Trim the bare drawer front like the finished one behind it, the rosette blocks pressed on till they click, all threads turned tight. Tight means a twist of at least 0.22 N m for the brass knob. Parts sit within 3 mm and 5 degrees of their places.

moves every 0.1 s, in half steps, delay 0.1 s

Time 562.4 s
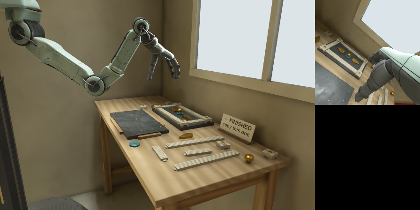C516 R504536513500600500589500547115t519487648i527625649m505626650r484626645e426545501

hold
B501500497
B504500489
B509500477
B514500465
R502502497 B517499456
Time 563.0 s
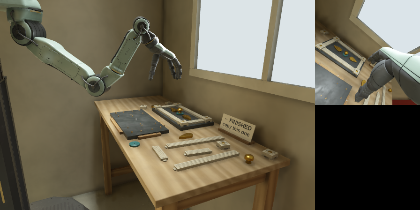C516 R507536503500600500591500541115t519487648i527625649m505626650r484626645e429545496

R502502497 B520499449
B522499444
B523499441
R501500498 B523499439
B523499440
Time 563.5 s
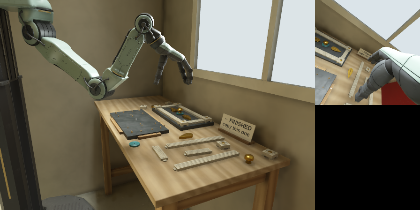C516 R515536468500600500598500520115t519487648i527625649m505626650r484626645e436545478

R498500499 B522499443
B520499448
B518499455
R499498502 B514499465
B510499476
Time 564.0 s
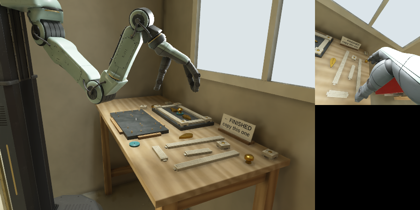C516 R515536439500600500600500503115t519487648i527625649m505626650r484626645e439545464

R499498504 B505500487
hold
R499498504
hold
hold
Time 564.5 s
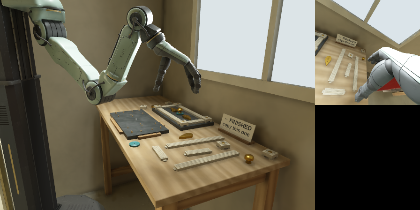C516 R514536434500600500600500499115t519487648i527625649m505626650r484626645e440545460

hold
Rm500499500
Ri498500500m500486501r500492501
Ri495500500m500449484r500462497
Ri493500499m502432456r502428468
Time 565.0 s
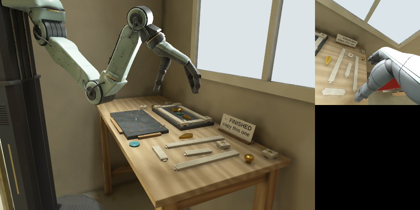C516 R514536434500600500600500499109t519487648i525625649m505606649r484614646e440545460

Rm503446447r502435444
Rm502477460r504464440
hold
Rm500498492
Rm500500495r500500496
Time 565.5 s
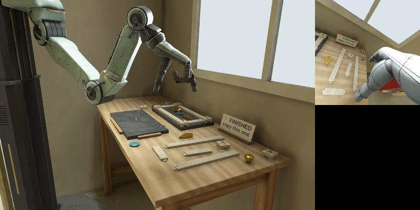C516 R514536434500600500600500499082t520487648i520625648m507552594r487549581e440545460

hold
hold
R500494500
R500482500e500482500
R500466500e499466502
R499454502e500454500
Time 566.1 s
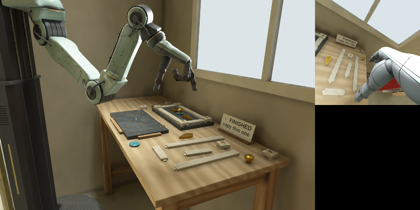C516 R514533434500600500600500499083t520487647i520625648m507553590r487549580e440541460

R499448502e504452498
R500450500e504454498
R500460500e500460500
R500462500e500460500
R500464500e499462502
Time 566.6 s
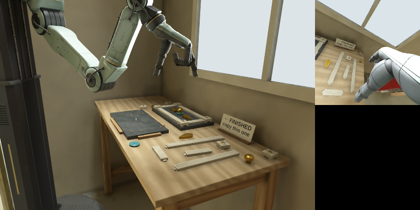C516 R514520434500600500600500499083t520487647i520625648m507553590r487549580e441529460

R500474500e495470503
hold
hold
hold
hold
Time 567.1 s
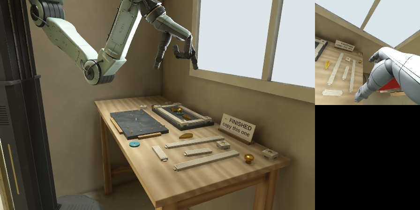C516 R514516434500600500600500499083t520487647i520625648m507553590r487549580e440525460

hold
hold
hold
hold
R500502500i500498501
R499508502t500504501i499490502
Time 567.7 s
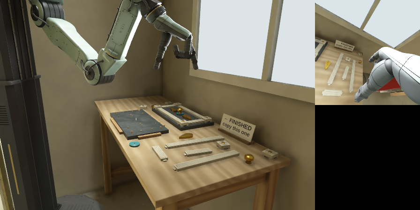C516 R514516434500600500600500499083t520487647i520625648m507553590r487549580e440525460

R495518503497498500500t500507501i500486502
R493532505493496499500t500510501i500486501
R492546507493494499500t500510500i500489499
R490560510490492500500t500510500i500490499
R486572512487492500500t500511500i500490494
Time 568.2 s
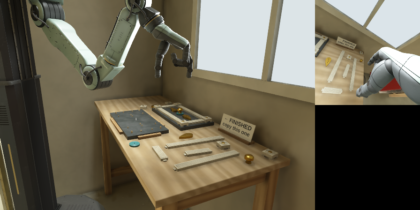C516 R512527435500600494600500504059t520500649i520604650m507553590r487549580e435533465

R484584513486490499500t500510500i501490489
R483590515484488498500t500510495i502490484
R482594514483488499500t500511488i502491486
R482594514484488498500t501510484i501492492
R482594514484490498500t501508485i500497497
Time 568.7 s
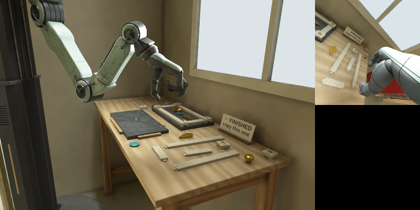C516 R508551438503598479599500514033t520518638i522588631m507553590r487549580e421549476

R482594514484490498500t501506490i500497499
R483594512484488498500t501505496
R483596512485488496500
R483596512485488496500t501503500
R483594512485490496500
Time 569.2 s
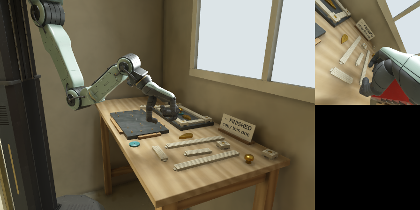C516 R503578441509594466597500525024t522525629i522585630m507553590r487549580e405561488

R487586510485490496500t500502499
R490574510485490496500i500498499m500500499
R492560507490492497500t500501500i500500501
R495546503492494497500i500500501
R497532500i500501500
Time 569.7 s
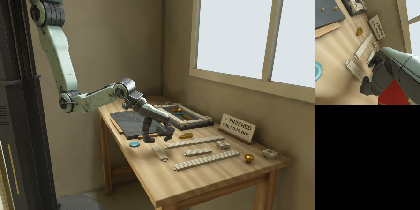C516 R501596442515589457595500533022t522527629i522585631m507553589r487549580e394565496

R499520502497498498500
R499510502
hold
R500500500
hold
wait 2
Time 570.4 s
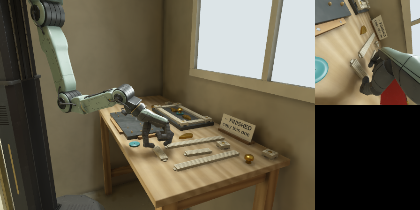C516 R501600443516588456594500533022t522528629i523585630m507553589r487549580e392565496

R500502500
R500506500
R503508500
R503510500
R501510498
R500510500
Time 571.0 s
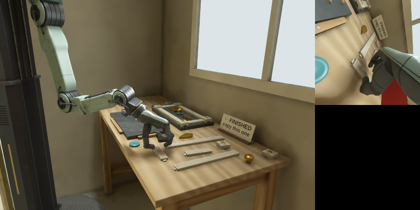C516 R501602442516588456594500533022t522528629i523585630m507553589r487549580e392565497

R500508500
R502508501
R503510500
R501510498
R500510500
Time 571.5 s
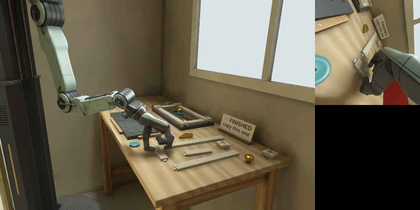C516 R502604442516588456594500533022t522528629i523585630m507553589r487549580e392565497

R499510502
R499508502
R500508500
R500510500
R500510500
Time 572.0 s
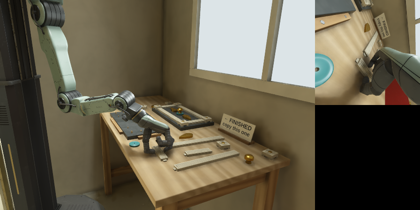C516 R502607442516588455594500533022t522528629i523585630m507553589r487549580e392565497

R500510500
R498512499i500500501
R500500500
hold
hold
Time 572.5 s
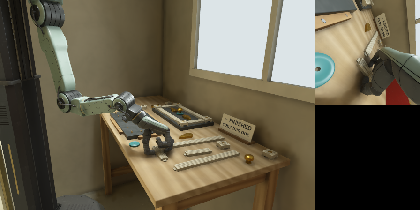C516 R502607442516588456594500533022t522528629i522585630m507553589r487549580e392565497

hold
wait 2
R498502499
R498504499t500502500i500498500
Rt500505500i500495500
hold
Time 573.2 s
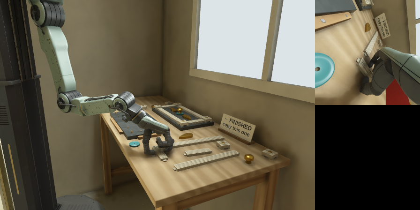C516 R502607442516588456594499533021t522528629i522585630m507553589r487549580e392565497

Ri500495500
Rt500502500i500495500
hold
Rt500499500i500500501
Rt501504498i501495498m500500499r500500498
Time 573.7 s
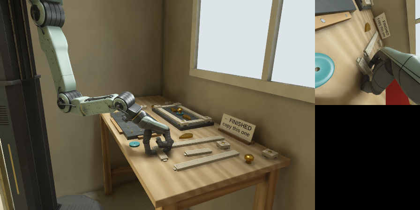C516 R502607442516588456594499533015t522532629i523579630m507553589r487549580e392565497

Rt501511495i502488495m501500496r500500496
Rt502516493i503483492
Ri503485493m500500496r500500496
Rt501517494i503483493m500500496r500500497
Rm500500496r500500497
Rm500500496r500501497
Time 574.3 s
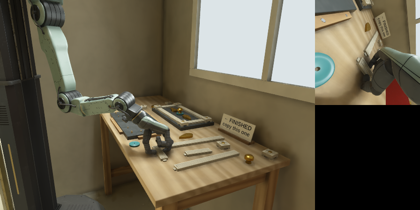C516 R501607442516588456594500533012t523534628i523578630m508553583r487549574e392565497

Rm500500496r500501497
R500502500
R500494500m500500497r500501497
R500482500500498503500
R499462504500494500500t501513494i502486493m500501497r500501497
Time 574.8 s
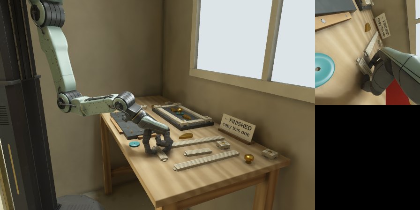C516 R501606442516588456594500534012t522534629i523578630m508553578r487550570e392565497

R496448512500488500500t501508496i502490496
R488446531500480500500t500506497i501492497m500501498r500501498
R481448554500474500500t501509497i502490496
R470462576500468500500t501510496i502489495r500501500
R462478593502466501500t501512495i503487494m500500501
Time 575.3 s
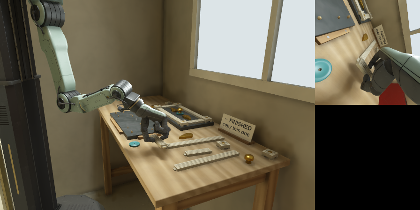C516 R498593451524588459587500550012t523534629i523578630m508554575r487552567e389566499

R462490600502466501500t501514494i503485493
R462498600502464501500t501516493i503484492
R463500598502464501500t501517493i502483491
R462502600502466501500
R462502600502466501500t502517493
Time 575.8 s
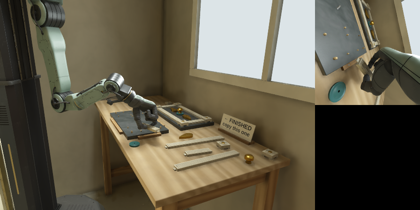C516 R488591479535588468566500575012t522534629i523578630m508554576r487552567e377568506

R462500600502464501500
R460500599502464501500
R462502600503464500500
R462502600503466500500
R460502599502466501500
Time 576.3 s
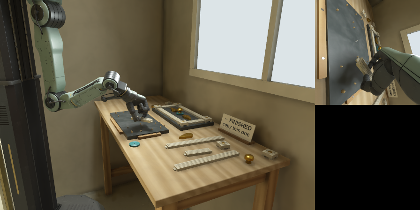C516 R478591506544588482538500592012t523534629i523578630m508554576r487552567e368568510

R462500600502464501500
R463500598503464500500
R463500598503464500500
R462500600502464501500
R462500600502466501500
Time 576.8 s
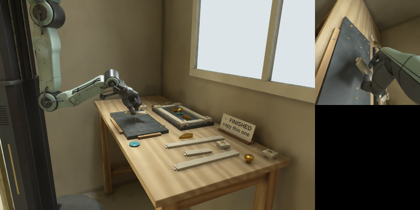C516 R468591534547588496506501600012t523534629i523578630m508554576r487552567e363568509

R460502599502466501500
R460502599503464502500
R463504598504464501500
R468508589503468500500
R470512576502472501500
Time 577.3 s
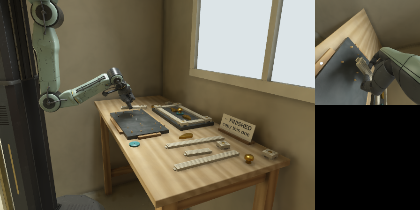C516 R458591561546588512475501597012t523534629i523578630m508554576r487552567e366568507

R477518558502478501500
R485524539502484501500
R492522519503490500500
R498518506503496500500
R500514500t501515493i503485492
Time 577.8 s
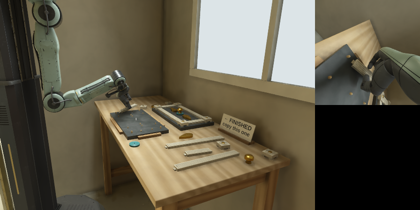C516 R453596573544588519460500592012t523534629i523577630m508554576r487552567e367568507

Rt500511495i502489495m500500499r500500499
R500502500t499507497i501493497
hold
Rt500507497
Rt501505498i501495499m500500501r500500501
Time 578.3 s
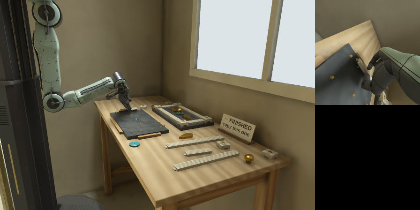C516 R453598573543588519460500592003t522540627i525571627m508554575r487552566e367568507

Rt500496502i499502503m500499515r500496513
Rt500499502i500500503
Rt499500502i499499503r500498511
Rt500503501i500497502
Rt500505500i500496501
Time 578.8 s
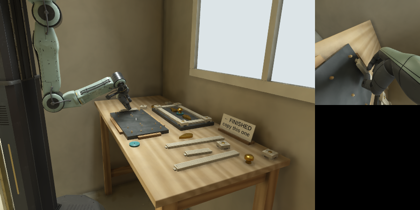C516 R453597573543588519460500592001t522540628i524569630m508553589r487548579e367568507

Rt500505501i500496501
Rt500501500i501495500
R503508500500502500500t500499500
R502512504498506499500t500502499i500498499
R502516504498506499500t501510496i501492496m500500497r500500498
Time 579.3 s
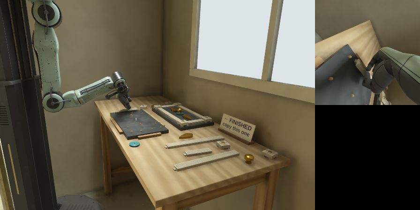C516 R453597573543588519461499592000t522542629i525568631m508553590r487549580e367568507

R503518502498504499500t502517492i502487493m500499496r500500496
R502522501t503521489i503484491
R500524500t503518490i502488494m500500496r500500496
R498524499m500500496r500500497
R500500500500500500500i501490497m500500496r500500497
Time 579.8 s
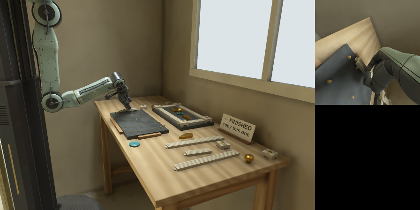C516 R453598574545588517464500593000t522547627i527561625m508552585r487549576e366568506

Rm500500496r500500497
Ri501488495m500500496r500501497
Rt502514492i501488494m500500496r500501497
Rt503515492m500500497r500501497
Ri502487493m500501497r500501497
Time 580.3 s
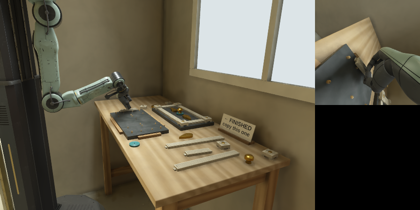C516 R453597574545588517464500593000t522549627i526561628m508552578r487550570e366568506

Ri502488493
R500504497t503512493i502490494m500501499
R498494499t501501497i500502498m500500504r500499503
R499486502499500502500t501486502i498518502m500499507r500499508
R499486504492500504500t500480500i497526503m500499508r500499509
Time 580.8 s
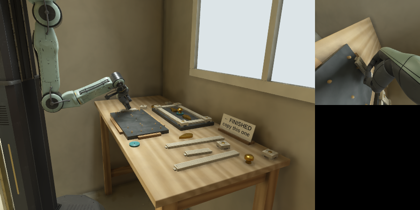C516 R453597574545588517464500593000t522548627i526563627m508553578r487550570e367568506

R501490508485502509500t500481501m500500507r500499507
R500494516479502514500t500487501i499511501m500500507r500499505
R501498518472502516500t500495501i500502500
R501498518471502518500
R501498518471504518500
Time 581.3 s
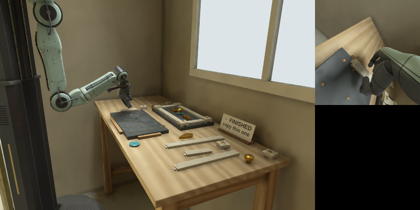C516 R453595576537593502464512593024t522526628i523587631m508552589r487548579e376568511

R499500517475504516500
R499498514481502511500t500501500i499499499
R499498507487500507500
R500500503493500505500
Ri500499500
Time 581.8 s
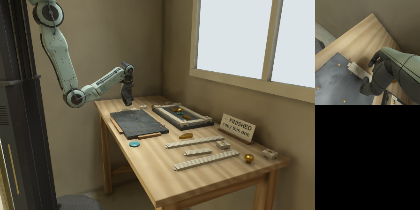C516 R452595579525595480464528589023t522527628i522586630m508552589r487548580e389566521

hold
R500500500500500500500
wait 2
R501498498504500501500
R501498496509500505500
R501500493515498507500
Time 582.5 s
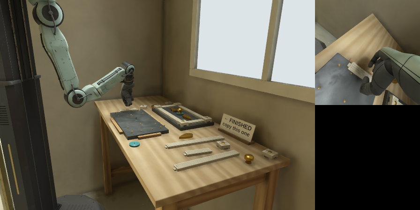C516 R452595579523596482464525590022t522528628i522585630m508552589r487548580e389566520

R502502491521498509500
R503502490524498509500
R502504491524498509500
R502504494519498508500
R501506496511498506500
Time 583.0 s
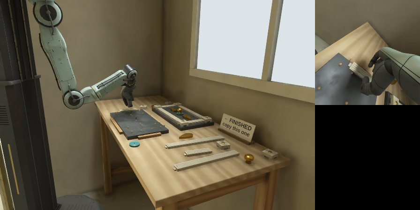C516 R452596578516599502461504592022t522527628i522585630m508552589r487548580e387567516

R500518497505500504500
R500530500
R500530500
R498524499t500501500i500499500
R500514500t500505500i500496500
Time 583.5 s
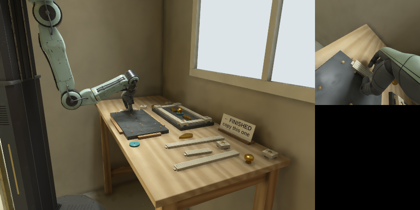C516 R452602578513599506460500592022t522528628i522585630m508552589r487548580e385567515

R500506500
R500502500i500496500
Ri500496500
Rt500501500i500496500
Rt500502500i500500501
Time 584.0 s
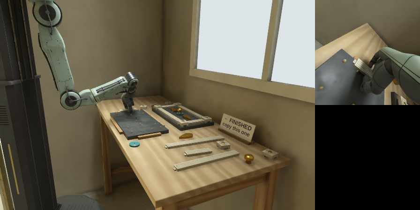C516 R452603578513599506460500592014t522532628i523580630m508552589r487548580e385567514

Rt501504499i501495498m500500499r500500499
R500492500t501510496i502489495m500500496r500500496
R501480498t502516493i503483491
R502468494i503485493m500500496r500500496
R501464486t502517493i504482492m500500496r500500497
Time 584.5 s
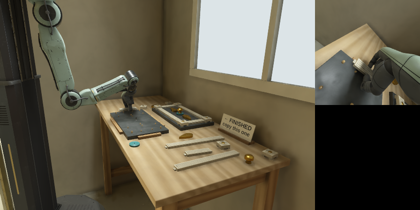C516 R452599577513599506461500592012t522534628i523578630m508552585r487548576e386567515

R500480477i503482492m500500496r500500497
R501500476m500500496r500500497
R501512483m500500496r500501497
R501516493
R500512500m500500497r500501497
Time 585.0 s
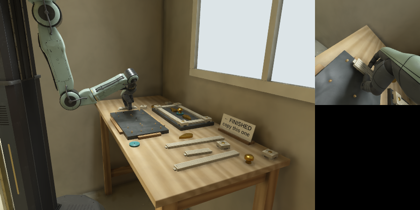C516 R452599572513599506460500592012t523534629i523578631m508552579r487549571e385567514

hold
Rm500501498r500501497
R500500500
hold
Rm500501499r500502499
R500500500500498500500
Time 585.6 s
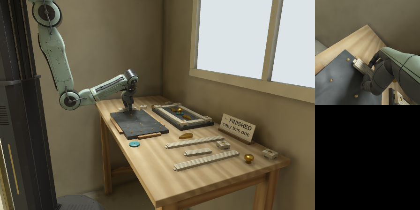C516 R452599572513599506460500592012t523534629i523578631m508554576r487551568e385567514

R501504498501496498500
R501508498503496500500
R501510498
R501510498500498500500
R500508500
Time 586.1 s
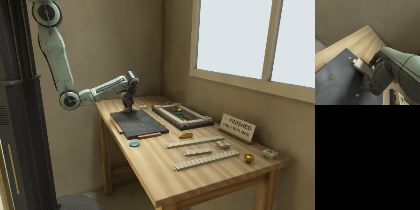C516 R453601572513599507458499591012t523534629i523578631m508554576r487552567e385567513

R500508500
R500508500
R500508500
R500506500
hold
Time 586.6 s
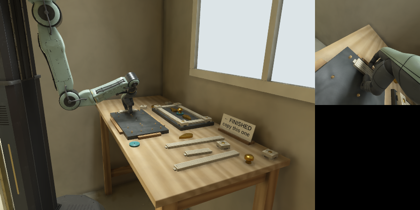C516 R453603572513599507458499591013t523534629i523578630m508554576r487552567e385567513

hold
Rt500512495i502487494
Rt500504499i501496499
R500504500t500499500i500500501
Ri500501500
hold
Rt500499499i500502500
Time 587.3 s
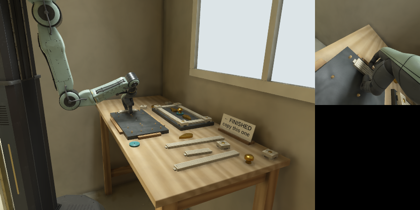C516 R453603572513599507458499591014t523533629i523578630m508554576r487552567e385567513

Rt500496500i499504501
R498502499t500496500i499505501
R498500499i499505501
R500492500t499500500i499505501
R500482500t500501500i499503501
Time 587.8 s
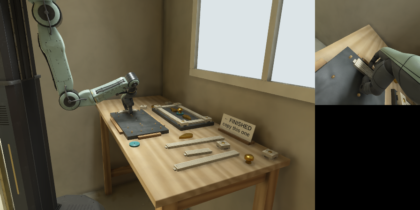C516 R453602572513599507458499591021t523529629i523584630m508554576r487552567e385567513

R502472497500508500500m500499504r500498504
R506466492499516502500t500498500i500501500m500498508r500497507
R512466482499522502500m500498509r500497508
R520472468499528502500m500499508r500498507
R528480456500534503500m500500506r500499506
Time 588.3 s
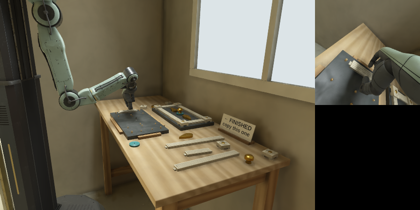C516 R456594568513599504473499596022t523527629i522585630m508552585r487549575e385567513

R533486449502536501500
R534490448500536500500
R535494449499538502500m500500501
R535498449499538502500
R537500447499538502500
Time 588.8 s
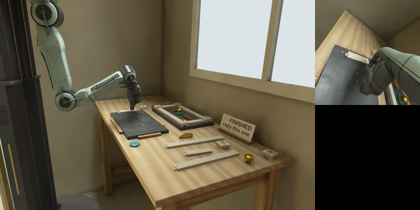C516 R465592554512599501509498600022t523527629i522586630m508552589r487548579e382568510

R535500446499538502500
R535500446497536500500
R534500448499536502500
R534500448500538500500
R534500448500538500500
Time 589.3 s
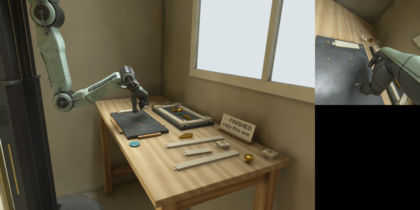C516 R475592538510599497543499590022t523527629i522586630m508552589r487548579e381568509

R534500448499538502500
R537500447499538502500
R537500447500536500500
R535500446500536500500
R534500448500538500500
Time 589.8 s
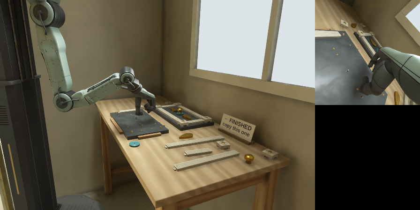C516 R484592523506600495572499569022t523527629i522586630m508552589r487548579e383567508

R534500448500538500500
R534500448500538500500
R534500448500538500500
R535500449500536500500
R535500449500536500500
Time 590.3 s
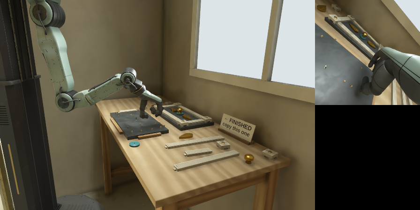C516 R494592509503600495592499539022t523527629i522586630m508552589r487548579e387567507

R534500448500538500500
R534500448500538500500
R534498448500538500500
R534498448500536500500
R534500448500536500500
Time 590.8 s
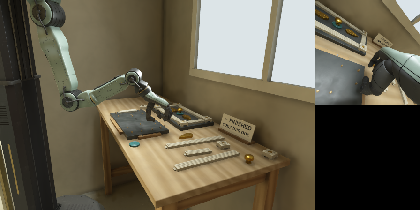C516 R503592494500600495600500504022t523527629i522586630m508552589r487548579e394566505

R535500449500538500500
R535500449500538500500
R534500448498538499500
R534500448500538497500
R534500448501536498500
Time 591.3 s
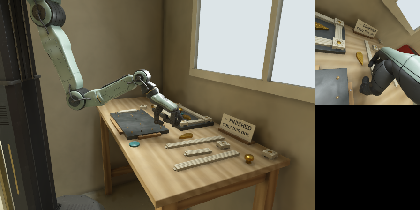C516 R511592481499600496596500471022t523527629i522586630m508552589r487548579e401564503

R534500448500536500500
R535500449500538500500
R534500450501538498500
R533498449500536497500
R534500448498536499500
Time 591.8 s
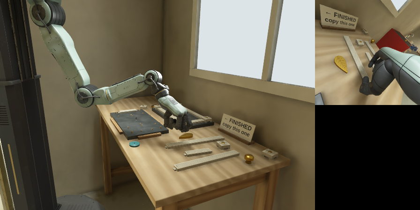C516 R522592465499600499577500436022t523527629i522586630m508552589r487548579e415558499

R534502448500538500500
R534504450501538498500
R534506450500538497500
R531510451498536499500
R529516457498532499500
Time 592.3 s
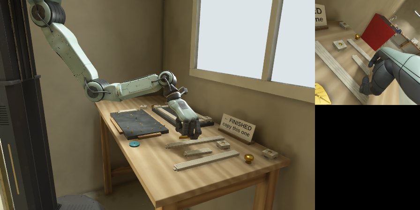C516 R530593452499600500552501415022t523527629i522586630m508552589r487548579e427551496

R526520464498530499500
R517522475498524499500
R508522486501518498500
R504518495501512498500
R501510498498508499500
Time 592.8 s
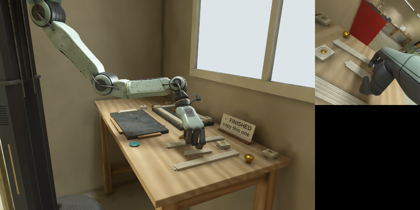C516 R535599445500600501530501405022t523527629i522586630m508552589r487548579e438542492

R500506500
hold
hold
R500500500
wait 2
R498510499500502500500
R498520499
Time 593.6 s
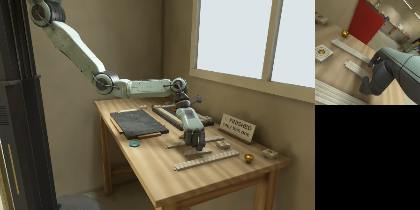C516 R536600444500600500529500404022t523527629i522586630m508552589r487548579e439542492

R498526499
R498526499
R498524499
R498518499t499502500i500498500
R500510500t500505500i501495500
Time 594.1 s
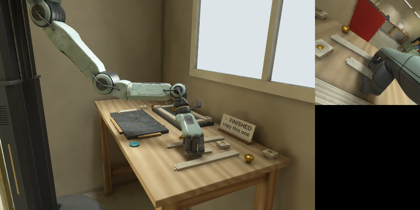C516 R535607444500600500528500404022t523527629i522586630m508552589r487548579e439541492

R499506502
Ri501495500
Ri500495500
R500502500t499501500i500495500
Rt500500499i500498499
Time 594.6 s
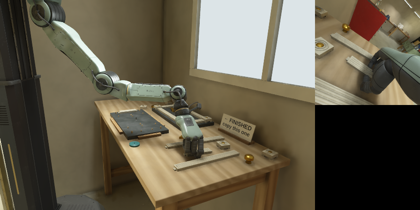C516 R535608444500600500528500404014t523532629i523579630m508552589r487548579e439541492

R500500500t500507497i501493497m500500497r500501498
R500492500t502514494i503487494m500500496r500500496
R500480500t502516494i503485493
R498464503t502517494i503483493m500500496r500500497
R492454507t501517493m500500496r500500497
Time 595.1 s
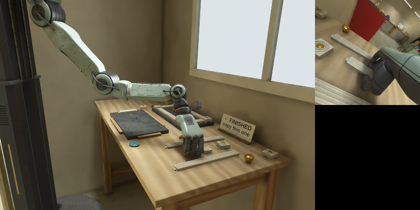C516 R535605444500600500528500404012t523534628i524577630m508552585r487548576e438542493

R478448518502498501500m500500496r500500497
R461448533502496501500t501518492i503482491m500500496r500500497
R446458549500496500500m500500496r500501497
R432474561499496502500
R425488566500496503500m500501497r500501497
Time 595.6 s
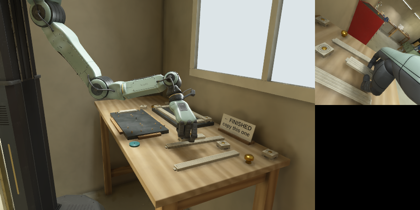C516 R525593453501600500530500405012t522534629i524577631m508552579r487549571e426552498

R424496567502496501500
R425502566502494501500
R423502564500494503500m500501499r500502498
R424502567500496503500
R424502567502496501500
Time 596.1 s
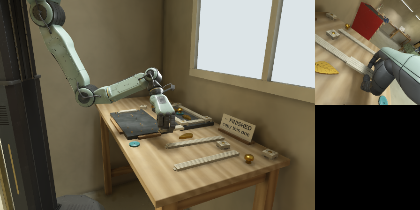C516 R504591471501600500535500406012t522534629i524577631m508554576r487551568e406562506

R425502566502496501500
R426504564500496503500
R432510561500496503500
R441514552502496501500
R457522538
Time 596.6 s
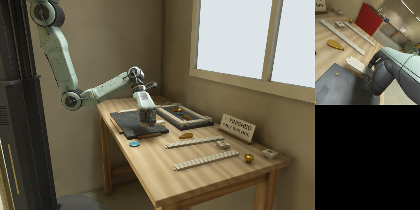C516 R485593488501600500539500408012t522534629i524577631m508554576r487552567e387567510

R474528523502498501500
R488526511
R496520505
R500512500
hold
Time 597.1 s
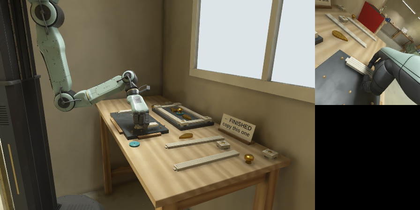C516 R480598493500600500540500408012t522534629i524577631m508554576r487552567e382568510

hold
R500500500
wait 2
R500502500
R498506499497502498500t502517493
R500510497495502496500
R498510499
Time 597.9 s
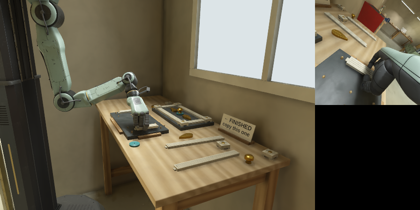C516 R480600492501600499539499408012t523534629i524577631m508554576r487552567e381568510

R498510499500500497500
R500508500
R500508500
R500510500
R500510500
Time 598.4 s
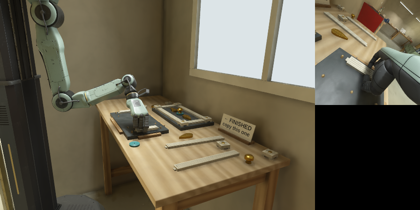C516 R480603492503600499539498408012t523534629i524577631m508554576r487552567e379568509

R500506500
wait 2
Rt501509497i501490496
R500502500t500501500i500499500
Rt500499500i500501500
hold
Rt500498500i500501500
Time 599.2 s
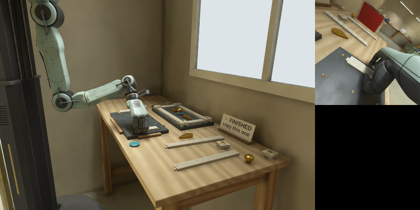C516 R480603492503600499539498408015t523532629i523579631m508554576r487552567e379568509

Ri500501500
R500500500t500495500i500504500
Rt500495500i499505500
hold
R500490500
R502480501i500501500
R508468499501500498500m500498514r500497513
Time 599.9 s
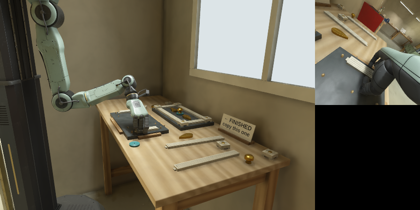C516 R480602492503600499539498408023t523527629i523584631m508554576r487552567e380568510

R520460498502498497500t500502499i500498499m500499510r500498509
R544462496504496495500t500501500i500499500
R566472494503496492500t500499500i500502500m499501504r500500504
R586482491505496491500t499497500i499505500
R597490490506494489500m500500503r500499503
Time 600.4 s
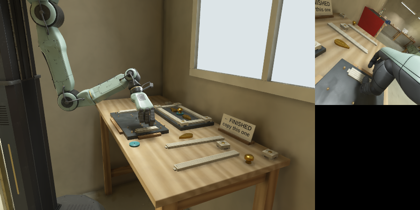C516 R491593491508600502541498409022t522527629i523584630m508553588r487549578e392566510

R600496490506494489500t500498500
R597500490506494489500i500501500
R597502490507494488500
R597504490507496488500
R590510492506496489500
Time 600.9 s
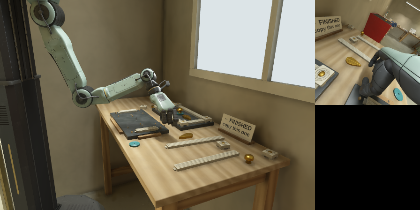C516 R519593489516598509546500411026t522525629i522588630m508553590r487548580e411560509

R577518492506496489500
R555524495505496491500
R535526497503498492500
R518524499502498494500
R508520499
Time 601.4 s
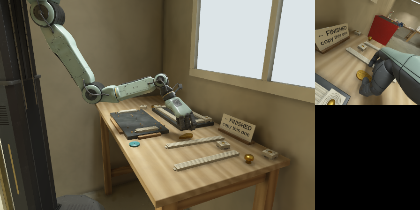C516 R536598487522597514549501413026t522525629i522588630m508553590r487548580e419556507

R503512500500500497500
R500506500
hold
hold
hold
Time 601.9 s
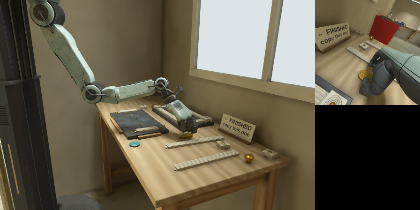C516 R536600487523596514549500413026t522525629i522588630m508553590r487548580e419557507

R500510500
R499522502
R499528502501500498500
R500528500
R500524500
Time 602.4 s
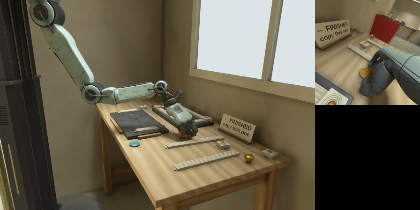C516 R536606488524596514549500413026t522525629i522588630m508553590r487548580e418557507

R500518500t500502500i500498500
R500512500t500505500i501495500
hold
R499502502t500504500i501495500
Ri500495500
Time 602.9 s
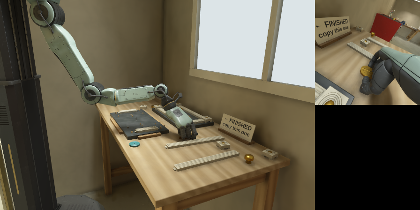C516 R536608488524596514549500413020t522529628i523583630m508553590r487548580e418557507

R500502500t500499500i499500500
Rt500504499i500495498m500500498r500500498
R500500500t501511496i502489495m500499496r500500496
R500492500t501517494i503484493
R500480500t501514495i502487494m500500496r500500496
R500470500498494499500t501511497i502488496m500500496r500500497
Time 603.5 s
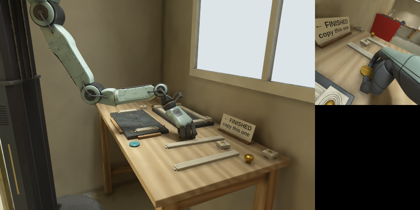C516 R536607488524596514549500413017t523530628i523581629m508552586r487548576e418557507

R496462502500486500500t500507498i501492498m500500496r500500497
R489458504500478500500m500500496r500500497
R480456509500472500500m500500496r500501497
R465462515500468500500t501508498i502491497m500500496r500501497
R454468520500464500500t501510497i502489496m500500497r500501497
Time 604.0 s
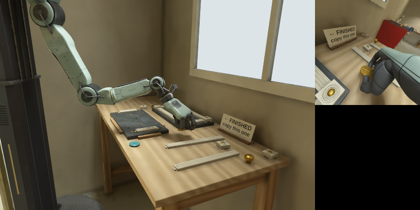C516 R531596490521596518567500426017t522531629i523581630m508552579r487549571e412560506

R447478525500462500500t501511496i502487495m500501497r500501497
R445486525502464501500t501513495i502485494
R445494525502464501500t501515494i503484493m500502498r500502499
R443498527502462501500t501517493i503482492
R443500527502464501500
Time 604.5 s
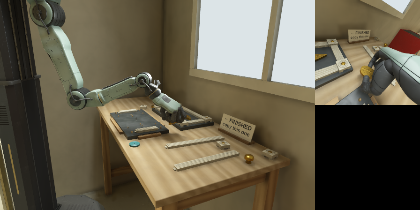C516 R516592497513596524589500454017t523531629i523581630m508554575r487551568e398565505

R442500528502464501500
R442502528502464501500
R443502527502464501500
R443502527502462501500
R443502527502462501500
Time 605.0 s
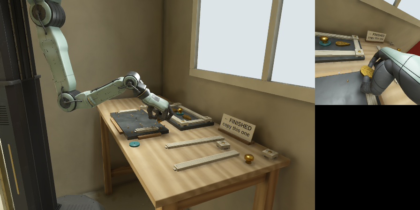C516 R500592505504596527599499487017t523531629i523581630m508555575r487552568e387567505

R443502527502464501500
R445502528502464501500
R444506529502464501500
R445508528502464501500
R449512523500466503500
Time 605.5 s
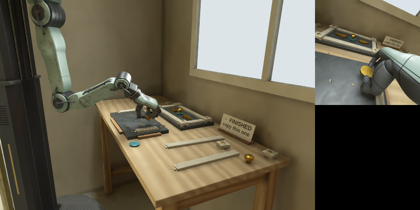C516 R484593513495596527598499522017t523531629i523581630m508555575r487552568e379568507

R457514519500470503500
R470518515502478501500
R483522509502484501500t501515494i503484493r499500499
R491522505502490501500t501513495i503486494
R499518502t500509497i502490496m500500499
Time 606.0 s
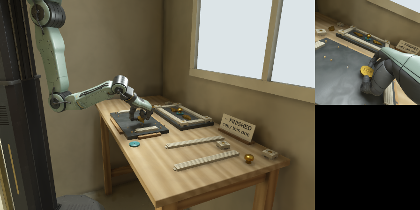C516 R476598516489596526592499540017t523531629i523581630m508555575r486552567e377568507

R501510498t500507498i501492497
R500506500
R500502500m500500501
hold
hold
hold
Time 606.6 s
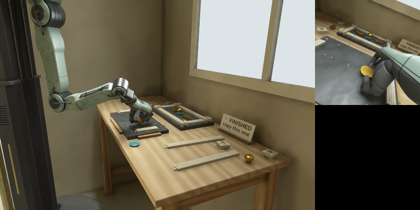C516 R476599516489596526592499540018t522531629i523581630m508555575r486552567e376568507

R500502500
R500508500497500500500
R500510500
R501510498497500500500
R501508498
R500508500
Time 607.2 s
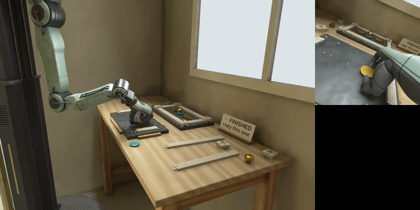C516 R476602516489596524592501540018t522531629i523581630m508555575r486552567e376568507

R499508502
R499510502
R500508500
hold
Rt500508497i501491497
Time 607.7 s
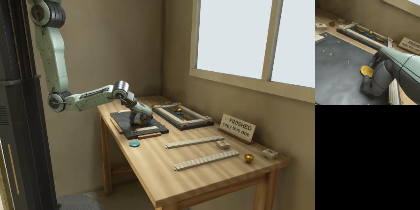C516 R476603516489596524591500540018t522531629i523581630m508555575r486552567e376568508

Rt500510497i502489496
Rt500511496i502487495
Rt501509497i502489496
Rt500503499i500496499
Rt500499500i500501500
R500500500
Rt500499500i500501500
Rt500499500i500501500
Rt500497500i500502500
R500500500t500497500i500503500
R500492500t500497500
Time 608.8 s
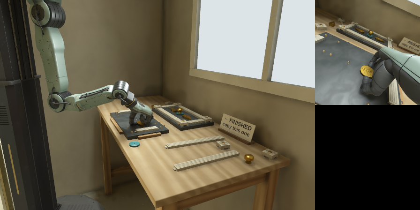C516 R476603516489596524592500540023t522527629i523584630m508555575r486552567e376568508

R502480501500502500500t500499500i499502500
R501466508500506500500m500499505r500498505
R503456522500510500500t500499500i500502500m500499507r501497507
R507462546500516500500i500502500m500500507r501497508
R511472570500522500500m500500507r500499507
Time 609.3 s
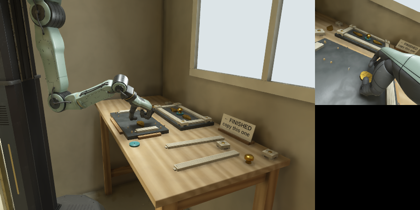C516 R477594521491596525595501533026t522525629i522587630m508554582r487549574e375568508

R514484585501526498500t500499500m500499506r500500505
R516490592501526498500m500499505r500500504
R515496594501526498500m500499503
R515498594501528498500m500500502
R515500594501528498500
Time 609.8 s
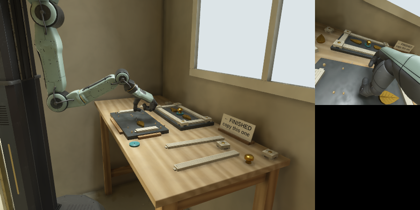C516 R481592546498597526600500508026t522524629i522588630m508552589r487548579e374568509

R517500595503526500500
R515500596503526500500
R516500599500528500500
R516500602500530500500
R518500603501530498500
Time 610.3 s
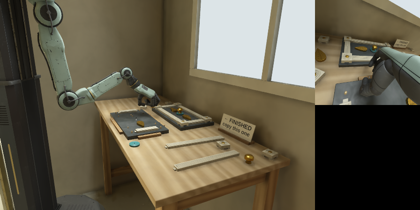C516 R486592574505597526598500481027t522524629i522588630m508553589r487548580e385567517

R518500603501528498500
R518500603502528501500
R518500603502530501500
R516502605501530498500
R516506599501528498500
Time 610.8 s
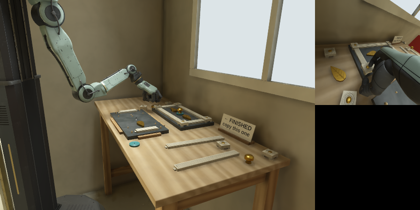C516 R492593602513596524589500454027t522524629i522588630m508553589r487548580e399560538

R514512588500524500500
R513516571500520500500
R509522550503516500500
R504526531503512500500
R502522514500508500500
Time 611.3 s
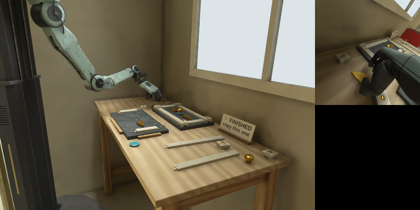C516 R495597619517596522579500439027t522524629i522588630m508553589r487548580e406551553

R501514506500504500500
R500508503
hold
hold
R498510499
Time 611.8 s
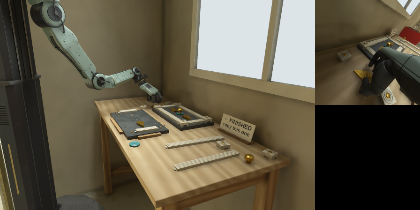C516 R495600621517596521578500437027t522524629i522588630m508553589r487548580e407549556

R498522499
R498528499502500501500
R500528500
R500524500
R500518500501500498500t500502500i500498500
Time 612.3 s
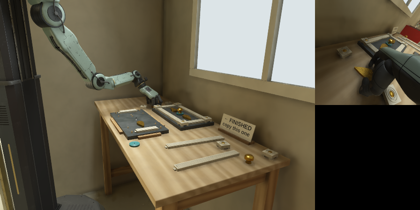C516 R495606621517596522577501437027t522524629i522588630m508553589r487548580e407550556

R498510499t500505500i500495500
R498506499
Rt500504500i501495500
Ri501495500
Rt500501500i500500501
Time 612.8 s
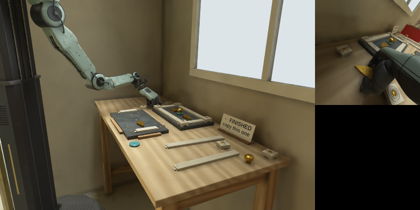C516 R494608621517596522577501437019t522529629i523582630m508553589r487548580e407550555

Rt500504498i500495498m500500499r500500499
Rt501511496i502489495m500499496r500500496
R500492500t502516494i503484492
R500480500t501514495i502486494m500500496r500500496
R498462496500494500500t501511497i502488496m500500496r500500497
R496450489500486500500t500507498i501491498m500500496r500500497
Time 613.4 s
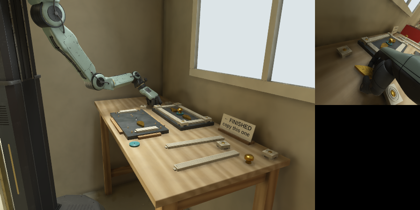C516 R494605621517596522578501437017t523530628i523581630m508552585r487548575e406551554

R488450473500478500500t500508498i501490497m500500496r500501497
R482452455500474500500t500510497i502488496m500500496r500501497
R473464440500472500500t501512495i503486494m500500496r500501497
R469476430500470500500t501514494i503485493m500500496r500501497
R464488420500468500500t501517494i503483492m500501497r500501497
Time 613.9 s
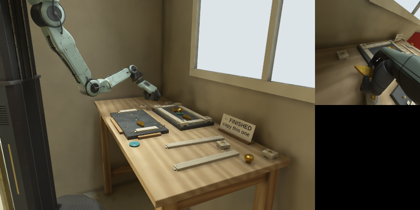C516 R489593610512596526590500457017t523530629i523581631m508552578r487550570e398560538

R460494412500464500500t501517493i503482491r500501498
R458500408500462500500m500502499r500502499
R458502405500464500500
R458502405500464500500
R456502407500462500500
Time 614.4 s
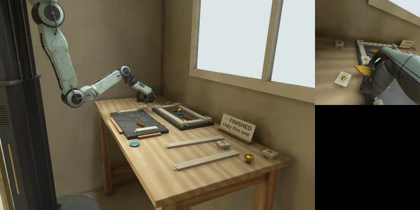C516 R477592585503596528599500490018t523531629i524581631m508554576r487552568e380568515

R456502407500462500500
R457502410500464500500
R459504414499464502500
R464510420499466502500
R469516432499472502500
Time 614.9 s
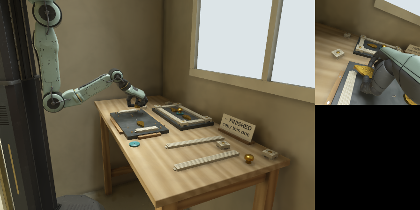C516 R465592560493596528597500525018t523531629i524581631m508554576r487552568e363568506

R479522453498478499500
R485526470498484499500
R493524487499492502500
R498520496
R503512500t502514495i502484493r500500499
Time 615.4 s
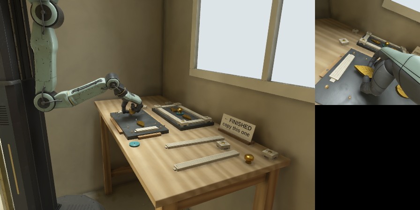C516 R460598551489596526592500539018t523531629i524581631m508554576r487552568e359567506

Rt501510497i501488495m500500499
R500500500t500507498i500491496
hold
hold
Rm500500501
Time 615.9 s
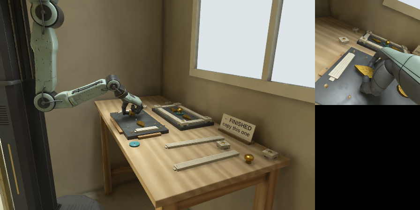C516 R461599551489596526592500539018t523530629i523581631m508554575r487552567e359567506

R500504500500498500500
R501508498501498498500
R501510498
R500510500
R500508500
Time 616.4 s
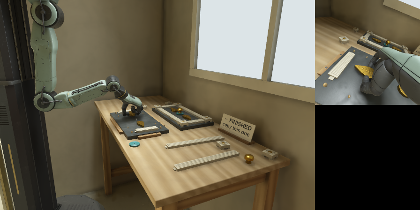C516 R461601550489596526592499540018t523530629i523581631m508554576r487552567e358567507

R500508500
R500510500
R500510500
hold
R500504500i502490496
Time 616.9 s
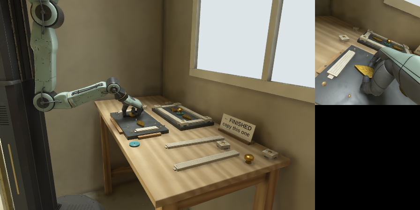C516 R461603550489596527592499540018t523531629i523581631m508554576r487552567e358567506

Rt501510497i502488495
Rt501512496i503487494
Rt501513496i503486494
Rt500506498i501493497
R500502500t499500500i499500500
Rt500499500i499501500
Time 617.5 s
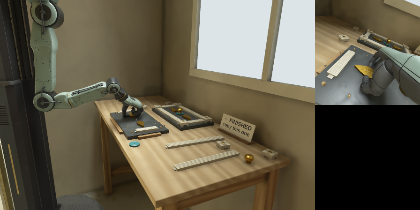C516 R461603550489596526592499540018t524531629i524581630m508554576r487552567e358567506

hold
Rt500498500i500501500
Rt500498500i500502500
Rt500496500i500503500
R499496502
R499486502t499497501i499503501
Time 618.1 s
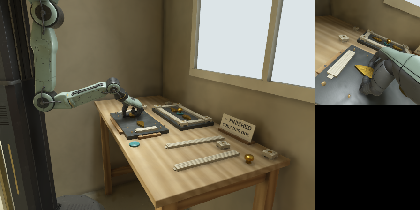C516 R461603550489596526592499540023t524527628i523584630m508554576r487552567e358567506

R502472497500504500500t499500500m500499503r500499503
R509460489498510499500t499500500i499500500m500498511r500497510
R523460477496518499500t499501500i500498499m500498513r500497512
R539466464496526499500t500503499i501496498m500499508r500498508
R553476450496530499500t500502500i500499500m500500505r500499504
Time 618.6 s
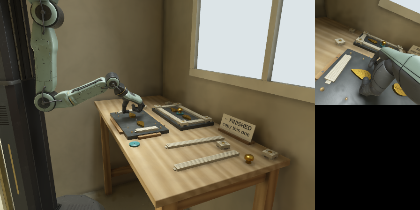C516 R464595547493596526595499530023t522526629i522585630m508552587r487549577e361567507

R563486440493534499500t500501500
R567494435493536499500r500500501
R568498434493538499500i500501500
R567500435493538499500
R567500435493536499500
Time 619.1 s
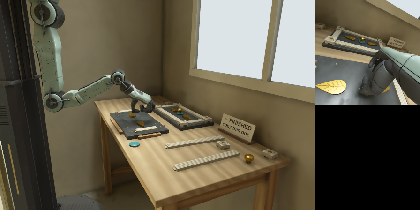C516 R482592530501598522600500497021t522528629i522585630m508552590r487548580e373568509

R568500434492536501500
R568500434492538501500
R568500437492538501500
R568502437492536501500
R567502435490536503500
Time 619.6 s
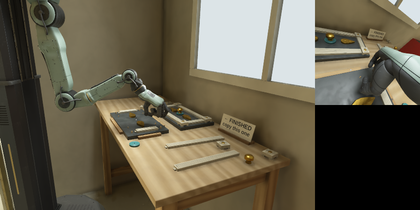C516 R499592513505599516594500466022t522528629i522585630m508552590r487548580e386567509

R567500435492538504500
R568500437493538502500
R568500437493536502500
R567500435493536505500
R568500437493538505500
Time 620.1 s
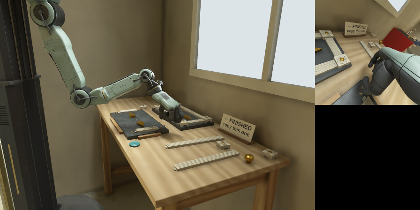C516 R519592493506600507575501433022t522528629i522585630m508552590r487548580e411560508

R568502437495538503500
R568504437495536503500
R562510442493534505500
R553516450495530503500
R543520462498524503500
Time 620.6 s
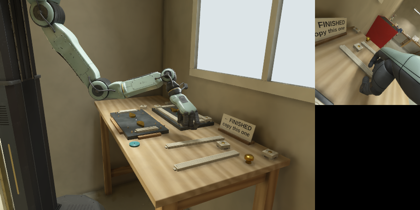C516 R537594476502600502548501412022t522528629i522585630m508552590r487548580e434547505

R530524472498520503500
R519526482496514502500
R509522492497510500500
R503514500500506500500
R502508501500502500500
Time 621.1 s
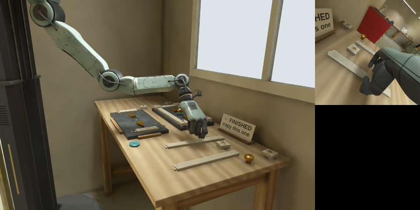C516 R543600470500600500534500406022t522528629i522585630m508552590r487548580e443539504

hold
hold
hold
R498512499
R498522499500502500500
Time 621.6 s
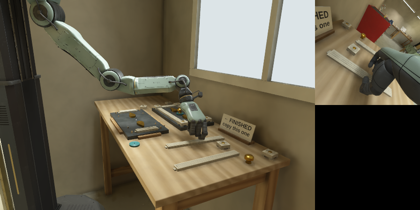C516 R543601470500600500534500406022t522528629i522585630m508552590r487548580e443539504

R498526499
R500526500
R498524499501500498500
R498518499t500502500i500498500
R500510500t500505500i501495500
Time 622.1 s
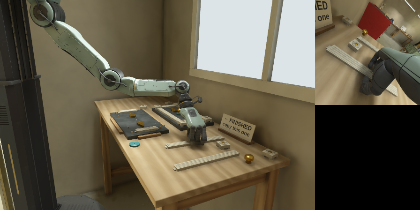C516 R543608470500600501533500405021t522528629i522585630m508552590r487548580e444539503

R500506500
Ri501495500
Ri500496500
Rt500501500i500496501
Rt500500499i500498499m500500499
R499502502t501507497i502492497m500500497r500500497
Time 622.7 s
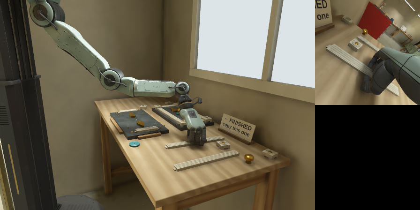C516 R543608470501600500533500405014t522532629i523579630m508552590r487548580e444539503

R499494502t501514494i502486493m500499496r500500496
R499480502t502516494i503485494m500500496
R499466502500492500500t502518494i503483493m500500496r500500497
R496458505500486500500m500500496r500500497
R487452513500478500500t501518493m500500496r500500497
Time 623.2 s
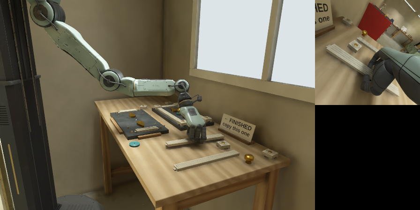C516 R543603470500600501536500407012t523534629i524577630m508552584r487548575e441541503

R479452527500472500500t501518492i502482491m500500496r500501497
R466460542500468500500m500500496r500501497
R459470552500464500500
R452482557500462500500m500501497r500501497
R451492558500462500500
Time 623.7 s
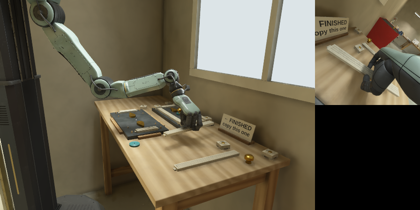C516 R535593480501600500562499421011t523534629i523577631m508552579r487549571e425553506

R452498561500462503500
R452500561500462503500i504482491m500501498r500501498
R452500561502464501500
R452502561502464501500
R452502561502462501500
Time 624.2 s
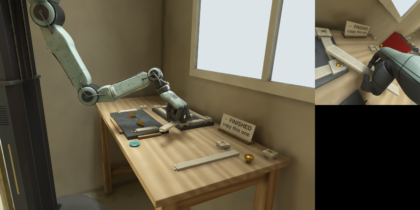C516 R521592497500600500585499448012t522534629i525577631m508554576r487551567e409561509

R453502560502462501500
R454500561502462501500
R453500562502462501500
R452502561503462500500
R452502561503464500500
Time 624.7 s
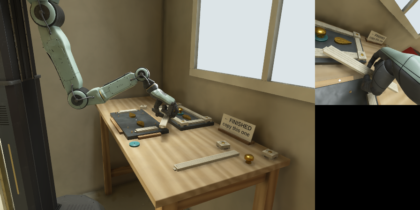C516 R508592514500600500598500482012t522534629i526577631m508554575r487551567e395565510

R452500561502464501500
R453502562502462501500
R453504562502462501500
R453506560502464501500
R457510555502466501500t503517493i501482490r500501500
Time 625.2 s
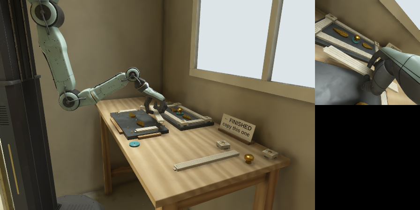C516 R494592531501600500598499517012t522534629i526577631m508554575r487551567e385567510

R464516548502470501500
R475520534502476501500
R484524520502482501500
R493524509
R498518503502498501500
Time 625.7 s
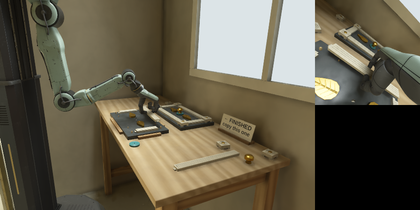C516 R487597541500600500592500540012t524534629i523577631m508554575r487552567e380568510

R500510500
R500506500
hold
hold
hold
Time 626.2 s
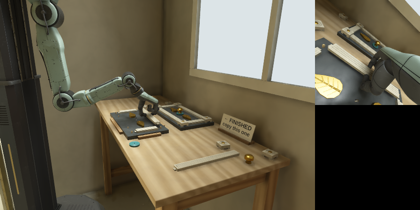C516 R487599541500600501592500540012t524534629i523577631m508554575r487552567e380568510

R501502498500498500500
R501506498501494498500
R501508498503492500500
R500510500
R500508500
R500508500
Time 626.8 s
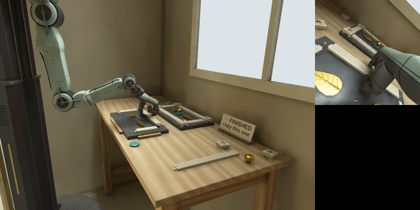C516 R487601541500600502590499544012t524534629i523577631m508554575r487552567e380568510

R500508500
R500508500
R500506500
R500504500
hold
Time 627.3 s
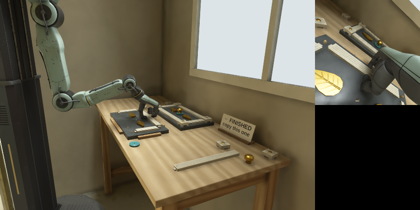C516 R487603541500600502590499544012t523534629i523577631m508554575r487552567e379568510

hold
Rt500512495i502488494
R500502500t500503499i500497499
Rt500499500i500501500
hold
Rt500499500i500501500
Rt500499500i500501500
Rt500496500i499504500
Rt500495500
R500498500i499504501
R500490500
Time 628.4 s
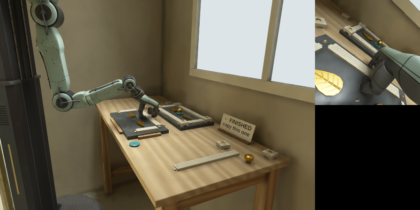C516 R487603541500600502590499544020t523528629i523582630m508554575r487552567e379568510

R500478497t500501500
R499464492498498499500t499502500m500499506r500498505
R496458479t499499500i500503499m500498509r500498506
R492462453500496500500t499495500i500506499m500498509r500499506
R487472429502494501500t499493501i499507501m500500507r500499507
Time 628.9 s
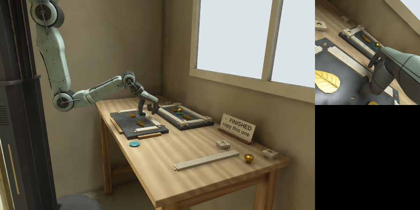C516 R486595537501600501589499545021t523528629i522585631m508552582r487550572e380568509

R486482412500494500500t499495501i499504501m500501505r500499506
R485492404499494502500m500501504r500498505
R483498402499494502500
R486500402499494502500
R484500401499494502500
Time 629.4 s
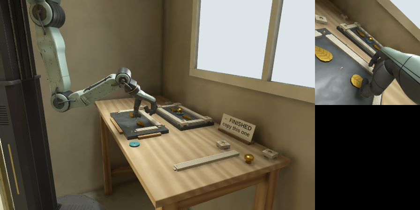C516 R482592512501600502587498550030t522522630i522590632m508553589r487548579e380568507

R484500401497494500500
R484502401497494500500
R484502401498494503500
R484504401498494503500
R483508405499494502500
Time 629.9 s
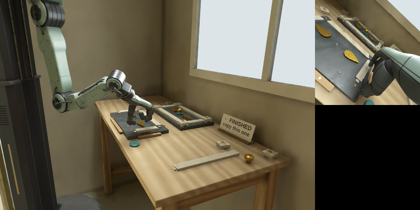C516 R477592484501600501583499555030t522522630i522590632m508553589r487548579e385567501

R486514415499496502500
R489520427497496500500
R493524448
R495526468499498502500
R497524485
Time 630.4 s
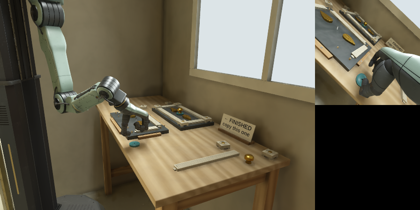C516 R474597465501600501581499558030t522522630i522590632m508553589r487548579e389566494

R499518494497498500500
R500510500
hold
R500500500
hold
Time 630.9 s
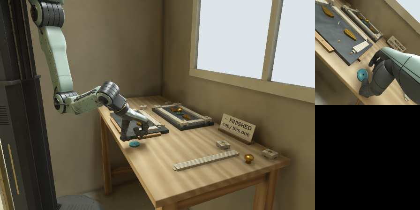C516 R474600464500600500581500559030t522522630i522590632m508553589r487548579e389566495

hold
R500510500
R499522502
R499528502502502501500
R499528502
R500524500
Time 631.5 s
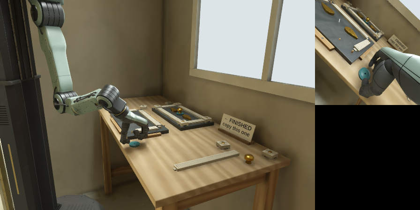C516 R474605464500600501581500559030t522522630i522590632m508553589r487548579e388566495

R500518500t500502499i500499499
R500512500t501505499i501495499
R500506500
Ri500495500
Rt499500500i500498499
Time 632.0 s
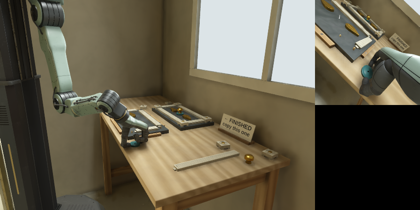C516 R474608464500600501581499559026t522525629i522588630m508553589r487548579e387566496

Rt500503500i501495499m500500497r500501497
Rt500507499i501492498m500500496r500500496
hold
R500494500t501509497i501491498m500500496r500500497
R500480500m500500496r500500497
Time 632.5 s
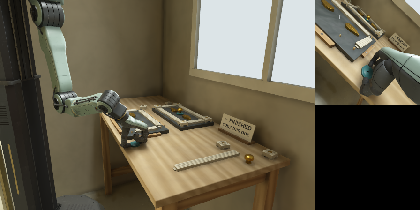C516 R474608464500600501581500559025t522525629i522586630m508553585r487548575e387566496

R499462504500496500500t501510497i501491498m500500496r500500497
R498450512500494500500m500500496r500501497
R500446533500490500500m500500496r500501497
R497448559500488500500
R495462583500486500500m500500497r500501497
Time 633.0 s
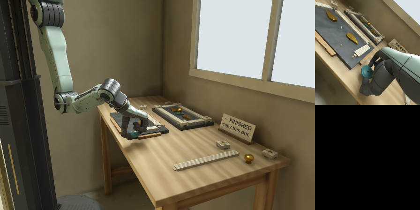C516 R473596469500600500577500563024t522526629i522586630m508553579r487549571e389566495

R493476599500484500500
R492490606502484501500m500501498r500501498
R494496607502484501500
R494500607503482500500r500502499
R494502607503482500500
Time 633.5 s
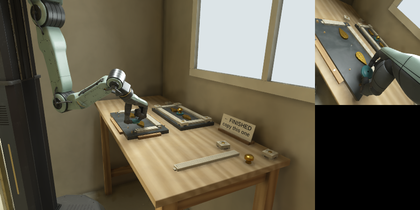C516 R472592500500600499566501575025t522526629i522586630m508554576r487551568e383567504

R492502606503484500500
R492502606503484500500
R493504599503486500500
R496506586503488500500
R498512564503490500500
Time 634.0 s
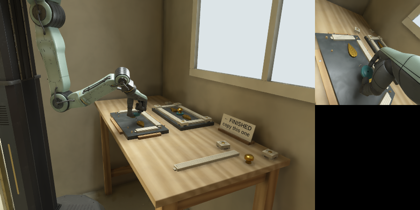C516 R470592527499600499554501584025t522526629i522586630m508554576r487552567e379568508

R498518544503492500500
R497520523
R499520507
R500512500
R501506498
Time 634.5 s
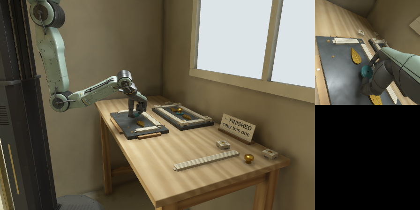C516 R469597533499600500551500586025t522526629i522586630m508554576r487552567e377568508

hold
R500500500
hold
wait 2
R500504500
R500510497
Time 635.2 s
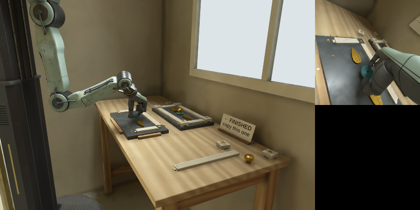C516 R469597533500600501551500586025t522526629i522586630m508554576r487552567e377568508

R500510497
R500508500
R500508500
R500510500
R500510500
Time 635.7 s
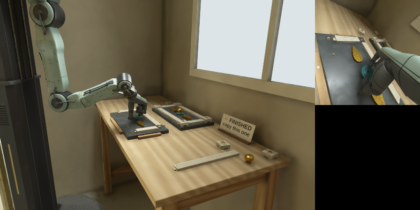C516 R469600533499600501551500586025t522526629i522586630m508554576r487552567e376568508

R500510500
R500508500
R500508500
R500510500
R500508500
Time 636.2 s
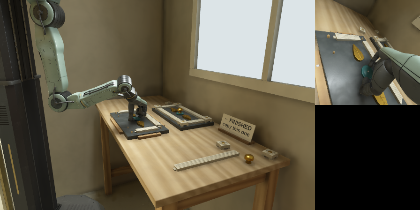C516 R469603533499600501551500586025t522526629i522586630m508554576r487552567e376568508

R500504500
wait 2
Rt501504499i501495499
Rt499500500i500499500
R500500500t500499500i500501500
hold
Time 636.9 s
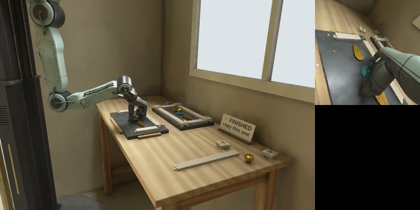C516 R469603533500600501551500586025t522525629i522587630m508554576r487552567e375568508

Rt500499500i500501500
Rt500498500i500501500
Rt499497501i499503501
R500492500t499497501
R499480502t499499501
R504466508500502500500t500500499m500499504r500498503
R509458517500504503500t500501499m500499514r500496512
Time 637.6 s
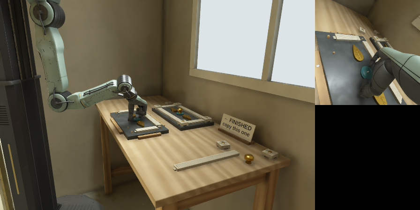C516 R469600533500600501552500586032t521521630i522591631m508554576r487552567e377568508

R521462542502508504500t500503499i500497499m500499512r500497511
R533472564503512505500t500501499i500499499m500500509r500499509
R541482581503512505500r500500503
R544490589505514504500
R548496591505514504500
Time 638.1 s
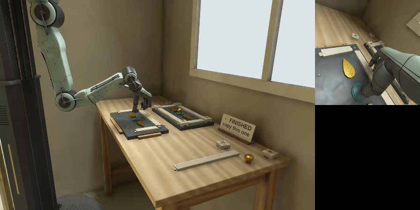C516 R477592549495600503559501580029t521523628i522590630m508552590r487548580e388567511

R548500591505514504500
R546500593506514502500
R546500593506514502500
R546500593506514502500
R546500593506516502500
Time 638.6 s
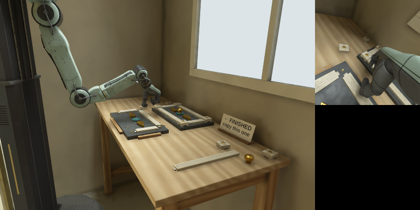C516 R490592575492599507570501572029t521523628i522590630m508552590r487548580e402563520

R548500591506516502500
R548500591506514502500
R546500590506514502500
R546500590506514502500
R548500591504516501500
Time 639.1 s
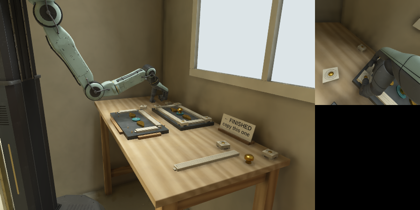C516 R503592600489599513579501562029t521523628i522590630m508552590r487548580e416555533

R548502591504516501500
R546502593507514501500
R546502590507514501500
R543508580504514501500
R537512570506512499500
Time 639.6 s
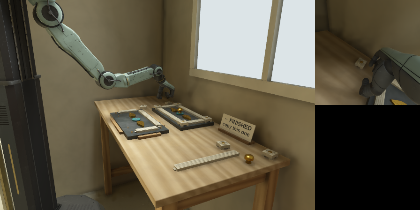C516 R515592626488598518586501550029t521523628i522590630m508552590r487548580e429541549

R527518552506510499500
R520522536503508500500
R512520520501506498500
R507516508501504498500
R503512502
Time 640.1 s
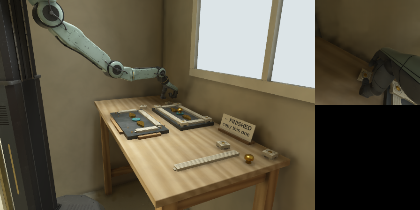C516 R521597638488597522590501544029t521523628i522590630m508552590r487548580e434531556

hold
hold
hold
R500512497503500500500
R500522497503502500500
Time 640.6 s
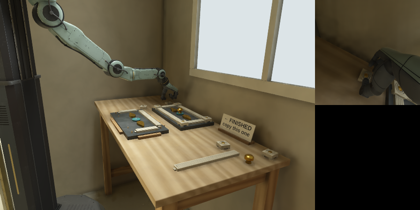C516 R521599638489597523590500544029t521523628i522590630m508552590r487548580e435531556

R501530498
R503528500
R500524500
R500518500t500501500i500498500
R500510500t501505500i501495500
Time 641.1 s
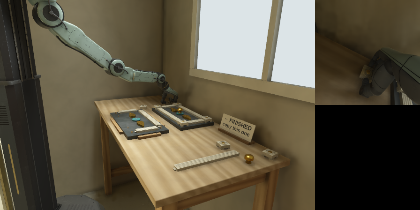C516 R521606638489597523590500543029t521523628i522589630m508552590r487548580e436529557

R500506500
Ri501495500
Ri500497499
Rt500508498i501491497m500500497r500500497
Rt501515496i502485494m500499496r500500496
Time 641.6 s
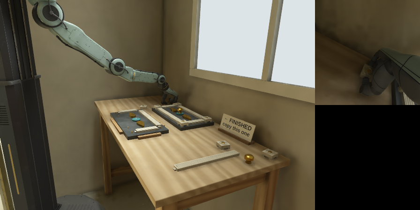C516 R521607638489597523590500543023t522526628i522585630m508552589r487548579e436528558

R498500499t501517494i503483493
R498490499t502519494i503482493m500500496r500500496
R501480498m500500496
R500464497m500500496r500500497
R493454492m500500496r500501497
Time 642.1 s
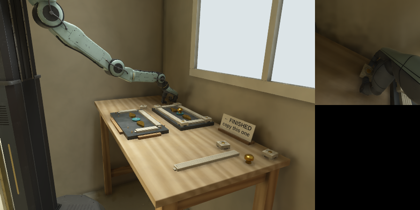C516 R521603637489597523590500543022t522527629i522585630m508552583r487548573e435531556

R482458481
R474464469m500500496r500501497
R467470461
R458478454m500501497r500501497
R451488446500502500500
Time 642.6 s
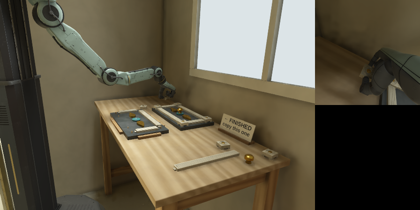C516 R513593629490597523591499542022t523527629i522585630m508552577r487550569e425545547

R444494438
R438498430t501518494m500501499r500502499
R433502424500500503500
R431504423
R433504424
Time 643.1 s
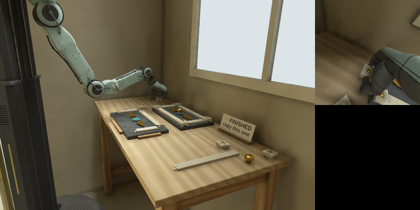C516 R496592610491597524591498541022t522527629i522585630m508554576r487552567e407559532

R433502424499500502500
R432502425
R433504424
R436506426
R440508434498500503500
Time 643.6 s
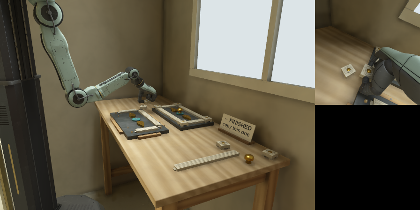C516 R478593589491597524591498541022t522527629i522585630m508554576r487552567e387567517

R453510447499502502500
R466514463
R480518477
R492520491
R498516499
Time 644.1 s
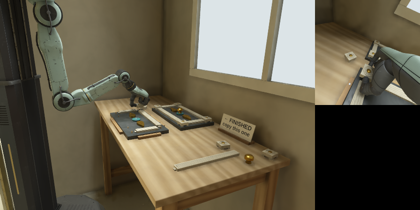C516 R469596580491597524592499540022t522527629i522585630m508554576r487552567e376568511

R500508500499500502500
hold
R500500500
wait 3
R502502501502498501500
R500504503503496502500
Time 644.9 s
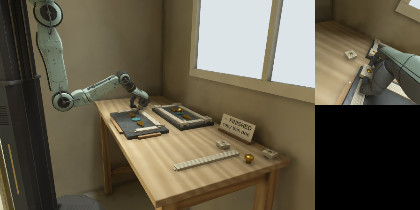C516 R469598580490597524592500540022t522527629i522585630m508554576r487552567e377568511

R502508501
R500510500
R500510500
R500508500
R500508500
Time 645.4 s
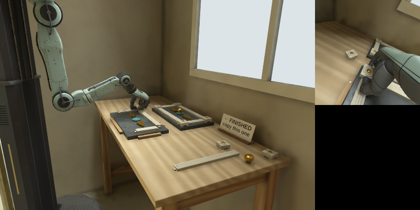C516 R469599580489596525591500542023t522527629i522585630m508554576r487552567e377568511

hold
hold
Rt500514495i502486495
R499504502t500505499i501495499
Rt500499500i500500501
Ri500501500
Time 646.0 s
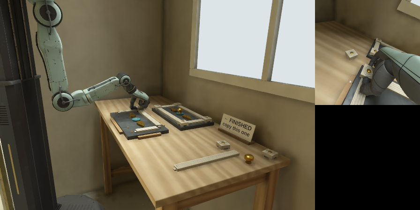C516 R469600580489596525591500542023t522527629i522585631m508554576r487552567e376568511

R500500500t500498500
R500498500i500501499
R500488500t500497500i500502499
R500478500t500503499i500497499m500499513r500496512
R500480500t501511498i502490497m500499511r500497510
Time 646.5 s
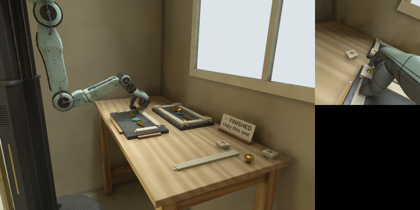C516 R469597580489596525591500541026t522524628i522587630m508553578r487551569e377568511

R500486500t501518496i502483495m500500505r500498505
Rt500499501i500501501m499500504r500500504
Rt499496502i499503503
Rt499496503i499503504
Rt500505501i500496501m500500502
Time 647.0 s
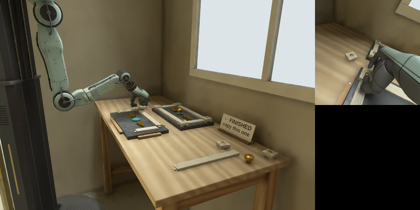C516 R469596580489596525591500542017t522531629i523581630m508552589r487549579e378568511

Rt500504500
Rt500505500i500496500
Ri500497500
Rt500502500
Rt500499499i500498499
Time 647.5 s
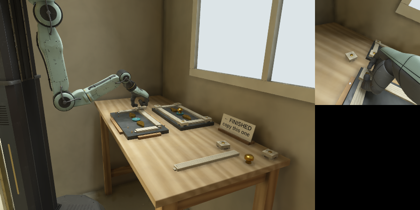C516 R469596580489596525591500542007t522538629i524575631m508552590r487549580e378568511

Rt501506496i502491496m500500497r500500497
R501502498t500499500i500499500m500501500r500499500
R501504498t500501500i500499500r500499500
R501506498t500498502i499505502r500500502
R500508500m500500501
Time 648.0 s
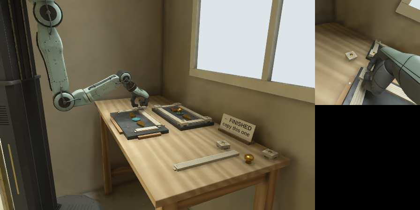C516 R470597580489596525591500542005t522538628i524573630m508553589r487548579e377568511

R500508500500498500500
R500504500500492500500
R500502500500488500500
R500504500500492500500
Rt499499500
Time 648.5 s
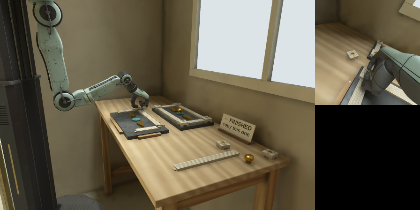C516 R469598580487596524588500547006t523538628i524575630m508553590r487548580e378568512

R500508500
R500512500
R500514500
R498518499t499500502
R498522499t498500502
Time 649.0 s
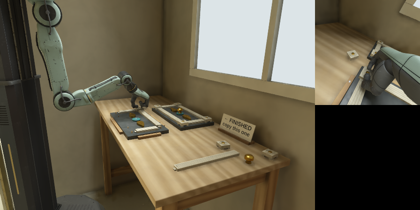C516 R470598580488596524588499547006t523538627i524575630m508553590r487548580e378568512

R498524499
R500524500i499500502
Rt497499503
hold
hold
R498514499t497496504i499504502
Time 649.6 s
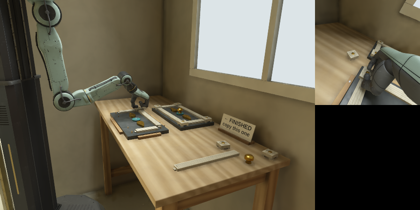C516 R470598580488596524588499547006t523538627i524574630m508553590r487548580e378568512

R498502499t497492504i498509502
R500482500t497487503i498514501
R500458500t497482502i497518500
R498434499t500487499i499510499
R498424499t502495498i500503499
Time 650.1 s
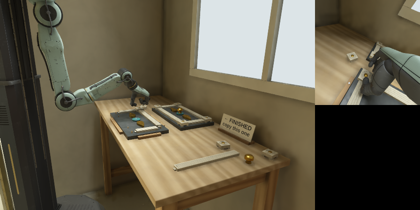C516 R469589580487596524588500547031t520522631i521592631m508553590r487548580e380568513

R500434500t502500498i500498499
R502450501t501502499
R502466501
R500478500
R500488500
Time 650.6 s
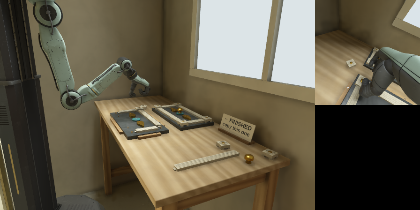C516 R469577580487596524588500547030t522522629i522590630m508553590r487548580e386567515

R500494500
hold
hold
hold
B500500499
B500500495
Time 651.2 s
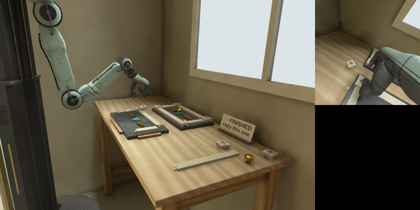C516 R469576580487596524588500547030t522522629i522590630m508553590r487548580e386567516

B501500490
B501500485
B502500479
B502500474
R501500498 B502500470
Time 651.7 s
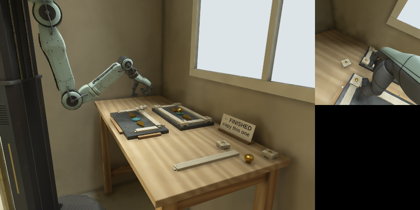C516 R475576572489596525591500541030t522522629i522590630m508553590r487548580e387567513

B502500466
B503500461
B504500457
B504500453
B504500449
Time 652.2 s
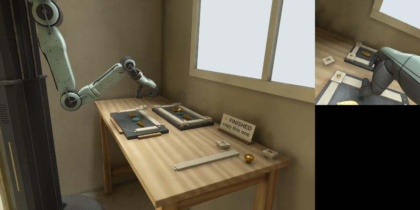C516 R485576552493596526596500527030t522522629i522590630m508553590r487548580e389567508

B504500445
B504500443
B505500440
R501500498 B505500437
B505500435
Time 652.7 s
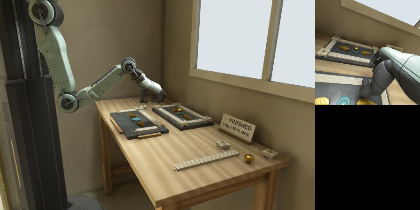C516 R493576521499596527600500505030t522522629i522590630m508553590r487548580e391567499

R498500499 B505500434
B506500432
B505500431
B505500430
B506500430
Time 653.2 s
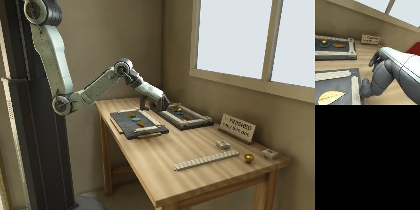C516 R495576487505596527598500481030t522522629i522590630m508553590r487548580e390567491

R500500500 B506500431
B505500431
B505500431
B505500433
B505500435
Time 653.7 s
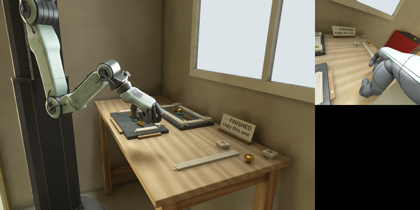C516 R486576446512596524589500454030t522522629i522590630m508553590r487548580e386567479

B505500437
B505500439
B505500442
B505500445
B504500448
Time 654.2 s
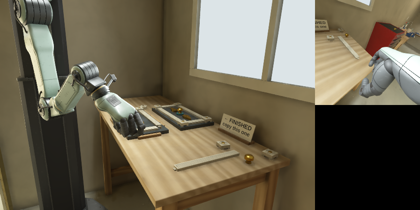C516 R470576417518596521576500435030t522522629i522590630m508553590r487548580e381567472

B504500452
B504500457
B503500461
R502500501 B503500465
B503500469
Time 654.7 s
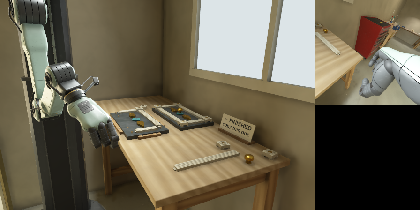C516 R456576399521596517564500423030t522522629i522590630m508553590r487548580e376567468

B502500474
B501500479
B501500485
R502500501 B501500490
R502500501 B501500495
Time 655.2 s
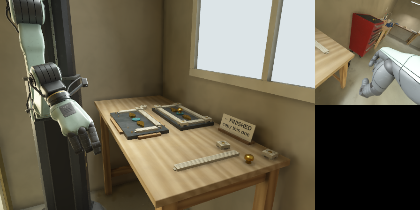C516 R448576392522596516558500419030t522522629i522590630m508553590r487548580e374567466

B501500500
B502500506
B505500512
B508500519
B510500525
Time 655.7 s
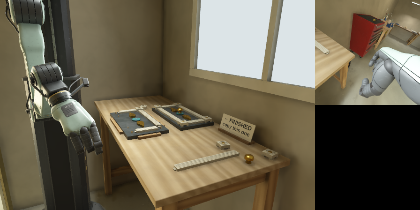C516 R451576392522596516560500420030t522522629i522590630m508553590r487548580e375567465

B512500530
R502500501 B514501535
B516501541
B518501545
B520501549
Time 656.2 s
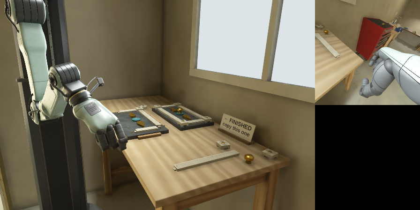C516 R468576399519596519572500430030t522522629i522590630m508553590r487548580e382567459

B522501553
B523501557
R502500501 B524501561
B525502564
B526502566
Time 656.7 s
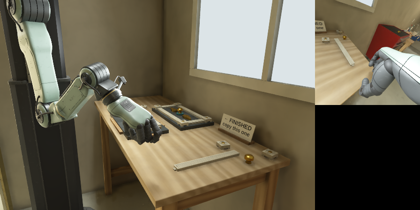C516 R491576413514596523586500448030t522522629i522590630m508553590r487548580e394567451

R502500501500498500500 B527502565
B527502565
B527502567
R500500500 B527502567
R500500500 B526502566
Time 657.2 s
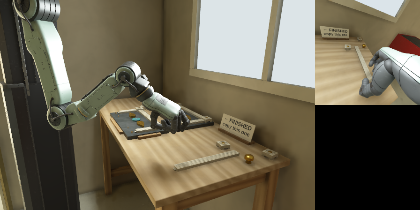C516 R513576435507596526596500473030t522522629i522590630m508553590r487548580e409567446

B525502564
B525502562
B524502559
B523502556
B521502553
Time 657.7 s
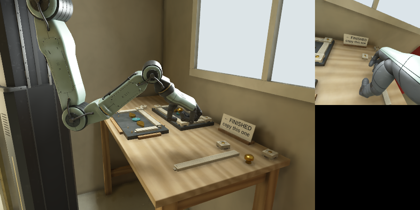C516 R528576459501596527600500497030t522522629i522590630m508553590r487548580e423567445

B519501548
B517501545
B516501541
B514501536
R501500498 B511501529
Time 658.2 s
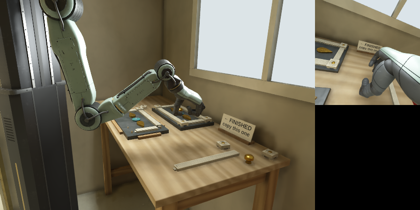C516 R534576477496596527599500513030t522522629i522590630m508553590r487548580e433567447

B509501523
B507501518
R497498498500502500500 B504501512
R500500497
hold
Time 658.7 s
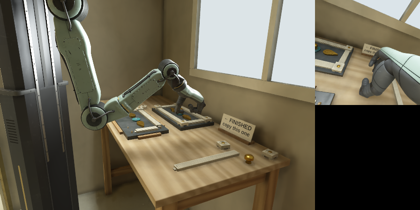C516 R536576483495596526598500518030t522522629i522590630m508553590r487548580e437567447

hold
hold
R500500500
hold
hold
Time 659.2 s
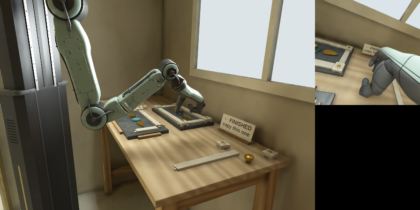C516 R535576483495596527598500518030t522522629i522590630m508553590r487548580e437567447

R501500496500504500500t500503500i500496500
R503502490498508499500t501505500i501495500
R505506481497512500500
R505508474497516500500
R506510467496522499500t500502499i500497499m500500499r500500499
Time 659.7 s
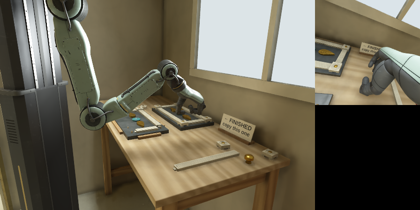C516 R536577479497597526600500509023t522527629i523586630m508553590r487548580e435567447

R508512461493526499500t500499500i500499500m500499500
R510514455493530499500t500500499i500498500m500500499
R511514450493534499500t500500501i500501500m500500501
R511516447492536501500t500501500i500501500r500500501
R511516447492536501500
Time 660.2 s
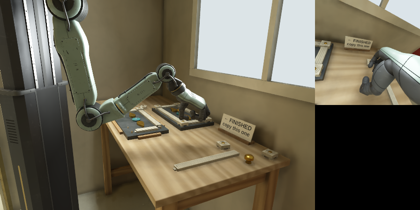C516 R539581466504598519598500479021t522528629i523584630m508552590r487548579e432567447

R511514450492534501500
R511514450492534504500
R513514449492534504500
R513516449493534502500
R513516449492536504500
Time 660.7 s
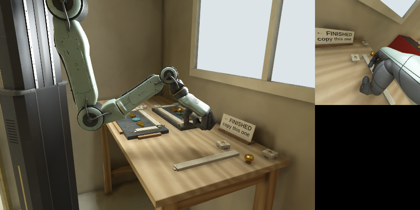C516 R543585452506599512586500449021t522528629i523585630m508552590r487548580e434567447

R511516450492536504500
R512518453493534505500
R512522453493534505500
R512524453493534505500
R512526456493534505500
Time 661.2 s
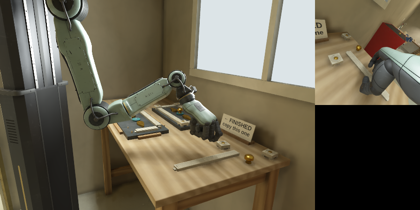C516 R546591438504600504564500423021t522528629i523585630m508552590r487548580e441566447

R510528462495532506500
R508528471496528505500
R505526478498522503500
R502522488498516503500
R501516496498510503500
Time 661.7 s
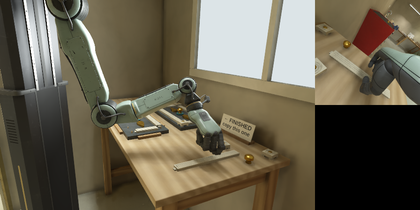C516 R547598430501600501544500410021t522528629i523585630m508552590r487548580e447565448

R501510498499506502500
R500506500
R500502500500502500500
hold
hold
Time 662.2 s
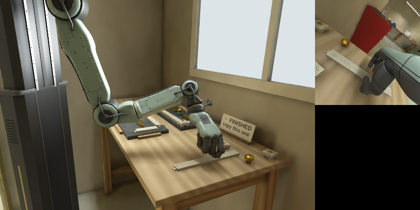C516 R548600430500600500541500409021t522528629i523585630m508552590r487548580e448564448

hold
R500510500
R500522500
R500528500500502500500
R500528500
R500524500
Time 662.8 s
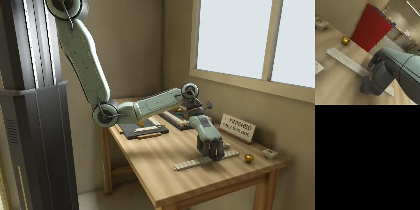C516 R548605430500600500540500408021t522528629i523585630m508552590r487548580e448564448

R500518500t500502500i500499500
R500510500t500505500i500496500
R500506500
Ri501496500
Ri501496501
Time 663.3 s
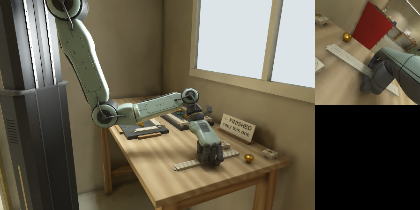C516 R548608430500600500540500408016t522532629i523582630m508552590r487548580e447565448

Rt500501500i501496501
Rt500497500i499500500m500500499
Rt500504498i500495498m500500498r500500498
R500494500t501512495i501489495m500499496r500500496
R497480500500498500500t502517493i503484492m500500496
R496462502500494500500t502515494i503485493m500500496r500500496
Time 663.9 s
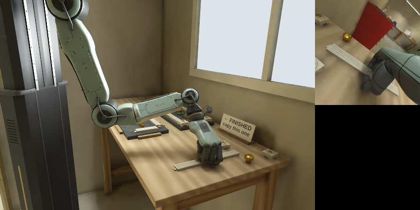C516 R548607430500600500540500408012t522534628i523578630m508552587r487548577e447565448

R492450507500488500500t501517493i503483492m500500496r500500497
R478444521500482500500m500500496r500500497
R459448539500476500500t501517493m500500496r500500497
R442462557500470500500m500500496r500501497
R431476568500468500500
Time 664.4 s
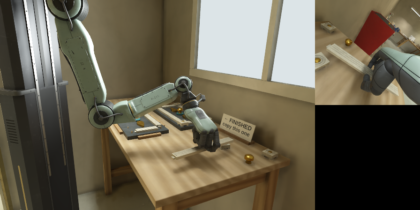C516 R543595434500600500552500415011t523535628i523578630m508552582r487548573e442566448

R427488573500466500500m500500497r500501497
R426498571502466501500
R424502573502468501500m500501498r500501497
R426502574502468501500
R426502574502466501500m500501498r500502499
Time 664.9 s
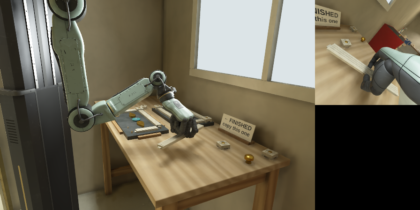C516 R521592456501600499578499437012t523535629i523578630m508553577r487550568e418568444

R424502573502466501500
R424502573502466501500
R426500574503466502500
R425500576503466502500
R425502576502468501500
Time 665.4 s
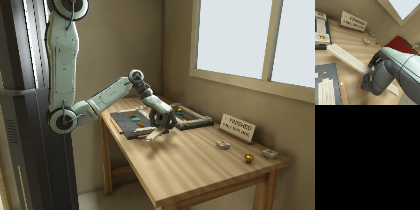C516 R500592476501600499594499465012t523535629i523578630m508554576r487552568e406566433

R426502574502468501500
R426502574502466504500
R425502576502466504500
R425502576502466501500
R425502576502466501500
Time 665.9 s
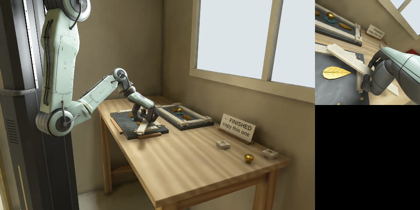C516 R480592496501600499600499495012t523535629i523578630m508554575r487552568e410565423

R425502576502466504500
R425502576502468504500
R426504574502468501500
R434508567500470503500
R443514559502472504500
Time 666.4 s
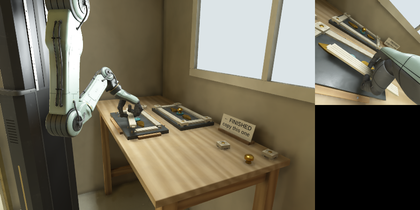C516 R460592516502600499597499526012t523535629i523578630m508554575r487552568e418566426

R457522545503478502500
R470526528502486501500
R486524514500492503500
R496520505
R500512500
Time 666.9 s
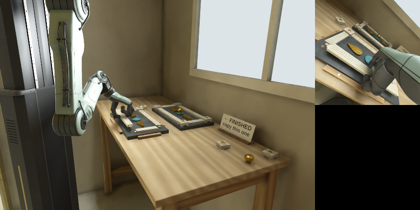C516 R451598525500600500592500540012t523535629i523578630m508554575r487552568e420566427

hold
R500502500
hold
hold
hold
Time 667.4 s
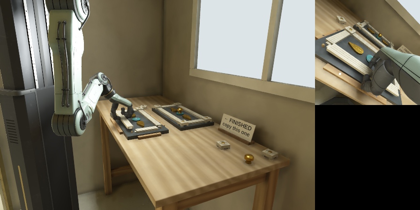C516 R451599525500600500592500540012t523535629i523578630m508554575r487552568e420566426

R500502500501500498500
R499506502501498498500
R499510502
R500510500
R500508500
R500508500501500498500
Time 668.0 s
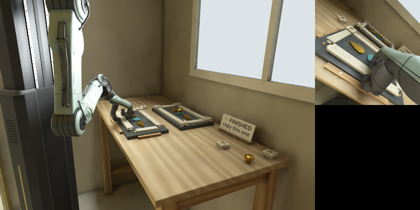C516 R451602525500600500591500541012t523535629i523578630m508554575r487552568e420566425

R500508500
R500508500
R500506500
hold
hold
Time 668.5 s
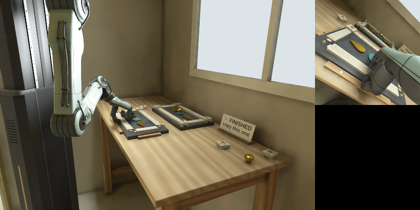C516 R451603525501600501591499541012t523535628i523578630m508554575r487552568e420566424

Rt500511496i502488495
Rt500503499i500497499
Rt500499500i500501500
hold
Rt500499500i500501500
Rt500499500i500501500
R502498501t500497500i499503500
R502490501t500497500
R501480498t500497500
R507468495497494500500t500499500m500499503r500499503
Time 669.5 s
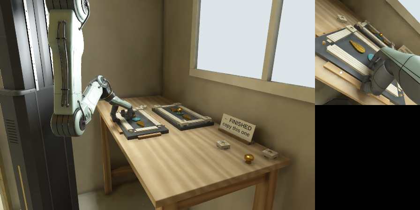C516 R451601525501600501591499541019t523530629i523583630m508554575r487552568e420566425

R517458491496488499500t500498500i500502500m500499507r500497507
R538460481495484496500t500495500i500505500r500497508
R558470469494480495500t499494500i499506500m500500507r500498507
R566482465492478497500m500500507r500499505
R566492465494480495500m500500506r500500503
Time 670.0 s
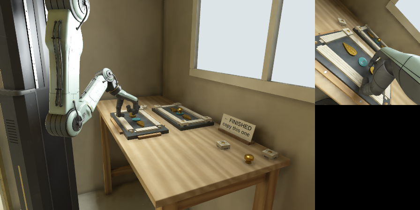C516 R463592519503600496583500555027t522524628i522588630m508552585r487548578e414566424

R564496467495480493500t500499500i500501500m500500504r500500502
R563498466495480493500
R563498466494480495500m500500501
R564500467492480494500
R564500467493480492500
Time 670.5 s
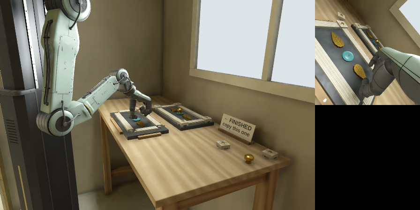C516 R481592509509599492571500570028t522523628i522589630m508552589r487548579e406566428

R566500465495480493500
R567500464495478493500
R573500463495476491500
R575500460495476491500
R583500456495474491500
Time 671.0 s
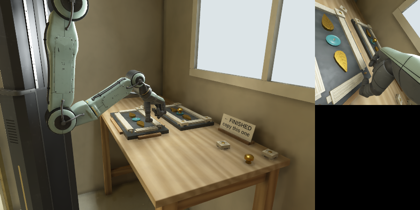C516 R501592499517598490554499584028t522523628i522589630m508552589r487548579e408567439

R587500454495472491500
R588500453493472489500
R588500453493472489500
R588500453495472491500
R590498451496472489500
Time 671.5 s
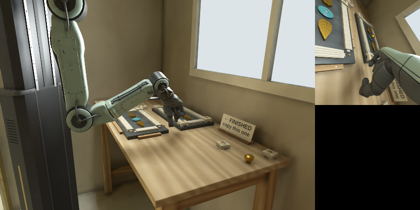C516 R526592486528596492529499596028t522523628i522589630m508552589r487548579e427568446

R591498452496472489500
R588500453497472490500
R588500453499472489500
R588500453499472489500
R590500451499472489500
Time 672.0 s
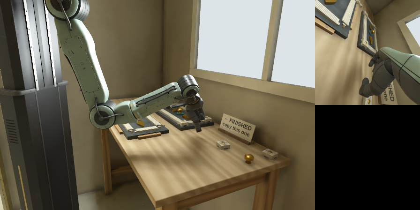C516 R549591474538592499504499600028t522523628i522589630m508552589r487548579e446565445

R586502453499472489500
R578508460500476490500
R566514465501480493500
R547518473499484494500
R532518482499488494500
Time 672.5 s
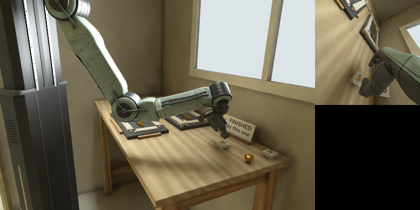C516 R571594463545589510479499598028t522523629i522589630m508552589r487548579e472554439

R517518491499492494500
R507514495500496497500
R501508498500498500500
hold
hold
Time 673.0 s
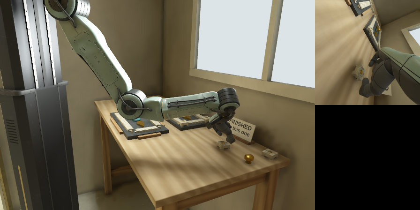C516 R574597461546588513475499597028t522523628i522589630m508552589r487548579e475552438

R500512500
R498522499498500499500
R498526499
R500528500
R500524500
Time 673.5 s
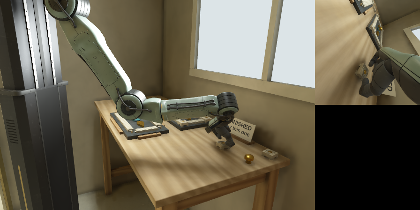C516 R574603461546588512475500597028t522523628i522589630m508552589r487548579e474553438

R500518500t500501500i500498500
R500510500t500504500i500495500
R500506500
Rt500505500i500495500
Rt500502499i500497499
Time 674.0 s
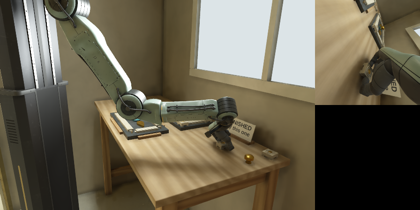C516 R574606461547588512475500597024t522526629i522586630m508552589r487548579e474553438

Rt501509498i501491497m500500497r500500497
Rt502516495i503485493m500500496r500500496
R500498500t502518495i503483493
R500490500t502519494i503482493m500500496r500500496
R499478502m500500496
R495464503500498500500m500500496r500500497
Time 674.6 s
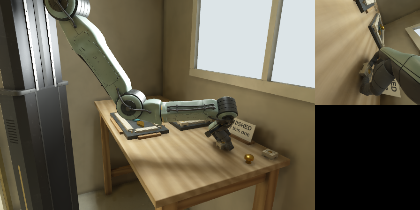C516 R574604461546588512475500597022t522527629i523585630m508552584r487548574e474553438

R488454506m500500496r500501497
R469452519500496500500
R447456535m500500496r500501497
R427470544500496500500
R416482551502494501500m500501497r500501497
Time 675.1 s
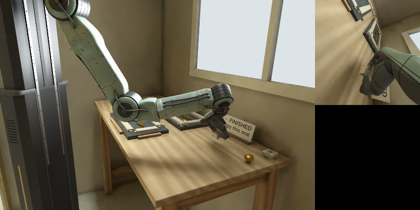C516 R565593467547588513473501596022t522527629i522585630m508552578r487549570e465558441

R411494554502494501500
R411500554502494501500
R410502556502494501500m500501499r499502499
R410502556500494500500
R411502554500494500500
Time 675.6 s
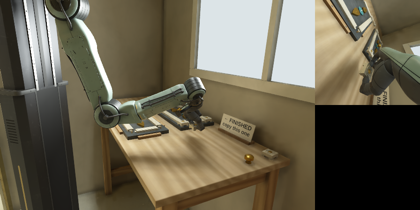C516 R540591482546588515468500595023t522527629i522585630m508554576r486551567e444565446

R411500554502492501500
R411500554
R414502554502494501500
R420504549502494501500
R431506542502494501500
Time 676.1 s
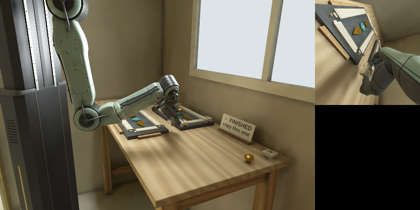C516 R516591497545588518462501593023t522527629i522585630m508554576r486552567e425568446

R446510533
R463514524502496501500
R480518512
R495516503
R498512499
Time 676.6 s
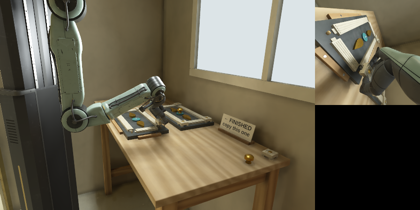C516 R505595504544588519460500592023t522527629i522585630m508554576r486552567e417568444

hold
hold
R502500501
hold
hold
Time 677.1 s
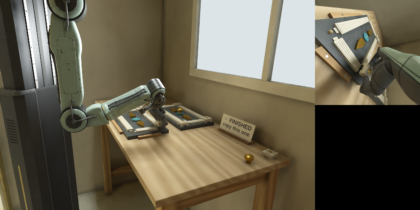C516 R505596504544588520460500591023t522527629i522585630m508554576r486552567e417568444

hold
R501504498498500499500
R504508498
R504510501500502497500
R503510500
R500510500500500500500
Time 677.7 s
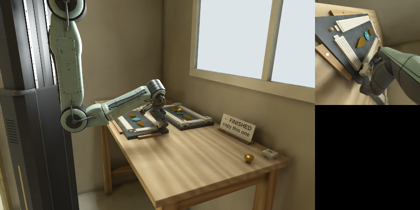C516 R506597504545587519460501592023t522527629i522585630m508554576r486552567e417568444

R500508500
R500506500
hold
hold
Rt501512496i502488496
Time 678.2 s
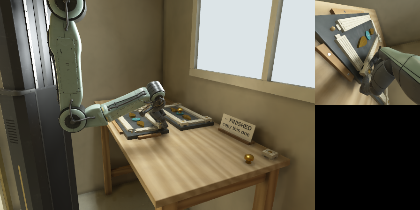C516 R506599504545587519460501592023t522527629i522585630m508554576r486552567e416568444

R502502501t500503499i500497499
Rt500499500i500501500
R502500501
Rt500499500i500501500
R500498500t500499499i500501500
R500488500t499497499i499503500
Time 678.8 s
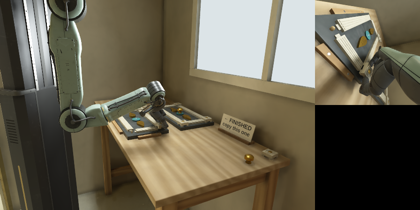C516 R506599504545587519460501592025t523526629i522586630m508554576r486552567e416568444

R500478500t500503500i500498500m500498514r501496512
R500480500t500511498i501490497m500498511r501497510
R500488500t502518496i503483495m500499505r500498505
Rt500498501i500501501m500501504r500500504
Rt499496502i499503503
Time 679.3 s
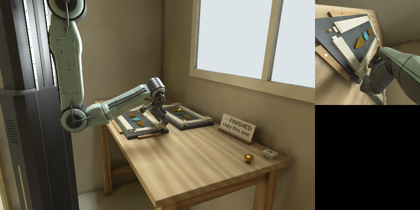C516 R506595504545587519460501592007t523537626i524576627m508552585r486549576e418568444

Rt499496503i499503504
Rt499506501i500496501
Rt500504500i501495500
Rt500504500i501495500
hold
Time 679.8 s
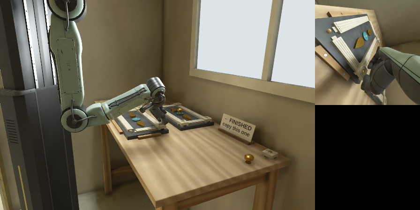C516 R506595504545587519460501592010t522535629i523577631m508553589r487549579e418568444

Ri500498500
Rt500502500
R497500500t501504497i501494497m500500499r500500499
R496502502t500499500i500500499m500500501r500500501
R496504502t500499500i500499500
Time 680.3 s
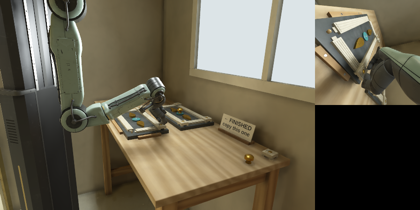C516 R505595504545587519460501592003t523539628i524572629m508553589r487549579e417568444

R497504500i499503501m500500501r500500501
R498506499
R500508500
R500506500500496500500
R501504498500488500500i500501501
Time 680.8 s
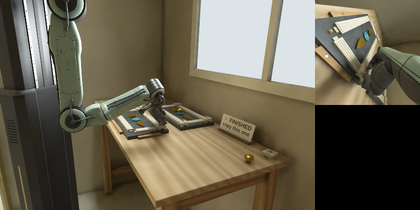C516 R505596504545587519460501592006t522538629i524574630m508553590r487549580e416568444

R501504498500488500500t500501500
R500506500
R500508500499498502500
R500512500i499501502
R500516500
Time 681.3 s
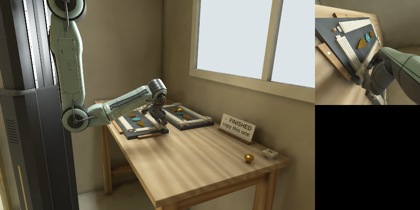C516 R505597504544587522454501589006t522538628i524574629m508553590r487549580e419568445

R500520500
R500522500t501500501
R500526497i499502503
Ri499502504
R498526499
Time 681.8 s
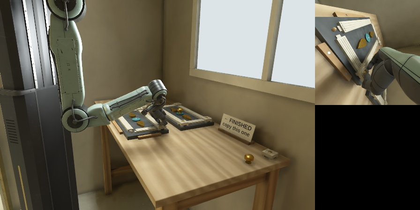C516 R505597504544587522454500589006t522538628i524574629m508553590r487549580e419568445

Rt501499502
Ri499503505
hold
R500522497t502494502i498509505
R500512497t502489504i498514505
R500494497t502485503i497520505
R500472500498504499500t501481502i496525503
R510448497500510497500t500488500i499511499
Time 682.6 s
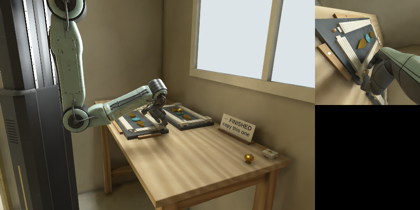C516 R505595504543588521454501589024t523527631i522589634m508553590r487549580e419568445

R523430487501518498500t499498498i501499497
R543434475500526500500t499503498i501493498
R567450461500530500500t499504498
R584468455500530500500i500497499
R591484450500530500500
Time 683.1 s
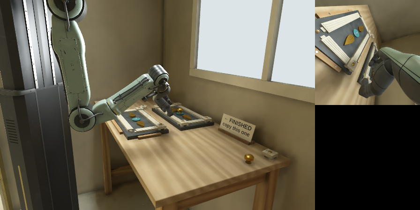C516 R517580497547587512475500597030t522523629i522590631m508553590r487549580e430568447

R591494450500532497500
R589498448500532497500
R591502447498532499500
R592502448498532499500
R594502449500532497500
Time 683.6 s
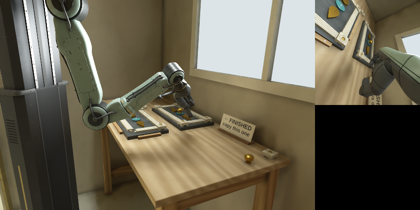C516 R542578482548587498504500600029t522523628i522589630m508553590r487549580e443566447

R592500448500532497500
R591500447498532499500
R592500448498532499500
R591500450500532497500
R592500448500532497500
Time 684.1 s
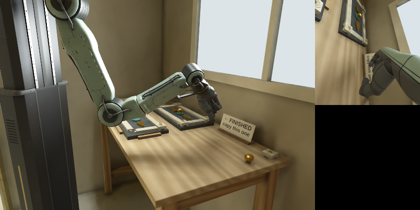C516 R568578467546587483534500594029t522523628i522589630m508553590r487549580e459561445

R592500448500530497500
R592500448500530497500
R592502448498532499500
R594502449498532499500
R593510451498532496500
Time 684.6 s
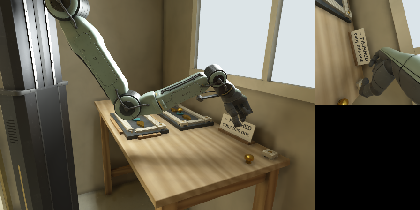C516 R593579451538587470560501580029t522523628i522589630m508553590r487549580e477552444

R588524450498532496500
R578540457500530497500
R558554469500526497500
R535560482497522498500
R519556492497516498500
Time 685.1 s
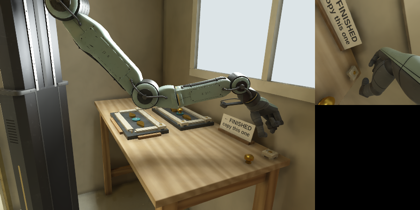C516 R613588439529587460580500560029t522523628i522589630m508553590r487549580e489542443

R508544499500512497500
R502530501500508497500
R499520502498504499500
R499510502
R499504502
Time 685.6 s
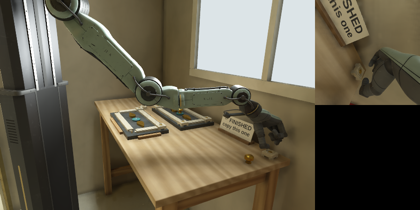C516 R615597438526587457585500552029t522523628i522589630m508553590r487549580e490541444

hold
hold
hold
R500512500
R502522501502502501500
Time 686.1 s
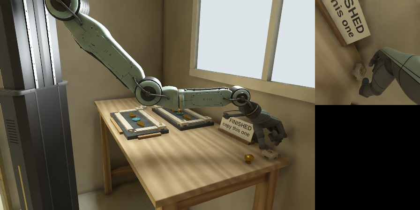C516 R615598438526586457585500552029t522523628i522589630m508553590r487549580e490541444

R500526503
R500528503
R499526502
R500518500t500501500i500499500
R498512499t500504500i500495500
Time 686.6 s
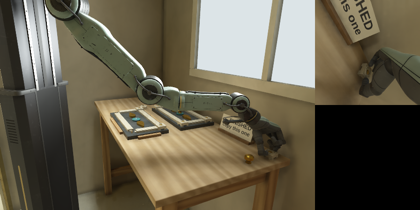C516 R615605439525587457586500552028t522523628i522589630m508553590r487549580e491540445

R498506499
R500502500t500505500i500495500
Rt500502499i500498499m500500499r500500499
Rt501509498i501491497m500500497r500500497
Rt502515495i503485494m500499496r500500496
R500498500t502517495i503483493m500500496
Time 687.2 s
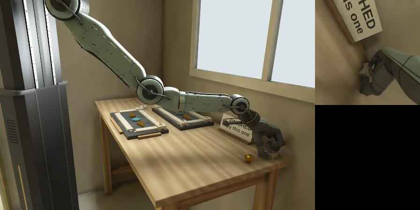C516 R615606439525587457586500552023t522527628i522585630m508553588r487549578e491540445

R500490500t502519494i503482493m500500496r500500496
R500478500m500500496
R497464500m500500496r500500497
R490452503m500500496r500501497
R475444509
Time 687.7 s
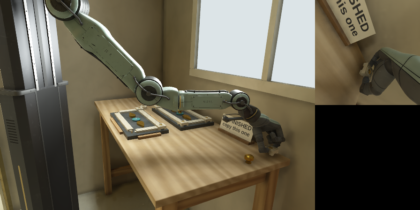C516 R614600439526587457586500552022t522527629i522585630m508553582r487549573e490541445

R458442515500502500500m500500496r500501497
R435454520
R420468524500504500500m500501497r500501497
R410484526
R407494531
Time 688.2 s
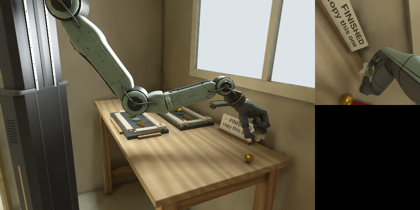C516 R598588444526587457586499550022t522528629i522585630m508553577r487550569e477551446

R404500531500504503500m500501499r500501499
R402502530
R401502531499504502500
R401502531
R402500530499504502500
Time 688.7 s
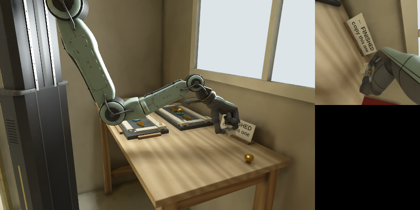C516 R571587453525587457588499548023t522528629i522585630m508554576r487551568e454562449

R404500531
R403502533500502503500
R401502531500504503500
R401502531
R404502531
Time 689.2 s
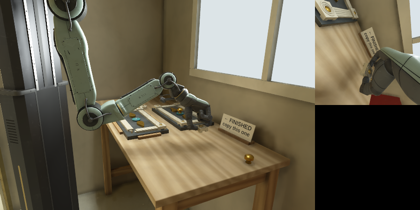C516 R542587462523587456589499546023t522528629i522585630m508554576r487551568e427568447

R404502531499504502500
R403502533
R401502531
R402502530502502501500
R404502531502504501500
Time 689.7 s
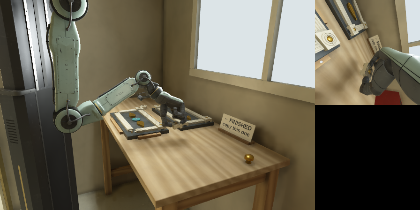C516 R515587471523587456590499544023t522528629i522585630m508554576r487551568e408567438

R407502531500504503500
R414500529
R419502528499502502500
R423502526
R425504524500504503500
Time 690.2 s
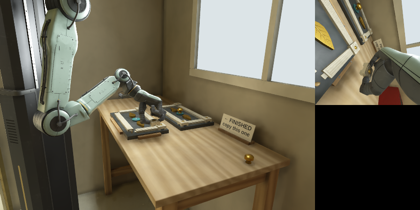C516 R491587479522586455591499542023t522528629i522585630m508554576r487551568e404564423

R427504524
R429508525
R430514524
R438522520499502502500
R455528515
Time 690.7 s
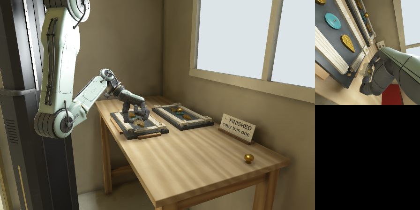C516 R472590485521587455591499541023t522528629i522585630m508554576r487551568e413563415

R474530510500502503500
R491526505
R499518502
R500510500
hold
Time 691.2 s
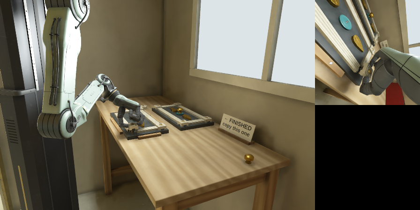C516 R469595486520587454592500540023t522528629i522585630m508554576r487551568e415563415

hold
R500500500
R500504497
R498508496
R498510496498500499500
R498510496
R498510496
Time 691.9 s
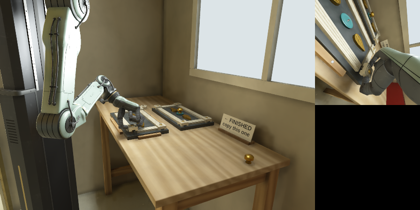C516 R469597485520586454592500540023t522528629i522585630m508554576r487551568e415563413

R498510499
R500508500
R500510500
R500510500
hold
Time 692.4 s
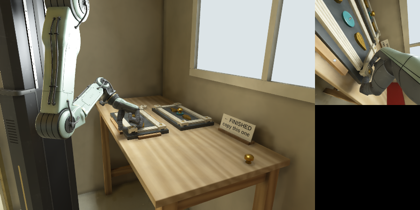C516 R468599485520586454592500540023t522527628i522585630m508554576r487551568e415562412

hold
Rt500510497i502490497
R503502500t500501500i500499500
Rt500499500i500501500
Rt500499500
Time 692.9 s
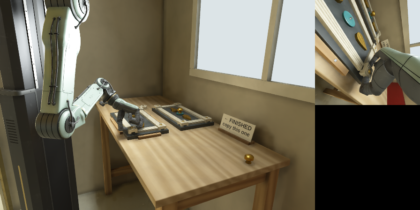C516 R468599485520587454592500540024t523527629i522585630m508554576r487551568e415562412

Rt500499499i500501500
R500498500t500499499i500501500
R500488500t500498500i500503501
R500478500t499503500i500498500m500498514r500497512
R500480500t500510498i501491498m500498511r500497509
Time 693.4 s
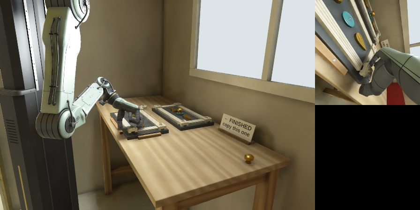C516 R468597485520587454592500540026t523525629i522587630m508553578r487550570e415563413

R500488500t501517495i503484494m500499505r500499504
Rt500499501i500501501m500500504r500500504
Rt499497502i499503503m500500504
Rt499497503i499502504
Rt500506501
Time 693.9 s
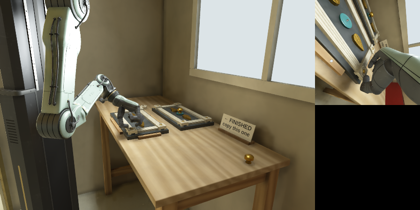C516 R468595485520586454592500540016t522531629i523581630m508552589r487548580e415563413

Rt500504500i501495500 B500500500
Rt500504500i501495500
hold
Ri500498500
Rt500499499i500499499
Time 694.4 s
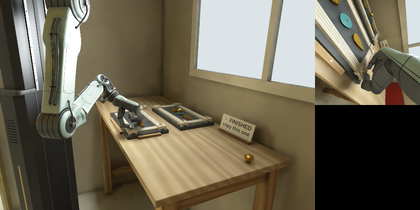C516 R468595485520586454592500540007t522537629i524575630m508552590r487548580e415563413

R502500501t501505497i501493497m500500497r500500498
R502500504t500499500i499500500m500501500r500499500
R500502503t500501500i500498500m500501500r500500499
R500504500t499499502i499504502m500500502r500500501
R500506500
R500508500
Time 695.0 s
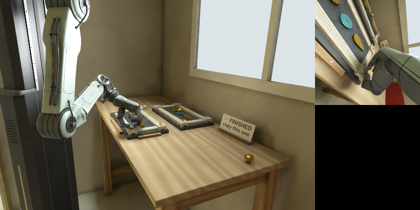C516 R469596485520586454592500540005t522538629i524573630m508553589r487548579e415563414

R500506500500494500500
R500504500500486500500
R498506499500488500500
Rt501500500
R500510500
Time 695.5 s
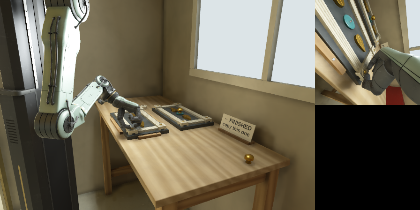C516 R469596485524587456589500546006t522539629i524575630m508552590r487548580e414562411

R500514500t501499500
R500516500
R500520500
R499522502
R499526502i499501503
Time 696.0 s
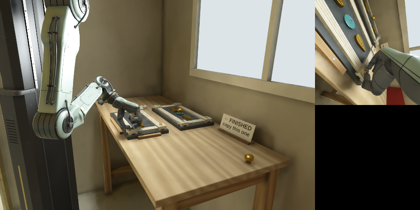C516 R469597485524587456589499546006t522538628i524574629m508552590r487548580e414562410

hold
R499526502
Rt502500502i499501504
Ri499502505
Rt502498503i499505505
R499518502t502493504i498510505
R499508502t503489504i498515505
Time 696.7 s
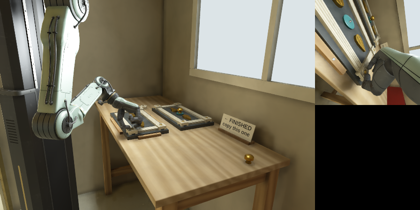C516 R469597485524587457589498546006t522538628i524574629m508552590r487548580e414562410

R502490501t503484502i497519504
R507470501498500503500t503485502i498519503
R527464498500498503500t500493499i500503498
R549472496503498502500t498502499i501495498
R561482494506498502500i501493498
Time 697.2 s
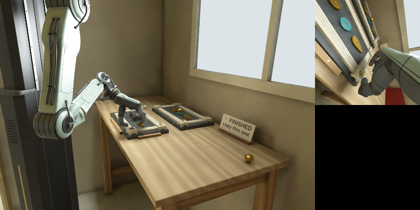C516 R473591485522587457588501547031t524522630i522592632m508552590r487548580e410563414

R563490494506498502500t498504499
R563496494506496502500t500502499i500498499
R565498493507496501500
R567498489507498501500
R567500487506498502500
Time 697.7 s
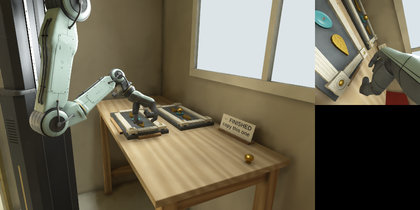C516 R489589484520590462587501549024t522526629i522586630m508552590r487548580e404564422

R570500486506496502500
R574502484508496503500
R579502481509496502500
R584500475509496502500
R589502471509496505500
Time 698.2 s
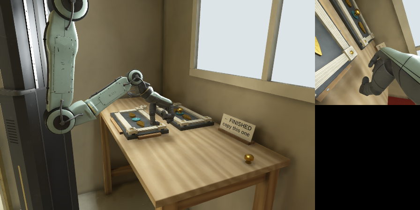C516 R511590479518594470585501552023t523526628i522586630m508552590r487548580e409567439

R593502466509496505500
R594502462509496505500
R592502458509496505500
R590500454509496505500
R590500451509496505500
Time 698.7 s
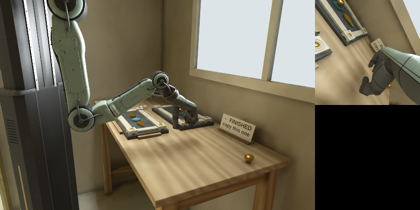C516 R536590469513597479583501556023t523526628i522586630m508552590r487548580e431568447

R587502449509496505500
R585502445509496505500
R583502441509498505500
R581500439509498505500
R579500435508496506500
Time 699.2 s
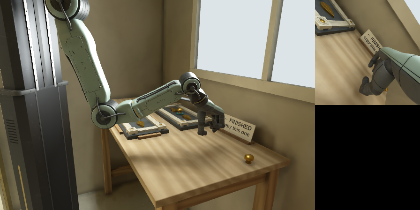C516 R560591454508599488581500559023t523526628i522586630m508552590r487548580e456562443

R576502433508496506500
R576504430509496505500
R568506434508496503500
R558508436506496502500
R545512449505498504500
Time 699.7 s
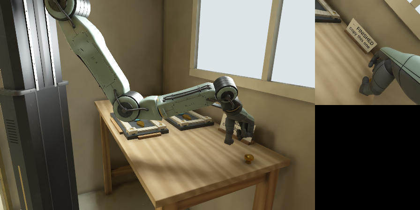C516 R580592436502600497578500562023t523526628i522586630m508552590r487548580e477550432

R533516462503500502500
R521516476502500501500
R512514489
R505510494501498498500
R500508497
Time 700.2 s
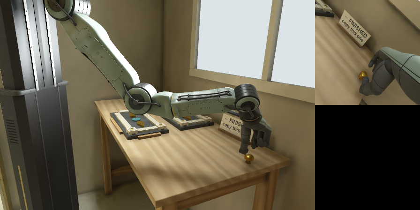C516 R587596428500600500578500563023t523526628i522586630m508552590r487548580e484544428

hold
hold
R500502500
R500510500
R501520498500502500500
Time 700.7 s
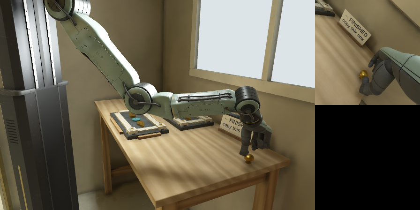C516 R587598428500600500577500564023t523526628i522586630m508552590r487548580e484544427

R501528498
R500530500
R500524500
R500518500t499501500i500498500
R500510500t500504500i501495500
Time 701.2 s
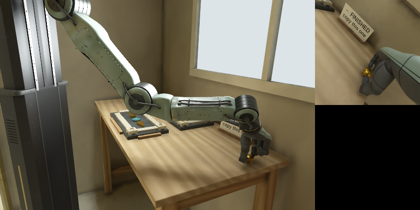C516 R587605428500600500578500563023t523527628i522586630m508552590r487548580e484544427

R500506500
Rt500504500i501495500
Ri500495500
Rt500497500i500495500
Rt500499499i500499499m500500499
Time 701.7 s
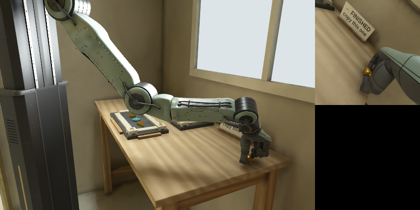C516 R587605428500600500578500563017t522530629i523579631m508552590r487548580e484544427

R500498500t501504498i501497498m500500497r500500497
R500490500t501509498i501495497m500499496r500500496
R499478502i501494497m500500496
R495464503499496502500t500508498i501491497m500500496r500500496
R487454510499490502500m500500496
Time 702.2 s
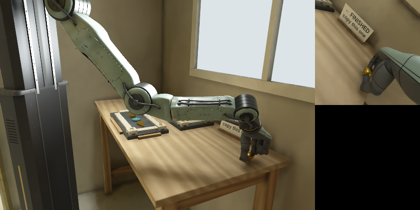C516 R587601428500600500577500564015t523532628i523579630m508552585r487548575e484544428

R472452526500484500500m500500496r500500497
R454460542502480501500m500500496r500501497
R438472558502476501500m500500496r500501497
R429484567500474500500
R424494570500474503500m500501497r500501497
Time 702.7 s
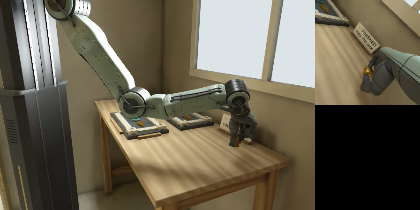C516 R573592440501600499563500577014t523532629i523579630m508552579r487549571e476551433

R424498570500474503500
R423498569502474501500
R423500569502474501500m500501498r500502499
R423500572500472503500
R423500572500472503500
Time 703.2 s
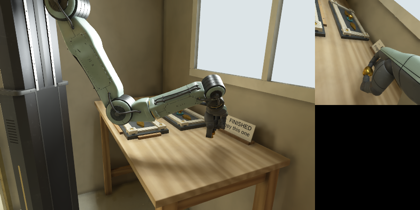C516 R552591459501600499542500591015t523532629i523579630m508554576r487552568e462559440

R424500570502474501500
R424500570503474502500
R424498570502474504500
R424498570500474503500
R424500570502474501500
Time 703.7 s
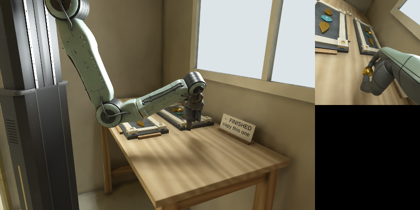C516 R531591478500600499519501598015t523532629i523579630m508554575r487552568e450564446

R424500570502474501500
R423498569502472501500
R423498569502474501500
R424500570502474501500
R424500570500474503500
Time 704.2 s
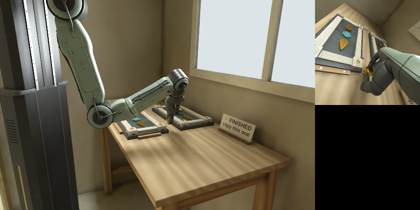C516 R510591497501600499494501600015t523532629i523579630m508554575r487552568e440566450

R424498570502474501500
R424498570502474501500
R424498570503474502500
R423498569503474502500
R423500569502474501500
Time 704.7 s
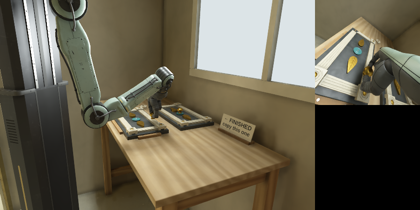C516 R489590516500600499469501595015t523532629i523579630m508554575r487552568e434567452

R425500568502474501500
R432500563502476501500
R441502555502480501500
R454508545503484502500
R468512531503488502500
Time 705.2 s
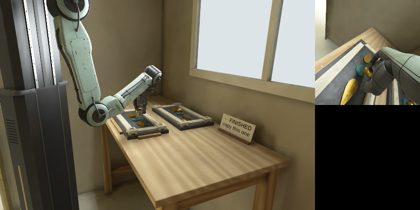C516 R472591532500600499450501587015t523532629i523579630m508554575r487552568e432567456

R482516516502494501500
R495516506
R500510500
R500504500502500501500
hold
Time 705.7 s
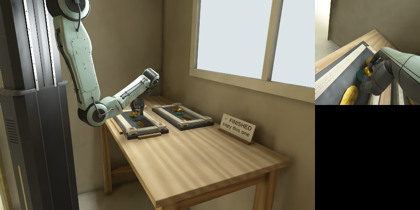C516 R469595534500600500448500585015t523532629i523579630m508554575r487552568e432567455

hold
hold
R500502500
R498506499
R497508498
R498508499
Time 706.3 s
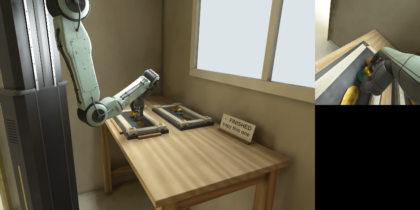C516 R469596534500600500448500585015t523532629i523579630m508554575r487552568e431567455

R500508500
R500508500
R500510500
hold
hold
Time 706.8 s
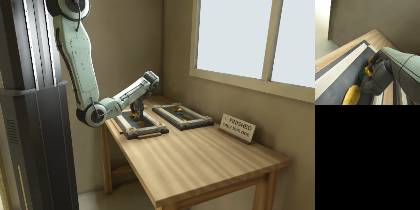C516 R469597534500600500448499585015t523532628i523579630m508554575r487552568e431567454

R500502500500536500500
R501502498498572499500t499508497i502490496
R501502498498580499500
R500502500500574500500
R501502498501570498500
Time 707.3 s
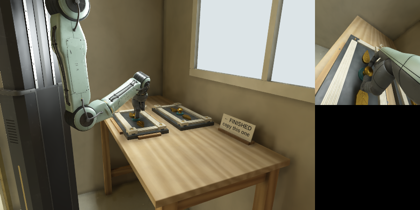C516 R469598534499600499500501600015t522532628i524579630m508554575r487552568e420568444

R501502498501568498500
R500502500501564498500
R500502500501560498500
R500502500500558500500
R500502500500558500500
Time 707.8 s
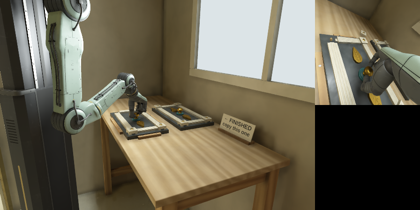C516 R469598533499600500556500583015t521532628i524579630m508554575r487552568e415567435

R500502500498560499500
R500502500498560499500
R500502500500562500500
R500502500500566500500
R500502500498568499500t502507497i501491497
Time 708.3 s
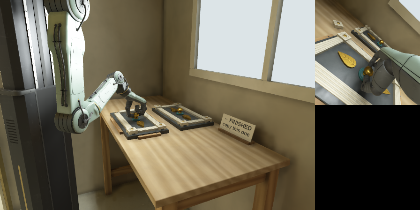C516 R469598533499600501592500539015t521532628i524579630m508554575r487552568e419568439

R498502499497574500500t501504499i501495499
R497502500499582502500t499500500i500499500
R499502502498560499500t499499500i500501500
R502502501497494500500
R503502500499440502500t501499500i500501500
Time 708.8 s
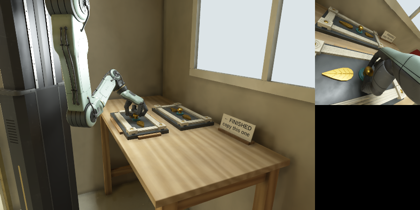C516 R468598533500600500599500489016t520531629i523580631m508554575r487552568e422568452

R502500497500424500500t501498500
R502500497501426498500
R503500500501430498500i500500499
R503500502500436500500
R500500503502440501500
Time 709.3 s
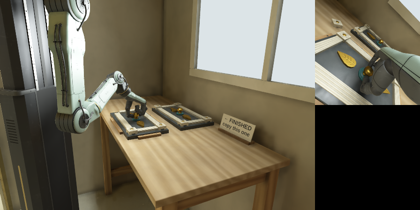C516 R469598533500600499581501559019t522529629i524581630m508554575r487552568e417568436

R502500501503440500500
R502498501503440500500
R502498501502442501500
R502500501500442500500
R500500503500440500500
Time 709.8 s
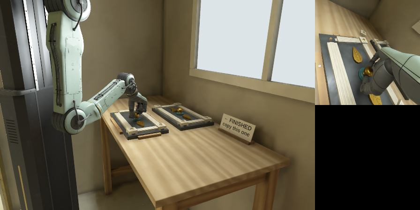C516 R469598533500600500537500593019t522529629i524581630m508554575r487552568e415568437

R500500503500438500500
R502500501500436500500
R502502501499432502500
R500502503499426502500
R499500504499418502500t501504500i500497501m500498514r500496512
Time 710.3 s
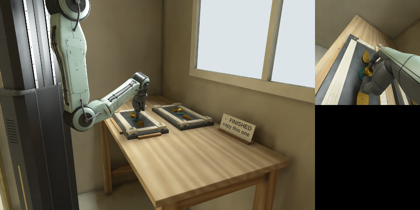C516 R469598534501600500474500596019t522529629i524581630m508554575r487552568e424568448

R498500503499410502500t501505500i500496501
Rt500501499i499500500
R501500498498524503500t500505498i500497498m500501501r500500501
R500500497497576500500t500508497i501494497m500500496r500500496
R498500496498586499500
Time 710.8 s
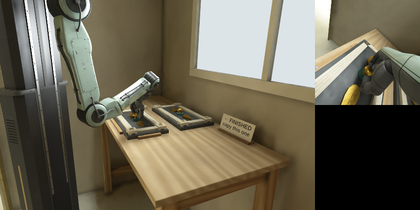C516 R470598534500600500462500593015t522531629i523579630m508552587r487548578e427568451

R498500496500580500500t501509497i501493497m500500496r500500496
R497500498500574500500t502508497m500500496r500500497
R497498498500568500500t502510497i501491497m500500496r500500497
R497498498501566498500m500500496r500501497
R497498500500562497500m500500496r500501497
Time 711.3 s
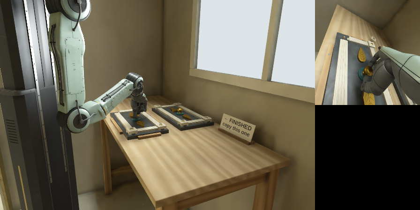C516 R470598533499600500529500596014t521532629i523579630m508552581r487548572e416568439

R497498500500560497500
R497500500500560500500m500501497r500501497
R497500500500560500500
R496500502500560497500
R496500502498560499500t503509497m500501499r500502499
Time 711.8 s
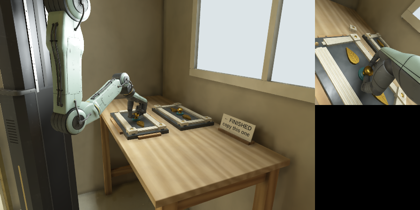C516 R469598533499600500576500565014t521532629i523579630m508553576r487550568e416567435

R498498503498564499500
R498500503498570499500
R498500503498572499500t502508497i501493497
R498500503498578499500t501503499i501497499
R498498503498582499500t500499500i500500501r500499500
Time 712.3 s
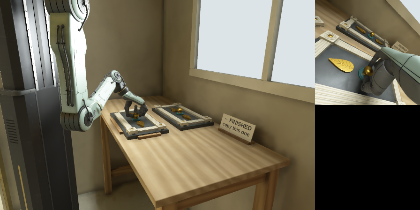C516 R469598532499600501600501506015t521532629i523579630m508554576r487552568e421568446

R499498504498536499500i500501500
R502500504498466499500t500499500
R503500500500428500500t500499500i500500499
R502498497500424500500t500498500i500501500
R503498500500428500500i500501500
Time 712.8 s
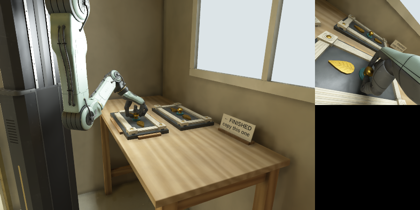C516 R469598533499600499595501530018t521530629i523581630m508554576r487551568e420568441

R503500502501434498500
R502500501503438500500
R500500500503440500500
R502498501503442500500
R502498501500442500500
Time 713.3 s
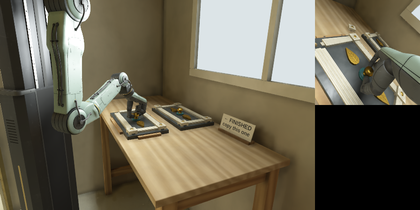C516 R469598533500600500566500575020t521529629i523582630m508554576r487551568e416567435

R502500501500442500500t500501500m500499503r500499502
R500502503500442500500t501501500m500498508r500499506
R502500501500440500500m500498509r500499506
R502500501502438501500r500499506
R500500503502434501500
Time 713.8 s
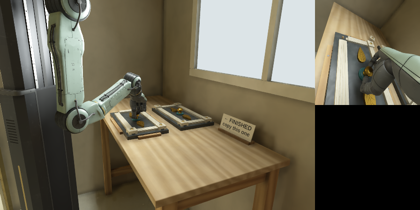C516 R469598534500600500509500600018t522529629i523582630m508552585r487549574e418568442

R500502503499428502500m500501501
R500502503497422500500i500499500m500501505r500499504
R500500503499414502500i500495500
R498500503499412502500t500503499i500498500m500500503r500500503
R499500502499442502500t501506498i501496498m500500498r500501498
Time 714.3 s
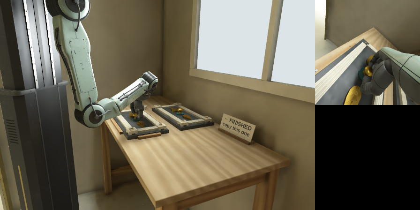C516 R469598534500600501445499583017t522529629i523580631m508553589r487548579e429567453

R498500499499478502500t501510497i501493497m500500496r500500496
R498498499t501510497
Rt500510497i501492497m500500496r500500497
R498498499498504499500t501510497i502491497m500500496r500500497
R498500499498538499500m500500496r500500497
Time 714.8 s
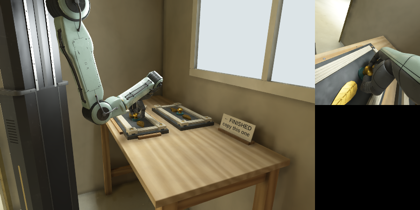C516 R469598534500600500431500573014t522532629i523579630m508553583r487549574e435566459

R498500499498574499500m500500496r500501497
R500498497500586500500m500500496r500501497
R500500497500584500500
R498500499500578500500t502510496m500500497r500501497
R498500499501572498500
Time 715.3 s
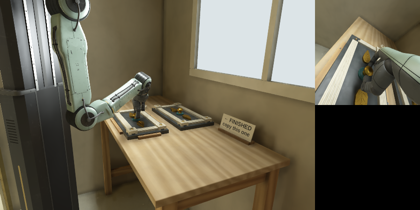C516 R470598534499600499490501600014t521532629i524579630m508553578r487549570e423568447

R498500499501566498500m500501498
R497498500500564497500r500502499
R497498500500560497500
R497500500501558498500
R497498500501560498500
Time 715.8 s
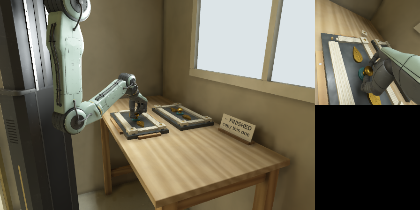C516 R470598533499600500553500585015t521532629i524579630m508554576r487552568e415567435

R497498500498560499500
R499498502498560499500
R499498502498562499500
R498498503500566500500
R498500503500570500500
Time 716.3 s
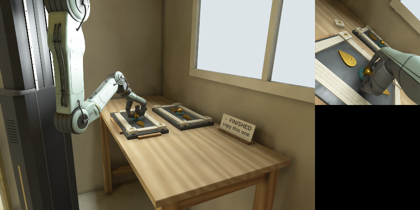C516 R469598532499600500588501547015t521532629i524579630m508554576r487552568e418568436

R498498503498574499500t502506498i500495498
R498498503498580499500t500501500i500499500
R498498503498570499500t500499500i500501500
R500498503497508500500
R503500502497444500500t501499500
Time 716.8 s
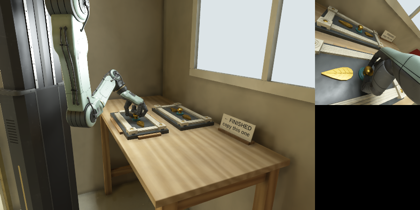C516 R468598533500600501599500487016t520532629i523581631m508554576r487552568e422568451

R504500498500424500500t500498500i500500499
R502498497501426498500i500501500
R503498500501430498500t499498499
R503500502502434501500t500499499i500501500
R502500504502438501500t500501500
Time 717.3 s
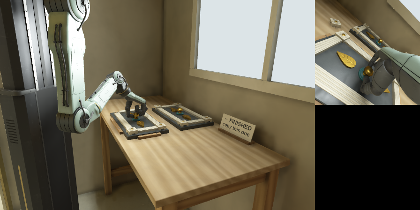C516 R469598533499600499582501557020t521529629i524582631m508554576r487552568e417568436

R502500501503440500500t501501500m500499504r500498504
R501500498503442500500
R502500501503442500500
R500500503500442500500
R502500504500442500500m500500504r500499503
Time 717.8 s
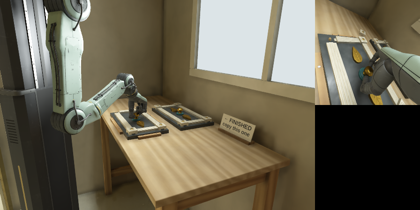C516 R469598533500600500544500590019t522530629i524582630m508553580r487550572e415567436

R502500501500440500500
R502500501500436500500
R500500503499432502500
R500500503499426502500
R500500503499418502500i500497500m500500506r500499505
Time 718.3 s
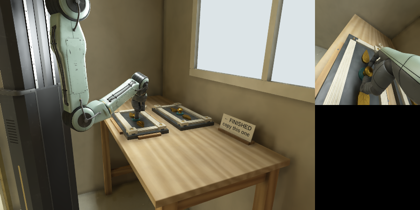C516 R469598534500600500476500597019t522529629i524582630m508553584r487549574e423568448

R500500503499412502500i500495500
R499500502499436502500i499498500
R500500500499508502500t500504499i500498499m499500500
R500500497497568500500t501508498i501495497m500500496r500501497
R498500493497586500500t501510497i501493497r500500496
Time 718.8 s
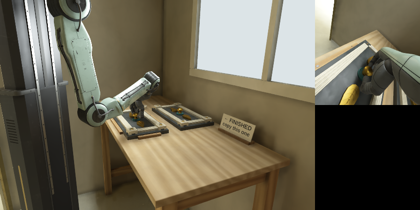C516 R470598534500600500459500591016t521531629i523579630m508553588r487548579e428568452

R497500495500584500500m500500496
R497500498501576498500t502510497i501492497m500500496r500500497
R497498498501568498500t503510497m500500496r500500497
R497498498500566500500m500500496r500500497
R497500500500562500500m500500496r500501497
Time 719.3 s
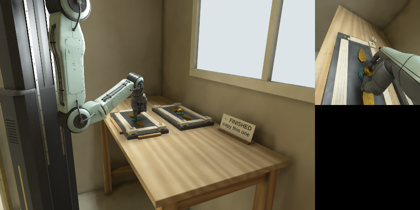C516 R470598533499600500527501596014t521533629i523579630m508553581r487548573e416568439

R497500500500560497500r500501497
R496498502500560497500m500500497r500501497
R496498502500560497500m500501497r500501497
R496500502501560498500
R498500503500560500500
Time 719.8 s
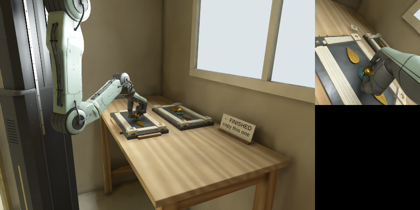C516 R469598532499600500574500567014t521533629i523579630m508554576r487550568e416567434

R498498503498562499500r499502499
R498498503498568499500
R498500503498572499500t502508497
R499498504498576499500t501504499i500496499r500499500
R498498506498584499500t500499500i500500501r501499501
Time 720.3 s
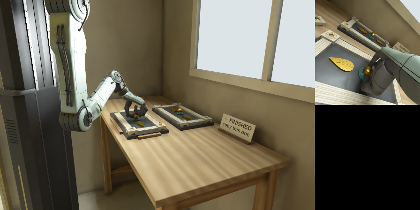C516 R469598532499600500600501509014t521533629i523579630m508554576r486552567e421568445

R499498504498548499500i500501500
R503500505498478499500t501499500
R503500502500432500500t501499500i500501499
R503498500500424500500t501499500
R504500498500428500500i500501500
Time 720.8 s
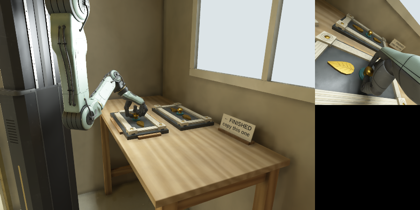C516 R469598533499600499596501527018t521530629i523582630m508554576r487551568e420568442

R503500502501432498500t500499499
R503500502503436500500
R502498501503440500500
R503498500503442500500
R502498501500442500500
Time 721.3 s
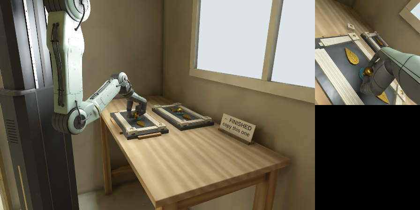C516 R469598533500600500564500577019t521529628i523582630m508554576r487551568e415567435

R502500501500442500500t500501500m500499502r500499501
R503500502502442501500m500499503r500499503
R502500501502440501500
R500500503500438500500
R500500503500436500500
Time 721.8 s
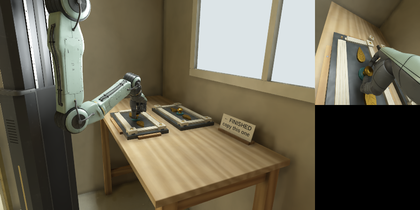C516 R469598534500600500512500599018t521530628i523582630m508553579r487550571e417568441

R500502503500428500500
R500502503499422502500t501500500m500500507r500499506
R500500503499416502500i500496500m500500511r500498509
R498500503499410502500t501501500i500499500m500500509r500499507
R499500502497434500500t500505499i500496499m500500502r500500501
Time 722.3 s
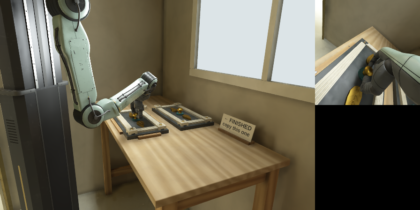C516 R469598534500600501440499580017t523530629i523580630m508552589r487548579e432567456

R500498500497472500500t500509498i501493497m500500496r500500496
Rt500509497i501492496
Rt501509497i502491496m500500496r500500496
R498500499499502502500t501509497m500500496r500500497
R498500499499530502500m500500496r500500497
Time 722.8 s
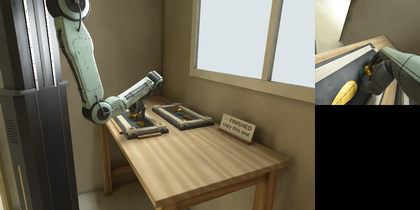C516 R469598534500600500431500572014t522533628i523580630m508552583r487549574e435566459

R500500497500568500500m500500496r500501497
R498498496501586498500m500500496r500501497
R498498496501586498500
R498500499500580500500i501491497m500501497r500501497
R498500499500572500500
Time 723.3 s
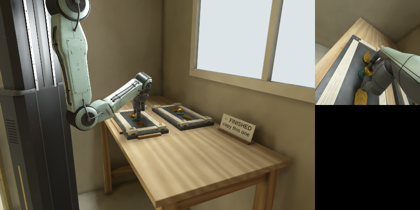C516 R470598534499600500495500600014t521533628i524579630m508553578r487550570e421568445

R498498499501566498500
R498500499500564497500m500501499r499502499
R497500500500562497500
R497498500501560498500
R497498500501558498500
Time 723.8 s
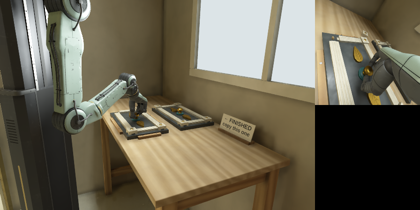C516 R469598533499600500552500585015t521533628i523579630m508554576r486552567e415567435

R499500502498558499500
R499500502498560499500
R499498502500562497500
R498498503501564498500
R498500503500568500500
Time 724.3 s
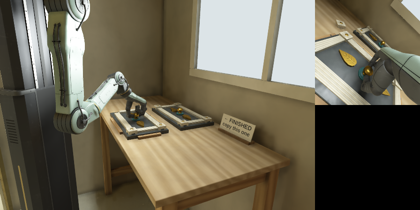C516 R469598532500600501590500543015t521533628i523579630m508554576r486552567e418568437

R498500503498574499500t502506498i501494498
R499498504497580500500t501502499i500498499
R499498504497576500500t500499500i500501500
R502500504498522499500
R505500504498454499500t500499500
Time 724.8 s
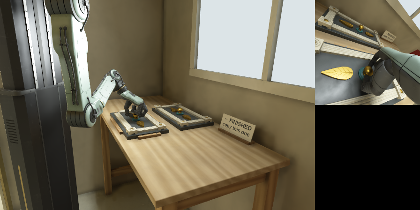C516 R468598533500600500600500490017t520532629i523581630m508554576r486552567e422568451

R504498498500426500500t501499500i500501500
R504498498500426500500t500499500
R503500500500428500500
R503500502503432500500t500499499
R503500502503438500500
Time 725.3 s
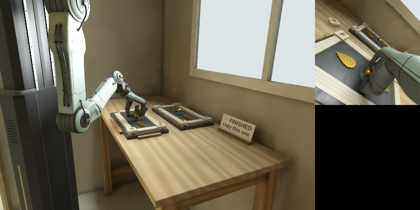C516 R469598533499600499584501555019t521530629i523582630m508554576r486552567e417568436

R502498501501440498500
R503498500501440498500t499500500
R502500501502442501500t499501500
R500500503502444501500m500500501r500499501
R500500503502442501500t500501500m500499503r500499503
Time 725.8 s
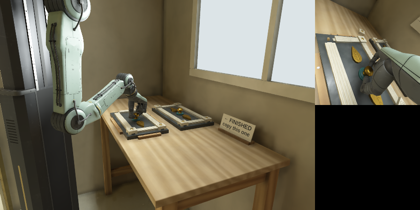C516 R469598533500600500541500591019t521530628i523582630m508554576r486552568e415568437

R502500501500438500500
R502500501500436500500
R502500504500434500500t501500500m500500501
R500502503499426502500
R500502503499420502500i500498500m500499511r501497509
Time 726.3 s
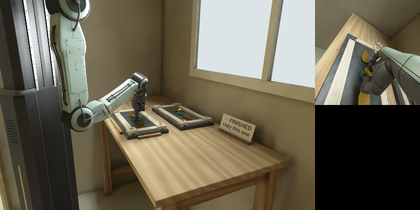C516 R469598534500600501479500598018t522530628i523582630m508553579r486551570e423568447

R500500503499414502500
R499500502499426502500t500503499i500497499m500500508
R500500500497494500500t501506499i501495498m500500498r500501499
R500500497497560500500t501510497i502492496r500500496
R498498493499584502500i501493497m500500496
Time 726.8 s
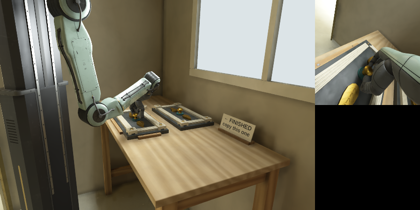C516 R470598534500600500456500590015t522532628i523579630m508552586r487549577e429568453

R497498495500584500500t501510497i501492497m500500496r500500497
R497500498500578500500m500500496r500500497
R498498499500570500500t502509497m500500496r500500497
R498498499501566498500m500500496r500501497
R497498500500564497500m500500496r500501497
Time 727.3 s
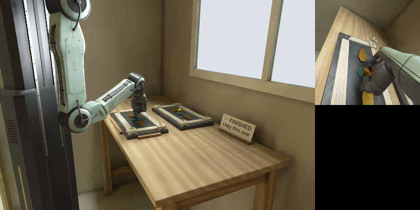C516 R470598533499600500524500597014t521533628i523579630m508552580r487549572e416568439

R497498500500560497500
R497500500501560498500m500501497r500501497
R496498502501560498500
R498498503500560497500
R498498503498562499500t503509497m500501499r499502499
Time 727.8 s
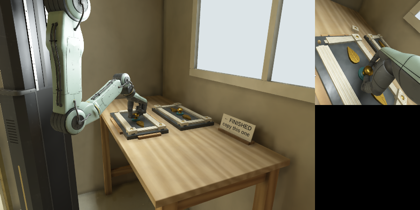C516 R469598532499600500572500569014t521533628i523579630m508553576r487550568e416567434

R498498503500562500500
R499498504501566498500
R499498504498570499500
R499498504498576499500t502505499i501496499
R498498506498584499500t499500500i500499500
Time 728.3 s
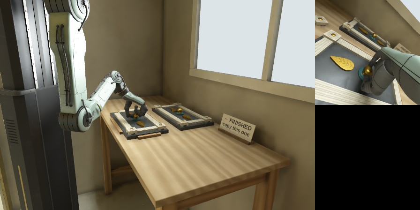C516 R468598532499600500599501512015t521533629i523579630m508554576r486552567e421568444

R501498506498560499500t500499500i500501500
R503500505498494499500
R505500504500440500500t502499500i500501500
R506498499500424500500t501499500
R504498498501426498500t500499500i500501500
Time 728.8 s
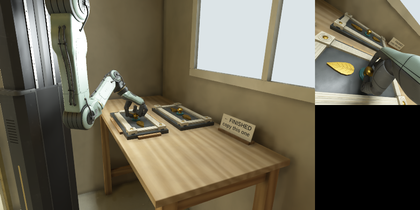C516 R469598533499600499597501524018t522530629i523581630m508554576r486552567e420568443

R504500501501430498500t499499499
R503500502503436500500
R502498501503440500500
R503498500501442498500
R502498501503442500500t499501500
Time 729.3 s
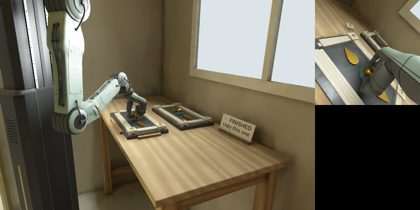C516 R469598533500600499566501576019t521529628i523582630m508554576r486552567e415567435

R502500501502442501500
R502500501500442500500t500501500
R502500504500440500500
R500500503500438500500
R502500501500436500500
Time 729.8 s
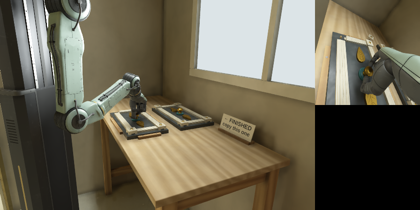C516 R469598534500600500514500599019t521530629i523582630m508554576r486552567e417568441

R502500501499430502500
R500500503499424502500
R499502504499418502500t501500500i500497500m500498514r501496512
R498502503499410502500t501502500i500499500
R499500502499428502500t501505499i500495499m500499509r501498508
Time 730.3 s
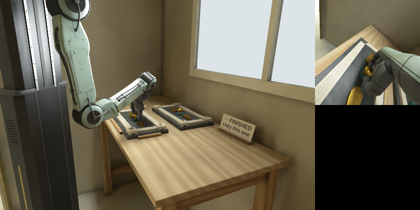C516 R469598534501600501443500582017t522530629i523581630m508552586r487548576e431567455

R500498500499466502500t501509497i501493497m500501497r500501498
Rt501509497i502492497m500500496r500500496
R498498499499498502500t501509497i502491496m500500496r500500497
Rm500500496r500500497
Rt500509497r500500497
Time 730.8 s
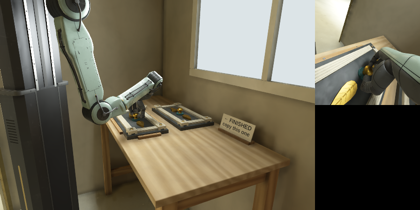C516 R469598534499600500430499572014t522533628i523580630m508552583r487549574e435566459

R498500499498522499500m500500496r500501497
R500500497498562499500m500500496r500501497
R498498496500584500500
R500498497501586498500t502509497i501491497m500501497r500501497
R500500497501582498500
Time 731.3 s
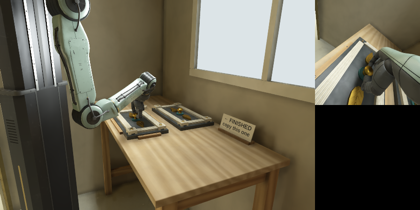C516 R470598534499600500477500597014t521533628i524579630m508553577r487550569e424568448

R498498499501574498500
R498498499501566498500r499501499
R498500499501564498500
R497500500500562500500
R497498500498560499500
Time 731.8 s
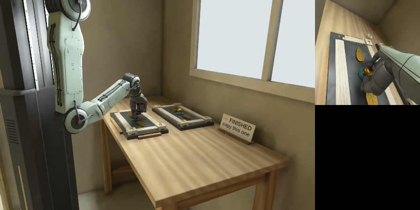C516 R469598533499600500540501592014t521533628i523579630m508553576r486551568e415568437

R499498502500558497500
R499498502500560497500
R499498502501560498500
R499498502500560500500
R499498502498564499500
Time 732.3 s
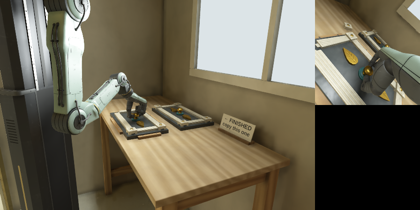C516 R469598532499600500583501556014t521533629i523579630m508553576r486551568e417568435

R499498504498568499500
R499498504498572499500t502508497i501493497
R499498504498578499500t501503499i501497499
R499498504498582499500t500499500i500501500
R502498504498536499500
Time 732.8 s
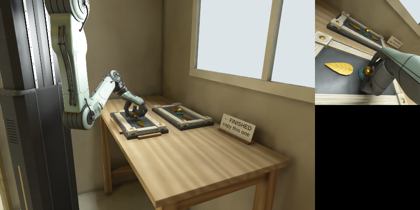C516 R468598532500600501599500490015t521532629i523580630m508553576r486551568e422568451

R503500505499464502500t501499500i500501500
R504500501499428502500t501499500
R504498498501424498500t501499500i500501500
R504500498501428498500t500499499
R504500501501432498500t499499499
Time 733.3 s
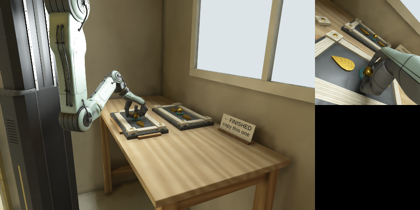C516 R469598533500600499591501542018t522530629i523582630m508553576r486551568e419568439

R503500502500436500500
R502498501502440501500
R502500501503440500500
R502500501503442500500t500501500
R502500501500442500500
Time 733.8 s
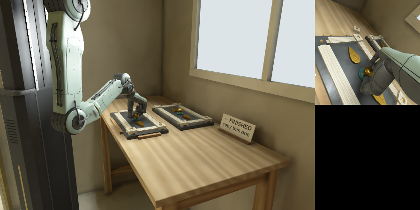C516 R469599533500600500553500585019t521529628i523582630m508553576r486551568e415567435

R503498502500442500500
R500500503502440501500
R500502503502438501500
R502500501500434500500
R502500501499428502500
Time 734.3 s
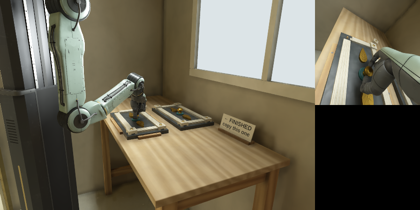C516 R469598534500600501496499600019t522530629i523582630m508553576r486551568e420568444

R500500503499422502500t501501500i500499500m500499514r501497512
R499500504499414502500t501505500i500495500
R499500502499416502500
R500500500499478502500t500503499i500498499m500501502
R501502498497552500500t500505498i501495497m500500497r500501497
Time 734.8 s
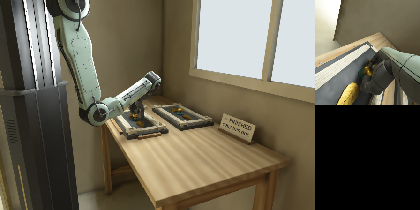C516 R469598535500600501441499580015t523531629i523580631m508552589r487548579e432567456

R499500494497584500500t500509497i501492496r500500496
R498500496500584500500t501509497m500500496
R500500497500578500500t502510497i502491497m500500496r500500497
R498500499500570500500m500500496r500500497
R497500498500566497500m500500496r500500497
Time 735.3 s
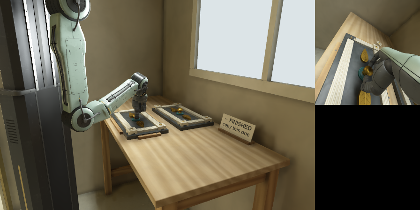C516 R470598534499600500510500599014t521532629i524579630m508553583r487549574e418568442

R497500498500564497500m500500496r500501497
R497500500501560498500m500500496r500501497
R497500500501558498500
R497500500498560499500m500501497r500501497
R496500502498560499500
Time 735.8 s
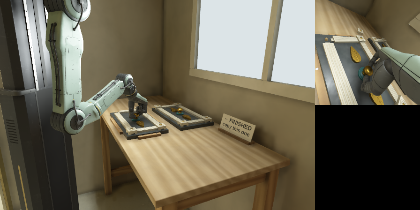C516 R470598533499600500558500581014t521533629i524579630m508553578r487550570e415567435

R498500503498560499500
R498500503500562500500m500501499r499501499
R498500503500566500500
R498500503498570499500
R499500504498574499500t502506498i500495498
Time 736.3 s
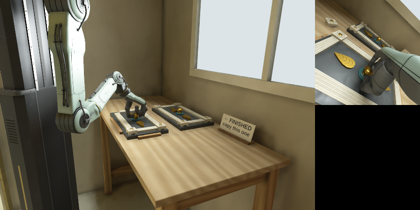C516 R469599532499600501596501528015t521533629i524579630m508554576r486551568e419568440

R499500504498580499500t500501500i500499500r501500500
R499498504497570500500t500499500i500501500
R501500506497508500500
R503500505498444499500t501499500i500501500
R504500498498424499500t501499500
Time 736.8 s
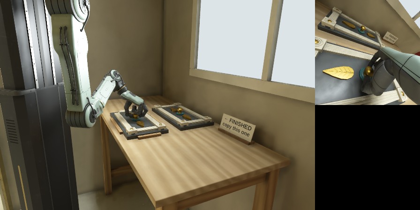C516 R468599533499600500600501507017t521531629i524581631m508554576r487551568e421568446

R504500495500426500500t500498500i500501500
R503500500500430500500
R503500502501434498500
R503500502503438500500
R502500501502440501500
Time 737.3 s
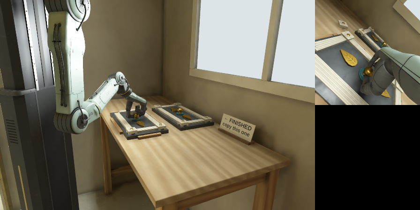C516 R469599533500600499575501566020t521529629i524582631m508554576r487551568e416567435

R502498501500442500500t500501500
R502498501501444498500
R500500503502444501500
R500500503502440501500
R502500501500438500500
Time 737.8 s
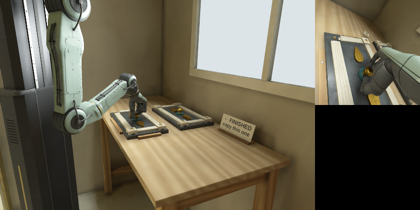C516 R469598534500600500528500596019t521529629i524582631m508554576r487551568e416568438

R502502501500436500500t500500499
R500502503499432502500
R500500503499426502500
R500500503499418502500t501503500i499497500m500498514r500497512
R499500502499412502500t501501500i499499499
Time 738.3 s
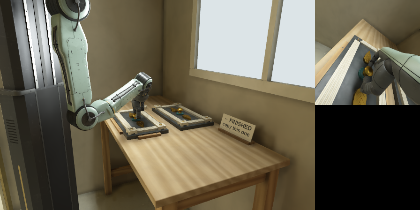C516 R469598534500600501461500592018t521530628i523581631m508553578r487550570e427568451

R499500502499422502500t501503499i500496498m500499510r500498509
R500500500499456502500t501507498i501494497m500501498r500501499
R498500499t501509497i502491496m500500496r500500496
Rt500507498i501492497m500500496
Rt500507498i501492497m500500496r500500497
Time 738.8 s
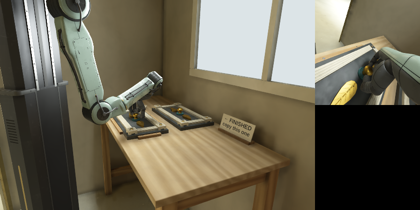C516 R469598535500600501431499572014t522532628i523580630m508552585r487549575e435566459

R498500499498516499500t501508498i501491497r500500497
R500500497498554499500m500500496r500500497
R499500494500582500500t502509497i502491497m500500496r500501497
R498500496500586500500r500501497
R498500496500582500500m500500497r500501497
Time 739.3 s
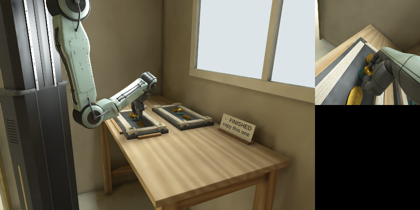C516 R470598534499600499474500597014t521533628i524579630m508553579r487550571e425568449

R497500498501574498500m500501497r500501497
R497500498501568498500
R498500499501566498500
R497500500500562497500r499501499
R497500500500560497500
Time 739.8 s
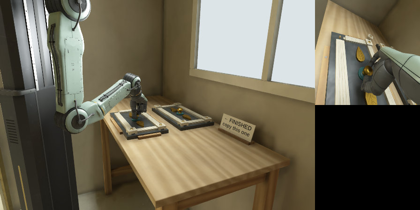C516 R470598533499600500538500593014t521533628i524579630m508554576r487551568e415568437

R497500500500560500500
R496500502500560500500
R498500503500560497500
R498500503500560497500
R498500503498562499500
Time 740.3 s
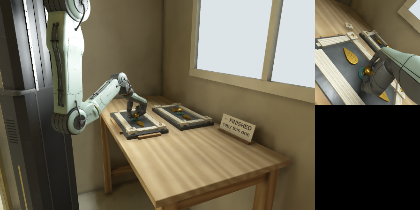C516 R469599532500600500582500558014t521533628i524579630m508554576r486551567e417567435

R499500504500566500500
R499500504500570500500t503508497i501492497
R499500504498578499500t501503499i500496499
R498500506497584500500t500499500i500500501
R501498506497548500500i500501500
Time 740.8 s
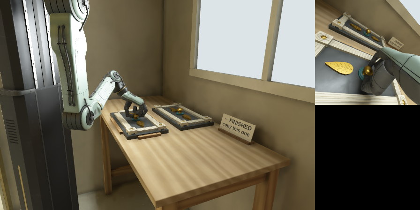C516 R468599532499600501600501492015t520533629i523580630m508554576r486551567e422568450

R503500505498478499500
R505500504498432499500t501499499i500501499
R504500498500424500500t501499500
R504500498500426500500t500499500i500501500
R504500501501432498500
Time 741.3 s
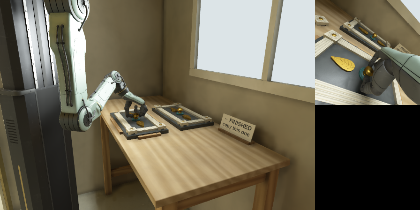C516 R469599533499600499592501540018t521530629i523582630m508554576r486551567e419568439

R503498502503436500500
R502498501503438500500
R503500500503440500500t499500499
R503498502502442501500
R503498502500444500500t499500500
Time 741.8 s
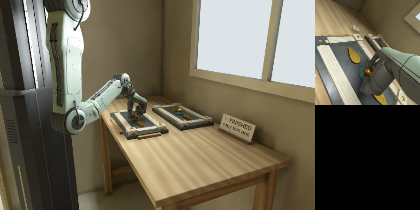C516 R469599533500600500559500581019t521530628i524582630m508554576r486551567e415567434

R502500504500442500500
R500500503502440501500t500501500
R500500500502438501500
R502500501500436500500
R500502503500428500500
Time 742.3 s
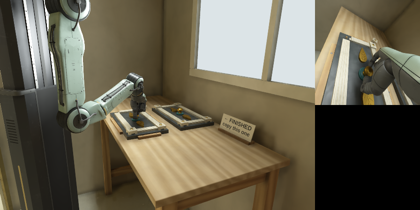C516 R469598534500600500499500600018t521530628i524582630m508554576r486551567e419568443

R500502503499422502500t501500500i499500500m500499507r500498506
R500500503499416502500i500496500m500499514r501497513
R498500503499412502500i500495500
R499500502497464500500t501501500i500499500
R501500498497540500500t501505499i501498498m499500500r500501500
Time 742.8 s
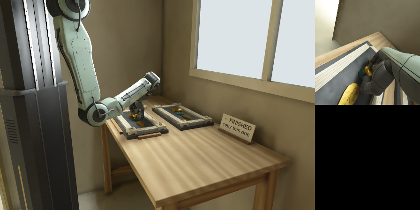C516 R469599535500600501440500580017t522530628i523580631m508553589r487548580e432567456

R499500494499580502500t501508498i501495497m500499496r500500496
R498500493500584500500t501509497i501493497
R498500496500578500500m500500496r500500496
R497498498500572500500t502509498i501491497m500500496r500500497
R496498499501568498500m500500496r500500497
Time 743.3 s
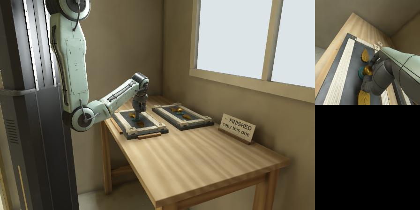C516 R470599533499600499508501600014t521533628i523579630m508552584r487549575e418568442

R496498499501564498500m500500496r500500497
R497500500501560498500m500500496r500501497
R497500500500560497500
R497500500498560499500t503509497m500500497r500501497
R498500503500560500500
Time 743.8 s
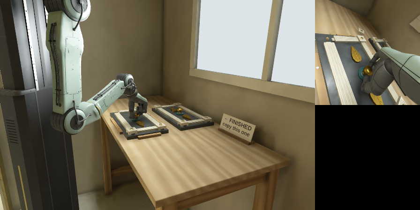C516 R470599533499600500561501579014t521533629i523579630m508552579r487550570e415567435

R498500503501560498500m500501498r500501497
R498500503500560497500
R498500503498564499500
R498500506498570499500m500501499r499501499
R498500506498574499500t502507498i501494498r500501500
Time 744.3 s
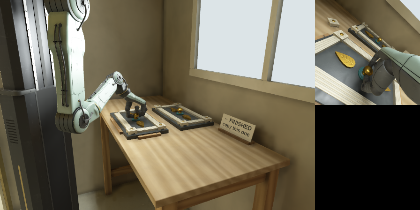C516 R469599532499600500593500537014t521533629i523579630m508553577r487551568e418568437

R498500506498578499500t500502499i500498499r500500501
R499500507497576500500t500499500i500501500m500499501r501499501
R502500507497522500500r500499500
R503500505498454499500t501499500
R506500499500426500500t502499500i500501500
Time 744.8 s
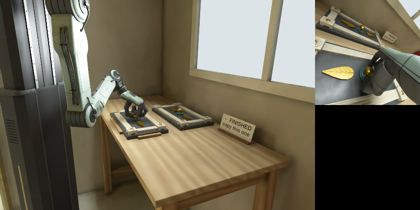C516 R468599533500600500600500504016t520531629i523581630m508553577r487550568e421568447

R505498497500426500500t501498500
R503500500500428500500
R503500502501432498500
R503500502503438500500
R502498501503440500500
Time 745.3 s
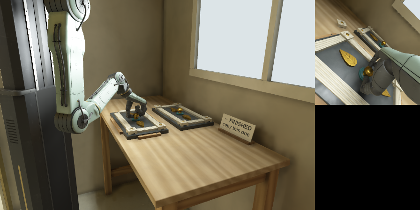C516 R469599533499600499577501564019t521529629i523582630m508553577r487550568e417568435

R502500501503442500500
R502500501502442501500
R502500501500442500500t500501500
R502500504500440500500m500500504r500499503
R500500503500438500500
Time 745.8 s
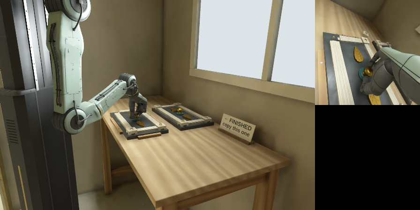C516 R469599534500600500530500595018t521529629i523582630m508553578r487550568e416568438

R502500501500438500500m500500503
R502500501500434500500r500500501
R500500503499426502500
R500502503499420502500t501503500i500498500m500500509r500499509
R499502502499414502500t501501500
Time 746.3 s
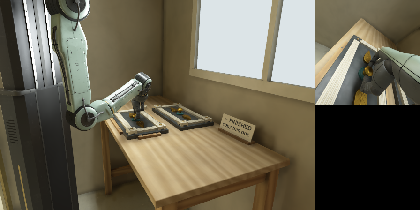C516 R469599534501600501464500593018t521530629i523582630m508552582r487549572e426568450

R499500502499416502500t501504499i500496499m500500506r500500506
R499498502499448502500t500507497i501494497m500500497r500501498
Rt500510496i501491496r500500496
Rr500500496
Rt500506498i501494498m500500496r500500497
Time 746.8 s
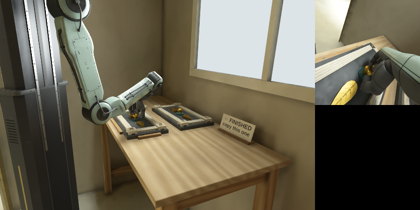C516 R469599534500600501431499572014t522533628i523580630m508552585r487549575e435566459

R498498499497510500500t501507498i501493497r500500497
R498500499497544500500t501508498i501492497m500500496r500501497
R500500497500578500500m500500496r500501497
R498498496501588498500r500501497
R498500496501584498500i501492497m500500497r500501497
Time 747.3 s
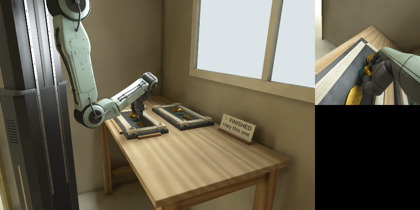C516 R470599534499600500471500596014t521533629i523580630m508552579r487550570e425568449

R498500499500576500500t502509497m500501497
R498500499500568500500r500501498
R498500499500566497500m500501498r500501499
R498498499500564497500
R497498500501560498500
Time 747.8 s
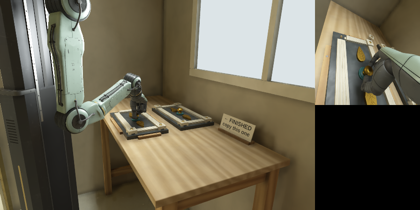C516 R470599533499600499536501593014t521533629i523579630m508554575r487551568e415568438

R499500502501558498500
R499500502500560497500
R499498502500560497500
R499498502500560500500
R499500502500562500500
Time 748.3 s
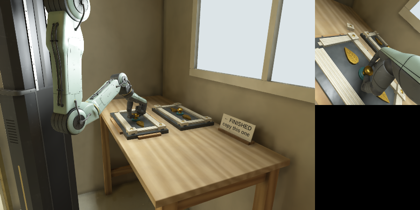C516 R469599532499600500580501560014t521533629i523579630m508554575r487551568e417567435

R498498503498566499500
R499498504498570499500
R499500504498576499500t502504499i501496499
R499498504498582499500t501500500i500499500
R501498506498560499500t500499500i500501500
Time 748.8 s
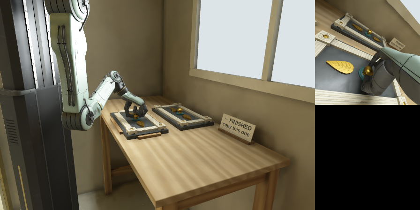C516 R468599532499600501600501496015t521532629i523580630m508554575r487551568e422568449

R503500505498494499500
R505500504497438500500t501499500i500501500
R504498498500424500500t501499500i500501500
R505498497501428498500t500499500
R503500500501432498500t499499499
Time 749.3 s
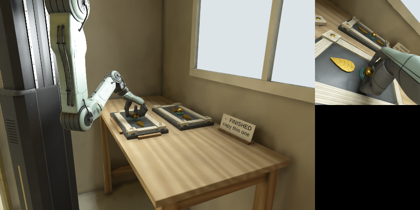C516 R469599533500600499593500536018t521530629i523582630m508554575r487551568e419568440

R503500502502436501500
R503500502502440501500
R503500500501442498500
R502498501501442498500
R502498501502442501500
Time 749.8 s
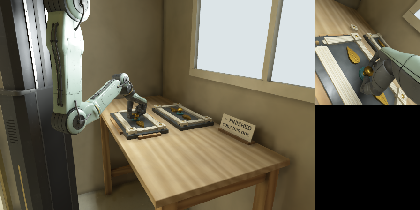C516 R469599533500600499558501581019t521529628i523582630m508554575r487551568e415567435

R502500501502442501500t500501500
R503500502500440500500
R500500503500438500500m500500502r500499501
R500500503502436501500
R500502503500432500500
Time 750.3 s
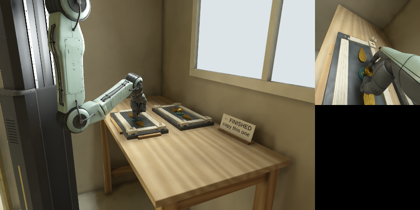C516 R469599534500600500503500600018t521530629i523582630m508554577r487551568e418568443

R500500503499426502500
R500500503499420502500t501500500i500499500m500499513r500498511
R500500503499412502500i500495500
R499500502499408502500t501503499i500497499m500500509
R499500502499438502500t501507498i501495498m500500499r500501499
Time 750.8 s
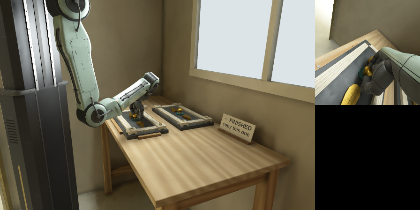C516 R469599535500600501431499573017t522530628i523580631m508552589r487548579e434566458

R498500499t501510497i501492496m500500496r500500496
Rm500500496
Rt501509498i502491497m500500496r500500497
R497500498498504499500t502510497i502489496m500500496r500500497
R500500497498538499500t502511496i502487495m500500496r500500497
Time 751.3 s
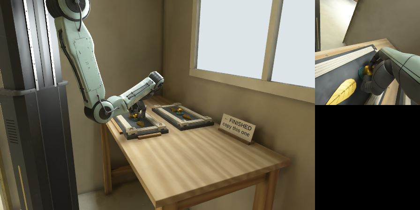C516 R469599535500600501425500567013t522533628i523580630m508553583r487549574e437566460

R498500496497576500500t502512496m500500496r500501497
R499500494500590500500m500500496r500501497
R498500496501588498500r500501497
R498500496501582498500m500501497r500501497
R497500498501574498500
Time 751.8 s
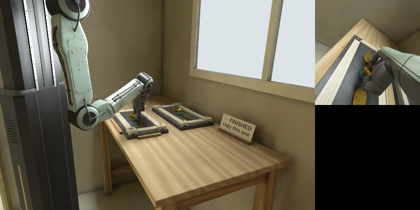C516 R470599534499600500491500600013t521533628i523579630m508553577r487550569e421568445

R497500498501568498500
R498500499501566498500m500501499r500501499
R497500500501562498500
R497500500501560498500
R497500500498560499500
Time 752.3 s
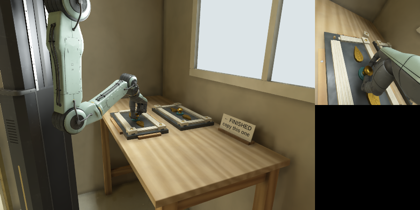C516 R470599533499600500549500587014t520533628i523579630m508554576r487551567e415567436

R499500502498560499500
R499500502501560498500
R499500502501560498500
R499500502498564499500
R499500502498568499500t506512495i502489495
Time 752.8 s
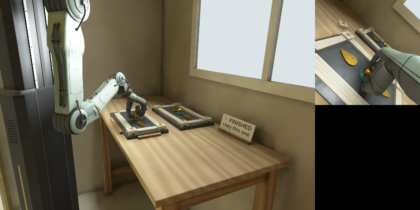C516 R469599532499600500588501547014t518533628i523579630m508554576r487551567e418568437

R498500503498568499500
R499498504498558499500
R499498504500544497500
R499498504500534497500
R501498506500532500500t509512496i501489496
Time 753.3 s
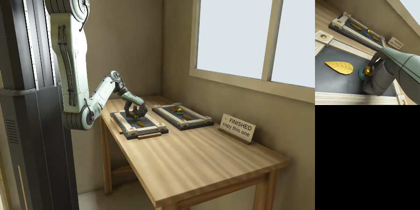C516 R468599532500600500600500503012t517534628i524578630m508554576r487551567e421568446

R501498508500532500500
R500498510498532499500
R500498510498530499500t510511496
R501498511500520500500
Rt507510496i502490496
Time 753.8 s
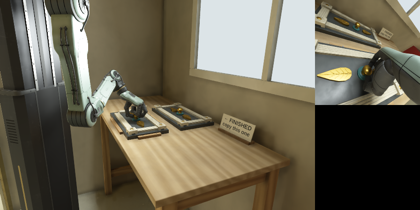C516 R468599531500600500598500479011t517535628i524577629m508554576r487551567e422568453

R502498514
hold
hold
R500502503500500500500t507508497i501491496
hold
hold
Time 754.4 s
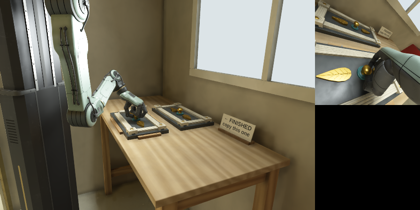C516 R468599530499600500598501479010t518536627i524577629m508554576r487551567e422568452

hold
R502500501500500500500
hold
hold
hold
R500500500500500500500
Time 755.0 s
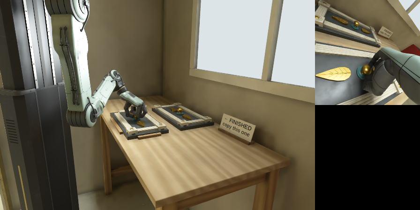C516 R468599530499600500598501479010t519536627i524576629m508554576r487551567e422568452

hold
Rt503510497i502489497
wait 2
Rt502506498i501494498
Rt500501499i500500499
Rt500500499i500501499
Rt500499499
Rt501498500i499500500
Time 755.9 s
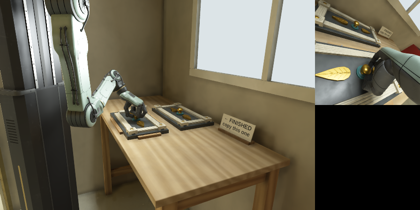C516 R468599530499600500598501479011t519536627i524578629m508554576r487551567e422568451

Rt501498500i500501500
Rt501495500i499504500
Rt502494501i499506501m500499506r500498505
Rt503494501m500498509r500497508
Rt502498501m500499510r500497508
Rm500500507r500499507
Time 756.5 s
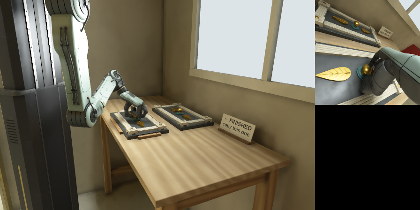C516 R468599530499600500598501479020t521528628i523583630m508553582r487549573e422568452

R500500500m500500505r500500505
hold
Rm500500502
hold
R502500504498486499500
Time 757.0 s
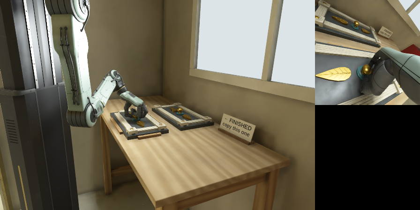C516 R468599530499600500598501479020t522529629i523584630m508553589r487548579e422568452

R504498514500452497500
R506496515501426498500
R504496508502424501500
R502498501503428500500
R502500501501432498500
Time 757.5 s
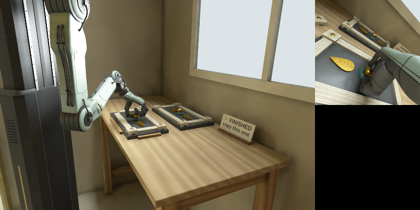C516 R469599533499600499593501538020t522529629i523584630m508553589r487548579e419568439

R502500501501436498500
R502500501503440500500
R502500501502444501500
R502500501502446501500
R502500501502448501500t500501500
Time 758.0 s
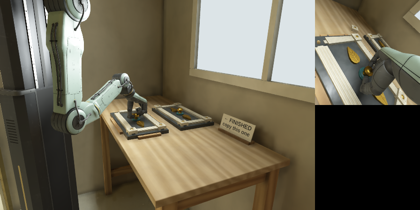C516 R469599533500600500557500582020t522529629i523584630m508553589r487548579e415567435

R502500501500460500500t500504500i500496500
R502500501501476498500t500505500
R500500500500488500500t500501500i500495500
Rt500499500i500495500
Rt500502499i500497499
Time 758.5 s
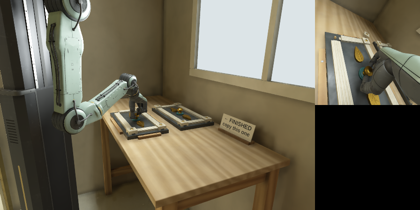C516 R469598533500600500538500592017t522530629i523580631m508553589r487548579e415568437

Rt501508497i501493497m500500496r500500497
Rt501514495i502489494r500500496
hold
R500500500500508500500t501514496i502487495m500500496r500500497
R498500499500530500500t501513496r500500497
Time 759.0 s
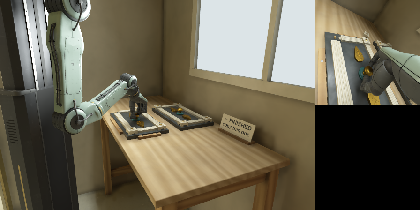C516 R470599533500600500541500591014t522532628i523579630m508553585r487548575e415568437

R498500499500548500500m500500496r500500497
R498500499500556500500m500500496r500501497
R501500498500558500500t505513495r500501497
R501500498501552498500m500500496r500501497
R498500499501530498500
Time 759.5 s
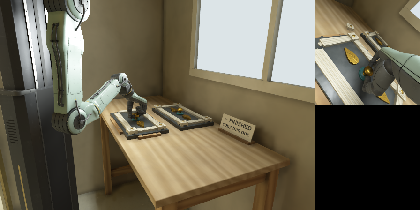C516 R469599533499600500576501565013t517533628i523578630m508553579r487549571e416567435

Rt508512496m500501497r500501498
hold
hold
R500500500r500502499
hold
hold
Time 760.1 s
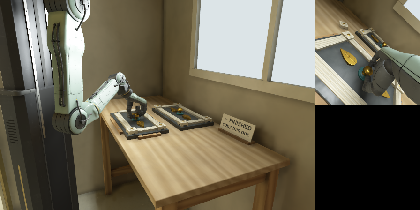C516 R470599532500600500581500559013t518534628i523578630m508554576r487552568e416567435

hold
R500500500500500500500
Rt509512495i502489495
hold
hold
Rt506510496i501490496
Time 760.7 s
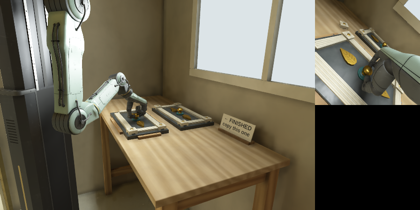C516 R470599532500600500580500560013t519534628i524578630m508554576r487552568e416567434

Rt502504499i500496499
Rt499500500i500500501
Rt499499500i500501500
Rt500499500
Rt501498499i500500499
Rt501497500i500502500
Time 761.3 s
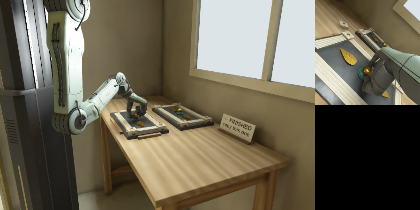C516 R470599532500600501581500559015t518532629i523580630m508554576r487552568e416567435

Rt501496500i500503500
Rt501497500
Rt501499500m500499502r500499502
Rt502500500m500499507r500498506
Rt502501500m500498509
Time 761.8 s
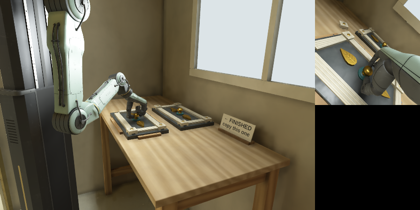C516 R470599532500600500581500559020t520529628i523583630m508553578r487551570e416567435

Rt502500500m500499509r500499506
Ri499500500m500500507r500499506
Rr500498505
Rr500499504
R499492502
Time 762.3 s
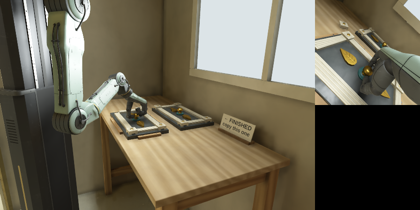C516 R470599532500600500581500559020t522529628i523583630m508552589r487548579e416567435

R496482505m500500501r500500501
R497468508497500500500
R498458509496498499500t501499500i500502500
R501462531494490495500t500496500i499505500
R506472561491480493500t500494500i499506500
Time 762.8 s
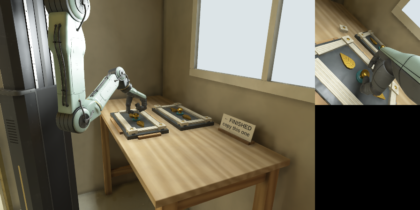C516 R469590536502600498579500562022t522528628i522585630m508552590r487549580e419568441

R507486585487474490500
R507496597489470488500t500498500
R507500600490470487500
R506502599488470486500
R506504599491470485500
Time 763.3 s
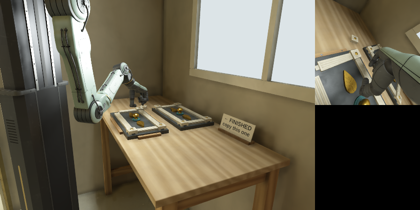C516 R472589561515598488559501581028t522523628i522589630m508552590r487549580e427566465

R506506599492470484500
R507506597492470484500
R507506597494470485500
R506508599497470485500
R505510596498470483500
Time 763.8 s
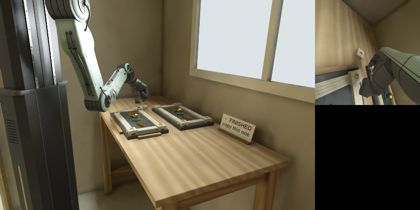C516 R474590588533593487535501594028t522523628i522589630m508552590r487549580e430559486

R504514588498472483500
R505516578500476484500
R504520559502480488500
R503524541502484491500
R501524524502488494500
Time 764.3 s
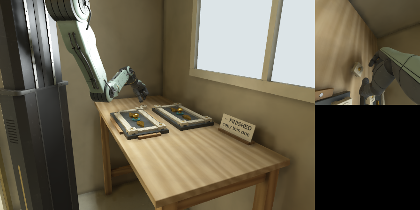C516 R476595608547588492515501599028t522523628i522589630m508552590r487549580e432553498

R501518511502492497500
R500514503501496498500
hold
R500504500
hold
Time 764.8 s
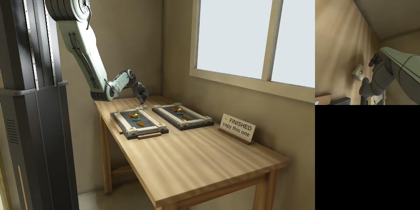C516 R476597610549587495511500599028t522523628i522589630m508552590r487549580e432553498

hold
hold
R501510498
R501520498500498500500
R501526498
R501526498
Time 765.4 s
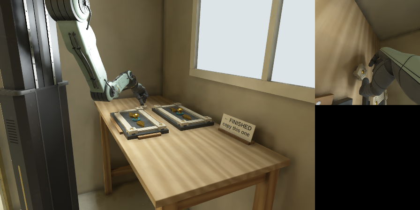C516 R477601609549587495510500600028t522523628i522589630m508552590r487549580e432553498

R501524498
R500518500t500501500i500498500
R500510500t500504500i500495500
R500504500t500504500
R500502500t500505500i500495500
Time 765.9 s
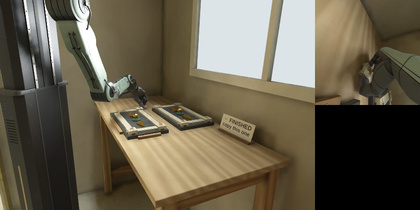C516 R477606609549587495510500599026t522524628i522587630m508552590r487549580e432553497

Rt500502499i500497499
Rt501509498i502491497m500500497r500500497
Rt502516495i503485493m500499496r500500496
R500498500t502518495i503483493
R500490500t502519494i503482493m500500496r500500497
R498478499m500500496r500500497
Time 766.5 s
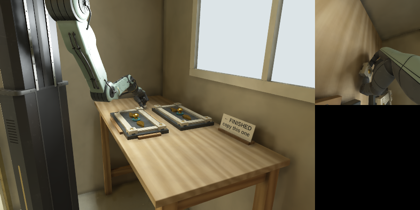C516 R477605609549587495510500600022t522527628i523585630m508551586r487549576e432553497

R497462495500496500500m500500496r500500497
R490452487500490500500m500500496r500501497
R474450469500486500500m500500496r500501497
R454456448500482500500
R439470432500478500500t502518494m500501497r500501497
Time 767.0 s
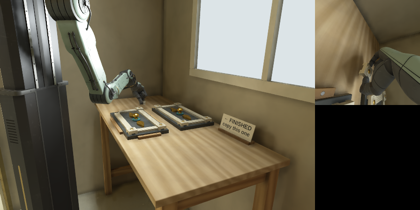C516 R472594605549587500501499600021t522527629i523585630m508552579r487550571e430558489

R430484421500476500500
R426496416497476500500
R426500416497476500500m500501498r500501498
R426502416497476500500
R427504419499476502500
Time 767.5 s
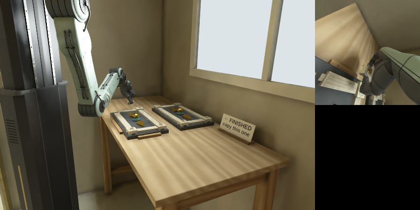C516 R455591586548587510481499598022t523527629i523585630m508553577r487551568e425565470

R433506424499478502500
R441506433497480500500
R454510448497484500500
R467516464499490502500
R482518481
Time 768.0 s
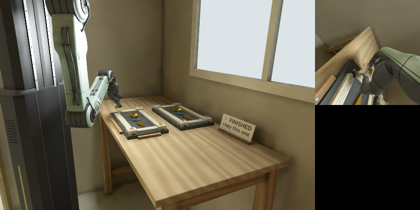C516 R437592566545587520461500592022t523527629i523585630m508554576r487551567e421568447

R494518495500498500500
R500514500
R500508500499500502500
hold
hold
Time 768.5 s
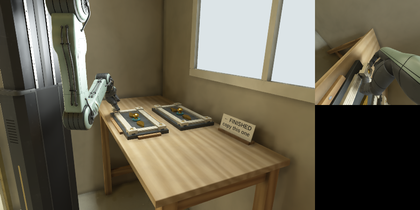C516 R436596565545587520460500591022t523527629i523585630m508554576r487551567e421568445

hold
R500502500
R499506504498500499500
R498508506
R499510504
R500510500
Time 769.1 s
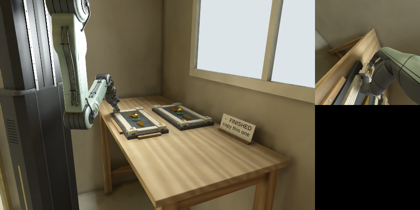C516 R435597565545587519460501591022t523527629i523585630m508554576r487551567e421568446

R501508498
R500510500
hold
hold
hold
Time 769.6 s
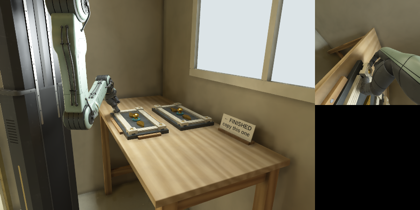C516 R436598565545587520460500591022t521527628i523585630m508554576r487551567e421568446

Rt502511497i501489496
R500504500t500502500i500498500
Rt500499500i500501500
hold
R499502502t500498500
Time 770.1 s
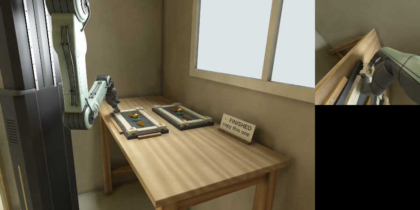C516 R436599565545587519460500591024t521526629i523586630m508554576r487551567e421568445

R500498500i500501500
R500488500t500497500i500502500
R500480500t501503499i499497499m500499514r500497512
R500480500t502511498i501490497m500499511r500497510
R500488500t502518495i502483494m500500505r500499505
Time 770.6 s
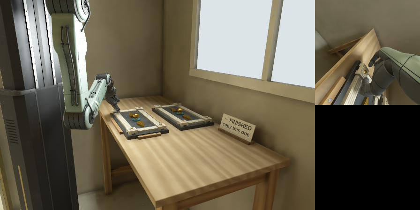C516 R435595565545587519460500591021t522528628i523584629m508552585r487548576e421568446

Rt501498501i500501501m500500504r500500504
Rt499496502i499503503
Rt499496503i499503504
R500498500t499506501i500496501
Rt500504500
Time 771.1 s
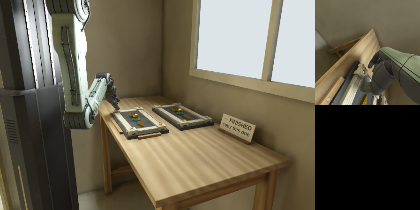C516 R436595565545587519460501591013t522533629i523579631m508552589r487548580e421568447

Rt500504500i500496500
Ri500497500
hold
Rt500499499
Rt501505497i501492497m500500498r500500498
R501502498t500501500i500499500m499500500r500500501
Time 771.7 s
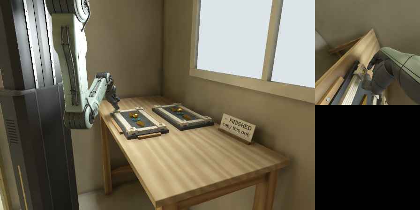C516 R436595565545587519460501591007t522537629i524575631m508552589r487548580e421568447

R500502497t500502500i500498499r500500499
R500504497t500499502i499504502r500500501
R498506499
R500508500
R500510500i500501500
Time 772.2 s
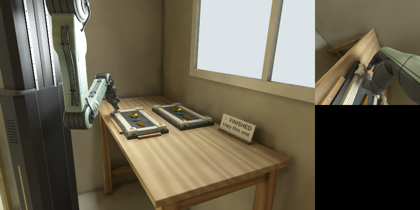C516 R435596565545587519460500591005t522538629i524574631m507552589r487548580e421568446

R500510500
R501514498i500501500
R500518497
R500520497
R500524497i500501502
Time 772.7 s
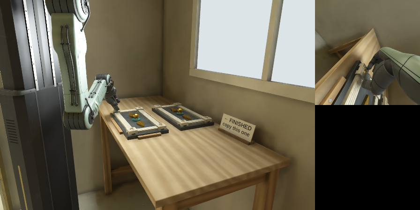C516 R436597565545587520460500592005t522538628i524574629m507552589r487548580e421568445

R500526497
R500528497i499502503
hold
hold
R500518497t502495502i499508504
R500506497t502490502i498513503
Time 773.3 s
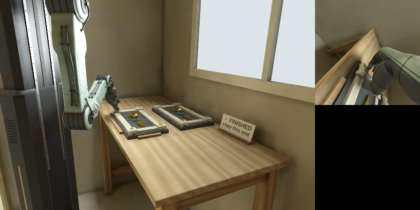C516 R436597565544587521460499592005t522538628i524574629m507552589r487548580e421568445

R500486497t502487501i497518503
R500462497t501482501i497522502
R499436492t499489500i499510499
R498422483500500500500t498496500i500500499
R497420478t499502499i501495499
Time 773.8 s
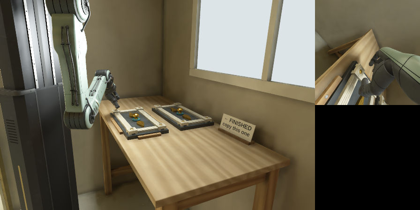C516 R435589564545587520459500591034t523520629i521595631m507552589r487548580e421568447

R496426476499500502500
R498440480
R500454484
R499468489
R499478492
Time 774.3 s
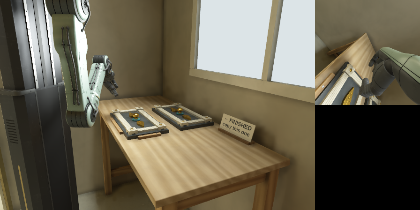C516 R435570558544588520459500591029t522522628i522590630m507552589r487548580e421568452

hold
R500496500
R500498500
hold
hold
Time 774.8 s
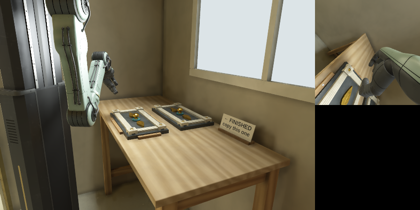C516 R435568558544588519459500591029t522522628i522590630m507552589r487548580e421568453

hold
hold
hold
hold
hold
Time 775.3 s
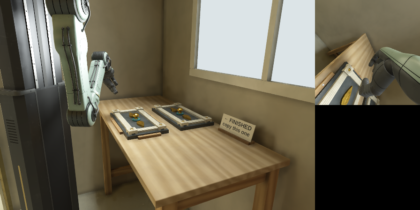C516 R435568558544588519459500591029t522522628i522590630m507552589r487548580e421568453

hold
hold
hold
hold
hold
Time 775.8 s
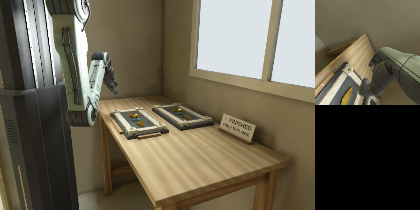C516 R435568558544588519459500591029t522522628i522590630m507552589r487548580e421568453

done
